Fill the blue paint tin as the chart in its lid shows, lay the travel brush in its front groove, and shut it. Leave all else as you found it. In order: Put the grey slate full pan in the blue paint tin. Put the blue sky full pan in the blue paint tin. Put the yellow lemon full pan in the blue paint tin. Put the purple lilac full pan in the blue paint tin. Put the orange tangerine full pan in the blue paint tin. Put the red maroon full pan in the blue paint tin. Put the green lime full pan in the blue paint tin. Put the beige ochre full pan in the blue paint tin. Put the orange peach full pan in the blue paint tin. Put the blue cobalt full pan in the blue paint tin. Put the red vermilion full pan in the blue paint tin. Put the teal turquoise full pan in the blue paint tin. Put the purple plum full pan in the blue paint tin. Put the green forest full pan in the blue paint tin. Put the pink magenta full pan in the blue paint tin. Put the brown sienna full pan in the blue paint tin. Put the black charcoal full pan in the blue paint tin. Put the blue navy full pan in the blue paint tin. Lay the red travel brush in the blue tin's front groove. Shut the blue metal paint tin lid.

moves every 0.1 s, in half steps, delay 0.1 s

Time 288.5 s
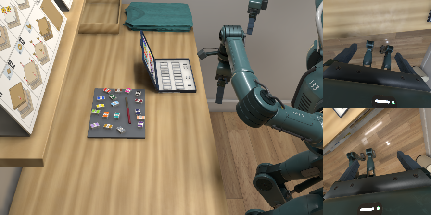C538 R597695636500600500528500596110e666659658 L559708538501600500528500596110e569664465

hold
B501502504
B504506513
B508511527
B512517540
B515522550
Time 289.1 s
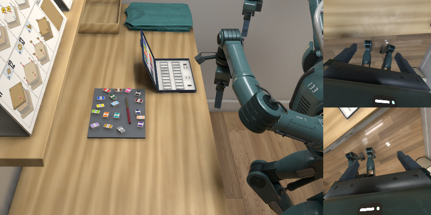C538 R588695630500600500523500597110e659659656 L556708530501600500523500597110e569664460

B518526559
B520530567
B521532571
B521532573
B520532574
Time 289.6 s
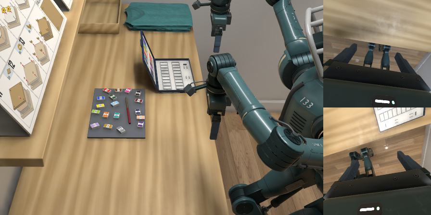C538 R554695595500600500498500600110e617659640 L547708491501600500498500600110e576664428

B520531571
B518529564
B516525556
B514520547
B511515537
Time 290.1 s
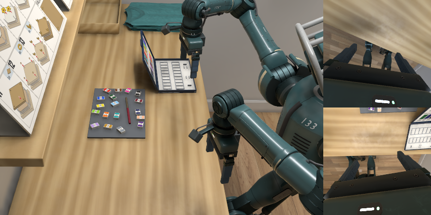C538 R529695553500600501474499596110e578659611 L548708450501600501473499596110e593664395

B507510524
B503505511
hold
hold
hold
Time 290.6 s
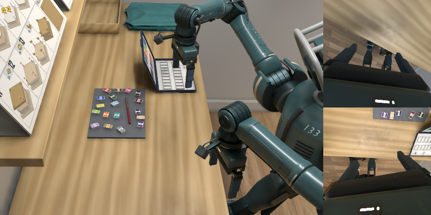C538 R524695542500600500468500595110e567659600 L550708440501600501468500595110e599664386

hold
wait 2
R496504499499498502500
R490512497499498504500e488518505
R487518497498496506500e479530506
R480520499496496507500e479538509
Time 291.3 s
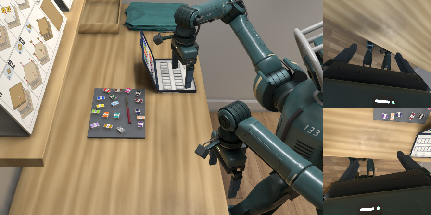C538 R524696542499600500467500594110e566660600 L550708440501600500468500595110e599664386

R476522501497498510500e478544510
R473524504495500512500e480552515
R469524508493502515500e485556518
R467522517493504518500e492556519
R467520524495508519500e498558522
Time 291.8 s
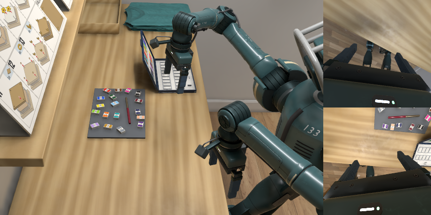C538 R516702542488599495466500594110e561673604 L550708440501600501468500595110e599664386

R467518533495512519500e503556521
R469514540495516519500e512550523
R474508543497518519500e515548523
R478504544499516517500e517538520
R482502543500516516500e518526515
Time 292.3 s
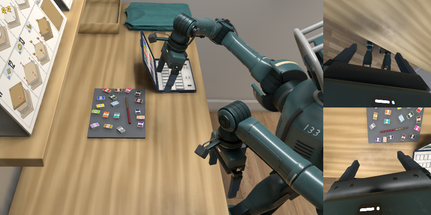C538 R508706552470595494478499598110e563688610 L550708440501600501468500595110e599664386

R486500538500514513500e517522514
R491500526501510508500
R494500516
R498500506500502503500
hold
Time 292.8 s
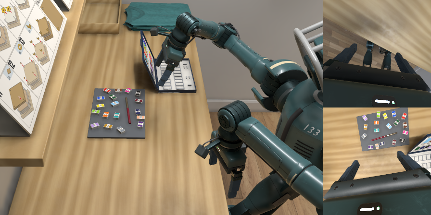C538 R505707561460592498488497599110e567693613 L550708440501600500468500595110e599664386

hold
R498502499500506500460
R494506498499514502460
R488512495497524503460
R484516494497534503460
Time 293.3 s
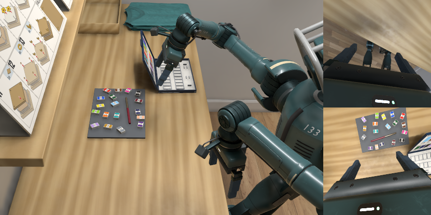C538 R504707561459591500494498600100e566693613 L550708440501600500468500595110e599664386

R482520493497538503460
R481520492495538503463
R481520492493538505500
R481520492495538503500
R482520493495536503500
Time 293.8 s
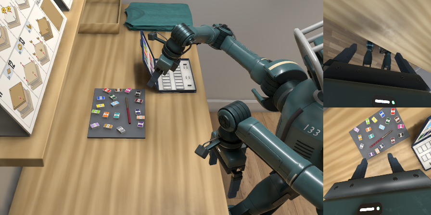C538 R500712559457590510525502597059e561693610 L550708440501600500468500595110e599664386

R482520493495536503500
R482520493493538502500
R484520491493538502500
R484520491493538502500
R484520491492536504500
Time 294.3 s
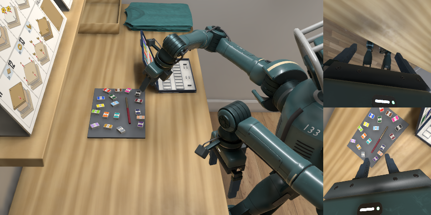C538 R494718557461590520560508579045e555693605 L550708440501600500468500595110e599664386

R484520491490536502500
R484520491492536501500
R483520489492538501500
R485520490492536501500
R485520490492536501500
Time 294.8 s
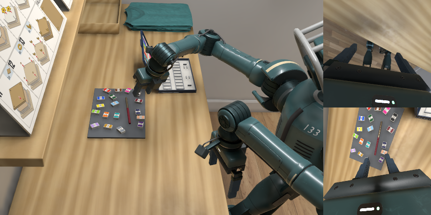C538 R490723554467591526584515552045e549693599 L550708440501600500468500595110e599664386

R485522490490536499500e482496477
R483522489489536501500
R483518489489536501500
R485520490488536498500
R485522490488536498500
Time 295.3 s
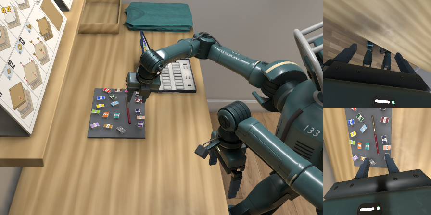C538 R485729551477593527597519518045e544694593 L550708440501600500468500595110e599664386

R483520489489536501500
R483520489489536501500
R485522487488536498500
R485520487487536497500
R485520487486534498500
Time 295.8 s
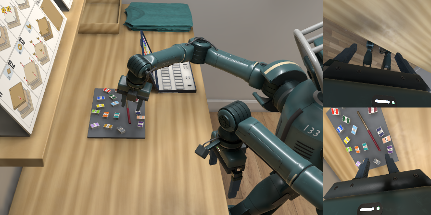C538 R481735548487596523597518481045e540696587 L550708440501600500468500595110e599664386

R485520487486536498500
R483520486486536498500
R483520486487534497500
R483520486487534497500
R483520486486534498500
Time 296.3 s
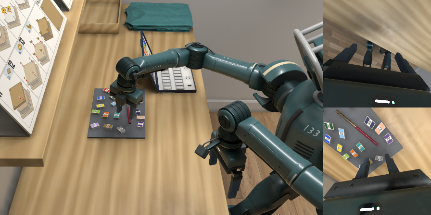C538 R476741545495599513585511448045e537699582 L550708440501600500468500595110e599664386

R485520487484534497500
R485518487484532497500
R489512491490524497500
R494508495496512499500
R497508497497504500500
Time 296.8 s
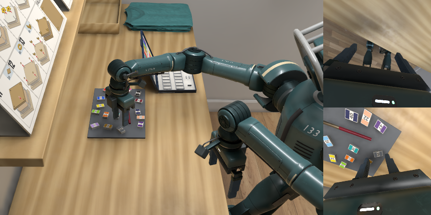C538 R472746541500600501565500424045e536702579 L550708440501600500468500595110e599664386

R500510500
R502510501
R500508500
R500506500
hold
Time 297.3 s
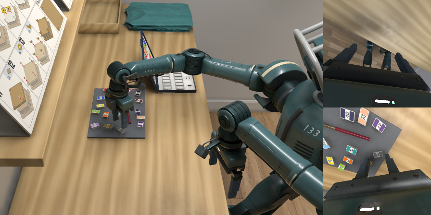C538 R472748541500600499564499423045e536703579 L550708440501600500468500595110e599664386

hold
hold
R501506498
R501514498502502501500
R504526498
R504532498
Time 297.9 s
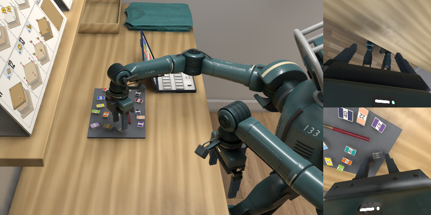C538 R472750541500600500564500423045e536703579 L550708440501600500468500595110e599664386

R501528498
R500518500
hold
R500502500
R500500500500500500481
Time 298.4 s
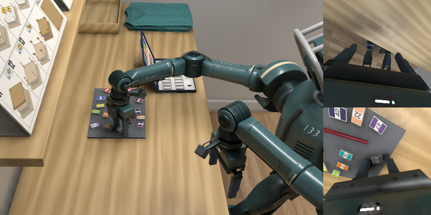C538 R473756541500600500563500423045e536706580 L550708440501600500468500595110e599664386

hold
hold
hold
hold
hold
R500488500
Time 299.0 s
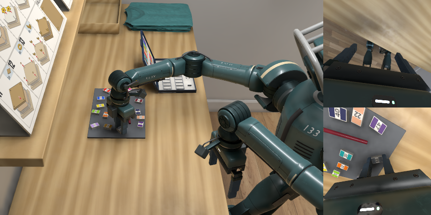C538 R473756541500600500563500423029e536706580 L550708440501600500468500595110e599664386

R503474503
R516466518
R533466538500498500500
R552472559500494500500
R566480577500492500500
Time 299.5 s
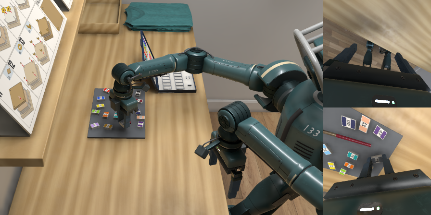C538 R476749545499600500564501423029e539704585 L550708440501600501468500595110e599664386

R570490585500486500500
R567498588500480497500
R567502588500476497500
R569504586500474500500
R567506588500472500500
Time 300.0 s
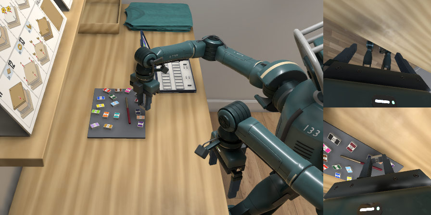C538 R493747565499600500573500432029e557703607 L550708440501600501468500595110e599664386

R564506588501470498500
R560504590501470498500
R556502592500470500500
R550502596500470500500
R544500600500468500500
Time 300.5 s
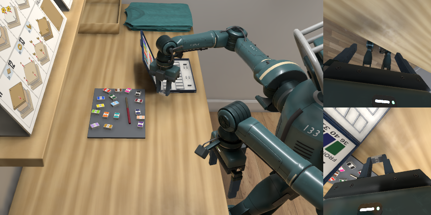C538 R513748592499600500591501458029e582699621 L550708440501600501468500595110e599664386

R538498605500468500500
R532498605500470500500e549500510
R526496606500470500500e537502505
R521494606500468500500e522496502
R518492604503470500500e512500502
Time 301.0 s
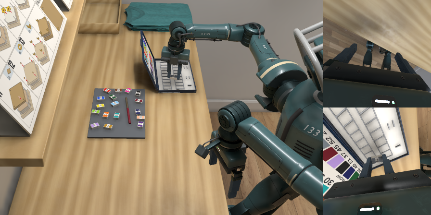C538 R523747621500600499599500485029e598697624 L550708440501600501468500595110e599664386

R514490595503472500500e503500500
R508490572502478501500
R504494545500486500500
R502502520
R499508507
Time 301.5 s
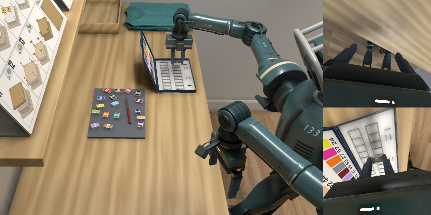C538 R526745643500600499600500508029e598696624 L550708440501600501468500595110e599664386

R497510500
R498508499
R501506498
hold
hold
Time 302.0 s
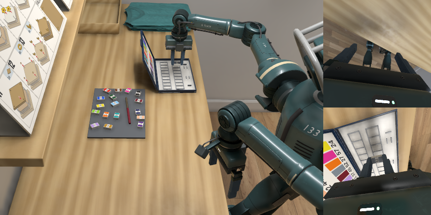C538 R526747644500600499600500508029e598696624 L550708440501600500468500595110e599664386

hold
R501504498
R503510497502498501500
R504516495
R504522495
R503526497
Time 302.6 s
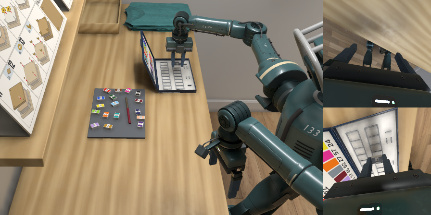C538 R527749643500600500600500509029e600696624 L550708440501600500468500595110e599664386

R501524498
R500518500
R500514500
R500514500
R500512500
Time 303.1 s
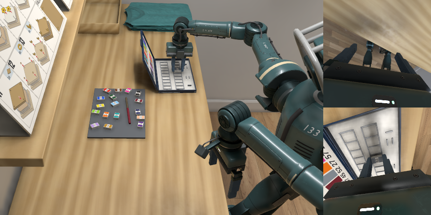C538 R527755643500600500600500509029e600696624 L550708440501600500468500595110e599664386

R500510500
R500508500
hold
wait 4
R500508500500500500510
R500508500500500500508
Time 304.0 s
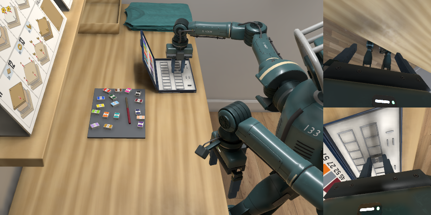C538 R527756643500600500600500509029e600696624 L550708440501600501468500595110e599664386

hold
hold
R502502501
R502492501
R510472498
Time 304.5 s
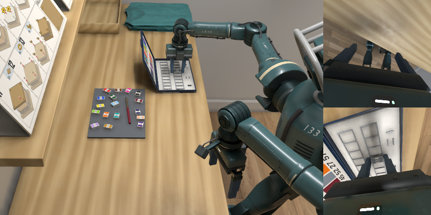C538 R527757643500600500600500509037e600696624 L550708440501600500468500595110e599664386

R525456495e530500502
R546456489e551498501
R571466481e571492499
R571478481e571492497
R546492489
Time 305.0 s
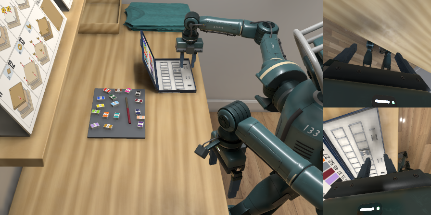C538 R539747639499600501600501509037e611695624 L550708440501600500468500595110e599664386

R522502495498498499483
R507508498
R501508498
R500506500
R500504500
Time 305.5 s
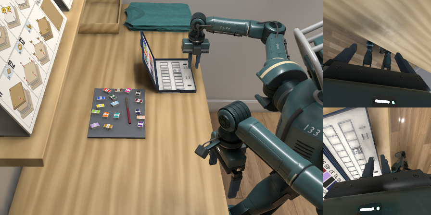C538 R544747638500600500600500510020e617694624 L550708440501600500468500595110e599664386

hold
hold
hold
R500506500500502500494
R500516500
R500530500
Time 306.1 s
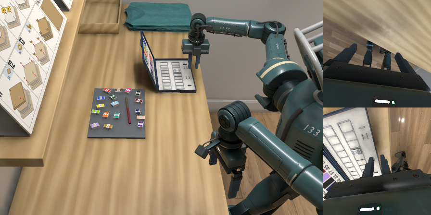C538 R544748638500600500600500509015e617694624 L550708440501600500468500595110e599664386

R500538500
R497532500
R500520500
R500510500
hold
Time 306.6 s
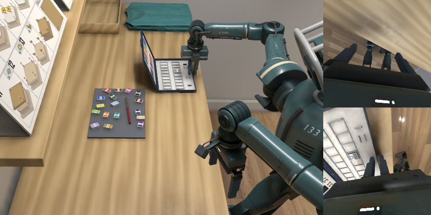C538 R544756638500600500600500509014e617694624 L550708440501600500468500595110e599664386

hold
R500498500501500498486
hold
R500500500500500500500
hold
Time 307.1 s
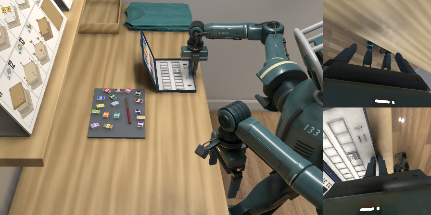C538 R543756638500600500600500509009e616694624 L550708440501600500468500595110e599664386

hold
hold
R497500503
R494500508
R486500520
R479500532e473510504
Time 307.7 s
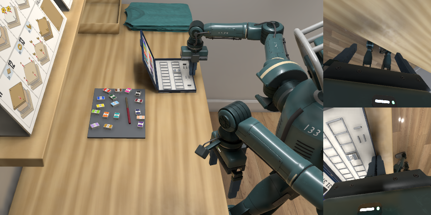C538 R543756639501600500600499510003e616694624 L550708440501600501468500595110e599664386

R473500538
R473500538
R480500530
R487500518
R494498510
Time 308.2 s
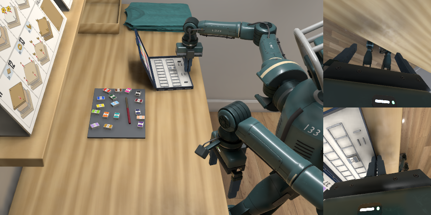C538 R538757646501600499599499511004e609696625 L550708440501600501468500595110e599664386

hold
hold
hold
R499498504502506501510
hold
hold
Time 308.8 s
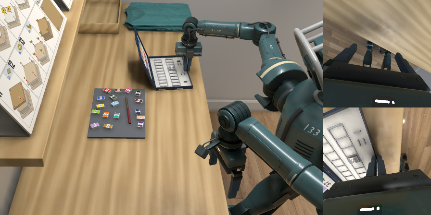C538 R538756647500600500599500510010e609696625 L550708440501600500468500595110e599664386

hold
R500496500
R500488500
R495478488500500500530
R484468466
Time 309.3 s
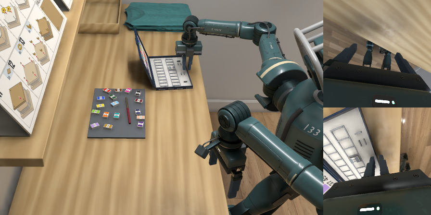C538 R538754647500600500600500508014e609696625 L550708440501600500468500595110e599664386

R471460442
R461460423
R455466410e463510500
R455476405498498499500
R452486402498496499500
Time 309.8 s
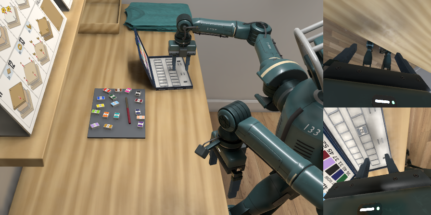C538 R528745628500600500600500509044e604696625 L550708440501600500468500595110e599664386

R449496399500494500500
R444502406500490500500
R438506409499484502500
R432508417499478502500
R421506423500472500500
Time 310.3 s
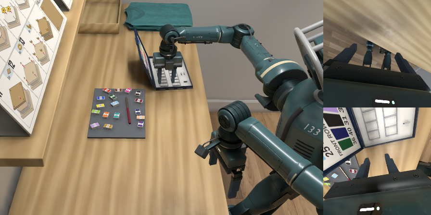C538 R512744601500600500598500519044e586697622 L550708440501600500468500595110e599664386

R411506435500468500500
R405506449499470502500
R400506458499470502500
R396506465500470503500
R397508471500474503500
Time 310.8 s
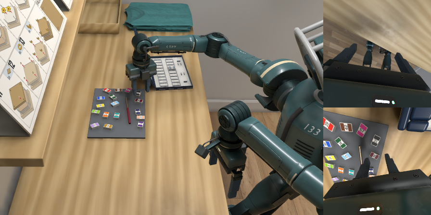C538 R486746586500600500589500547044e559701609 L550708440500600500468500595110e599664386

R398506475500478503500
R415504480502482501500
R441502487502488501500
R467504493
R486506501
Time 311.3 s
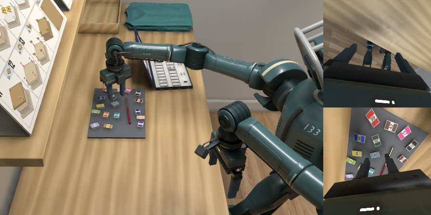C538 R464747580500600500580500561044e539701586 L550708440501600500468500595110e599664386

R497508503
hold
hold
R500502500
hold
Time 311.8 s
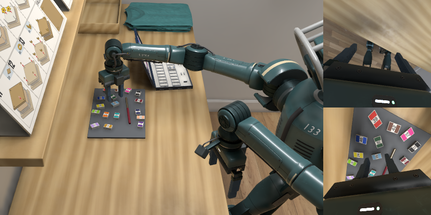C538 R463749580499600500580500561044e538701584 L550708440501600500468500595110e599664386

hold
hold
R498504499500498500500
R500510497
R501522496500496500500
R501530496
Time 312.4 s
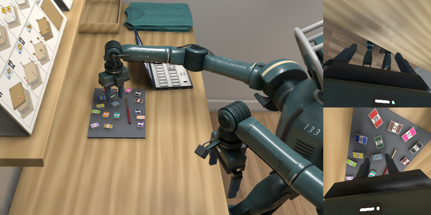C538 R463751580499600500579500561044e538702584 L550708440501600500468500595110e599664386

R500526497
R500516500
R500506500
hold
R500500500500500500482
hold
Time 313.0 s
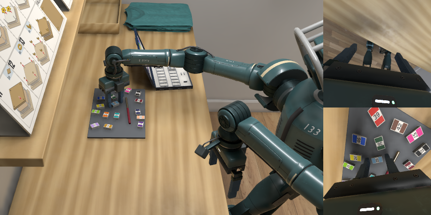C538 R463755579499600500578500562044e539704584 L550708440501600500468500595110e599664386

hold
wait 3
R500500500500500500496
R500498500
R500488500
R504476501
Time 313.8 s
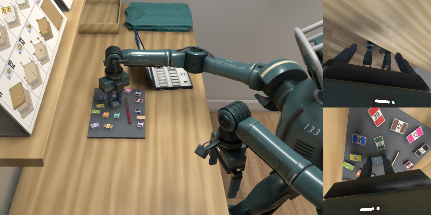C538 R464755579499600500578500562029e539704584 L550708440501600500468500595110e599664386

R522468505
R543468510
R570476519498502499500
R589482525498504499500
R598490530498508499500
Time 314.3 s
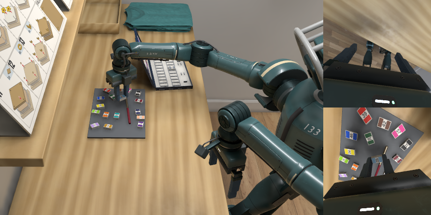C538 R473748581499600500579501562029e546703596 L550708440501600501468500595110e599664386

R597500534500514497500
R596504539500518497500
R593506542498522499500
R589506549498524499500
R583504559498526499500e589484541
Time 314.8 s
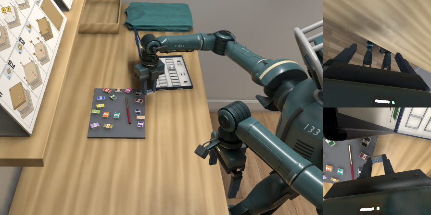C538 R499748591499600500586501550029e570701615 L550708440501600501468500595110e599664386

R568502568500528497500e576488530
R550500574500528497500e561492520
R524500575500526500500
R500502568500524500500
R488502552501518498500
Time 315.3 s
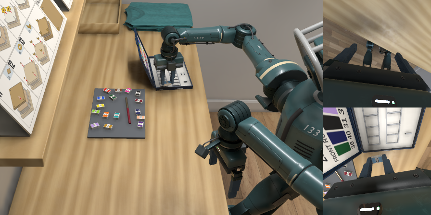C538 R515748609500600499596500527029e589697623 L550708440500600501468500595110e599664386

R484502531500512500500
R488506514
R496510505
R499510502
R500510500
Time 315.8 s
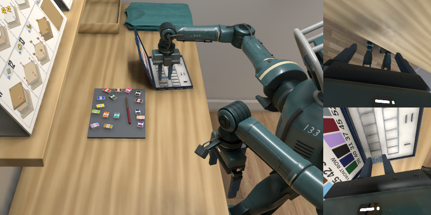C538 R513749617500600499599500517029e587697622 L550708440501600500468500595110e599664386

R500508500
R500506500
hold
hold
hold
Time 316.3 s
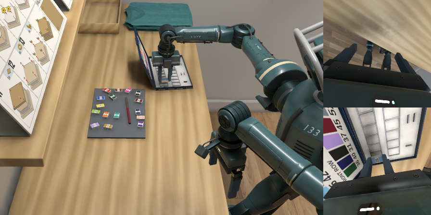C538 R513751617500600499599500517029e587697622 L550708440501600500468500595110e599664386

R499502502502502501500
R496504502
R499508502
R500512500
R500514500
R500514500
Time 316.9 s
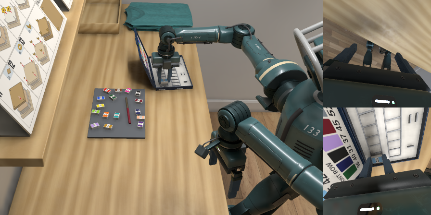C538 R512753618500600500599500516029e587697622 L550708440501600500468500595110e599664386

R500514500
R500514500
R500510500
R500506500
hold
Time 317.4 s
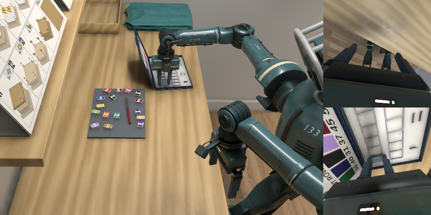C538 R512756618499600500599500516029e587697622 L550708440500600501468500595110e599664386

R499506502501502498500
hold
R499506502500500500500
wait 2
R499506502500500500510
R499506502500500500508
hold
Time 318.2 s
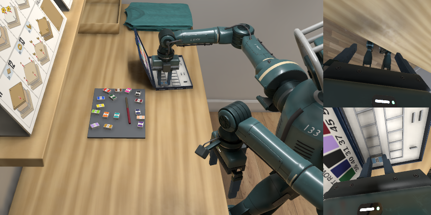C538 R512756618500600500599500516032e587698622 L550708440501600501468500595110e599664386

hold
R502498501
R502486501
R503472490503498503507
R510462472509496505500
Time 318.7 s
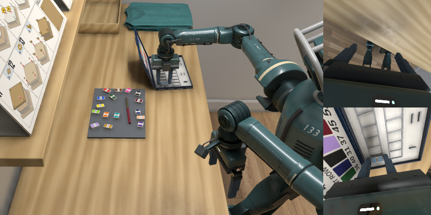C538 R512754618500600501599500516037e587697622 L550708440501600500468500595110e599664386

R506458453516494506500
R496460434520492507500
R476466423522490508500
R455474426522490508500
R435484435522492508500
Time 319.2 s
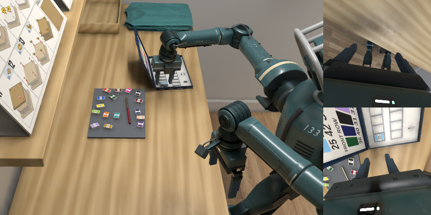C538 R510744602492598518597504524044e584698622 L550708440501600500468500595110e599664386

R420494446520492507500
R409502453519492505500e406518450
R405506457516494506500e414514444
R406508460513496506500e421512439
R405512457509496505500e426510433
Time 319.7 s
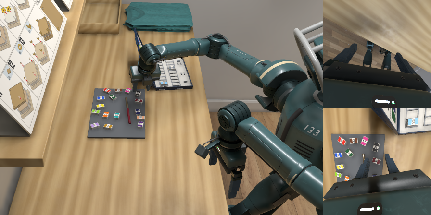C538 R486743588485593534595504530044e560703609 L550708440500600500468500595110e599664386

R407514458506498502500e430508425
R404514459e429500414
R407510461502498501500e435496409
R409506463e443496400
R428506468
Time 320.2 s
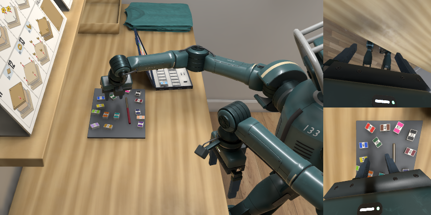C538 R460746576483591538595504532044e540704586 L550708440501600500468500595110e599664386

R453506479
R474506491
R488508498
R497510500
R500508500
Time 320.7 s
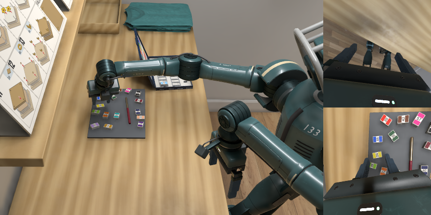C538 R451748572483591538595504532044e533703570 L550708440501600500468500595110e599664386

hold
hold
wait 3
R500500503
hold
R500500500
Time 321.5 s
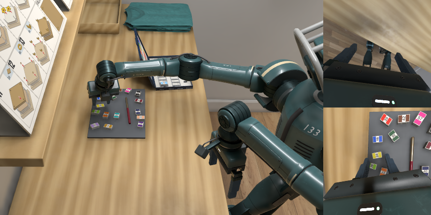C538 R451748572483591537595505532044e533703570 L550708440501600500468500595110e599664386

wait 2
R500500500497500500500
R499502502494500498500
R498510506493502496500
R496516507491502498500
R496520507493500499500
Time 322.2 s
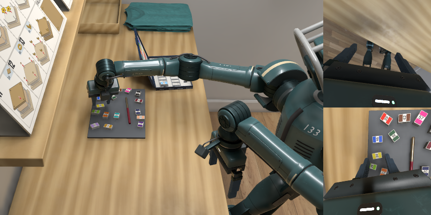C538 R451749573484593534595505532044e532703569 L550708440501600500468500595110e599664386

R496522507496500499500
R498518506
R497510503
hold
hold
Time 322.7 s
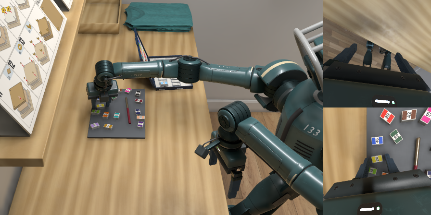C538 R450754574485594531595505531044e532705568 L550708440501600500468500595110e599664386

R500500500500500500482
hold
hold
hold
hold
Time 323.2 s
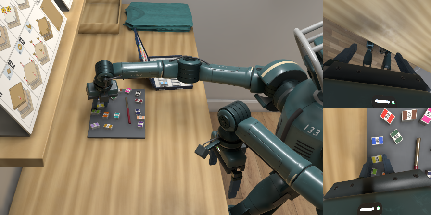C538 R450754574485594531595505531029e532705568 L550708440501600500468500595110e599664386

R500500500500500500496
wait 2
R500488500
R504474501
R522466511
R543464523
R568474537
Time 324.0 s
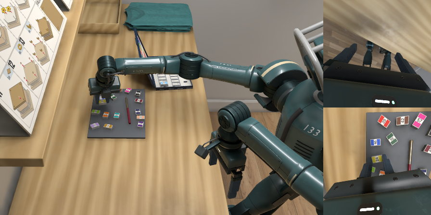C538 R453748576485594531595505531029e533703572 L550708440501600501468500595110e599664386

R585486542
R595498548
R598504548
R601508548
R600508545
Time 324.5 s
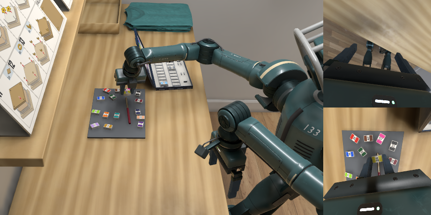C538 R477746588484594531595506531029e551704601 L550708440501600501468500595110e599664386

R602508544
R600506542
R598502548501502498500
R592500559
R577500573500504497500
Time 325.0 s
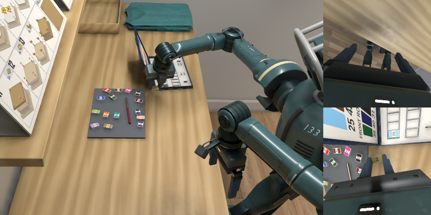C538 R505747601485594532595505531029e576700618 L550708440501600501468500595110e599664386

R557498587500506497500e579484522
R537498599500508497500
R521498606500508497500
R511498608501508498500
R504496610503508497500
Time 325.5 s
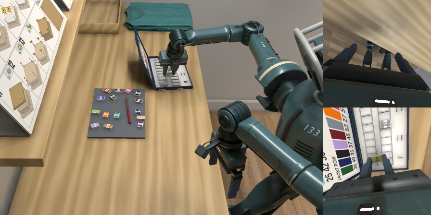C538 R517747627489594532597503525029e596695624 L550708440501600501468500595110e599664386

R501496611503508497500
R498498608501508498500
R499502607501508498500
R499508598501506498500
R501510577
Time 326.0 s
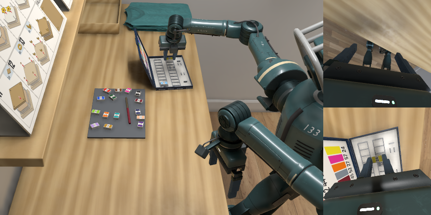C538 R518747657494594533599500517029e595694624 L550708440500600501468500595110e599664386

R500508547
R500508521e494512500
R499512504e500510500
R500510500
R500508500
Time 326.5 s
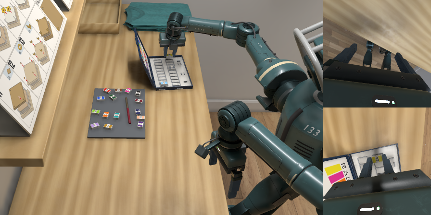C538 R518750666495594534599500517029e592696623 L550708440501600500468500595110e599664386

R500506500
hold
R500502500
hold
R500500500
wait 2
R500502500502502501500
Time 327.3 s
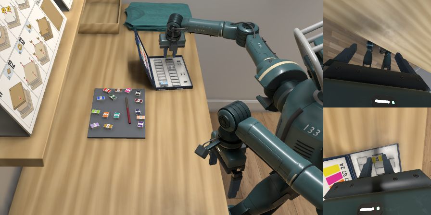C538 R518751666495594533599500517029e592696623 L550708440501600500468500595110e599664386

R502506501
R502510501
R500514500
R500516500
R500516500
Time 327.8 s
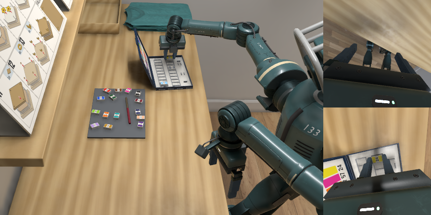C538 R518753666494594534599500516029e592696623 L550708440501600500468500595110e599664386

R500512500
R500514500
hold
hold
hold
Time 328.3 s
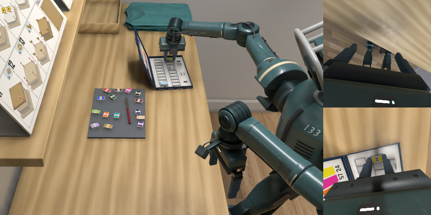C538 R518755666494594535599500516030e592696623 L550708440500600501468500595110e599664386

hold
hold
R500498500
R500488500
R500476500
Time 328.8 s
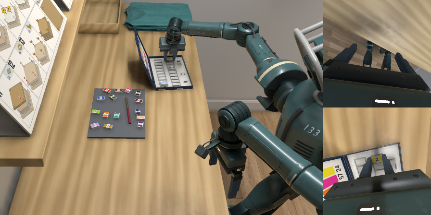C538 R518755666494594534599500516029e592696623 L550708440501600500468500595110e599664386

R500472500497500500500
R498484499488500498500
R498496499480500496500
R498502499473498495500
R498502499473498495500
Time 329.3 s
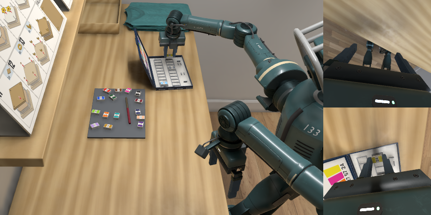C538 R518750666496597523599500516029e590696623 L550708440501600500468500595110e599664386

R500500497480500496500
R500500497488500498500
hold
hold
R501504498500500500500
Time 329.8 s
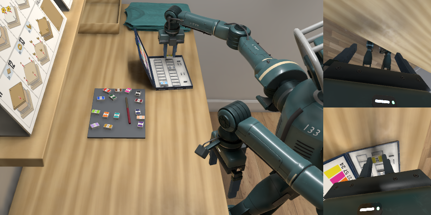C538 R518750665498599510599500516029e583698621 L550708440501600500468500595110e599664386

R504508498
R501512498
R500514500
R500516500
R500516500
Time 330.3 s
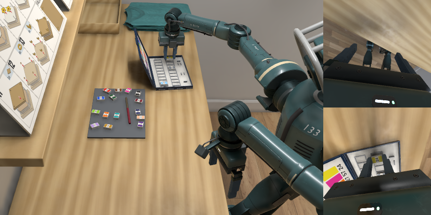C538 R518753665498599510599500516029e584698621 L550708440501600500468500595110e599664386

R500512500
R500508500
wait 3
R500504500
R500500500
R499498502
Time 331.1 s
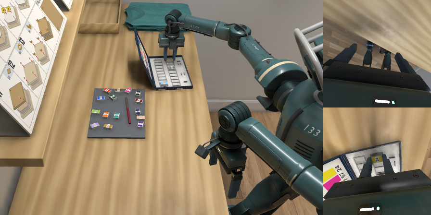C538 R518755665498599510599500516029e584698621 L550708440501600501468500595110e599664386

hold
hold
hold
R502504501
R502508501
hold
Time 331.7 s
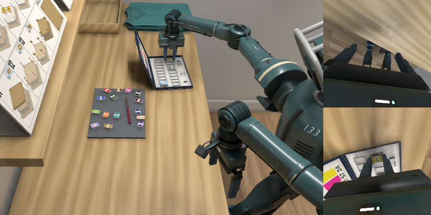C538 R518755665498599510599500516029e583698621 L550708440501600501468500595110e599664386

R500508500
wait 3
R500508500500500497510
R500508500500500497508
hold
R502500501
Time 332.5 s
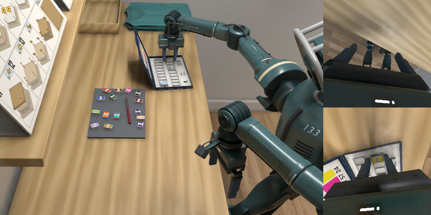C538 R518756665499600510599499516039e583698621 L550708440501600500468500595110e599664386

R502494501
R500482500
R499470486499504502500
R495464462497512503500
R490468434498520506500
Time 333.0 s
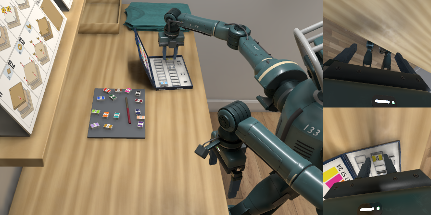C538 R518753665499600510599500516037e584698621 L550708440501600500468500595110e599664386

R485476409495526506500
R485486393493528505500
R487492388493528505500e522502505
R492492389492528506496
R495490388492528506500
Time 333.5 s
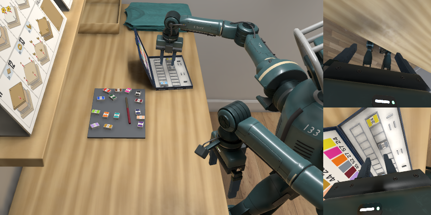C538 R515746639495600507599506492037e591696623 L550708440501600500468500595110e599664386

R493490387492528506500
R487490388491528505500
R478492390492526504500
R468494389492528504500
R457496396489528504500
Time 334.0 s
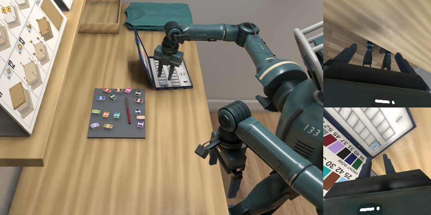C538 R511744608490599502593510466033e590696623 L550708440501600500468500595110e599664386

R445498404489528504500
R434502408491528505500
R426504414491526505500
R419504422489526504500
R416504426489526504500e422510450
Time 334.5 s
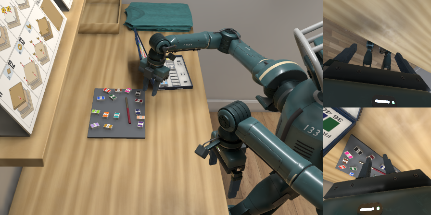C538 R497744584486599497582510444033e570701616 L550708440501600500468500595110e599664386

R410506430489526504500e423504443
R409506434491524505500e426510435
R408506436491524505500e431512429
R409506434489524504500e431502421
R412506437489522504500e437498416
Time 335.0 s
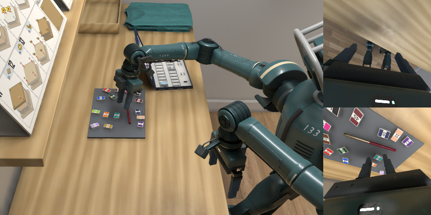C538 R470745562481598490564505423033e548704598 L550708440500600500468500595110e599664386

R414504438491520505500e444502408
R430504446492516504500e454500415
R453504463496512502500e470492436
R474504481499506502500e486492464
R490506494499502502500e493500486
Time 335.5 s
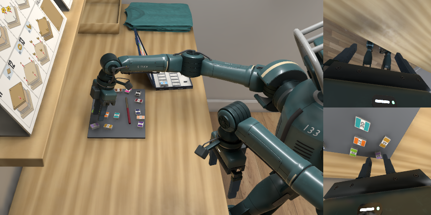C538 R450747547477596486549499413033e534703575 L550708440501600500468500595110e599664386

R497508500e500504500
R499506502e502506501
hold
hold
hold
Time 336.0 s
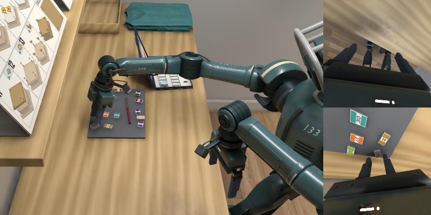C538 R449748546476596486549499413033e534704573 L550708440500600500468500595110e599664386

hold
R500500500501500498500
R501502498503498497500
R501510496505496494500
R498518496506496492500
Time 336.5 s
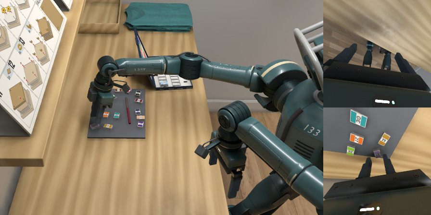C538 R449748546478597487549500413033e533703572 L550708440501600500468500595110e599664386

R495524496505498494500
R495526496
R497522497
R498512499
hold
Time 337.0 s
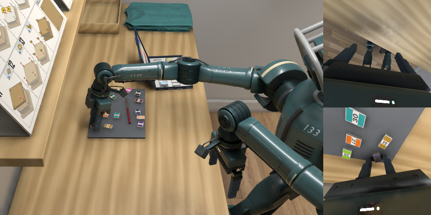C538 R448754545482598490551500414033e531704566 L550708440501600500468500595110e599664386

hold
R500500500500500500482
hold
hold
hold
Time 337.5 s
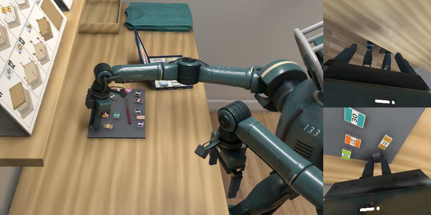C538 R448755545482598490551500414019e531705566 L550708440501600500468500595110e599664386

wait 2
R500488500500500500496
R503474503
R518468515
R535470530500502500500
R558474546498504499500
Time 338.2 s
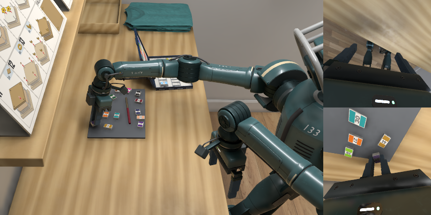C538 R450750546482598490551501414018e532703569 L550708440501600501468500595110e599664386

R574480555498504499500
R585488561500504500500
R585496561500506500500
R584500562500506497500
R582500561500506497500
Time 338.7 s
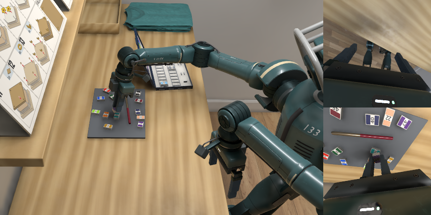C538 R470745561480598491547501411018e547704597 L550708440501600501468500595110e599664386

R581500563498506499500
R581500565498508499500
R578500568498508499500
R576500571501508498500
R569498573501508498500
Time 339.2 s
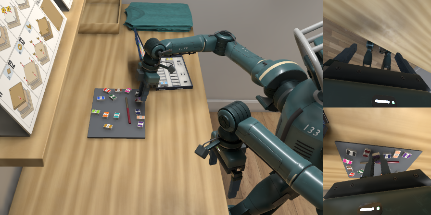C538 R492745579480598491540500409018e570701616 L550708440501600501468500595110e599664386

R564498580498510499500
R559500586498510499500e583484525
R550502589500510500500
R541504594500512500500
R535506598501514498500
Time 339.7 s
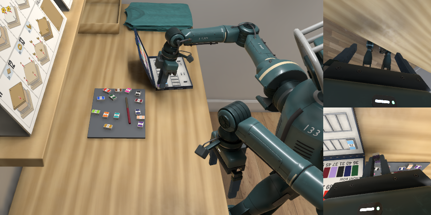C538 R510745601480598493532500405018e593696623 L550708440501600501468500595110e599664386

R531506599501514498500
R530506598500514500500
R532506592500512500500e533498501
R531506584500510500500e528500500
R524508562500508500500e518500500
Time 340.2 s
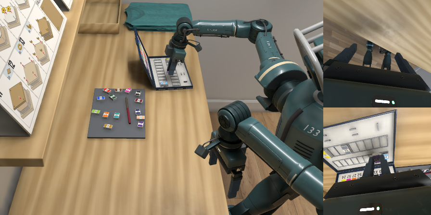C538 R519747628480598495520499402018e605693624 L550708440501600501468500595110e599664386

R516510537e510504501
R507510516e504504501
R502510504e500498500
R498510499
R498508499
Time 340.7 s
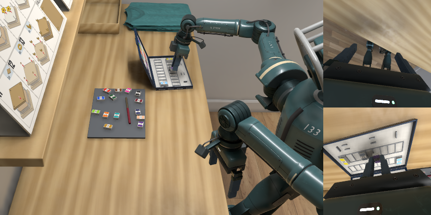C538 R523749637479598496516499401018e607693625 L550708440501600500468500595110e599664386

R498506499
hold
hold
hold
R501502498503500500500
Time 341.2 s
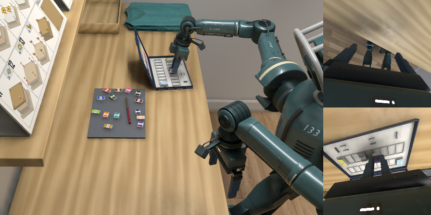C538 R523751637480598496516499401018e607693624 L550708440501600500468500595110e599664386

R501506498
R500510500
R500514500
R498514499
R500514500
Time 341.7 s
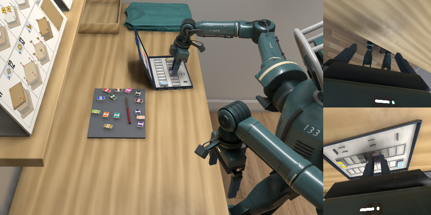C538 R523753637480598497516501401018e607693624 L550708440501600500468500595110e599664386

R500514500
R500512500
R500510500
R500510500
hold
hold
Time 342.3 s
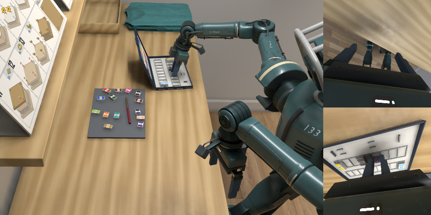C538 R523755637479598497516501401018e607693624 L550708440500600501468500595110e599664386

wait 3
R500512500500500500510
R500512500500500500508
hold
hold
R500494500500500500518
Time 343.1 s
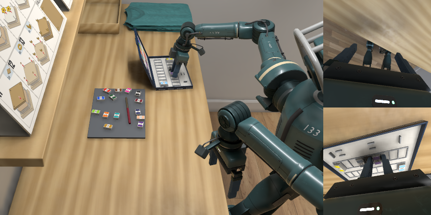C538 R523757637479598497516501401026e607693624 L550708440501600500468500595110e599664386

R500480500
R499466502500496500500
R500458506503490500500
R498462512503480500500
R496476520504468501500
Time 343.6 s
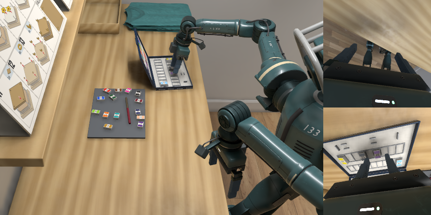C538 R523749638479598497522502402044e607693624 L550708440501600500468500595110e599664386

R495490522504462501500e486512501
R495498522506462500500
R494500523506462500500
R495500525506464500500
R495500525507462498500
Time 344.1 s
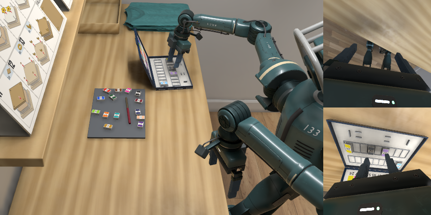C538 R521747644481598494554505416044e604694625 L550708440501600500468500595110e599664386

R496502523507462498500
R496502523507462498500
R495500525505462497500
R495500525505462497500
R496502523507464498500
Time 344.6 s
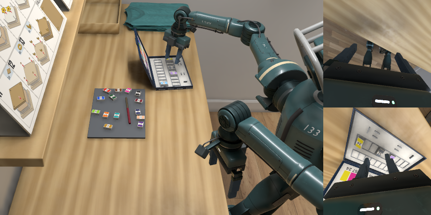C538 R520747651486599494581507441044e597695624 L550708440501600500468500595110e599664386

R498502524507464498500
R496500523505462497500
R495500525507462495500
R497502526507464495500
R497502526507462495500
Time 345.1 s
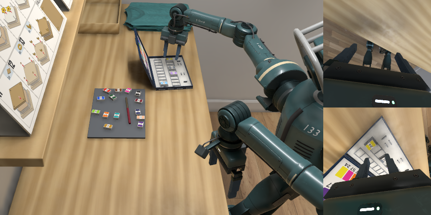C538 R519747657492600495596507474044e589696623 L550708440501600500468500595110e599664386

R496500523507462495500
R496500523505464494500
R498500524506464492500
R497502519507470495500
R498500512504480498500
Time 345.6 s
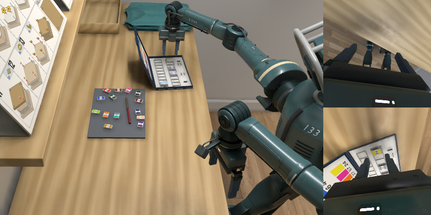C538 R519747664499600499600501509044e579699620 L550708440501600500468500595110e599664386

R499502507501490498500
R499506504501496498500
R499508502
R500506500
hold
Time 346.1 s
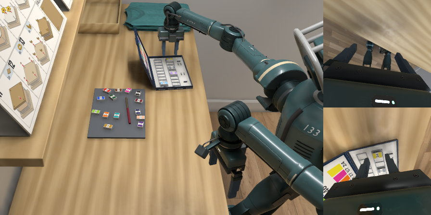C538 R518748665500600500599500516044e576699619 L550708440501600500468500595110e599664386

hold
R500506500
R501514498
R501524498500502500500
R502532501
R500526500
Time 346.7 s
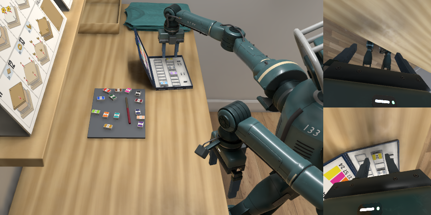C538 R518751665500600500599500516044e577700619 L550708440501600500468500595110e599664386

R500516500
R500508500
hold
R500500500
R500498500500500500482
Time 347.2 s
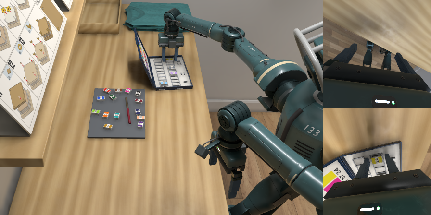C538 R519756665500600500599500515044e577700619 L550708440501600500468500595110e599664386

hold
R500500500
hold
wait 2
R500500500500500500496
R500498500502500501500
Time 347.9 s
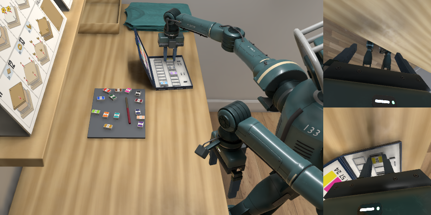C538 R519756665500600500599500515030e578700619 L550708440501600500468500595110e599664386

R500498503509500502500
R500498506513500503500
R499500504516498503500
R499500504516498503500
R500500503512500502500
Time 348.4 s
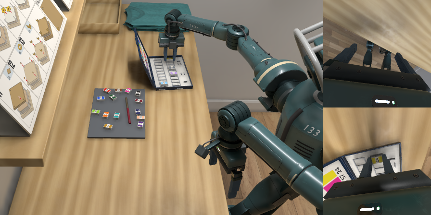C538 R518755666498600509599500516029e583698621 L550708440501600500468500595110e599664386

hold
R500502500
R500504500
hold
R499502502
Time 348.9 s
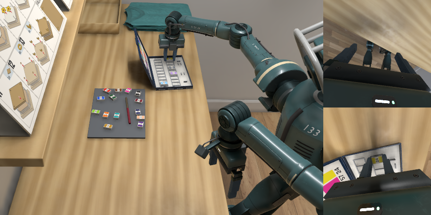C538 R518756666497599514599501516029e585697622 L550708440501600500468500595110e599664386

hold
hold
R499504502502500501500
hold
hold
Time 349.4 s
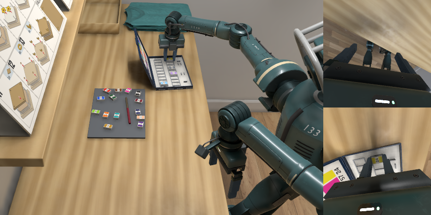C538 R518756666497599514599500516029e585697622 L550708440501600501468500595110e599664386

R499504502500500500510
R499504502500500500508
hold
hold
R503502503
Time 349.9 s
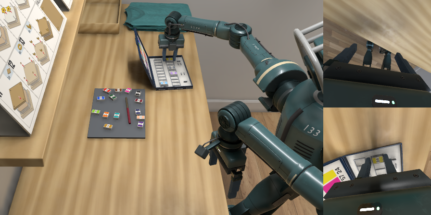C538 R518756666497599514599501516037e585697622 L550708440501600501468500595110e599664386

R503494503
R501482496500502500507
R499472476502510501500
R498468456502520501500e523498506
R496462436500528503500
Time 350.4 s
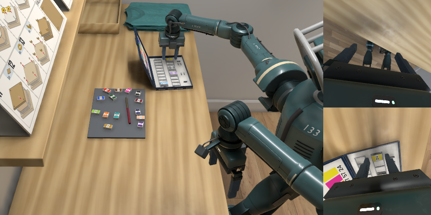C538 R518752664497599515599501513044e586696622 L550708440501600500468500595110e599664386

R495460422497534503500
R495464415497538503500
R494472414499538504500
R494478411497538503500
R495482410497538503500
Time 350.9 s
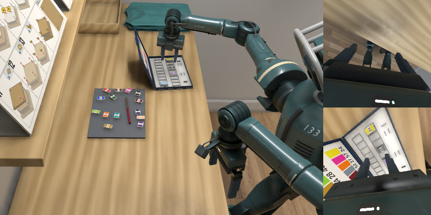C538 R517743643498599516598505481044e591695623 L550708440501600500468500595110e599664386

R493488405497538503500
R491494401496538505500
R488498399496538505500
R486502402496538505500
R477506403495538503500
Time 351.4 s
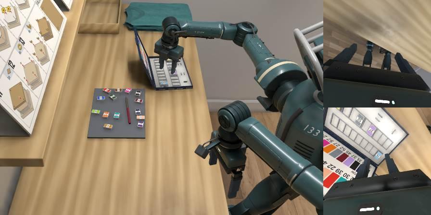C538 R515740617499599514585508447044e588696622 L550708440501600500468500595110e599664386

R468508408495538503500
R456508416495538503500
R445508422496538505500
R434508432496538505500e423520461
R426508438496538505500e425514455
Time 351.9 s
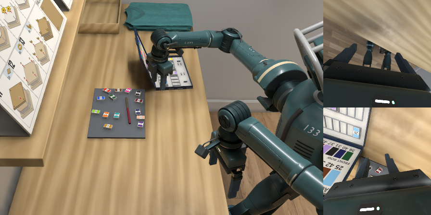C538 R504742592499599511560509420044e572701616 L550708440501600500468500595110e599664386

R421508442496538505500
R419510445493536505500
R417510449493536505500
R416510451495536506500
R417510449495536506500
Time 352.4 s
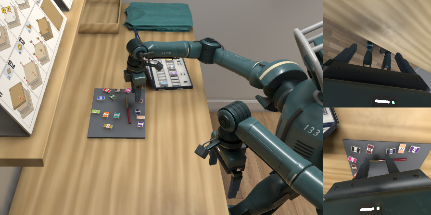C538 R482744576498600506527506404044e551705601 L550708440501600500468500595110e599664386

R421510452495536506500
R425510455495536506500
R431508461493532505500
R449506473495524506500
R472504484496516505500
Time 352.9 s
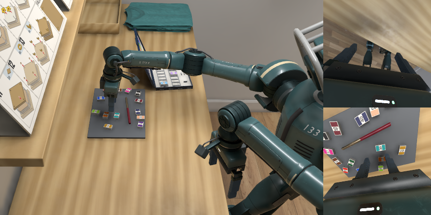C538 R461746563495600501494501400044e536704578 L550708440501600500468500595110e599664386

R487506494
R496508499
R499508502
R500506503
hold
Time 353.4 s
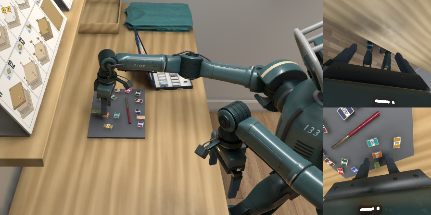C538 R457748561493600500487499401044e534704573 L550708440501600500468500595110e599664386

R500500500
hold
hold
R500504500
R498512499502502501500
R497522500503502500500
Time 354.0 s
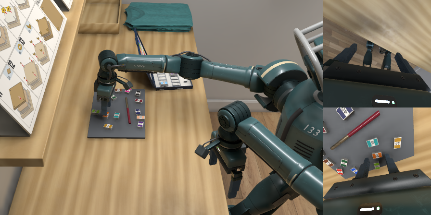C538 R457749561493600500487499401044e534704574 L550708440501600500468500595110e599664386

R499528502
R498526499
R498516499
R500506500
hold
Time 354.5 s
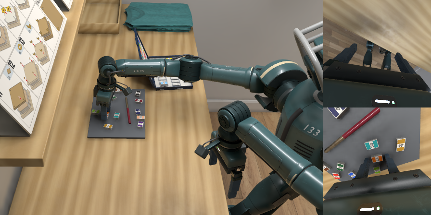C538 R456755561493600501486501401044e534707573 L550708440501600500468500595110e599664386

R500500500
R500500500500500500482
hold
hold
hold
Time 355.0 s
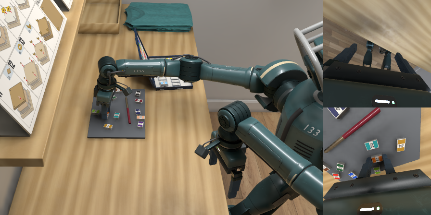C538 R456755561493600501486501401030e534707573 L550708440501600500468500595110e599664386

hold
hold
R500488500500500500496
R503474500
R520468504500492500500
R542470509500482500500
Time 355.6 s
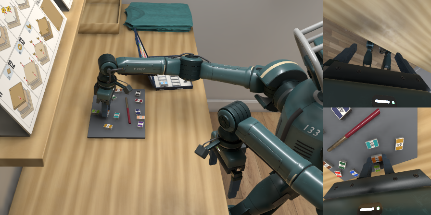C538 R457751561493600501487501401029e534706573 L550708440501600501468500595110e599664386

R567480514500474500500
R586488515500468500500
R595496527498466499500
R597500540498464499500
R591502550498464499500
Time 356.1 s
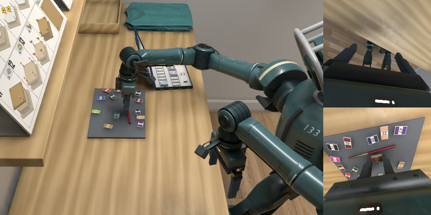C538 R478747566492600500514501401029e547707596 L550708440501600501468500595110e599664386

R585502558498466499500
R581502565498468499500
R577502570500468500500
R570500575500468500500
R567500579500466497500
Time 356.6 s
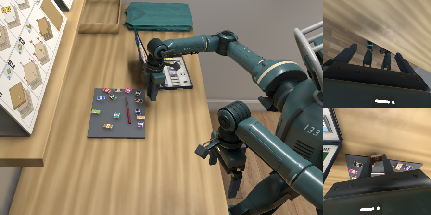C538 R501748584493600497545501411029e570702616 L550708440501600501468500595110e599664386

R558502583501466498500
R547502587500466500500e569476521
R538500589500464500500
R525498592500464500500
R512498594500464500500
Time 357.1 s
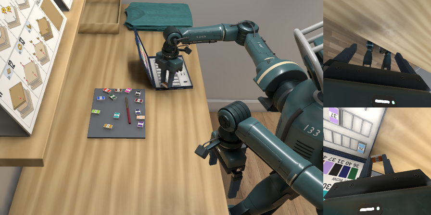C538 R515748607495600495572500431029e590694623 L550708440501600501468500595110e599664386

R500498594500462500500
R487498593502462501500
R481498588502464501500
R479500584502464501500
R478500579502462501500
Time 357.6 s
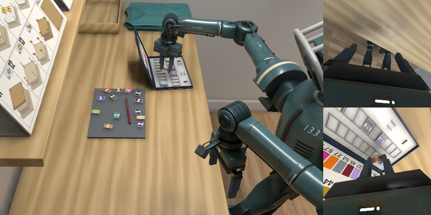C538 R513747633497600493591500459029e589694623 L550708440500600501468500595110e599664386

R485500568502462501500
R493502562502462501500
R503504552502462501500
R515504541501464498500
R530504530501466498500
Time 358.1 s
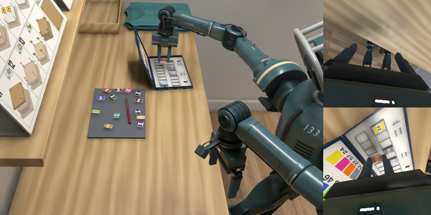C538 R512747650499600492600500493029e579699619 L550708440501600500468500595110e599664386

R540504521502468501500
R537504512502476501500
R525504505500486500500
R511508499498494499500
R504510501
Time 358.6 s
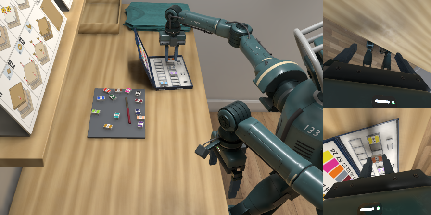C538 R520749654501600493599500516029e584696621 L550708440501600501468500595110e599664386

R500510500500500500500
R498508499
R500506500
hold
hold
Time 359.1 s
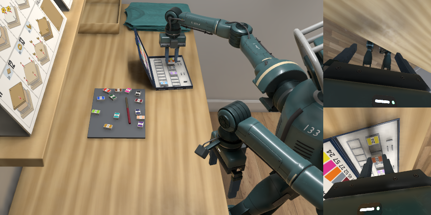C538 R520751654501600493599500516029e585696621 L550708440501600500468500595110e599664386

hold
R500502500
R501504498502500501500
R501508498
R500512500
R500514500
R500514500
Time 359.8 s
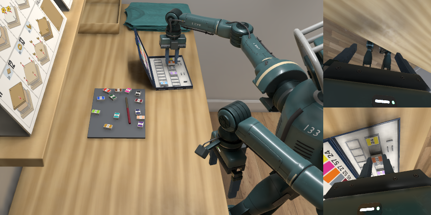C538 R520753654501600493599500516029e585696622 L550708440501600500468500595110e599664386

R500512500
R498512499
R500510500
R500508500
hold
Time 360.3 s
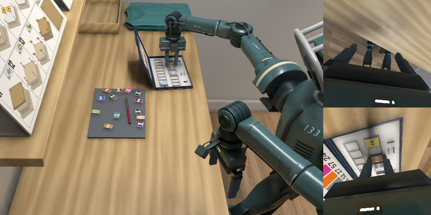C538 R520755654501600494599500516029e585696622 L550708440500600501468500595110e599664386

R500508500
hold
hold
R500508500498500499510
R500508500498500499508
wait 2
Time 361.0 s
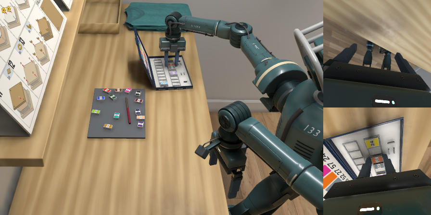C538 R520756654501600493599500516037e585696622 L550708440501600501468500595110e599664386

R500494500
R500480500
R500468487500500500507
R500466466
R499468442e530494507
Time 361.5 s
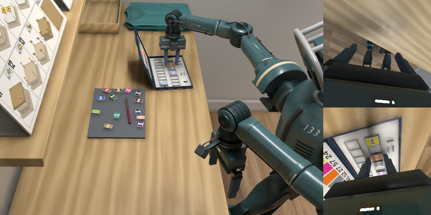C538 R520753653501600493599500516040e586696622 L550708440501600500468500595110e599664386

R499472418
R499478405
R498484399
R497488395500504500500
R492490397500508500500
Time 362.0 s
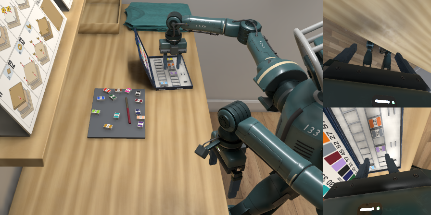C538 R520746631501600494599500516044e593693623 L550708440501600500468500595110e599664386

R486492399501512498500
R478494398501516498500
R469496406501520498500
R457498411501522498500
R441504421501524498500
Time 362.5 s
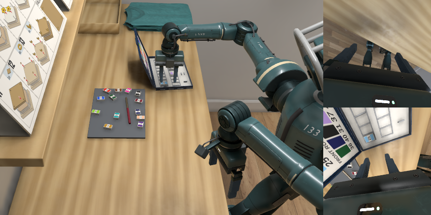C538 R515744603500600496600500503044e587695622 L550708440501600500468500595110e599664386

R423508436504528498500
R415510452504526498500
R412510465503522500500
R426510479502516501500
R448508488502510501500e459508468
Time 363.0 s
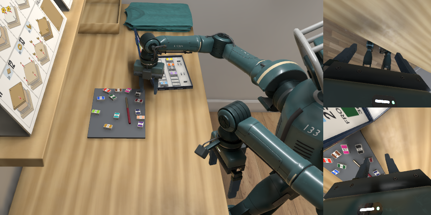C538 R494746587501600499598499480044e563705611 L550708440501600500468500595110e599664386

R470506496e480498483
R488506498502502501500
R497508500
R502508501
hold
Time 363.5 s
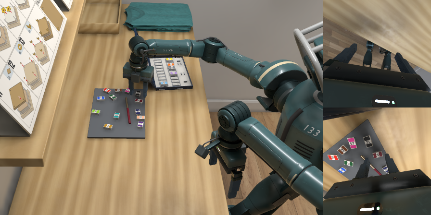C538 R486748585500600500597499475044e557706606 L550708440501600500468500595110e599664386

hold
R500500500
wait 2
R500506500
R501512498
R503522497502498501500
R503532497
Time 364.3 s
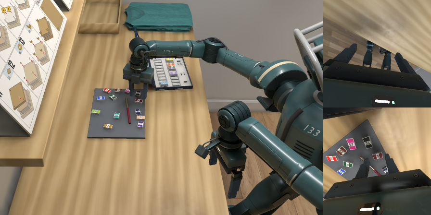C538 R487749585500600500597500475044e557706607 L550708440501600500468500595110e599664386

R501526498
R500516500
hold
R500502500
R500500500499500502482
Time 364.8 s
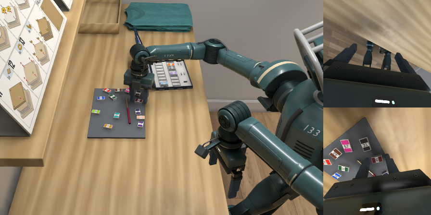C538 R487755585500600500597500476044e558708607 L550708440501600500468500595110e599664386

hold
hold
hold
hold
hold
R499488502500500500496
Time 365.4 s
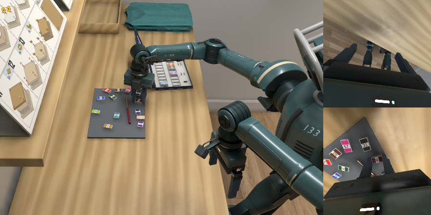C538 R487755585499600500597501476030e558707608 L550708440501600500468500595110e599664386

R502474501
R520468504500494500500
R545470512501488498500
R570478522501482498500
R588490529498478499500
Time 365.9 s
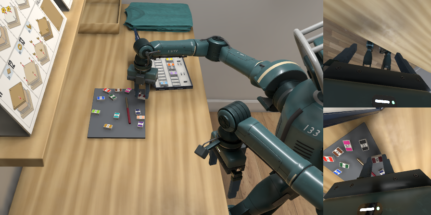C538 R492749586499600500598501480029e562705610 L550708440501600500468500595110e599664386

R588498545498478499500
R578500560500478500500
R562502576500478500500
R549500588500480497500
R534498596500482497500
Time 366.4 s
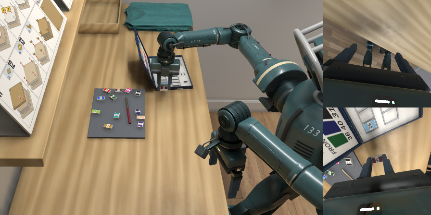C538 R512748598499600500600501499029e585696622 L550708440501600501468500595110e599664386

R523498600500484500500
R516500602502488501500
R512498604502490501500e516500503
R511500598
R509502589500496500500
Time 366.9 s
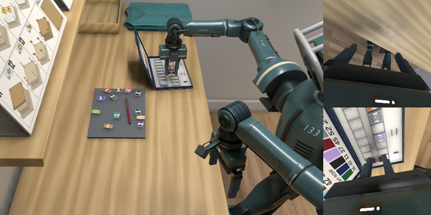C538 R520747628500600500599500515029e595692623 L550708440501600501468500595110e599664386

R506504565
R505506541
R504510517503500500500
R502512504
R500512500
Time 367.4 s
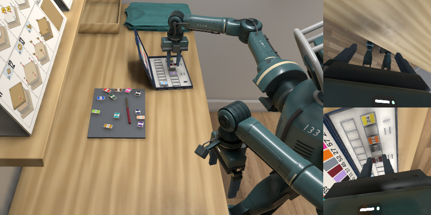C538 R522749643500600500599500516029e594692623 L550708440501600500468500595110e599664386

R498508499
R498506499
R500506500
hold
hold
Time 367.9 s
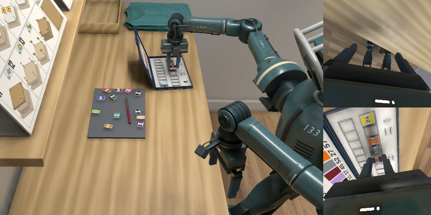C538 R522751643500600500599500516029e594692623 L550708440501600500468500595110e599664386

hold
R500502500
R500504500499500502500
R500510500
R500512500
R498514499
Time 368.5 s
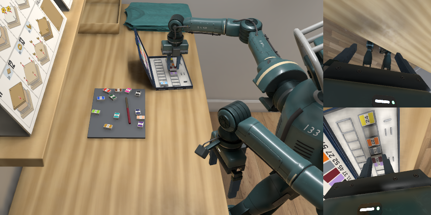C538 R522753643500600500599500516029e594692623 L550708440501600500468500595110e599664386

R498514499
R500514500
R500514500
R500510500
R500508500
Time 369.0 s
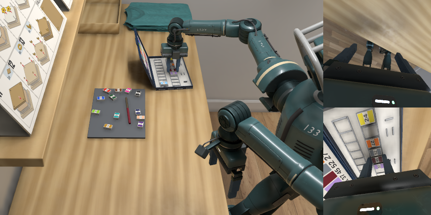C538 R522756643500600500599500516029e594692623 L550708440501600501468500595110e599664386

R500510500
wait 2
R500510500500500500510
R500510500500500500508
R500506500
hold
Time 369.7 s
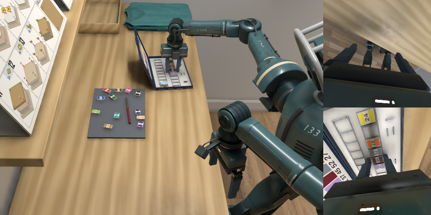C538 R522756643499600500599501516037e594692623 L550708440501600501468500595110e599664386

R503500500
R503486500
R498472490500506500500
R492464472499516502500
R487462453500526503500
R483458436500534503500
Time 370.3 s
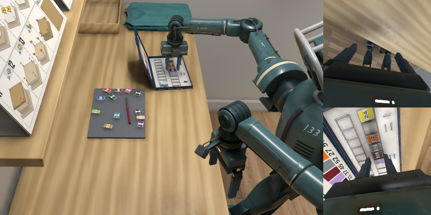C538 R521751640499600500599501511037e594692623 L550708440501600500468500595110e599664386

R481458429499536504500
R478462424498538506500e497508500
R478466424498538506496e483512499
R475470427499538504500
R472476427498538506500
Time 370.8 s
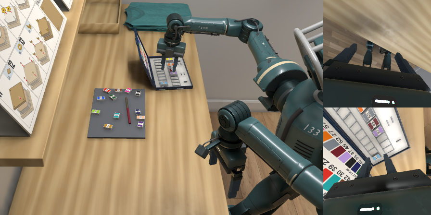C538 R516741623494600501598506480037e593692623 L550708440501600500468500595110e599664386

R467478430496538505500
R463482435496538505500
R459486437496538505500
R454490440495538506500
R450494445495538506500
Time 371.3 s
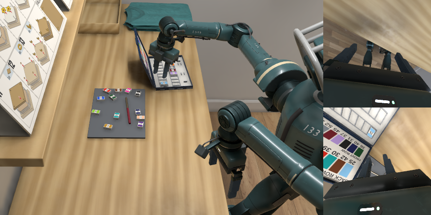C538 R506735602489599502582510443033e582697621 L550708440501600500468500595110e599664386

R446496447495538506500
R443500450495538506500
R439504451495538506500
R436508454495538506500
R432512456495538506500
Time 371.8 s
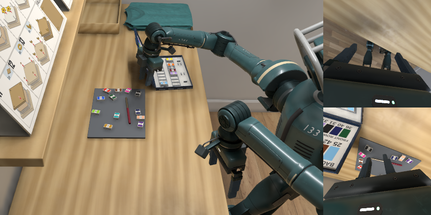C538 R490734587484599502555511417033e565703613 L550708440501600500468500595110e599664386

R429516456495538506500
R428520458495536506500e447510451
R424524457494536508500
R423528461494536508500
R423534464492538506500
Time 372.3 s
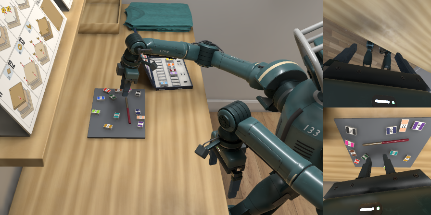C538 R473738576479598503525508404033e549708599 L550708440501600500468500595110e599664386

R425532465492536506500
R429526466494534508500
R442518472494530508500
R459512481495520506500
R476508491497510503500
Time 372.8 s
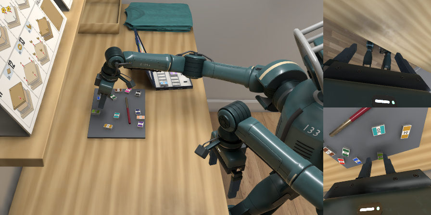C538 R452746566475597504491502400033e537709580 L550708440501600500468500595110e599664386

R493508496499504502500
R497508500
R499506502
hold
hold
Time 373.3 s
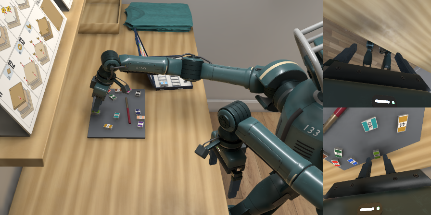C538 R448748564473596504484499401033e535708576 L550708440501600500468500595110e599664386

hold
R499506502
R497512503502500501500
R493522502
R490528502
R494524500
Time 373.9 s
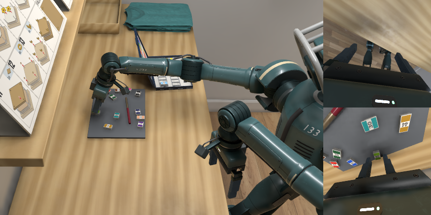C538 R447751565472596504484500401033e535709576 L550708440501600500468500595110e599664386

R497514500
hold
R498502499
R500500500500500500482
R500500500
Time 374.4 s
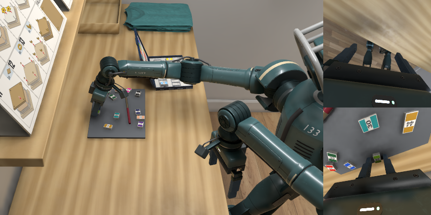C538 R446754565473596504484500401033e535711575 L550708440501600500468500595110e599664386

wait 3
R500500500500500500496
hold
hold
R500488500
R503474503
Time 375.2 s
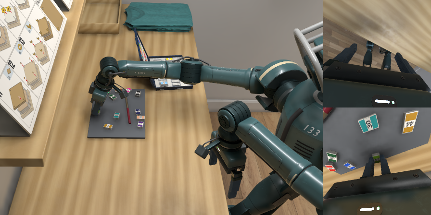C538 R446754565473596504484500401018e535711575 L550708440501600500468500595110e599664386

R521468512
R542468522
R565472534
R584476539
R593486544
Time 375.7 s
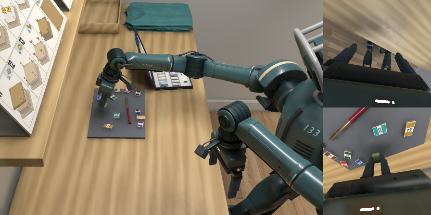C538 R455747569472596505484500401018e541710587 L550708440501600501468500595110e599664386

R595494546
R595496546
R595494546
R592492546
R592492549500498500500
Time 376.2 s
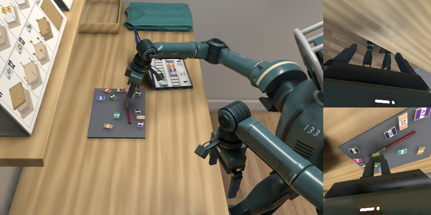C538 R478744580472596505484500401018e562707610 L550708440501600501468500595110e599664386

R587492555500496500500
R582492564498494499500
R566496574498490499500
R551502585500486500500e578456513
R534506594500482500500
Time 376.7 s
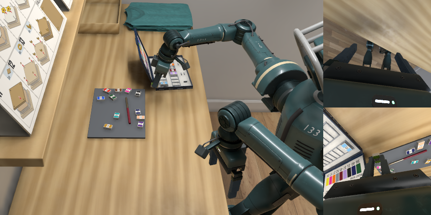C538 R504742598472596503489500401018e589691622 L550708440501600501468500595110e599664386

R517508601500480500500
R504510600500482500500
R496512604502482501500
R493512601502484501500
R490514602503486500500
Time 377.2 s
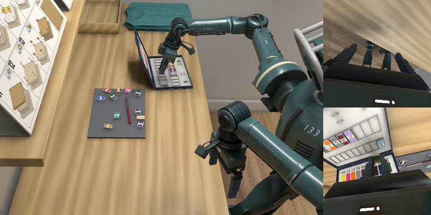C538 R509744622472596498504499400018e598687623 L550708440501600501468500595110e599664386

R491514597503488500500
R494514589500492500500
R496510564500496500500
R498508540
R497508519
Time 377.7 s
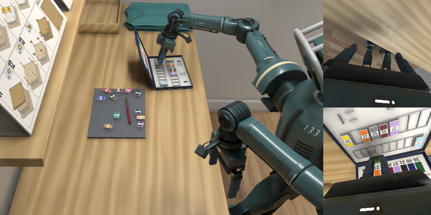C538 R507748650473596495515499401018e590692623 L550708440501600500468500595110e599664386

R499510507502500501500
R500510500
R501508498
R500506500
R500504500
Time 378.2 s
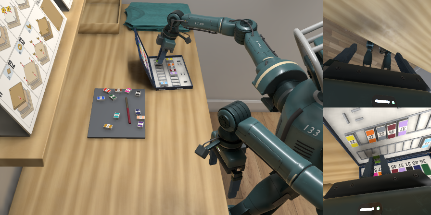C538 R507750652472596496516500401018e590693623 L550708440501600500468500595110e599664386

hold
hold
hold
R500502500
R501504498501498498500
R501510498
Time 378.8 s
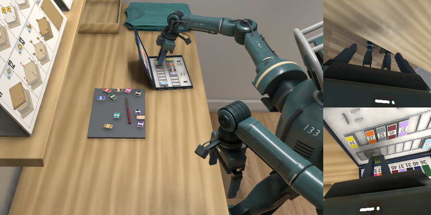C538 R507751652472596496516500401018e589693622 L550708440501600500468500595110e599664386

R500514500
R500514500
R500514500
R500514500
R500512500
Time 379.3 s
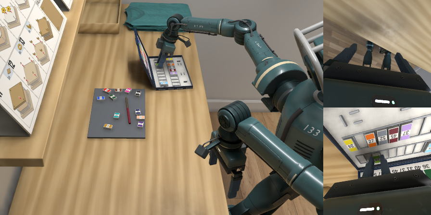C538 R507755652473596496517501401018e589693622 L550708440501600500468500595110e599664386

R500508500
R500510500
hold
hold
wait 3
R500510500498500499510
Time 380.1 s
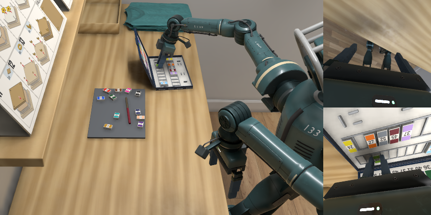C538 R507755652472596496516501401018e589693622 L550708440500600501468500595110e599664386

R500510500498500499508
hold
hold
R498494499
R498482499
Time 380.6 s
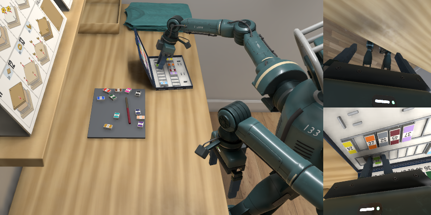C538 R507756652473596496516500401026e589693622 L550708440501600501468500595110e599664386

R500468487500498500518
R504462464503492500500e519494505
R506466437504484498500
R510474414504478498500
R514480399505474497500
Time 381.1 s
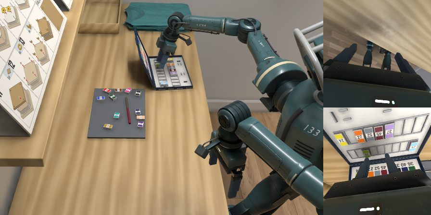C538 R507749644474596496523502403045e593692623 L550708440501600500468500595110e599664386

R516484394507474498500
R518488392505472497500
R515488392504470495500
R504490396504470495500
R490492397507470495500
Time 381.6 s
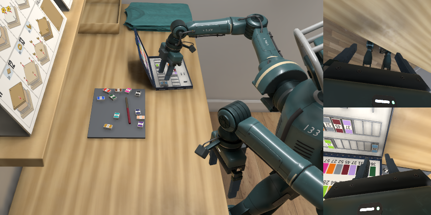C538 R511744612478597495550507414045e598687623 L550708440501600500468500595110e599664386

R471496400507470495500
R455500405505470494500
R441502411504472493500
R435504419504472495500
R430506418504472495500e395558448
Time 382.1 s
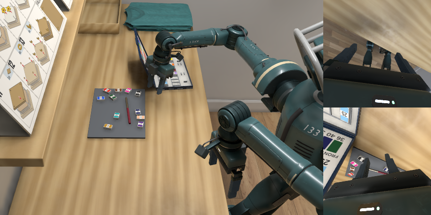C538 R500743586485599495572508431045e579698620 L550708440501600500468500595110e599664386

R426506420505472494500
R427504423505470494500
R428508424506470492500
R428506424506470492500
R427506423505470494500
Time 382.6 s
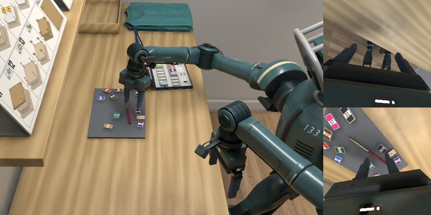C538 R482745567492600497587505452045e551710600 L550708440500600500468500595110e599664386

R428504424505472494500
R433504428505474494500
R445502441504480495500
R464500459503488497500
R480504478500494500500
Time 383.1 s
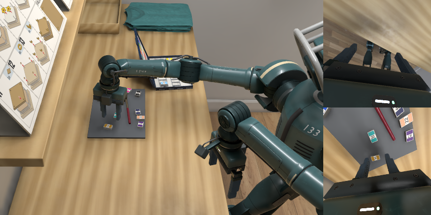C538 R463746546501600500597499476045e533706570 L550708440501600500468500595110e599664386

R489510491
R496512499
R499510502
R500506503
R502504501
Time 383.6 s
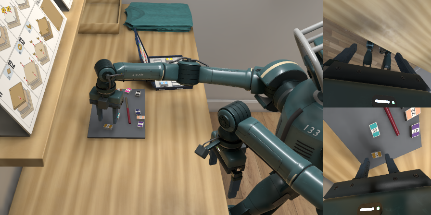C538 R461748544500600500598500478045e531705565 L550708440501600500468500595110e599664386

R500502500
hold
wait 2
R500506500500498500500
R500514500
R499524502
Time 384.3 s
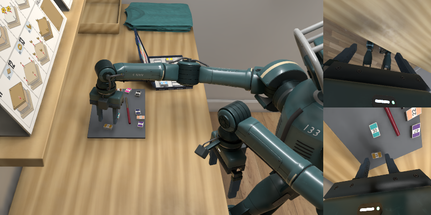C538 R461748544500600500598500478045e531706565 L550708440501600500468500595110e599664386

R497532500
R498528499
R500516500
R500506500
hold
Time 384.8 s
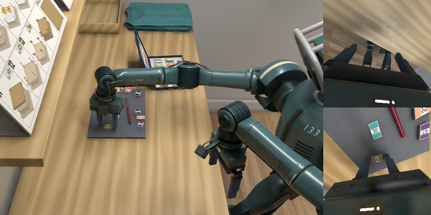C538 R460755544500600500598500479045e532709565 L550708440501600500468500595110e599664386

R500500500
R500500500500500500482
hold
hold
hold
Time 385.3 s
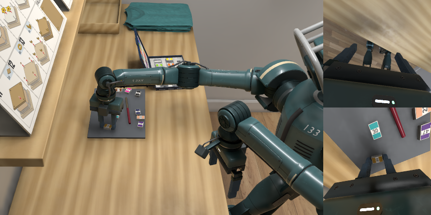C538 R460755544500600500598500479031e532709565 L550708440501600500468500595110e599664386

hold
hold
R500486500500500500496
R499472504
R497460519500496500500
R496452536500492500500
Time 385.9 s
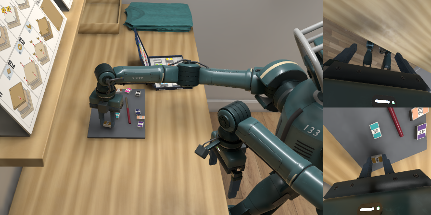C538 R460751545500600500598500479029e531707565 L550708440501600500468500595110e599664386

R498436553500484500500
R500426565500478500500
R507426576502478501500
R514436583502480501500
R518446588500482500500
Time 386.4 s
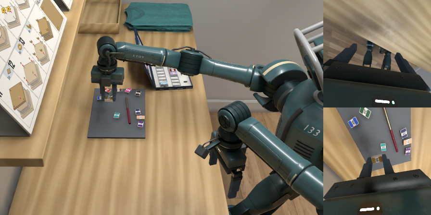C538 R461733562500600501600500496029e532698570 L550708440501600501468500595110e599664386

R521452593500486500500
R524458596500488500500
R527464593500490500500
R531466594500492500500
R534468594500492500500
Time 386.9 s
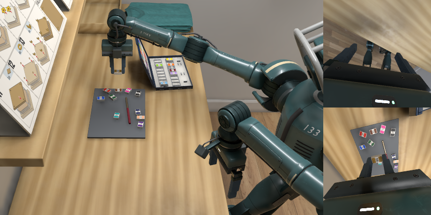C538 R467721588500600500600500508029e538691581 L550708440501600501468500595110e599664386

R540468596500492500500
R542472593502494501500
R546474591502496501500
R552476591500496500500
R554482588
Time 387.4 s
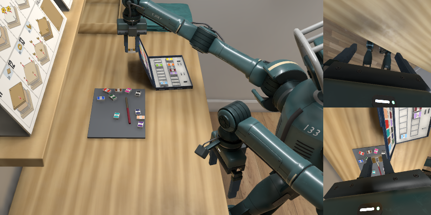C538 R480713614499600500599501514029e545687593 L550708440501600501468500595110e599664386

R557486587500498500500
R560494587
R559504586
R554520579503500500500
R546536573
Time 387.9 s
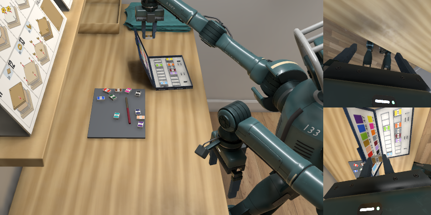C538 R494711636500600499599501516029e555686603 L550708440501600501468500595110e599664386

R532558558
R521578544
R512594526
R509600511
R512596495
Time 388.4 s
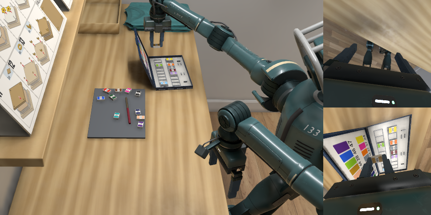C538 R503729650500600501599500516029e564695612 L550708440501600501468500595110e599664386

R518584484
R522560480
R520536483
R511520491
R503512497
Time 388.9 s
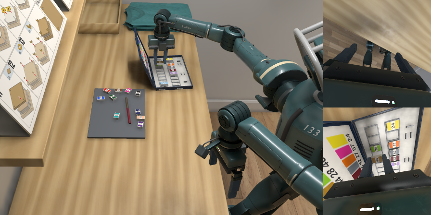C538 R508749647500600501599500516029e577699619 L550708440501600501468500595110e599664386

R500510500
R500508500
R500504500
R500502500
hold
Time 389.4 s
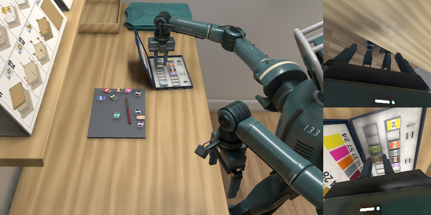C538 R508751646500600500599500516029e578699619 L550708440501600500468500595110e599664386

hold
R500502500
R499504502
R499508502
R498512499498500499500
R500514497
R500514500
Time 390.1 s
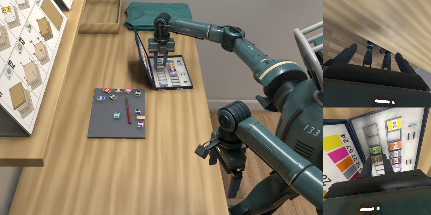C538 R508753646500600500599500516029e577700619 L550708440501600500468500595110e599664386

R500514500
R500512500
R500510500
hold
R500506500
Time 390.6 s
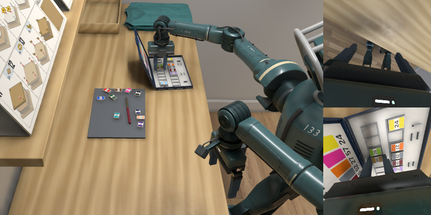C538 R508756646500600500599500516029e577700619 L550708440500600501468500595110e599664386

hold
hold
R500506500500500500510
R500506500500500500508
hold
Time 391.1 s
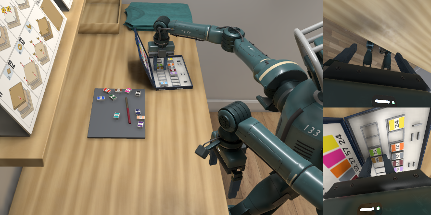C538 R508756646500600500599500516032e577700619 L550708440501600501468500595110e599664386

hold
R500494500
R500482500
R505472488499500502507
R511466465
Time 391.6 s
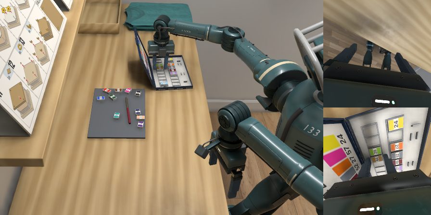C538 R508754646500600500599500516037e577700619 L550708440501600500468500595110e599664386

R517464439
R520468415
R520476399
R518482392
R513486391
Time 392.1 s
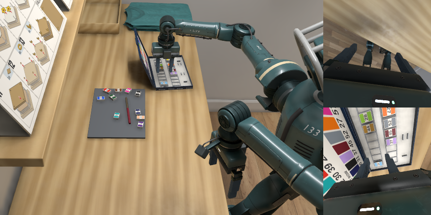C538 R512746625499600500599501516044e587697622 L550708440501600500468500595110e599664386

R507490389500502497500
R493494390500504497500
R478498393498506499500
R467502396497508500500
R457504399498508499500
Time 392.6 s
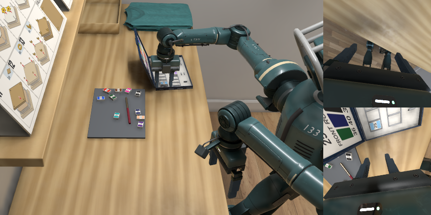C538 R510744595500600500599500512044e582698621 L550708440501600500468500595110e599664386

R448504404500508500500
R442504404500510500500e416512453 Le500500500
R444506411500508500500
R444504414499506502500
R454504427500506500500
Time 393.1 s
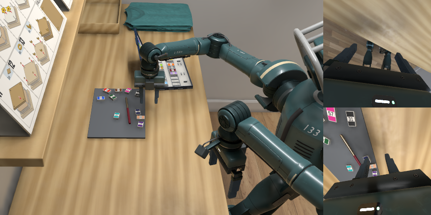C538 R496746569500600500600500504044e560702609 L550708440501600500468500595110e599664386

R467502452
R482504475
R493508489
R498512499
R500510500
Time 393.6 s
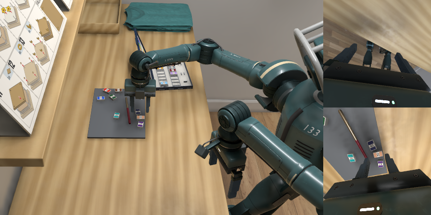C538 R489747559500600500600500502044e550704600 L550708440501600500468500595110e599664386

R502506501
R502504501
hold
R500502500
hold
hold
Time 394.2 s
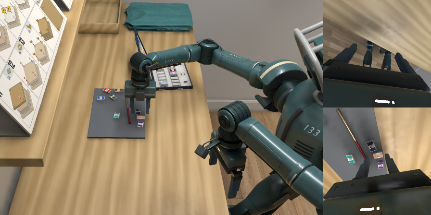C538 R489749559500600500600500502044e551704601 L550708440501600500468500595110e599664386

hold
R500504500
R503512500
R504524498
R503532500497498500500
R501528498
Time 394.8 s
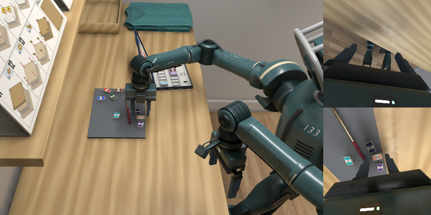C538 R490752559500600500600500503044e551705601 L550708440501600500468500595110e599664386

R500516500500500500500
hold
R500502500
R500500500500500500482
hold
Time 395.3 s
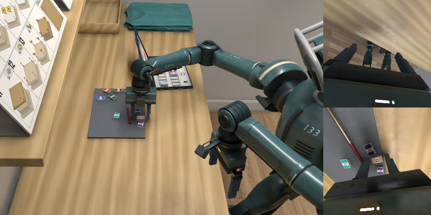C538 R490756559500600500600500503043e551706601 L550708440501600500468500595110e599664386

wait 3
R500500500500500500496
hold
hold
R500488500
R502474501
R511468517
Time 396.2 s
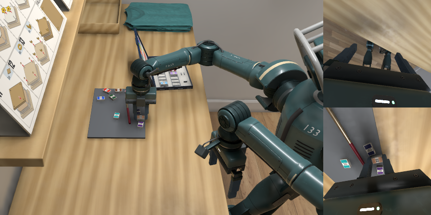C538 R490755559500600500600500503029e551706601 L550708440501600500468500595110e599664386

R523468541
R538476566
R550484581
R556492586
R556498586
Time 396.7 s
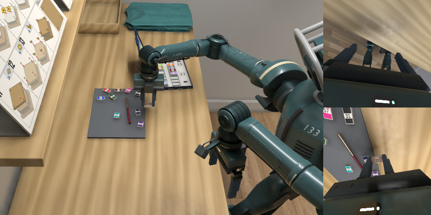C538 R498747572500600500600500503029e562703610 L550708440501600501468500595110e599664386

R553500589500500500500
R551500592
R541500594500498500500
R528502597500496500500
R512502601500494500500
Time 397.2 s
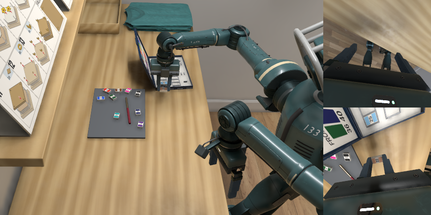C538 R512747597500600499600500504029e583698621 L550708440501600501468500595110e599664386

R498500602501492498500
R486500603503492500500
R479502600502490501500
R478502594502490501500
R481504588502492501500
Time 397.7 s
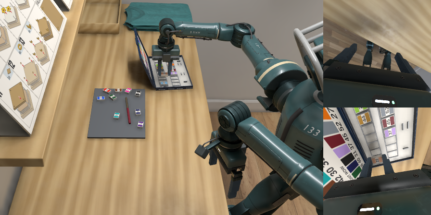C538 R512747625500600499599500511029e586697622 L550708440501600501468500595110e599664386

R486508564502494501500
R491510539
R496510517
R499510504
R500510500
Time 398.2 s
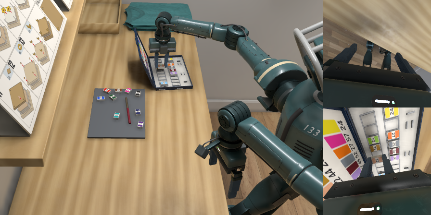C538 R509749641500600500599500516029e581698620 L550708440501600500468500595110e599664386

R498508499
R498506499
hold
hold
hold
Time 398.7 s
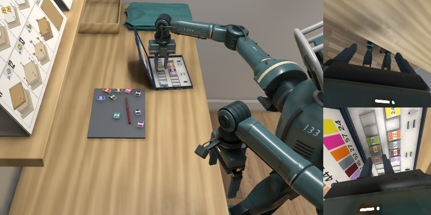C538 R509751641500600500599500516029e581698620 L550708440501600500468500595110e599664386

R502502501
R502506501501498498500
R502510501
R499514502
R499514502
R500512500
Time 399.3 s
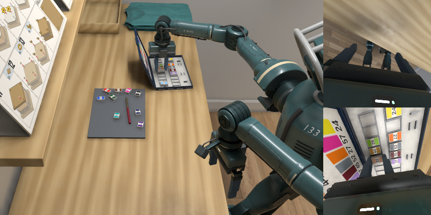C538 R509754641500600500599500516029e580699620 L550708440501600500468500595110e599664386

R501512498
R500512500
R500510500
R500508500
hold
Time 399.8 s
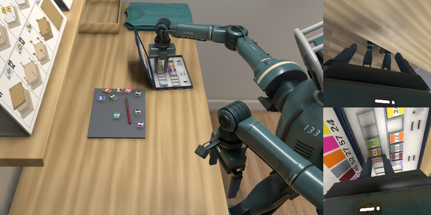C538 R509756641500600500599500516029e580699620 L550708440501600501468500595110e599664386

hold
hold
R500508500500500500510
R500508500500500500508
hold
hold
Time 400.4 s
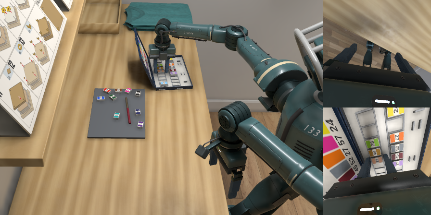C538 R509757641500600500599500516038e581699620 L550708440501600501468500595110e599664386

R500494500
R500482500
R502468488
R506458468500502500500
R509452442500504500500
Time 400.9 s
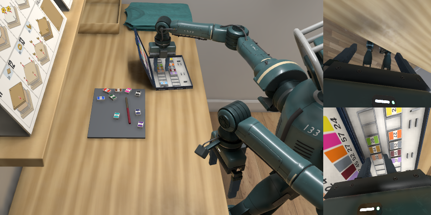C538 R509753640500600500599500516037e581698620 L550708440501600500468500595110e599664386

R512448421499508502500
R509448408499512502500
R504452402499514502500
R494460398499514502500
R480468402499516502500
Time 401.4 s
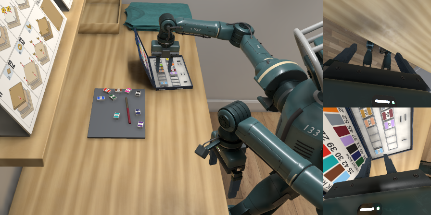C538 R511738615498600501600502506037e586696622 L550708440501600500468500595110e599664386

R462478411497516503500
R442490423497516503500
R424504439499514502500
R408516451499510502500
R400526463500506503500e414516444
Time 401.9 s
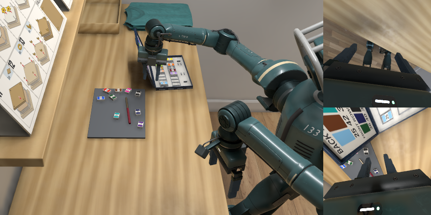C538 R496735594496600500600504492037e569701615 L550708440501600500468500595110e599664386

R400536476
R403542491502502501500
R407548502
R421544507
R448532506
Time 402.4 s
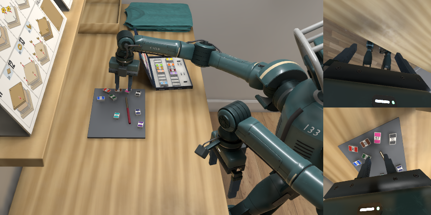C538 R469746590496600500599504489037e547705596 L550708440501600500468500595110e599664386

R472516505
hold
R497502503
hold
hold
B499498501
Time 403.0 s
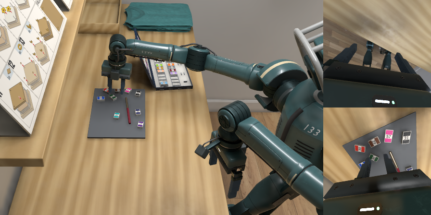C538 R464749591495600501599505489037e541704588 L550708440501600500468500595110e599664386

B496494506
B492488512
B489481518
R500500500 B486476524
B483472528
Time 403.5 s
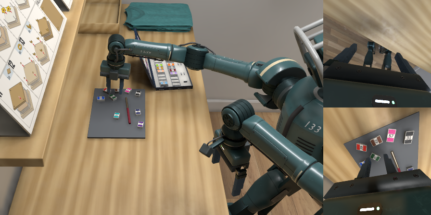C538 R463749591495600501600505492037e539704591 L552708442501600501465500594110e604664391

B481468531
B481466533
B481465534
B480466533
B481468531
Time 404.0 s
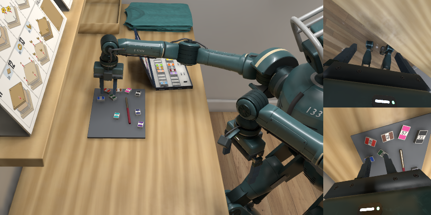C538 R456749589495600500600505503037e532704598 L562708452500600501455500589110e621664408

B483471529
B486476524
B489480520
B492486514
B495492508
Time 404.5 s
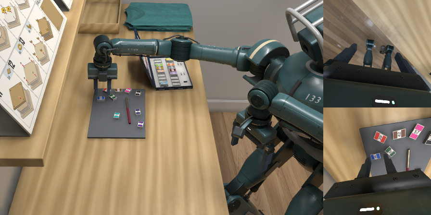C538 R450749587495600499599505514037e525704604 L571708463500600501445500584110e633664423

hold
hold
hold
hold
hold
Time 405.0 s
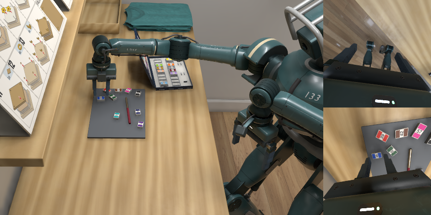C538 R449749586495600499599505516037e524704605 L572708465500600501443500582110e634664426

R500500500500500497500
R498504499501500496500
R497510497501500496500
R497518500501500493500
R499524502
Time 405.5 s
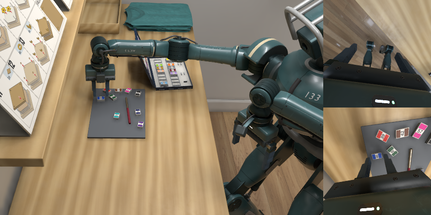C538 R449750586498600500599502516037e523704602 L572708465500600501443500582110e634664426

R500524500
R500516500
R500508500
hold
hold
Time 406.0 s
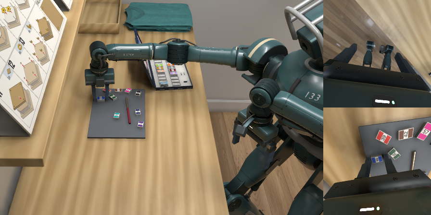C538 R449755586499600500599501516037e523705599 L572708465500600501443500582110e634664426

R500500500500500500489
hold
hold
hold
hold
R500500500500500500496
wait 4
R500500497
hold
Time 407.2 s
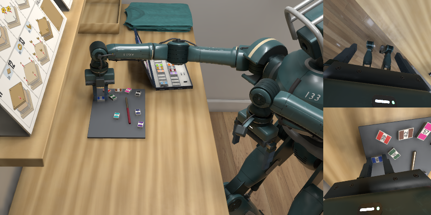C538 R449755586499600500599501516029e523705599 L572708465500600501443500582110e634664426

hold
hold
R500488500
R503474500
R517460499
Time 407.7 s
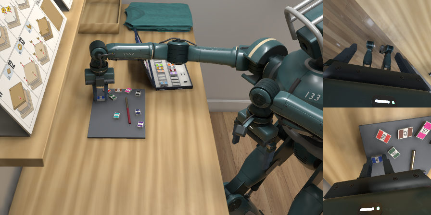C538 R449753586499600500599501516029e523705599 L572708465500600501443500582110e634664426

R531452494
R530444486
R517442483500500497500
R501448493
R490456512
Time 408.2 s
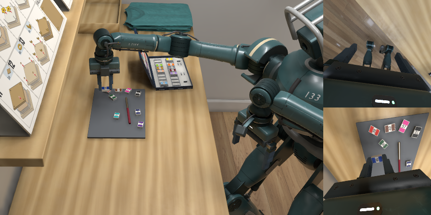C538 R454739583500600500599500516029e524702605 L572708465500600501443500582110e634664426

R488462545
R495464574
R504464592
R511466598
R517468601
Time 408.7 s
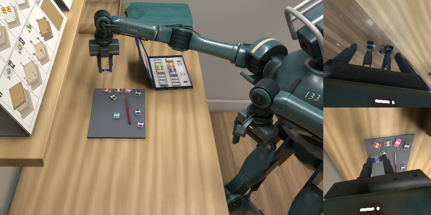C538 R453728600500600500599500516029e525694606 L572708465500600501443500582110e634664426

R523468600502500501500
R527466596
R532466595
R537466593
R539464593
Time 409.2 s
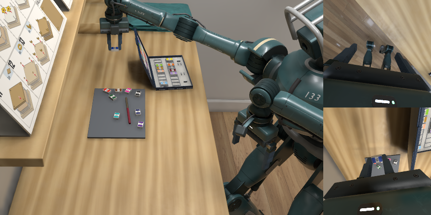C538 R461719628500600500599500516029e530691619 L572708465500600501443500582110e634664426

R543466591
R548468592e529480540
R549474591e535478540
R549482591e534482537
R552494591e533492535
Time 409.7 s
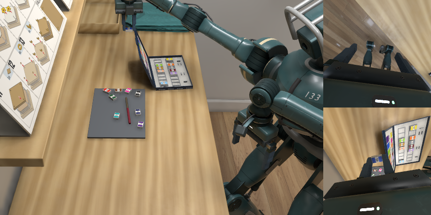C538 R474711653500600500599500516029e538686630 L572708465500600501443500582110e634664426

R555504590e533504535
R551524585e534522537
R549542578
R545556559502502501500
R539564538
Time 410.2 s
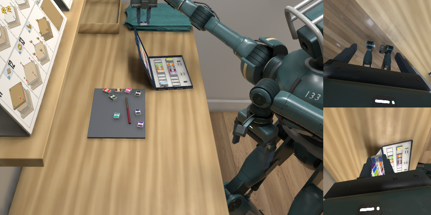C538 R488717676500600500599500516029e547689640 L572708465500600501443500582110e634664426

R531560519500500500500
R523544501
R519536493e533532523
R521536491
R523542482
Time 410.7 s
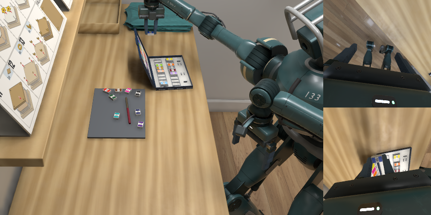C538 R496731678500600500599500516029e558703649 L572708465500600501443500582110e635664426

R528556458e561534527
R531564438e572526529
R533558426e568510525
R526544428498500499500e550492518
R518528447e532486511
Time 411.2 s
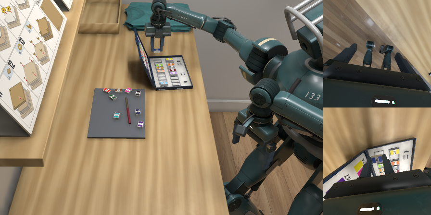C538 R504746664500600501599500516029e574711656 L572708465500600501443500582110e634664426

R510518469e516490506
R503514487
R500512497
R498510499
R498508499
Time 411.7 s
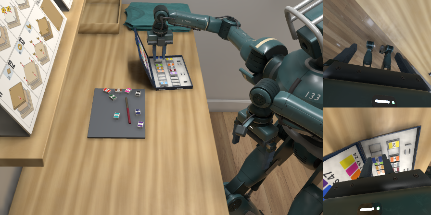C538 R506750658500600500599500516029e579709658 L572708465500600501443500582110e634664426

hold
hold
R500500503
hold
R500500500
hold
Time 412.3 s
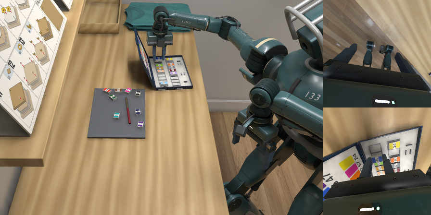C538 R506751658500600500599500516029e579709658 L572708465500600501443500582110e634664426

hold
R500502500
R498506499
R500510500
R500514500
R500514500
R500514500
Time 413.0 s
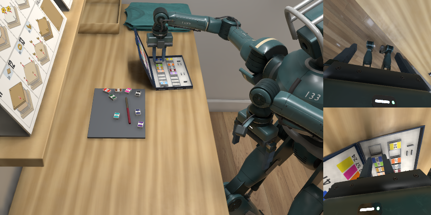C538 R506753658500600500599500516029e580709658 L572708465500600501443500582110e634664426

R500514500
R500512500
R500510500
R499508502
hold
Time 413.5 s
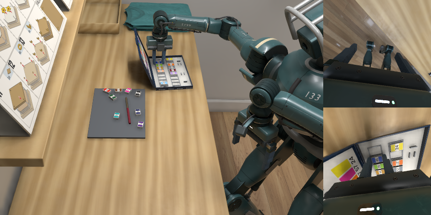C538 R506756658500600500599500516029e580709658 L572708465500600501443500582110e634664426

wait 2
R499506502500502500510
R499506502500502500508
hold
R500502500
R500496500
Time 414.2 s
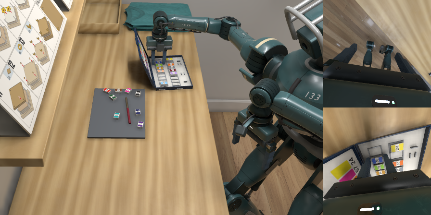C538 R506757658501600500599500515038e580709658 L572708465500600501443500582110e634664426

R500486500
R500474494
R501466483
R506466465
R513476441
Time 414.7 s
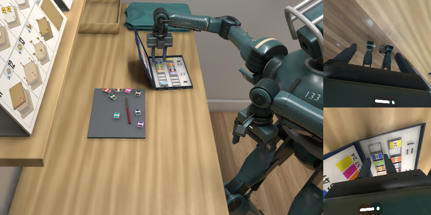C538 R506752656500600500599500515037e580708658 L572708465500600501443500582110e634664426

R521486419
R526494404
R527498400
R525500398
R523502394
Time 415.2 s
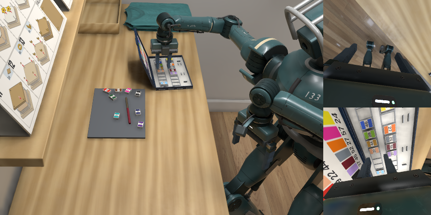C538 R511748634500600500599500515037e581707658 L572708465500600501443500582110e634664426

R516502394e464494490
R506500393e446492483
R492500397e434490476
R477500403
R456500413
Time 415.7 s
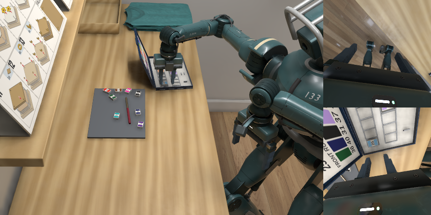C538 R514748605500600500599500515037e569704655 L572708465500600501443500582110e634664426

R437500426
R420498443
R407498458500502500500
R399498470500506500500
R395500482502510501500
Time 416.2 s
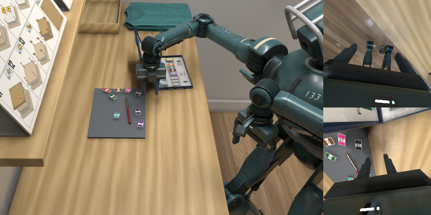C538 R496748587501600500599499514037e546698641 L572708465500600501443500582110e634664426

R395498495503514500500
R398500506503518500500
R405500517506524500500
R417500527507532501500
R432500534507534501500e472488440
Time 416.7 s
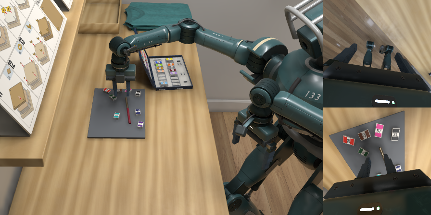C538 R468748585503600503600498499037e531695621 L572708465500600501443500582110e635664426

R447500539508536499500
R458496538508536499500
R472498537508534499500
R480498536509534502500
R488496529509530502500
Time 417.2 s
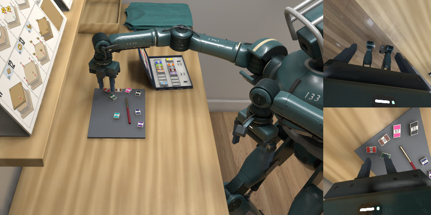C538 R454748595506599509594498466037e524694605 L572708465500600501443500582110e635664426

R496496520506520500500
R500500513503512500500
R499504507
R500508503
R500506500
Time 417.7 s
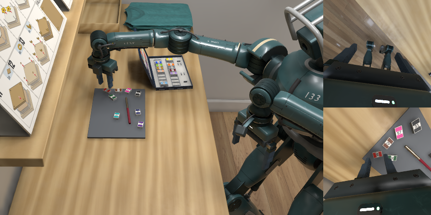C538 R453747600507599512586500450037e523694602 L572708465500600501443500582110e635664426

R500504500
hold
hold
R500500500499500502500
R500502500496500502500
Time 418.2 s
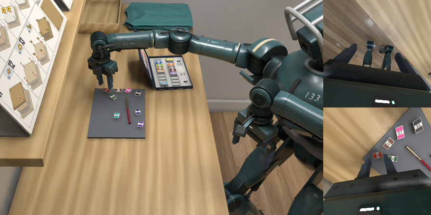C538 R453748600507599512587500450037e523694602 L572708465500600501443500582110e634664426

R502510501493498505500
R503518503491498505500
R503524503
R503526500
R503522500
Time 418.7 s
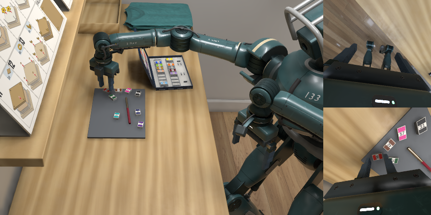C538 R453752600504600507587500451037e525696608 L572708465500600501443500582110e634664426

R500512500499500502500
hold
hold
R500500500500500500489
hold
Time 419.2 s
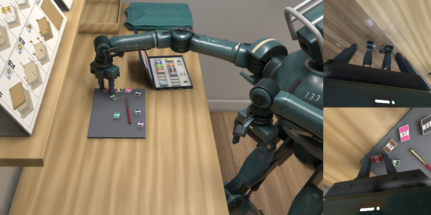C538 R453755600503600506587500451037e525697609 L572708465500600501443500582110e635664426

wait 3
R500500500500500500496
hold
hold
R500488500
R503474500500498500500
R518464494500492500500
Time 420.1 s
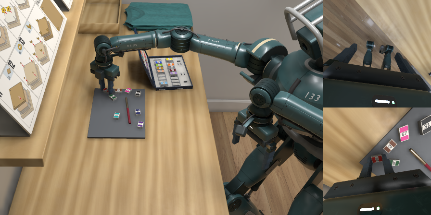C538 R453754600503600506587500451029e525696609 L572708465500600501443500582110e635664426

R536458488500486500500
R560452485501478498500
R578450485501472498500
R590454489500468500500
R595460493498468499500
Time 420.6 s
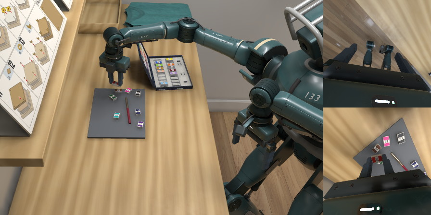C538 R466742597502600508594501466029e533693624 L572708465500600501443500582110e634664426

R598468499500468497500
R600476505500468497500
R598482514500468497500
R599488523500470497500
R585500532500476497500
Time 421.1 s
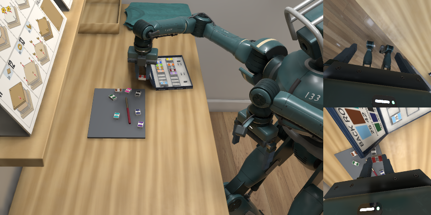C538 R492734597499600507600501496029e547697641 L572708465500600501443500582110e634664426

R569510545500482497500
R549522560501486498500
R530532573500490500500
R514540583498492499500
R504542589500494500500e559504523
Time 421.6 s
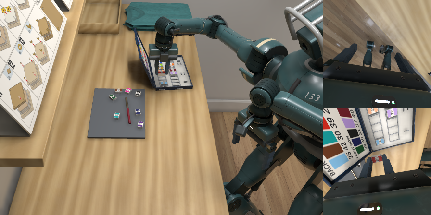C538 R509738611498600507599501513029e565705653 L572708465500600501443500582110e635664426

R498540590
R497536581500498500500
R497528560
R499518536
R499512517
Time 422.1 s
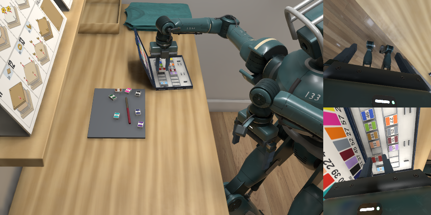C538 R510748632499600506599500516029e578706658 L572708465500600501443500582110e635664426

R499512504
R500510500
R501508498
R500506500
hold
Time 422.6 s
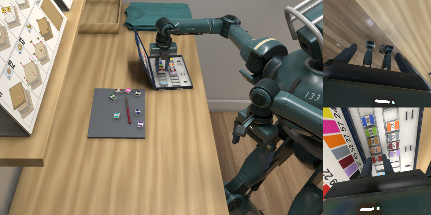C538 R510751635499600507599500516029e579706658 L572708465500600501443500582110e634664426

hold
hold
R500502497
hold
R500506497
R498512499
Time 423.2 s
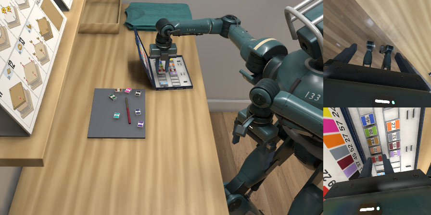C538 R509752635499600507599500516029e579706658 L572708465500600501443500582110e634664426

R500514500
R500514500
R500512500
R500512500
R500510500
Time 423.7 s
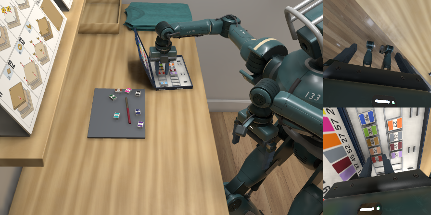C538 R509755635499600507599500516029e579706658 L572708465500600501443500582110e634664426

R500508500
hold
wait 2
R500508500500500500510
R500508500500500500508
hold
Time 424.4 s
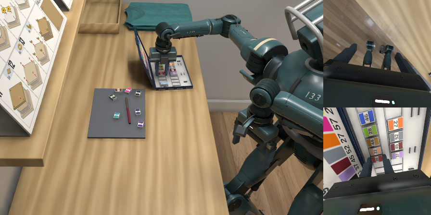C538 R509756635499600507599500516033e579706658 L572708465500600501443500582110e634664426

hold
R502498501
R503486500e498506499
R503472490500496500507e500506500
R506468477502486501500e496500499
R511472459502476501500e496500499
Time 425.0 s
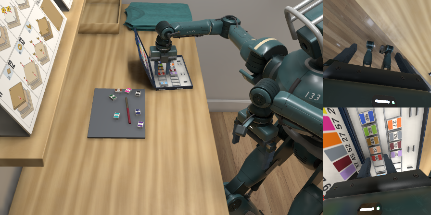C538 R510753634498600507598500517039e579707658 L572708465500600501443500582110e634664426

R515476439500468500500e487496497
R515484426499464502500e481496495
R513492419499464502500e477496494
R507498417500464500500e461494488
R501500415502464501500
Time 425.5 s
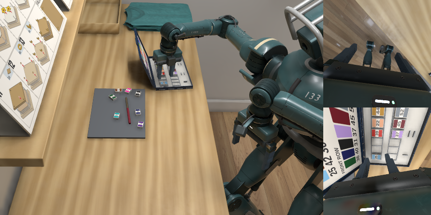C538 R513748617495600506589502545044e575706657 L572708465500600501443500582110e634664426

R492502413500464503500
R485500412499464502500
R478502411500464500500
R470502415500464500500
R464500415500464503500
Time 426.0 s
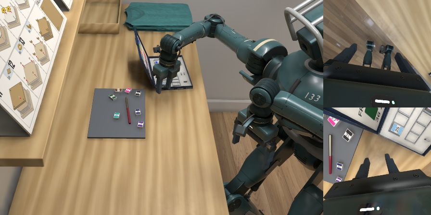C538 R511748595492600505571502571044e559702650 L572708465500600501443500582110e635664426

R460498417500464503500e433480446
R454496417500464503500e438476440
R450498419500464503500
R446498421500464503500
R445498422500464503500
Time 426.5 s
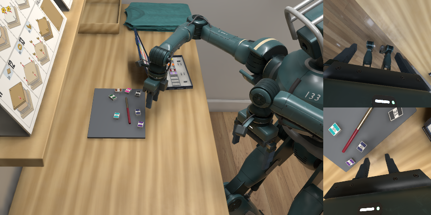C538 R498748570489599502539502592044e540696634 L572708465500600501443500582110e634664426

R441498424500464503500
R441498427500464503500
R441500430500464503500
R440500431500464503500e469488425
R442502433500466503500
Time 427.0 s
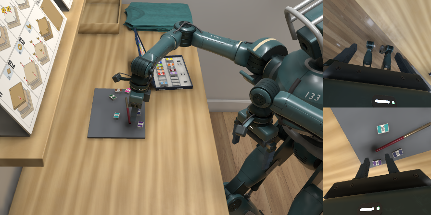C538 R482747549487599499505501600044e527694614 L572708465500600501443500582110e634664426

R443502437502466504500
R453506450500472503500
R467504467500482503500
R483502483500490503500
hold
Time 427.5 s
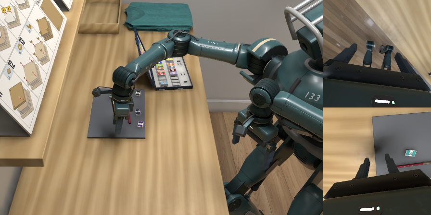C538 R469748534486599497477500597044e522693595 L572708465500600501443500582110e634664426

R497500500500500500500
hold
hold
B502502496
R502500501 B506507486
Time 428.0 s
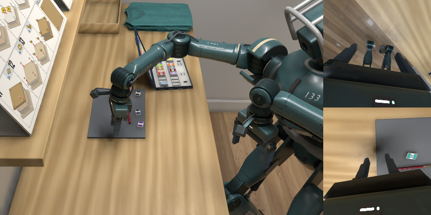C538 R468748533486599497476500597044e522693594 L572708465500600501443500582110e634664426

B512515473
B517522460
B522526450
B525529443
B526530440
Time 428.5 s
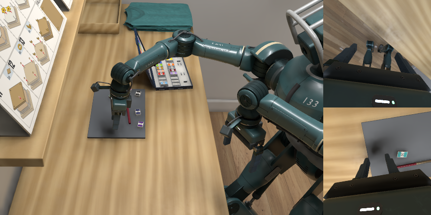C538 R467748542485599498487500599044e527693596 L563708462500600501453500589110e620664416

B524529444
R500500500 B521525451
B517520460
B512514472
B506507487
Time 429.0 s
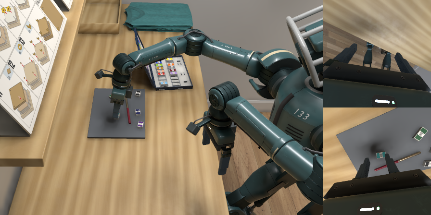C538 R467748558486599501507500600044e538693599 L545708460501600500472500596110e591664404

hold
hold
hold
hold
R500504500
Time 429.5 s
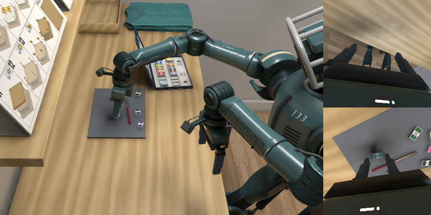C538 R467748560486599502510500600044e539693599 L543708460501600500474500597110e588664403

R502512501
R500524503
R497530503498498499500
R497524500
R498514499500500500500
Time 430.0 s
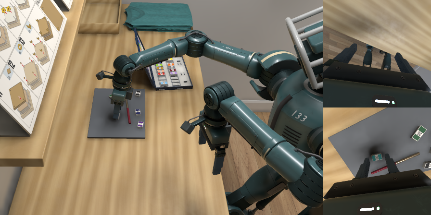C538 R467753561486599501509500600044e538695599 L543708460501600500474500597110e588664403

R500506500
hold
hold
R500500500500500500482
hold
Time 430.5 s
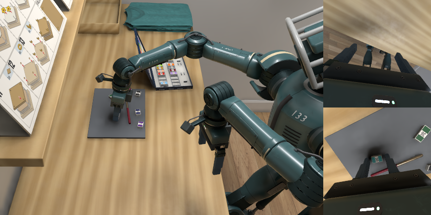C538 R467755560486599501509500600044e538696599 L543708460501600500474500597110e588664403

hold
hold
hold
hold
R500486500500500500496
R503474503500502500500
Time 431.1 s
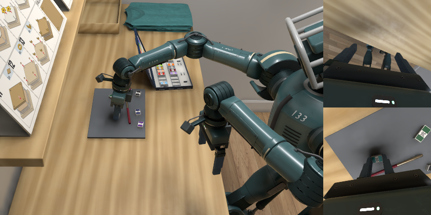C538 R467755560486599501509500600030e538696599 L543708460501600500474500597110e588664403

R517468514500510500500
R534470528500520500500
R554478545500530500500
R569486558500536500500
R578494566500538497500
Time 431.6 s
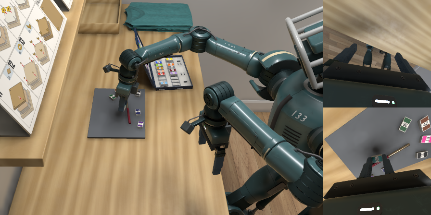C538 R474748566486599503523500597029e544693607 L543708460501600500474500597110e588664403

R578500566500538497500
R575502566500538497500
R572502566501538498500
R568500568501538498500
R563500571500540500500
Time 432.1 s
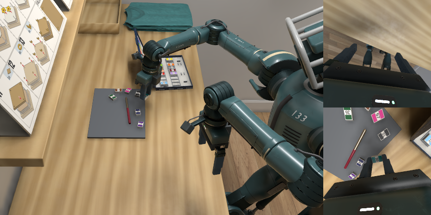C538 R495747584488599508557500582029e561695625 L543708460501600501474500597110e588664403

R555498572498538499500
R549498575500538497500
R540500580501538498500
R529500584500538500500
R515500585500538500500
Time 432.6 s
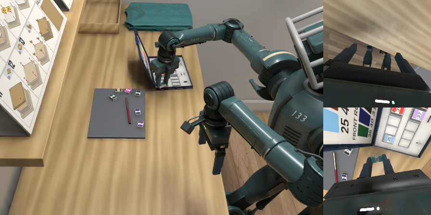C538 R510747605492599511583500556029e579699635 L543708460501600501474500597110e588664403

R504502582500538500500
R494506573501536498500
R488508563501534498500
R489508541502524501500
R494508523502516501500
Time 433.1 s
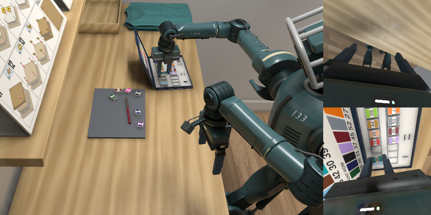C538 R511748626498599513597499523029e585700637 L543708460501600500474500597110e588664403

R497508510
R499510502
R500510500
R500508500
R500506500
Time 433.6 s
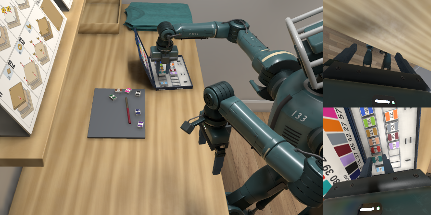C538 R510750629498599514599500516029e584700637 L543708460501600500474500597110e588664403

hold
R500502500
hold
hold
hold
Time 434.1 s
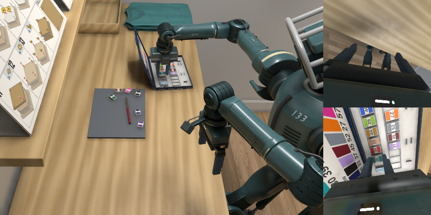C538 R510751629498599514599500516029e584700637 L543708460501600500474500597110e588664403

R501500498
R501502498499500502500
R502508501
R502512501
R500514500
R498514499
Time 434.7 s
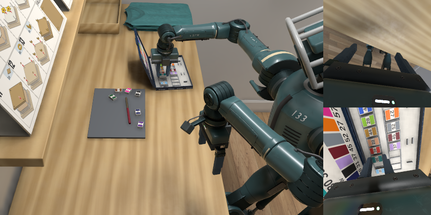C538 R511753629497599513599500516029e585700637 L543708460501600500474500597110e588664403

R500512500
R500512500
R500510500
R500508500
hold
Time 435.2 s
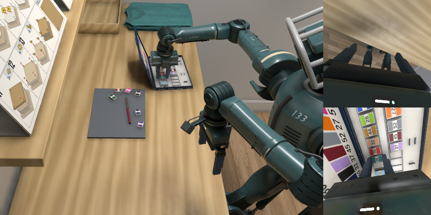C538 R510756629497599514599501516029e585700637 L543708460501600500474500597110e588664403

hold
hold
R500508500498500499510
R500508500498500499508
hold
hold
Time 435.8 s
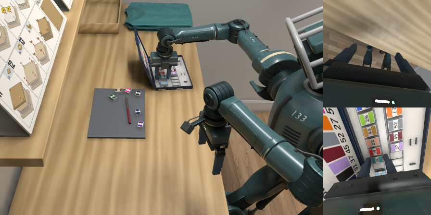C538 R510757629498599513599500516037e585700637 L543708460501600500474500597110e588664403

R501492498
R501480498
R503470490500496500507
R506468474501486498500
R510470454500474497500
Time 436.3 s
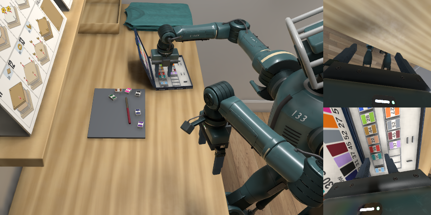C538 R511753628497599513598500518043e585700637 L543708460501600500474500597110e588664403

R514472433500466497500
R512480421498464496500
R504486414498462496500
R494492414500462494500
R483496415498462496500e449486480 Le499500502
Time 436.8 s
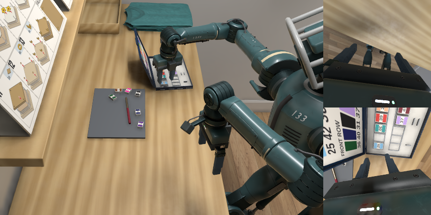C538 R513746607496599512586497550044e582699636 L543708460501600500474500597110e588664403

R476500417497462495500
R469500416495462496500
R467504418495464496500
R464502418497462497500
R464502418497462497500
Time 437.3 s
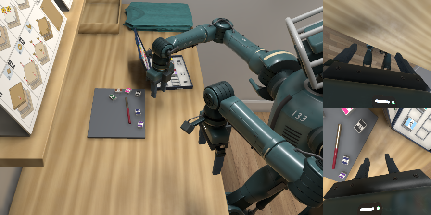C538 R505746584497600508563496578044e566696629 L543708460501600500474500597110e588664403

R467502418495462496500
R466502419495462496500
R466502419495464496500e445486444
R468502420494464498500
R471500423494464498500
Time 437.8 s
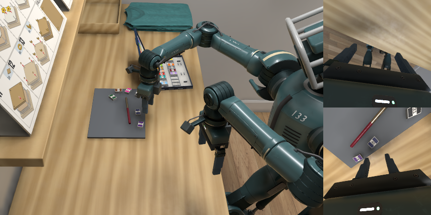C538 R496747562499600504531497595044e550693614 L543708460501600500474500597110e588664403

R476502435495470496500
R483502455496480499500
R491504477497490500500
R495506491
R498506499
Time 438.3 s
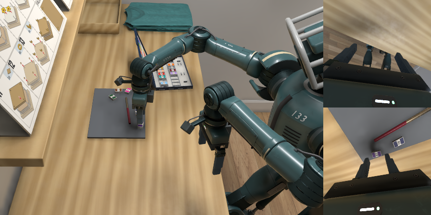C538 R491748549501600500511500599044e541693603 L543708460501600500474500597110e588664403

R499506502
hold
hold
hold
R502504501
R502512501
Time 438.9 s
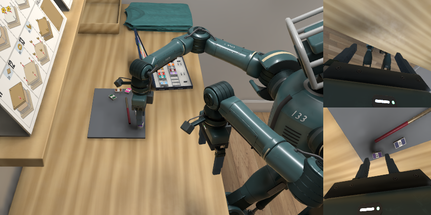C538 R490749549501600500511500599044e541693603 L543708460501600500474500597110e588664403

R500524500502498501500
R500532500
R500528500
R499516502499500502500
hold
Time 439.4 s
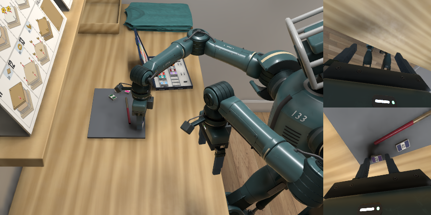C538 R490755549500600501510499600044e541695603 L543708460501600500474500597110e588664403

hold
hold
R500500500500500500482
hold
hold
hold
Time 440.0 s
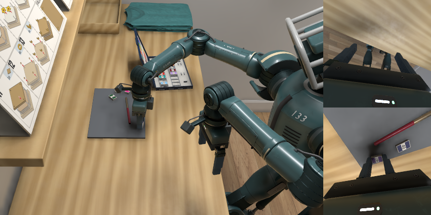C538 R490755549499600500510500600030e541696604 L543708460501600500474500597110e588664403

hold
hold
R500500500500500500496
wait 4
R500488500
R502476504500502500500
R509468523500510500500
R517468548500518500500
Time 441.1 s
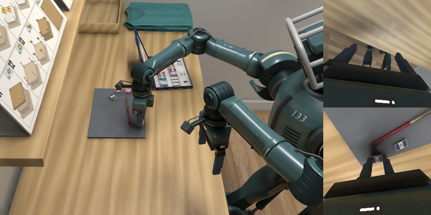C538 R491752550499600500511500599029e541695604 L543708460501600500474500597110e588664403

R525472576500526500500
R534482594500532497500
R539490600500532497500
R542494603500532500500
R543496604500534500500
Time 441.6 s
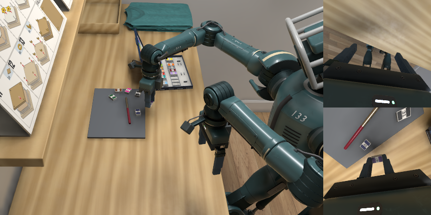C538 R499747573500600500538500593029e554694619 L543708460501600501474500597110e588664403

R542498603501534498500
R537500602501532498500
R533500604500532500500
R528500607500534500500
R521500609501534498500
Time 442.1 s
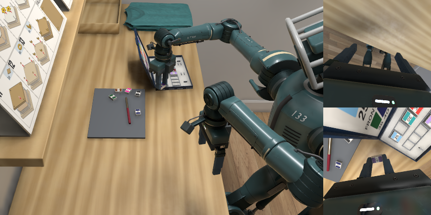C538 R510746602500600499565501576029e575698634 L543708460501600501474500597110e588664403

R512500610501536498500
R502500606500536500500
R492502609500536500500
R484502606500534500500
R477504606502534501500
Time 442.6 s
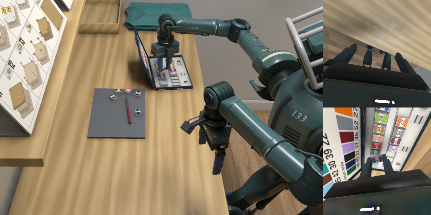C538 R511746632500600499587500549029e585700637 L543708460501600500474500597110e588664403

R475506604503534500500
R473508603503532500500
R475510592502530501500e451490480
R483510567502522501500e460490482
R490508543502514501500e470494486
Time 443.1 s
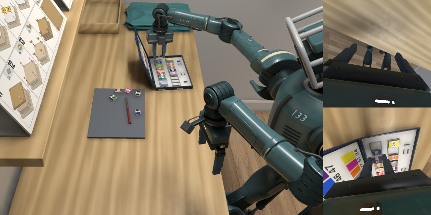C538 R506748659501600499598500520029e577699634 L543708460501600500475500597110e588664403

R493510520502506501500e486500491
R496510505e494500498
R497510500500500500500
R498508499
R500506500
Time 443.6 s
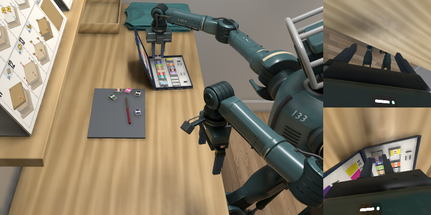C538 R505751663500600500599500516029e573698632 L543708460501600500474500597110e588664403

hold
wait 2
R500502500
R502504501502500501500
R502508501
R502512501
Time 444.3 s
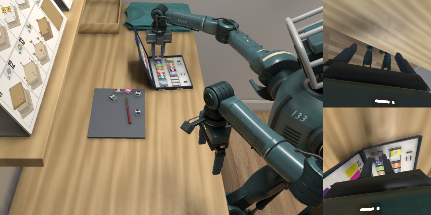C538 R505752664500600500599500516029e573698633 L543708460501600500474500597110e588664403

R500514500
R500514500
R500514500
R500512500
R500510500
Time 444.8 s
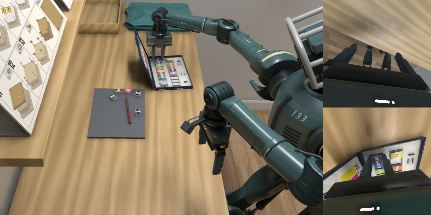C538 R505756664500600500599500516029e573699633 L543708460501600500474500597110e588664403

R500508500
hold
hold
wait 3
R500508500498500499510
R500508500498500499508
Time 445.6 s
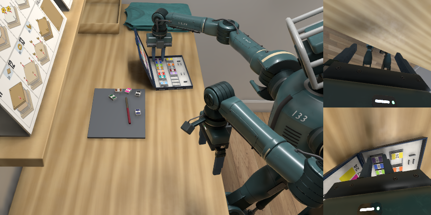C538 R505756664499600500599500516029e573699633 L543708460501600501474500597110e588664403

R500506500500500500500
hold
R500494500
R500482500
R503470487500502500507
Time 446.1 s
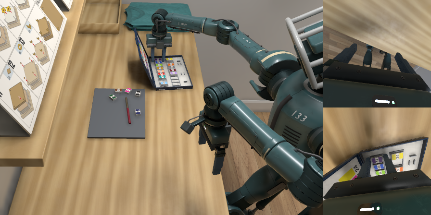C538 R505757664500600500599500516037e573699633 L543708460501600500474500597110e588664403

R507466464500506500500
R510466438500510500500
R515468416498514499500
R519474403497518500500
R518484398497522500500
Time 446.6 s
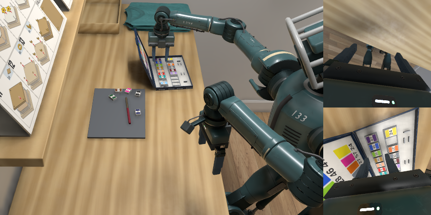C538 R507748651500600500600500509044e580699636 L543708460501600500474500597110e588664403

R519492396497522500500
R518498395497522500500
R516498394497524500500
R513496394496524499500
R506496393496524499500
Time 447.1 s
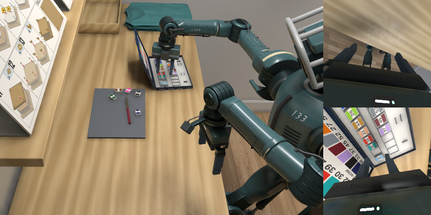C538 R513745620498600499599502485044e586700637 L543708460501600500474500597110e588664403

R497494395497526500500
R481494398497526500500
R465494408497526500500e438484474 Le500500500
R448498425497526500500e433478467
R429500445497526500500
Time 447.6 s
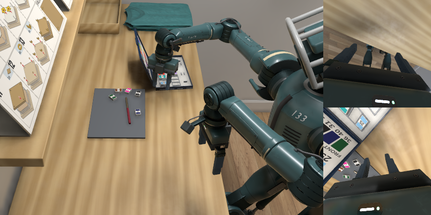C538 R507744593497600498592502462044e575698633 L543708460501600500474500597110e588664403

R413504466496526499500
R401508485496528502500
R396510499496528502500
R394512508496526502500
R400512513497522500500
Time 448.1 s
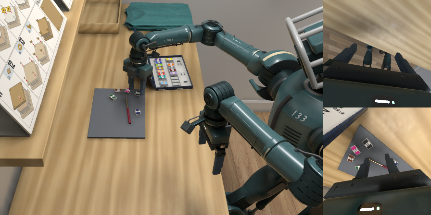C538 R485745586496600495581500441044e555694620 L543708460501600500474500597110e588664403

R406510515499520502500
R420508514500516503500
R443506512500510503500
R465504507499506502500
R485508506
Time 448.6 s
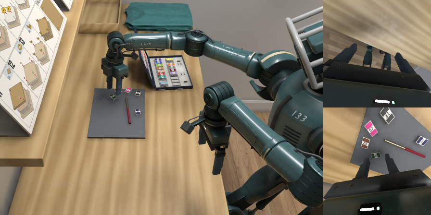C538 R461747590495600494569499428044e539695600 L543708460501600500474500597110e588664403

R497510503
R500506503
hold
R500502500
hold
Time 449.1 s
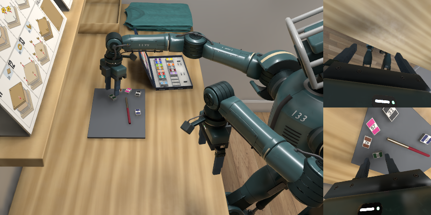C538 R460749590495600494569499427044e538696597 L543708460501600500474500597110e588664403

hold
hold
R501504498
R501510498503500500500
R501520498
R501528496
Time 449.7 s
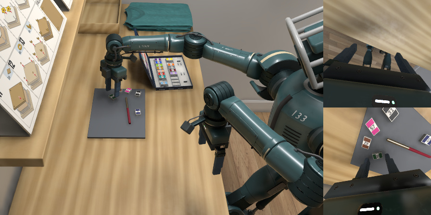C538 R460751590495600495569500427044e538696598 L543708460501600500474500597110e588664403

R501524498
R500514500
hold
R498502499
R498500499500500500482
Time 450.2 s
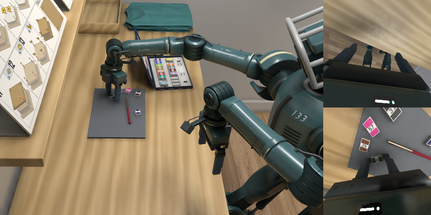C538 R460755590495600495569500428044e538698598 L543708460501600500474500597110e588664403

R500500500
hold
hold
hold
hold
R500488500500500500496
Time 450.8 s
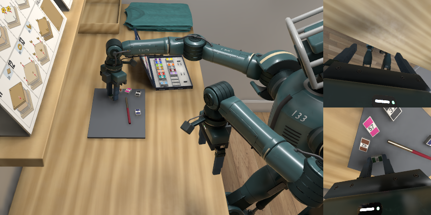C538 R460755589495600495569500428030e538698598 L543708460501600500474500597110e588664403

R503474500500498500500
R524466497500490500500
R550466493500480500500
R580472489500472500500
R601480486500466500500
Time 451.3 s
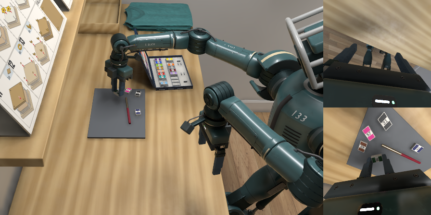C538 R468748588495600495576501435029e542695605 L543708460501600500474500597110e588664403

R611490489498462499500e572492579
R610496496500462497500e571502568
R611500507500462497500e576510561
R610500522498462499500
R602502541498464499500
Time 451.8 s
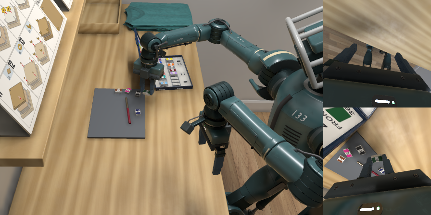C538 R498746588497600494594501466029e562695626 L543708460501600500474500597110e588664403

R593502557500464497500
R579504574500462497500
R564506588500462500500
R551510595500464500500
R542510593501468498500
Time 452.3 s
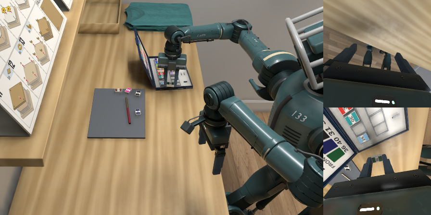C538 R520747606499600493600501500029e587700638 L543708460501600501474500597110e588664403

R532506571501476498500
R520504545500484500500
R507508519
R500512506
R500512500
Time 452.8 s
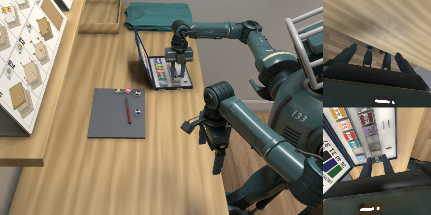C538 R526749620501600493599500516029e598702640 L543708460501600500474500597110e588664403

R500508500
R500506500
R500506500
hold
hold
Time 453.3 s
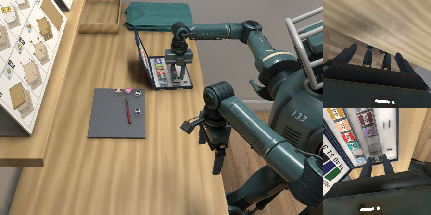C538 R526751620501600493599500516029e598702640 L543708460501600500474500597110e588664403

hold
R498502499
hold
R498504496
R498506496501498498500
R498508499
R500510500
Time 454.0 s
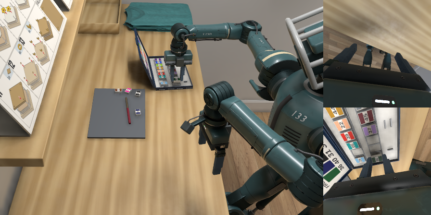C538 R526752619501600493599500517029e598702640 L543708460501600500474500597110e588664403

R500512500
R500514500
R500514500
R500512500
R500508500
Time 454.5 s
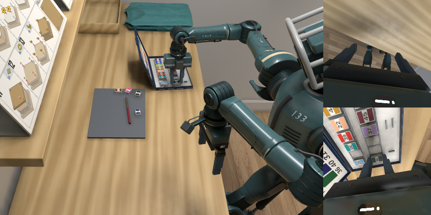C538 R526756619502600493599499517029e597702640 L543708460501600500474500597110e588664403

R500508500
hold
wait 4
R500510500500500500510
R500510500500500500508
hold
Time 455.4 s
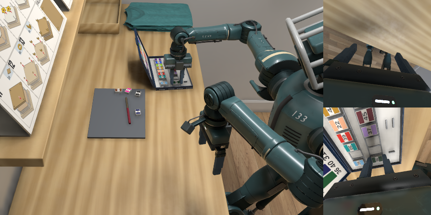C538 R526756619502600493599500517033e597702640 L543708460501600500474500597110e588664403

hold
R500492500
R500480500
R495470493500496500507
R488468480498488499500
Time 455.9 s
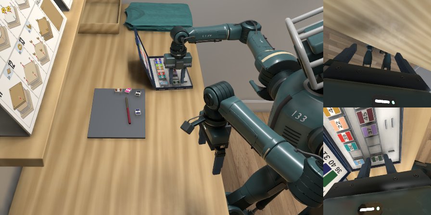C538 R526754619502600493599500517038e598702640 L543708460501600500474500597110e588664403

R475470461498478496500
R467476443497472495500
R460482433497468495500
R458488428497466495500
R457494430495466493500
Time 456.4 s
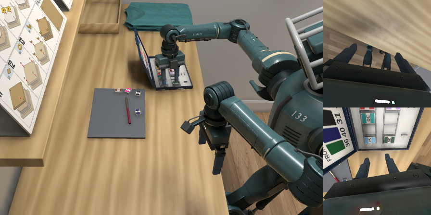C538 R517748606507599492591496540044e585700637 L543708460501600500474500597110e588664403

R454500433494466495500e428482468 Le500498500
R449502436494466495500
R442500438493466496500
R435504443493468496500
R428502452493468496500
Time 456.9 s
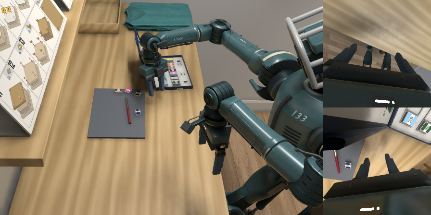C538 R503747588516598490573495568044e564696627 L543708460501600500474500597110e588664403

R423502461493466496500
R418500470493466496500
R420500480493468496500
R425502487493470499500
R441506492494476500500
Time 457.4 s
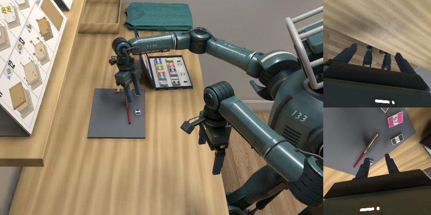C538 R481748579524597489549498587044e543695606 L543708460501600500474500597110e588664403

R463506498496484499500
R480504502497490500500
hold
R499502502502500501500
hold
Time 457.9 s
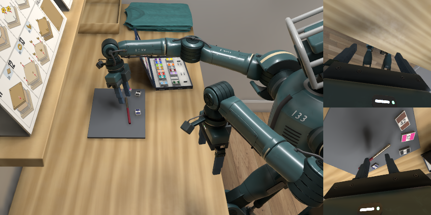C538 R474749579525596489538501592044e535696591 L543708460501600500474500597110e588664403

hold
B499498500
B498492500
B497484500
B495477499
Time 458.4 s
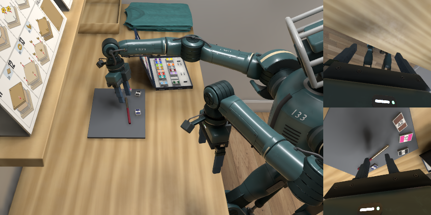C538 R474749581525596490538500592044e535696593 L543708462501600501474500597110e588664404

B494472499
B494470499
B494470499
B494474499
B495479499
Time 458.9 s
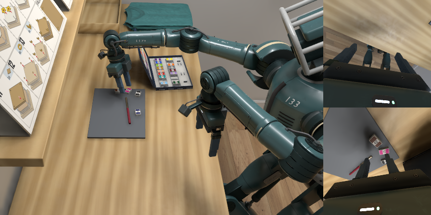C538 R473749597525596489539500592044e534696608 L541708479501600500475500597110e587664419

B497487499
hold
hold
hold
hold
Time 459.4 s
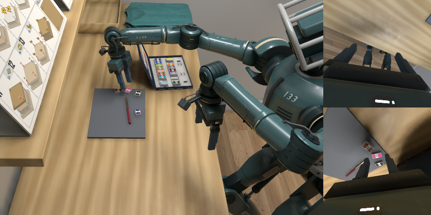C538 R473749602525596489539500592044e534696615 L541708483501600500475500597110e587664426

hold
hold
R501504498
R504510498
R507520498
R508528496500498500500
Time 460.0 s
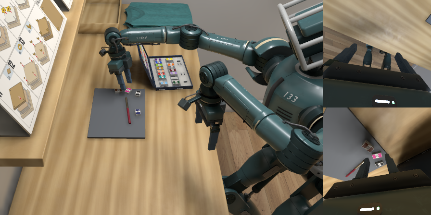C538 R474749602525596489539500592044e535697616 L541708484501600500475500597110e587664426

R505524497
R504514498
hold
hold
hold
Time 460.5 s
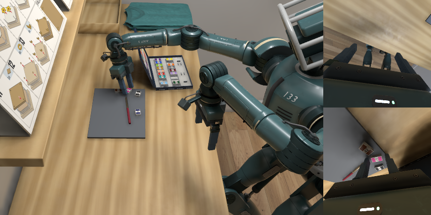C538 R475755602525596490538500593044e536699618 L541708484501600500475500597110e587664426

R500500500500500500482
hold
hold
hold
hold
R500500500500502500496
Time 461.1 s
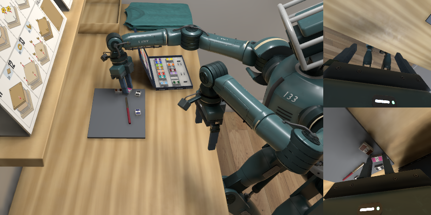C538 R475755601525596489538500593030e536699618 L541708484501600500475500597110e587664426

hold
hold
R500488500
R498474499
R490460487500506500500
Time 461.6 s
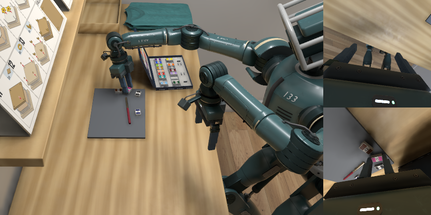C538 R475753602525596489539500592029e536699618 L541708484501600500475500597110e587664426

R485452472500514500500
R492442460501518498500
R505436457501520498500
R525440461498522499500
R546450473498524499500
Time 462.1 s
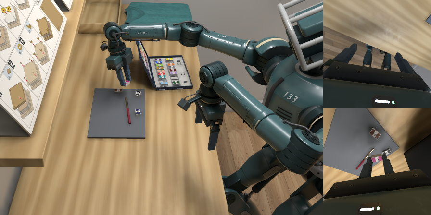C538 R474738592523596486552500585029e534693614 L541708484501600500475500597110e587664426

R568462494498526499500
R583472510498530499500
R588484529498532499500
R586494544498532499500
R579504561500532497500
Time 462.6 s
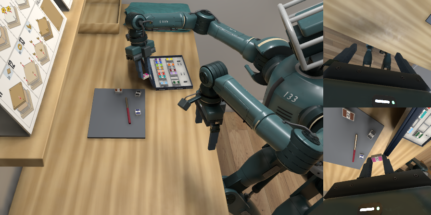C538 R495730594518596480574501568029e548691636 L541708484501600501475500597110e587664426

R566508574500530497500
R553512583498528499500
R542518593500528500500
R530522598501526498500
R521524596501524498500
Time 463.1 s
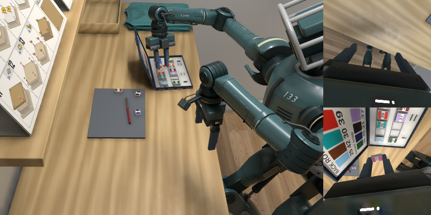C538 R510733616512596475590501544029e570696654 L541708484501600501475500597110e587664426

R517528598500524500500
R516530597500524500500
R514534595500522500500
R515538594502520501500
R518536588502514501500
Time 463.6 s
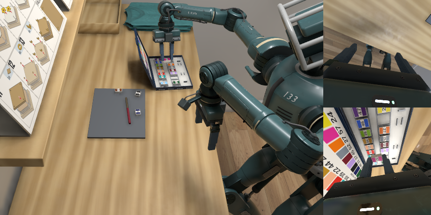C538 R515742643506596472597500523029e584699660 L541708484501600500475500597110e587664426

R517532579500510500500
R514522558501506498500
R510514537
R504510517
R500512506
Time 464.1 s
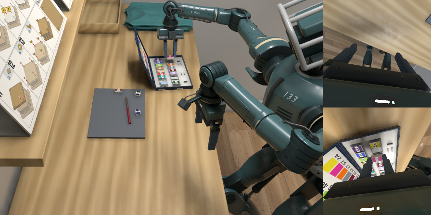C538 R519748660505596473599500517029e590700662 L541708484501600500475500597110e587664426

R498510499
R498508499
R500506500
R500506500
hold
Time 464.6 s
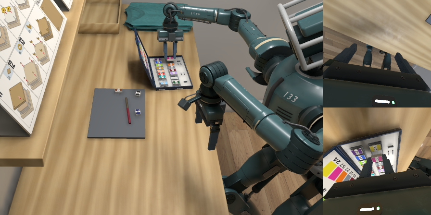C538 R519751660505596473599500517029e590700662 L541708484501600500475500597110e587664426

hold
hold
R503502500500502500500
R503506500
R503510500499502502500
R503514500
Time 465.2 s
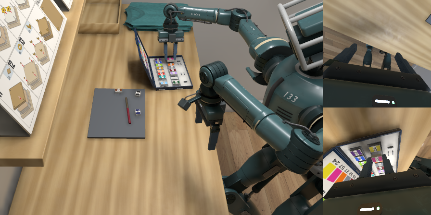C538 R519752660504596473599500516029e590700662 L541708484501600500475500597110e587664426

R500514500
R498514499
R500514500
R500512500
R500510500
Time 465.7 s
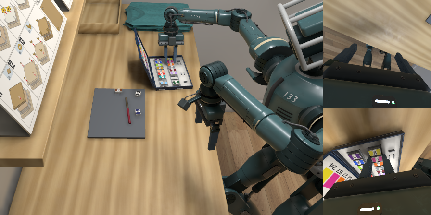C538 R519756660504596472599501516029e591700662 L541708484501600500475500597110e587664426

R500510500
hold
R500510500501500498500
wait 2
R500510500500500500510
R500510500500500500508
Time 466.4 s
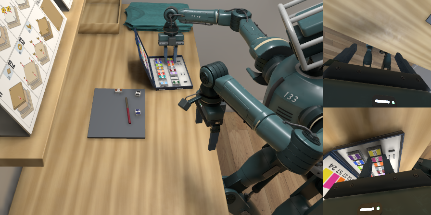C538 R519756660504596472599500516029e591700662 L542708483501600501475500597110e587664426

hold
hold
R502500501
R502488501
R499472486500500500507
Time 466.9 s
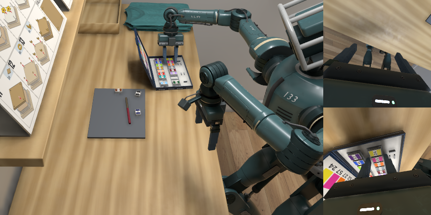C538 R519756660504596472599500516037e591700662 L541708484501600500475500597110e587664426

R495462462
R489458439
R481454416
R480452402
R479456401
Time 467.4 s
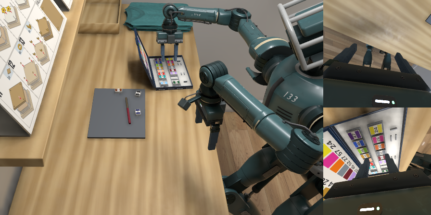C538 R518747649504596473599500516044e589700661 L541708484501600500475500597110e587664426

R478460398
R481462398
R481460398500500500500
R478458398
R470460402501500498500e432484466
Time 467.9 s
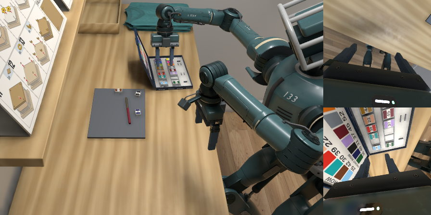C538 R512735622504596473599501516044e578698658 L541708484501600500475500597110e587664426

R460466411503500500500e425480458
R441476427507500501500e425478450
R421486442509500502500
R405498457510500503500
R397512473512502502500
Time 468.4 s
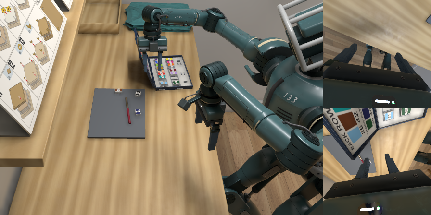C538 R497726596503598478599500515044e557693645 L541708484501600500475500597110e587664426

R397528492514502502500
R403546510517500504500
R416560526517500504500
R434572538519500503500
R458570538516500503500
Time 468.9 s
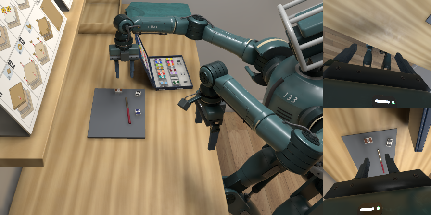C538 R470735595502600492599499515044e539692624 L541708484501600500475500597110e587664426

R482554527510500503500
R497536519
R502522510
R500514503
R500510500
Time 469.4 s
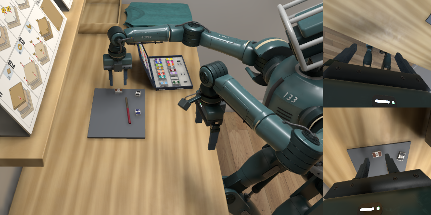C538 R465747601500600500599500515044e537697620 L541708484501600500475500597110e587664426

R500508500
hold
R500502500
hold
hold
hold
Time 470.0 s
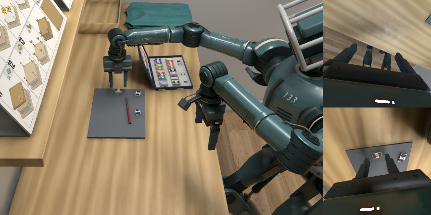C538 R465749601500600500599500515044e537697621 L541708484501600500475500597110e587664426

R500504500
R500512503502502501500
R500522503
R500528500
R501524498
R500514500
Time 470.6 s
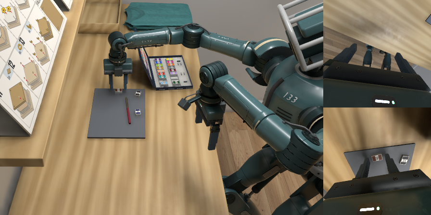C538 R465753601500600501599500514044e537699621 L541708484501600500475500597110e587664426

R500506500
hold
hold
R500500500500500500482
hold
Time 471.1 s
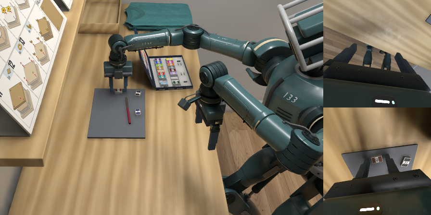C538 R465755601500600501599500514044e537700621 L541708484501600500475500597110e587664426

hold
hold
hold
hold
R500488500500500500496
R500474497
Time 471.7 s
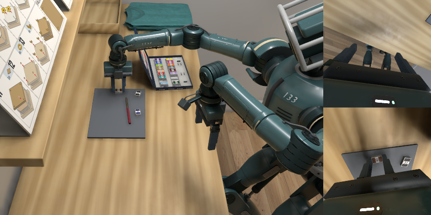C538 R465755601500600501599500514030e537700621 L541708484501600500475500597110e587664426

R503460481
R511452465500498500500
R535446459
R558442462498498499500
R579448480
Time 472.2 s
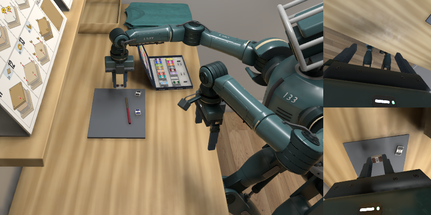C538 R467746596500600501599500515029e538695622 L541708484501600500475500597110e587664426

R595458499
R604468517498498499500e559490576
R605478531
R599492547
R588506561
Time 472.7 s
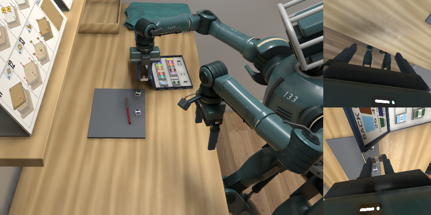C538 R491734594499600500599501516029e552693641 L541708484501600501475500597110e587664426

R573524572
R555540580
R531552581
R512558576
R501550558
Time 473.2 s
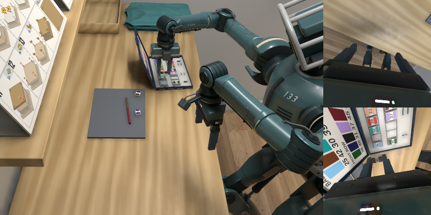C538 R511739612500600499599500516029e573698656 L541708484501600500475500597110e587664426

R496534536
R497520516
R499514504
R500510500
R500508500
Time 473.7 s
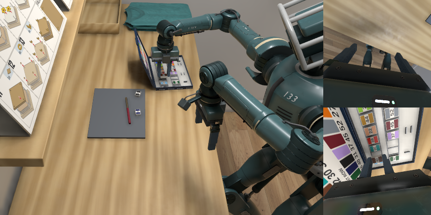C538 R511750623500600500599500516029e578699658 L541708484501600500475500597110e587664426

R500506500
R500506500
hold
hold
hold
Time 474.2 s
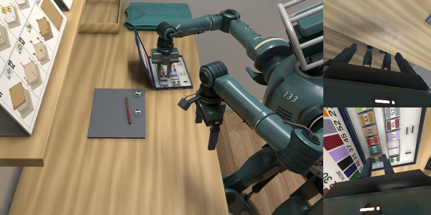C538 R512752623500600500599500516029e578699658 L541708484501600500475500597110e587664426

R498502499
R497504500
R499508502502500501500
R499512502
R500514500
R500514500
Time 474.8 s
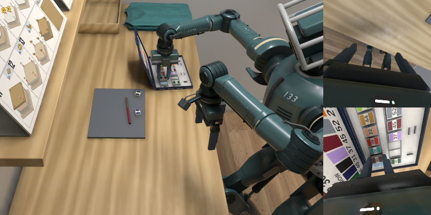C538 R511754624500600500599500516029e578700658 L541708484501600500475500597110e587664426

R500514500
R500514500
R500510500
R500510500
hold
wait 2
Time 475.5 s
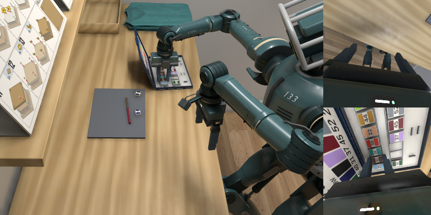C538 R511756624499600500599501516029e578700658 L542708484500600500475500597110e587664426

R500510500501500498510
R500510500501500498508
hold
hold
R500494500
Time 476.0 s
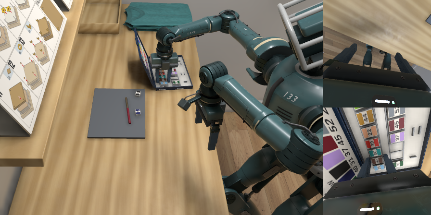C538 R511757624500600501599500516037e577700658 L541708484501600500475500597110e587664426

R500484500
R503472500499500502507
R511466499
R520470501
R524484502
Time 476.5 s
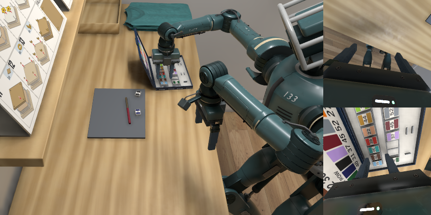C538 R513751623499600500599501516044e579699658 L541708484501600500475500597110e587664426

R520494501
R510498501
hold
hold
B500501500
B501505500
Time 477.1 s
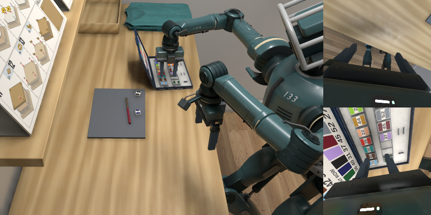C538 R516750624499600500599501516044e582699659 L541708484501600500475500597110e587664426

B503512500
B504520500
B505526500
B506529500
B506530500
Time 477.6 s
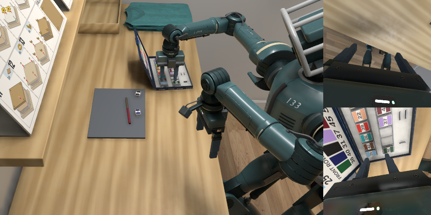C538 R517750614499600500599501516044e582699651 L542708474501600500475500597110e587664418

B506527500
B505521500
B503514500
B501506500
hold
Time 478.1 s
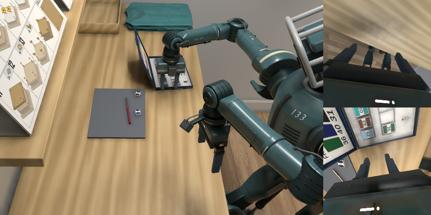C538 R517750602499600500599501516044e583699638 L542708461501600501475500597110e588664404

hold
hold
hold
R492494494500494497500
R480488486500488497500
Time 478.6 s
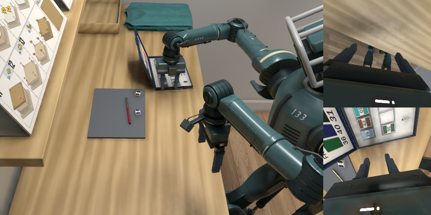C538 R517750602499600500599501516044e583699638 L542708462501600500475500597110e588664404

R461480472500478494500
R446478462499470492500
R435488456498466490500
R428500452496464489500
R422510456496464489500
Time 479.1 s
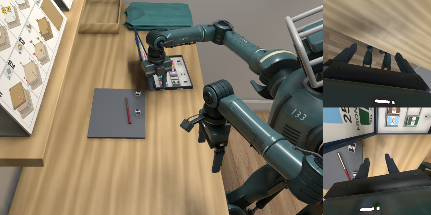C538 R503746593507600500591493541044e567699630 L542708462501600500475500597110e588664404

R418512460495464491500
R421510470494464492500
R426506482494464492500
R433504496494464492500
R444502505494464492500
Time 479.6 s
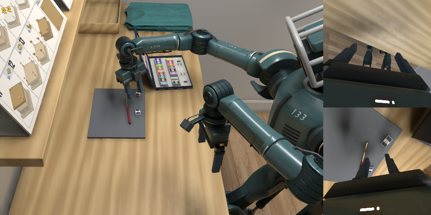C538 R484748585517599498573488568044e545699610 L542708462501600500475500597110e588664404

R462500515494464492500
R481498523491466492500
R500498531489464491500
R516498534491464492500
R527496536491466492500
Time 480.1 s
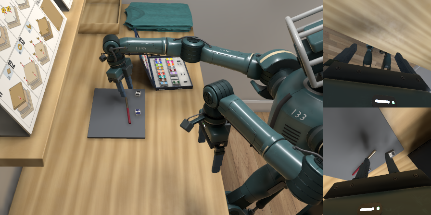C538 R476748590528596498541490591044e535698593 L542708462501600500475500597110e588664404

R533496535489470491500
R531498526492478494500
R523500516495486496500
R511504509497492497500
R503508503
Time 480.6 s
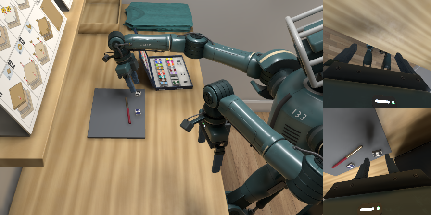C538 R483747597534594498520495598044e539698601 L542708462501600500475500597110e588664404

hold
R500504500
hold
hold
hold
R501504498
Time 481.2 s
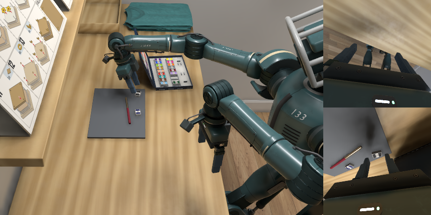C538 R483748597534594497519496598044e539699601 L542708462501600500475500597110e588664404

R504512498
R507522501
R512528502
R510522501
R506514500
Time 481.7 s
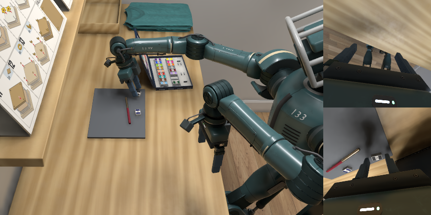C538 R485753597534594498519495598044e541701604 L542708462501600500475500597110e588664404

hold
R500502500
R500500500503500500482
hold
R500500500500500500500
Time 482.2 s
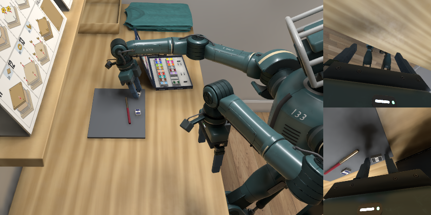C538 R486755597535594499519494598038e541702605 L542708462501600500475500597110e588664404

R500500500
hold
hold
R496488499500500500496
R490476499500502500500
R485476496500510500500
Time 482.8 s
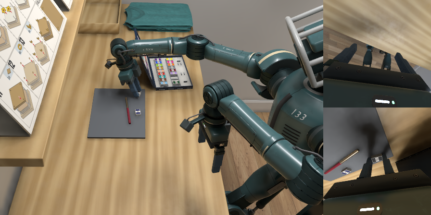C538 R485754597535594498520495598030e541701604 L542708462501600500475500597110e588664404

R482482490500518500500
R480482483499526502500
R477482475499534502500
R481486466500536500500
R489494457500534500500
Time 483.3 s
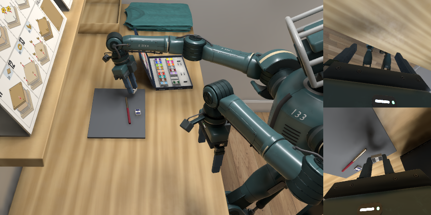C538 R480748593533594491539496592029e537699597 L542708462501600500475500597110e588664404

R504500451500532503500
R521504450499530502500e529506556
R543502458499528502500
R562496473497526500500
R582486493497528500500
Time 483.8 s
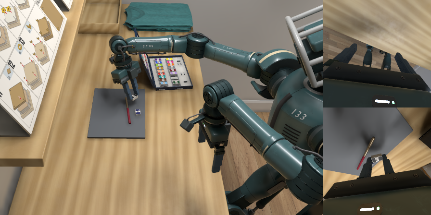C538 R483748581527595482564496576029e542700606 L542708462501600500475500597110e588664404

R591480513497528500500
R592482533497528500500
R587490549498528499500
R575500566498528499500
R564508580498528499500
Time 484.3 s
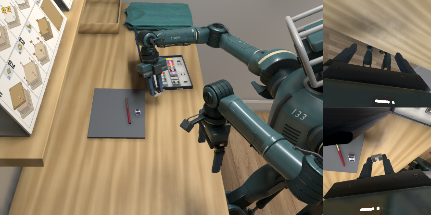C538 R507744586520595474582498557029e564700629 L542708462501600501475500597110e588664404

R552510591497528500500
R539510593499526502500
R530508598500524500500
R523508600500524500500
R518508596499524502500e542500512
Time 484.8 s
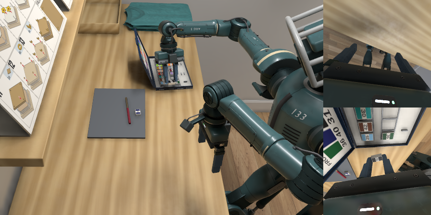C538 R520746610512594468594499533029e587699639 L542708462501600501475500597110e588664404

R515506588499522502500e530502507
R509504567500516500500e517502504
R505506541500508500500
R501508517
R500510506
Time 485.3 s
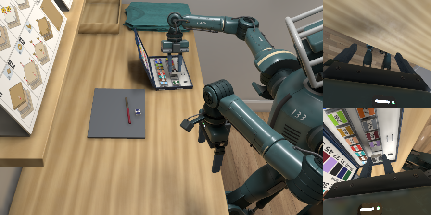C538 R524748630506594466599500517029e595699641 L542708462501600500475500597110e588664404

R500510500
R498510499
R498508499
R500506500
hold
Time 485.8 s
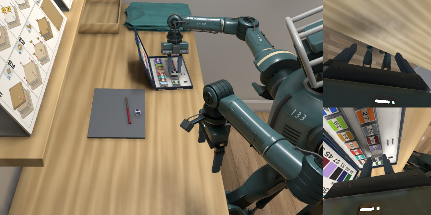C538 R524750631506594466599500517029e595699641 L542708462501600500475500597110e588664404

hold
hold
R501502498501502498500
R501504498
R500510500
R502514501
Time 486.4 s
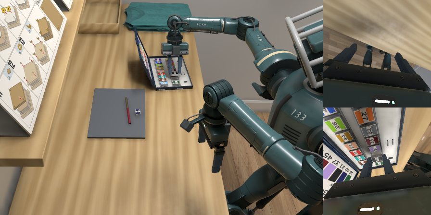C538 R524751631506594466599500516029e595699641 L542708462501600500475500597110e588664404

R500514500
R500514500
R500514500
R500512500
R500508500
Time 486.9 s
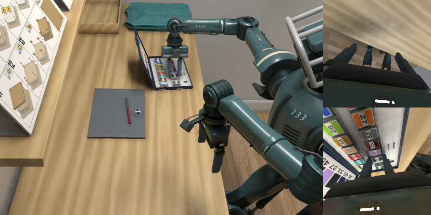C538 R524755631506594466599500516029e595699641 L542708462501600500475500597110e588664404

R500510500502502501500
hold
R500508500500500500500
hold
hold
R500508500500500500510
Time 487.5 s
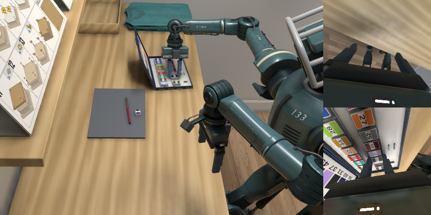C538 R524756631505594466599500515029e595698641 L542708462501600501475500597110e588664404

R500508500500500500508
hold
hold
R502500501
R502490501
R501476493501506498507
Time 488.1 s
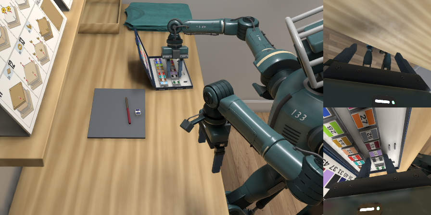C538 R524756631505594466599501515037e595699641 L542708462501600501475500597110e588664404

R502470478501514496500
R501472464501524493500
R500476453501532493500
R497480448502536494500
R495486446504536493500
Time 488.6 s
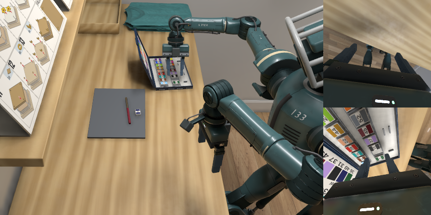C538 R524750625504594467600497502044e597698641 L542708462501600500475500597110e588664404

R493492447502538491500
R491496448503538490500
R487496450505536491500
R481498451505536494500
R478500448506536492500
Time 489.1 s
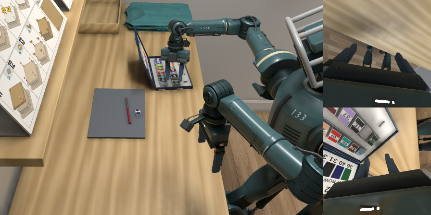C538 R522747609499596470593490464044e595698641 L542708462501600500475500597110e588664404

R474500447506536492500
R468500447506538492500
R464500444508538494500
R459500442508536494500
R455500444509536492500e430506475
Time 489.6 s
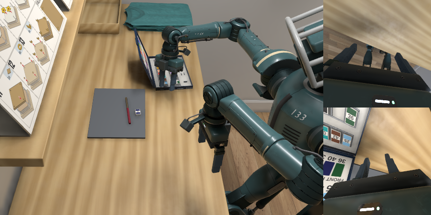C538 R514746595496598478573488433044e583700638 L542708462501600500475500597110e588664404

R453500445509536492500e428502468
R450502445511536493500e426500461
R450502448511536493500e427502457
R450500448511536493500e427500450
R449500449512534495500
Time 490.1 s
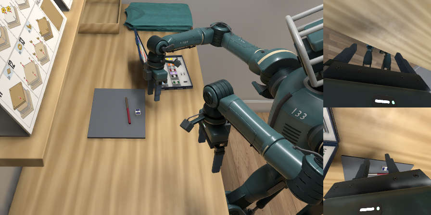C538 R500747579497599489545491411044e563700628 L542708462501600500475500597110e588664404

R447502451512532495500
R458504460509528495500
R471504473507520498500
R484504484503510500500
R494506495
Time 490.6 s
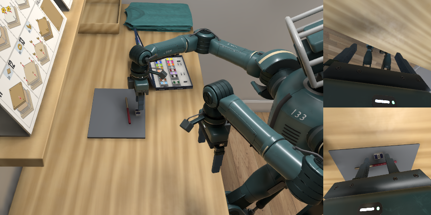C538 R488747568500600499519499402044e547700613 L542708462501600500475500597110e588664404

R497508500
R500508500
hold
hold
hold
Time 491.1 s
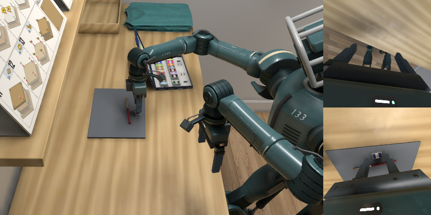C538 R487749567500600499518499402044e547701612 L542708462501600500475500597110e588664404

R500504500
R500510500503500500500
R497522500
R498528499
R498524499
R500516500
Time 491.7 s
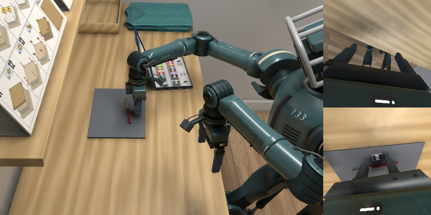C538 R487753567500600500518500402044e546702612 L542708462501600500475500597110e588664404

hold
hold
R500500500500500500482
hold
hold
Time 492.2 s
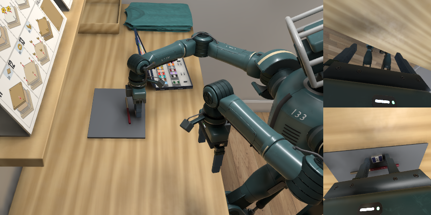C538 R487755567500600500518500402044e546703612 L542708462501600500475500597110e588664404

hold
hold
hold
R500486500500500500496
R502474501500498500500
R508472509500490500500
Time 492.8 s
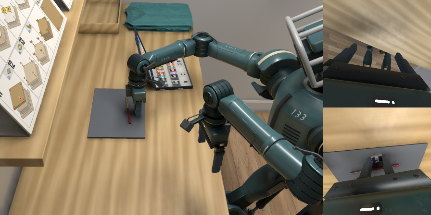C538 R487754567500600500518500402029e546703612 L542708462501600500475500597110e588664404

R517476520500480500500
R533478535500472500500
R546482551500466500500
R550490558500464500500
R552496559500464500500
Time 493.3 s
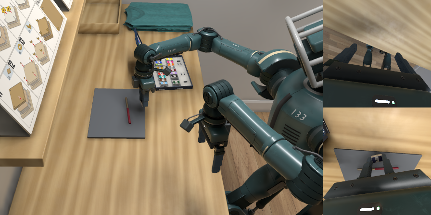C538 R494748574500600501538501407029e553701619 L542708462501600500475500597110e588664404

R549498557500464500500
R543498554500462500500
R538500551501462498500
R535502548501462498500
R532502545500464500500
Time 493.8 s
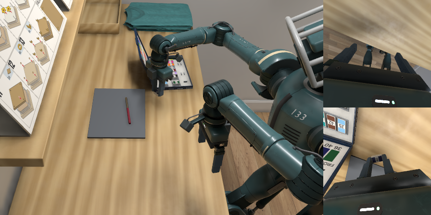C538 R505747588499600500565501424029e568700631 L542708462501600500475500597110e588664404

R529500543500464500500
R526500543500462500500
R525500542500464500500
R525500542500464500500
R522500542500464500500
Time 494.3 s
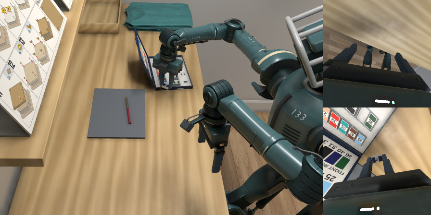C538 R515747602499600500589501455029e581699637 L542708462501600500475500597110e588664404

R522502545500462500500
R520502545500462500500
R520500548500464500500
R520500548500464500500
R519504549500464500500
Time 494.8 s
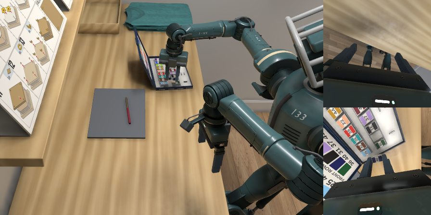C538 R521747614499600500599501489029e591698640 L542708462501600500475500597110e588664404

R515506547501468498500e526502506
R512506536501476498500e519506505
R508506522500484500500
R504508511
R500510503
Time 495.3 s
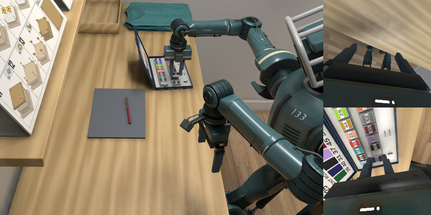C538 R525748625500600500599500515029e598699641 L542708462501600500475500597110e588664404

R500512500
R500510500
R500506500
R498504499
hold
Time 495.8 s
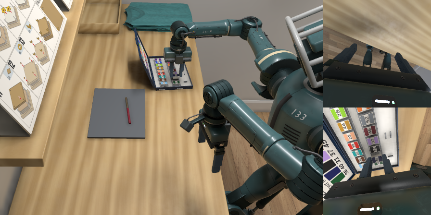C538 R525751625500600500599500516029e598699641 L542708462501600500475500597110e588664404

R500502500
hold
hold
hold
R500500500500498500500
R500502500
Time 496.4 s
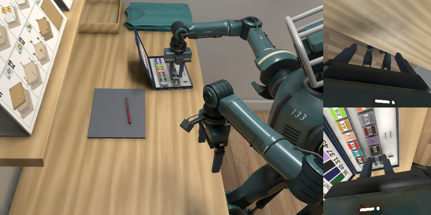C538 R525752625500600500599500516029e598699641 L542708462501600500475500597110e588664404

R500508500
R500512500502500501500
R500514500
R500514500
R500514500
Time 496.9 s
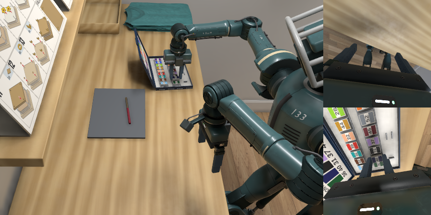C538 R525754625500600500599500516029e598698641 L542708462501600500475500597110e588664404

R499512502
R500510500
R500508500
hold
hold
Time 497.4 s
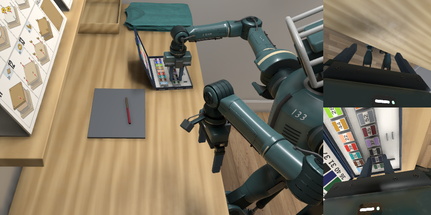C538 R525756625499600501599500516029e598698641 L542708462501600500475500597110e588664404

hold
R500508500498500499510
R500508500498500499508
hold
hold
R500494500
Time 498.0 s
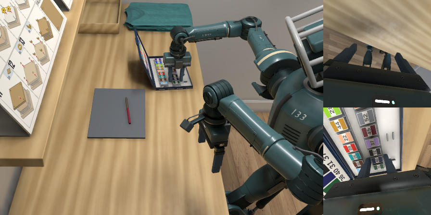C538 R525757625500600500599500516037e598698641 L542708462501600500475500597110e588664404

R500482500
R495470491
R489466473
R480470449
R471474429
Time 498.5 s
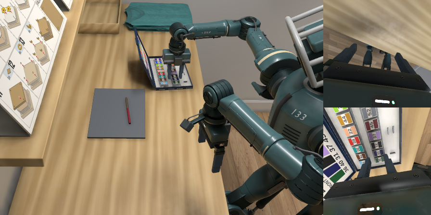C538 R523750621500600500599500516037e596698641 L542708462501600500475500597110e588664404

R463478417
R457486414
R446494418
R438498427
R429502435
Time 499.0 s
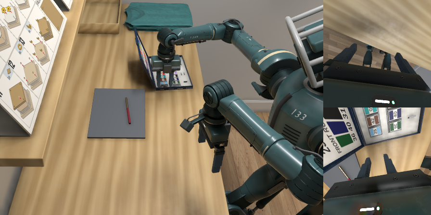C538 R511746599500600500599500516037e578700636 L542708462501600500475500597110e588664404

R421504442e418498452 Le499500502
R417506449500498500500
R415504452
R418506455499498502500
R421506460499498502500
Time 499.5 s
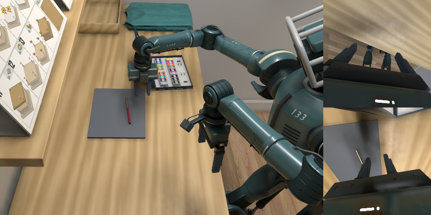C538 R488747584501600500599499517037e555700621 L542708462501600500475500597110e588664404

R436506470
R456504478
R476504491
R491506498
R497508500
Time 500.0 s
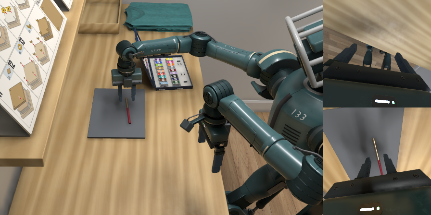C538 R475749578500600500598500518037e544700608 L542708462501600500475500597110e588664404

R500508500
hold
hold
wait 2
R501504498500500500487
R501510498500502500500
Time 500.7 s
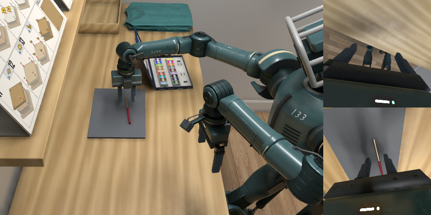C538 R475750578500600500598500518037e544701608 L542708462501600500475500597110e588664404

R501522498
R501530498500502500500
R501526498
R500514500500502500500
R500506500
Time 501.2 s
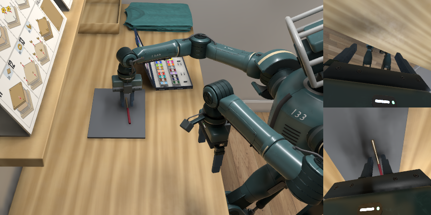C538 R476755577500600500599500517024e544703608 L542708462501600500475500597110e588664404

hold
hold
R500500500500500500483
hold
hold
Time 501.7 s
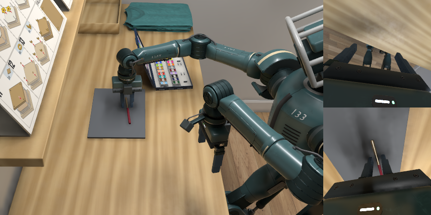C538 R476756577500600500599500516024e544703609 L542708462501600500475500597110e588664404

hold
hold
hold
R500488500
R502474501
R520466507
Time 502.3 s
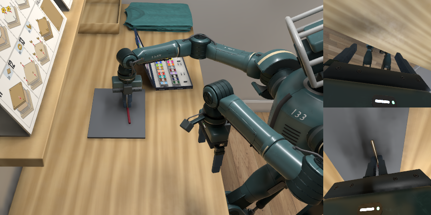C538 R476755577500600500599500516008e544703608 L542708462501600500475500597110e588664404

R542468515
R568472525
R584474534
R590480542
R588486548
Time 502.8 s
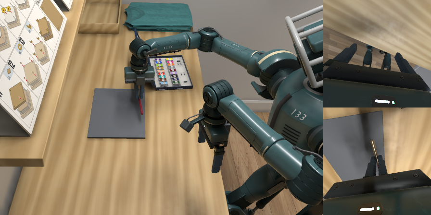C538 R487748581499600500599501516008e554701620 L542708462501600500475500597110e588664404

R582492561
R576494571
R565498581500498497500
R556502586
R550504589
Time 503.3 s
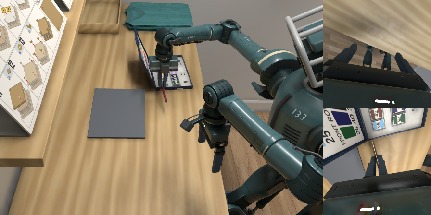C538 R511745600500600500599500516008e577700635 L542708462501600501475500597110e588664404

R547504594
R538504597
R533504598e558502512
R531504597e548502509
R528504597502500501500e545502506
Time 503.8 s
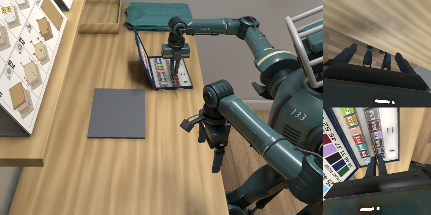C538 R523746626501600499599500517008e596698641 L542708462501600501475500597110e588664404

R525510592e534500503
R524514583
R518514559
R510514537
R504514517
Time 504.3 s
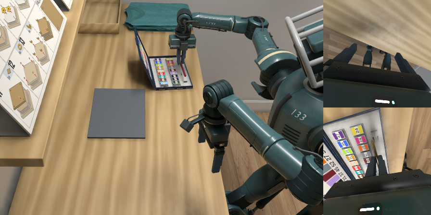C538 R530748648500600500599500517008e605698642 L542708462501600500475500597110e588664404

R502512504
R498510499
R498508499
R498506499
R500506500
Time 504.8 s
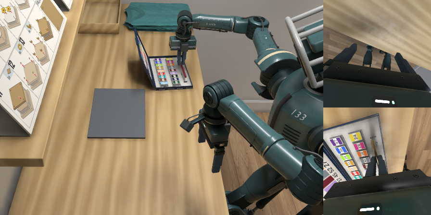C538 R531752651500600500599500517008e605698642 L542708462501600500475500597110e588664404

hold
hold
hold
R501500498496500499500
R503502497493502499500
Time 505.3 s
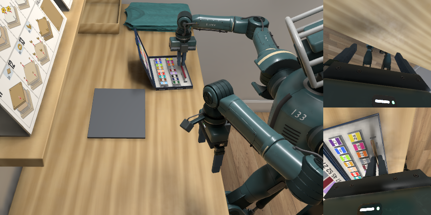C538 R531752651500600500599500517008e605698642 L542708462501600500475500597110e588664404

R503504497493502499500
R501508498494500500500
R500512500
R500512500
R500510500
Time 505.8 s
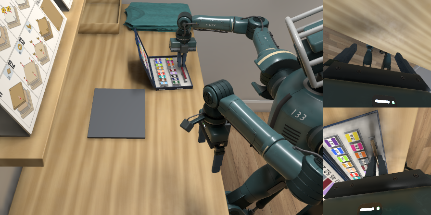C538 R531755651500600495599500516008e605698642 L542708462501600500475500597110e588664404

R500510500
hold
R502502501
R499502504
R498500506
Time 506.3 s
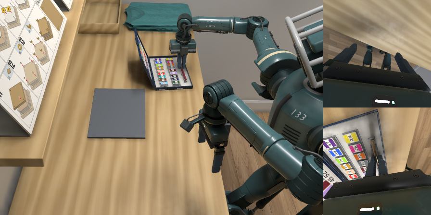C538 R532756651500600495599500516008e605698642 L542708462501600500475500597110e588664404

R500500503
R500502503
R500506500504500501500
R500508500507500501500
R500508500507500501500
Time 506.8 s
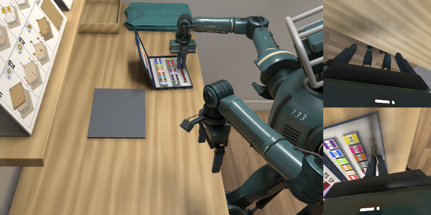C538 R531757651500600497599500516008e605698642 L542708462501600500475500597110e588664404

R500508500
R500508500503500500500
hold
hold
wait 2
R500508500498500499508
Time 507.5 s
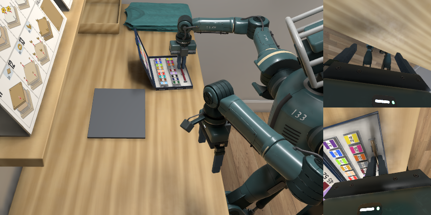C538 R531757651500600500599500516008e605698642 L542708462501600501475500597110e588664404

hold
hold
hold
R504500501
R504490501
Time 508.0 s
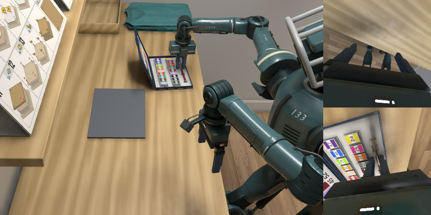C538 R531757651499600500599501516016e605698642 L542708462501600501475500597110e588664404

R502470501
R498448499e502508501
R492434494499500504534
R482426487498500512500
R466422479498500514500
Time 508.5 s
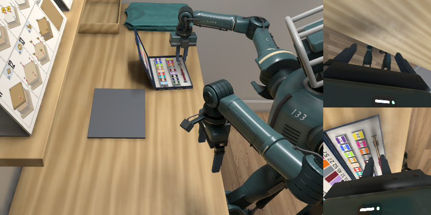C538 R530745650497600499599503516025e605699642 L542708462501600500475500597110e588664404

R449420468497500516500
R437424460496500517500
R432424456496500520500
R429434456496500520500
R429450456496500520500
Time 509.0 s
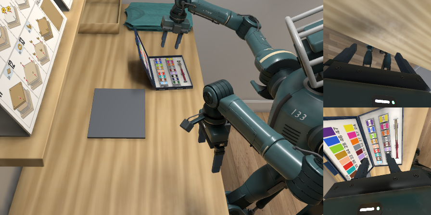C538 R514723641480598496597520516050e596698641 L542708462501600500475500597110e588664404

R431470455496500520500
R432486456496500520500
R435496459497500519500
R441498464497500516500
R458498472498500512500
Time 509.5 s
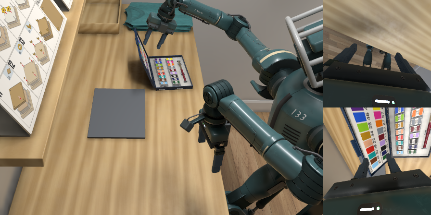C538 R495717629463593493591538515050e584698638 L542708462501600500475500597110e588664404

R476500485
R490500494500500503500
hold
hold
hold
hold
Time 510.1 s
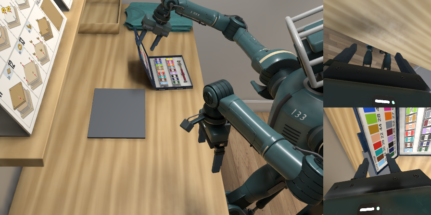C538 R491717626459591493590542515050e581698637 L542708462501600500475500597110e588664404

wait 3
R496508502
R492514504
R487520503
R487524500
R491522498502500501500
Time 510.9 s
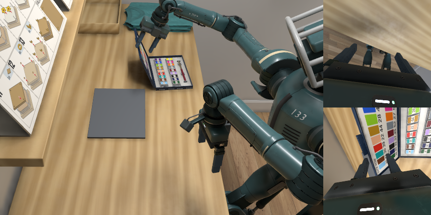C538 R489720626459591493590542515050e581698637 L542708462501600500475500597110e588664404

R496516499
R507506501
R520496504500500500497
R539490507
R552488510498500499494
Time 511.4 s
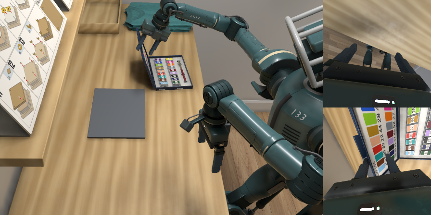C538 R491722626458591493589542515048e583698638 L542708462501600500475500597110e588664404

R561488512
R566492511500500500495e561506515
R566498511e568508513
R565504510500500503497e570508509
R559510510498500506500e574508505
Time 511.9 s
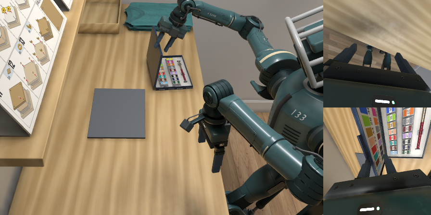C538 R506720629458590493589543515037e598699641 L542708462501600500475500597110e588664404

R555516509498500509500e577508502
R549522510498500509500e574512496 Le501500498
R546530507499500507500
R542536506498500509500
R539542507498500509500
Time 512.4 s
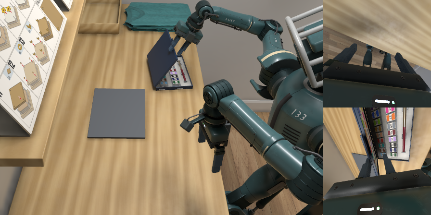C538 R522727631450586492585550514034e619701641 L542708462501600500475500597110e588664404

R536548507499500507500
R535556508499500504500e554520483
R530562507499500504500
R525562505499500504500
R519554503500500503500
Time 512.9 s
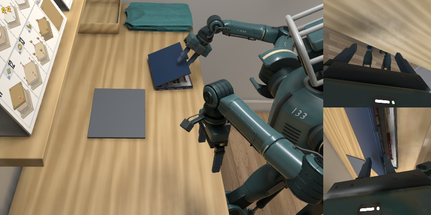C538 R532742633445583491582556513034e635706636 L542708462501600500475500597110e587663404

R513542503500500503500
R506526502
R506514502
R520504504501500496500e512504495
R535502506502500491500
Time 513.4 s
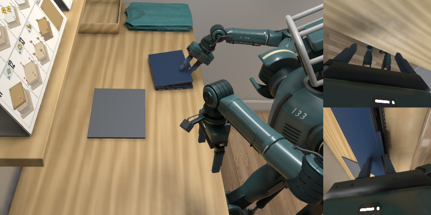C538 R535750634444582491581557513034e640707634 L542708462501600500475500597110e587663404

R526502503502500486500
R510506501504500480500
R502508501503500474500
R501506498504500470500
R501506498506500468500
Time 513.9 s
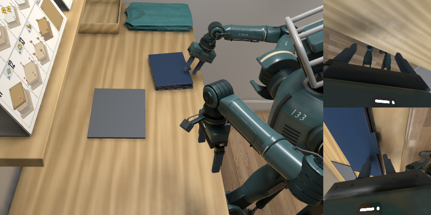C538 R540751634460591493590541515034e638703635 L542708462501600500475500597110e588664404

R500506500504500470500
R500510500502500478500
R500514500503500487500e478502508
R502518501
R500520500
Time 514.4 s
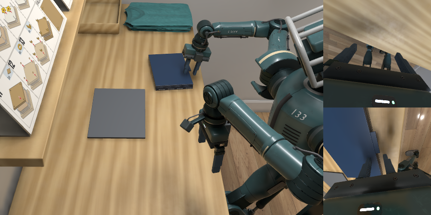C538 R540753634479598497596521516034e626699639 L542708462501600500475500597110e588664404

R500524500
R500530500
R502534501
R502538501
hold
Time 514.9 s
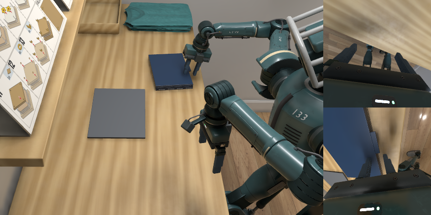C538 R540753634476597497596524516034e627699639 L543708461500600501475499597110e588664404

R500538500499500492500
hold
hold
R502512501
R502484501
R501454498
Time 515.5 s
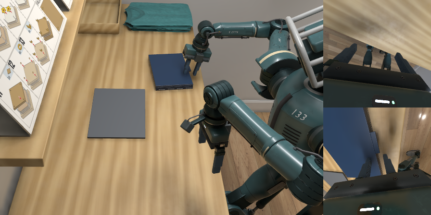C538 R540753634478598497596522516034e627699639 L542708462501600500475500597110e588664404

R504430498500500497536e496502502
R516426503
R530428504
R542436506
R546448507
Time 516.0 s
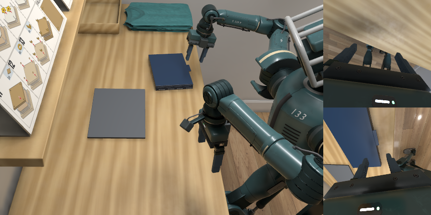C538 R545734635480598497597521515056e628698639 L542708462501600500475500597110e588664404

R535470506
R519490503
hold
R502500501
hold
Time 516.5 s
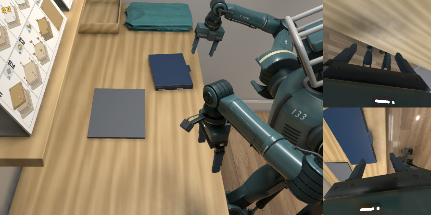C538 R551729636480598497597520515070e633698637 L542708462501600500475500597110e588664404

hold
hold
hold
hold
hold
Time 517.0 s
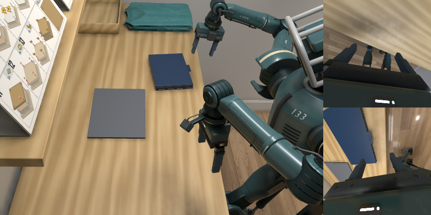C538 R551729636480598497597520515070e633698637 L542708462501600500475500597110e588664404

hold
hold
hold
hold
hold
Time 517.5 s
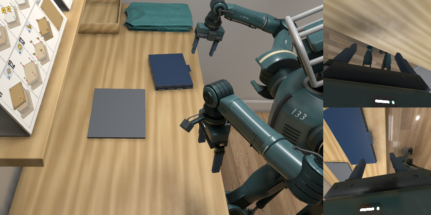C538 R551729636480598497597520515070e633698637 L542708462501600500475500597110e588664404

done
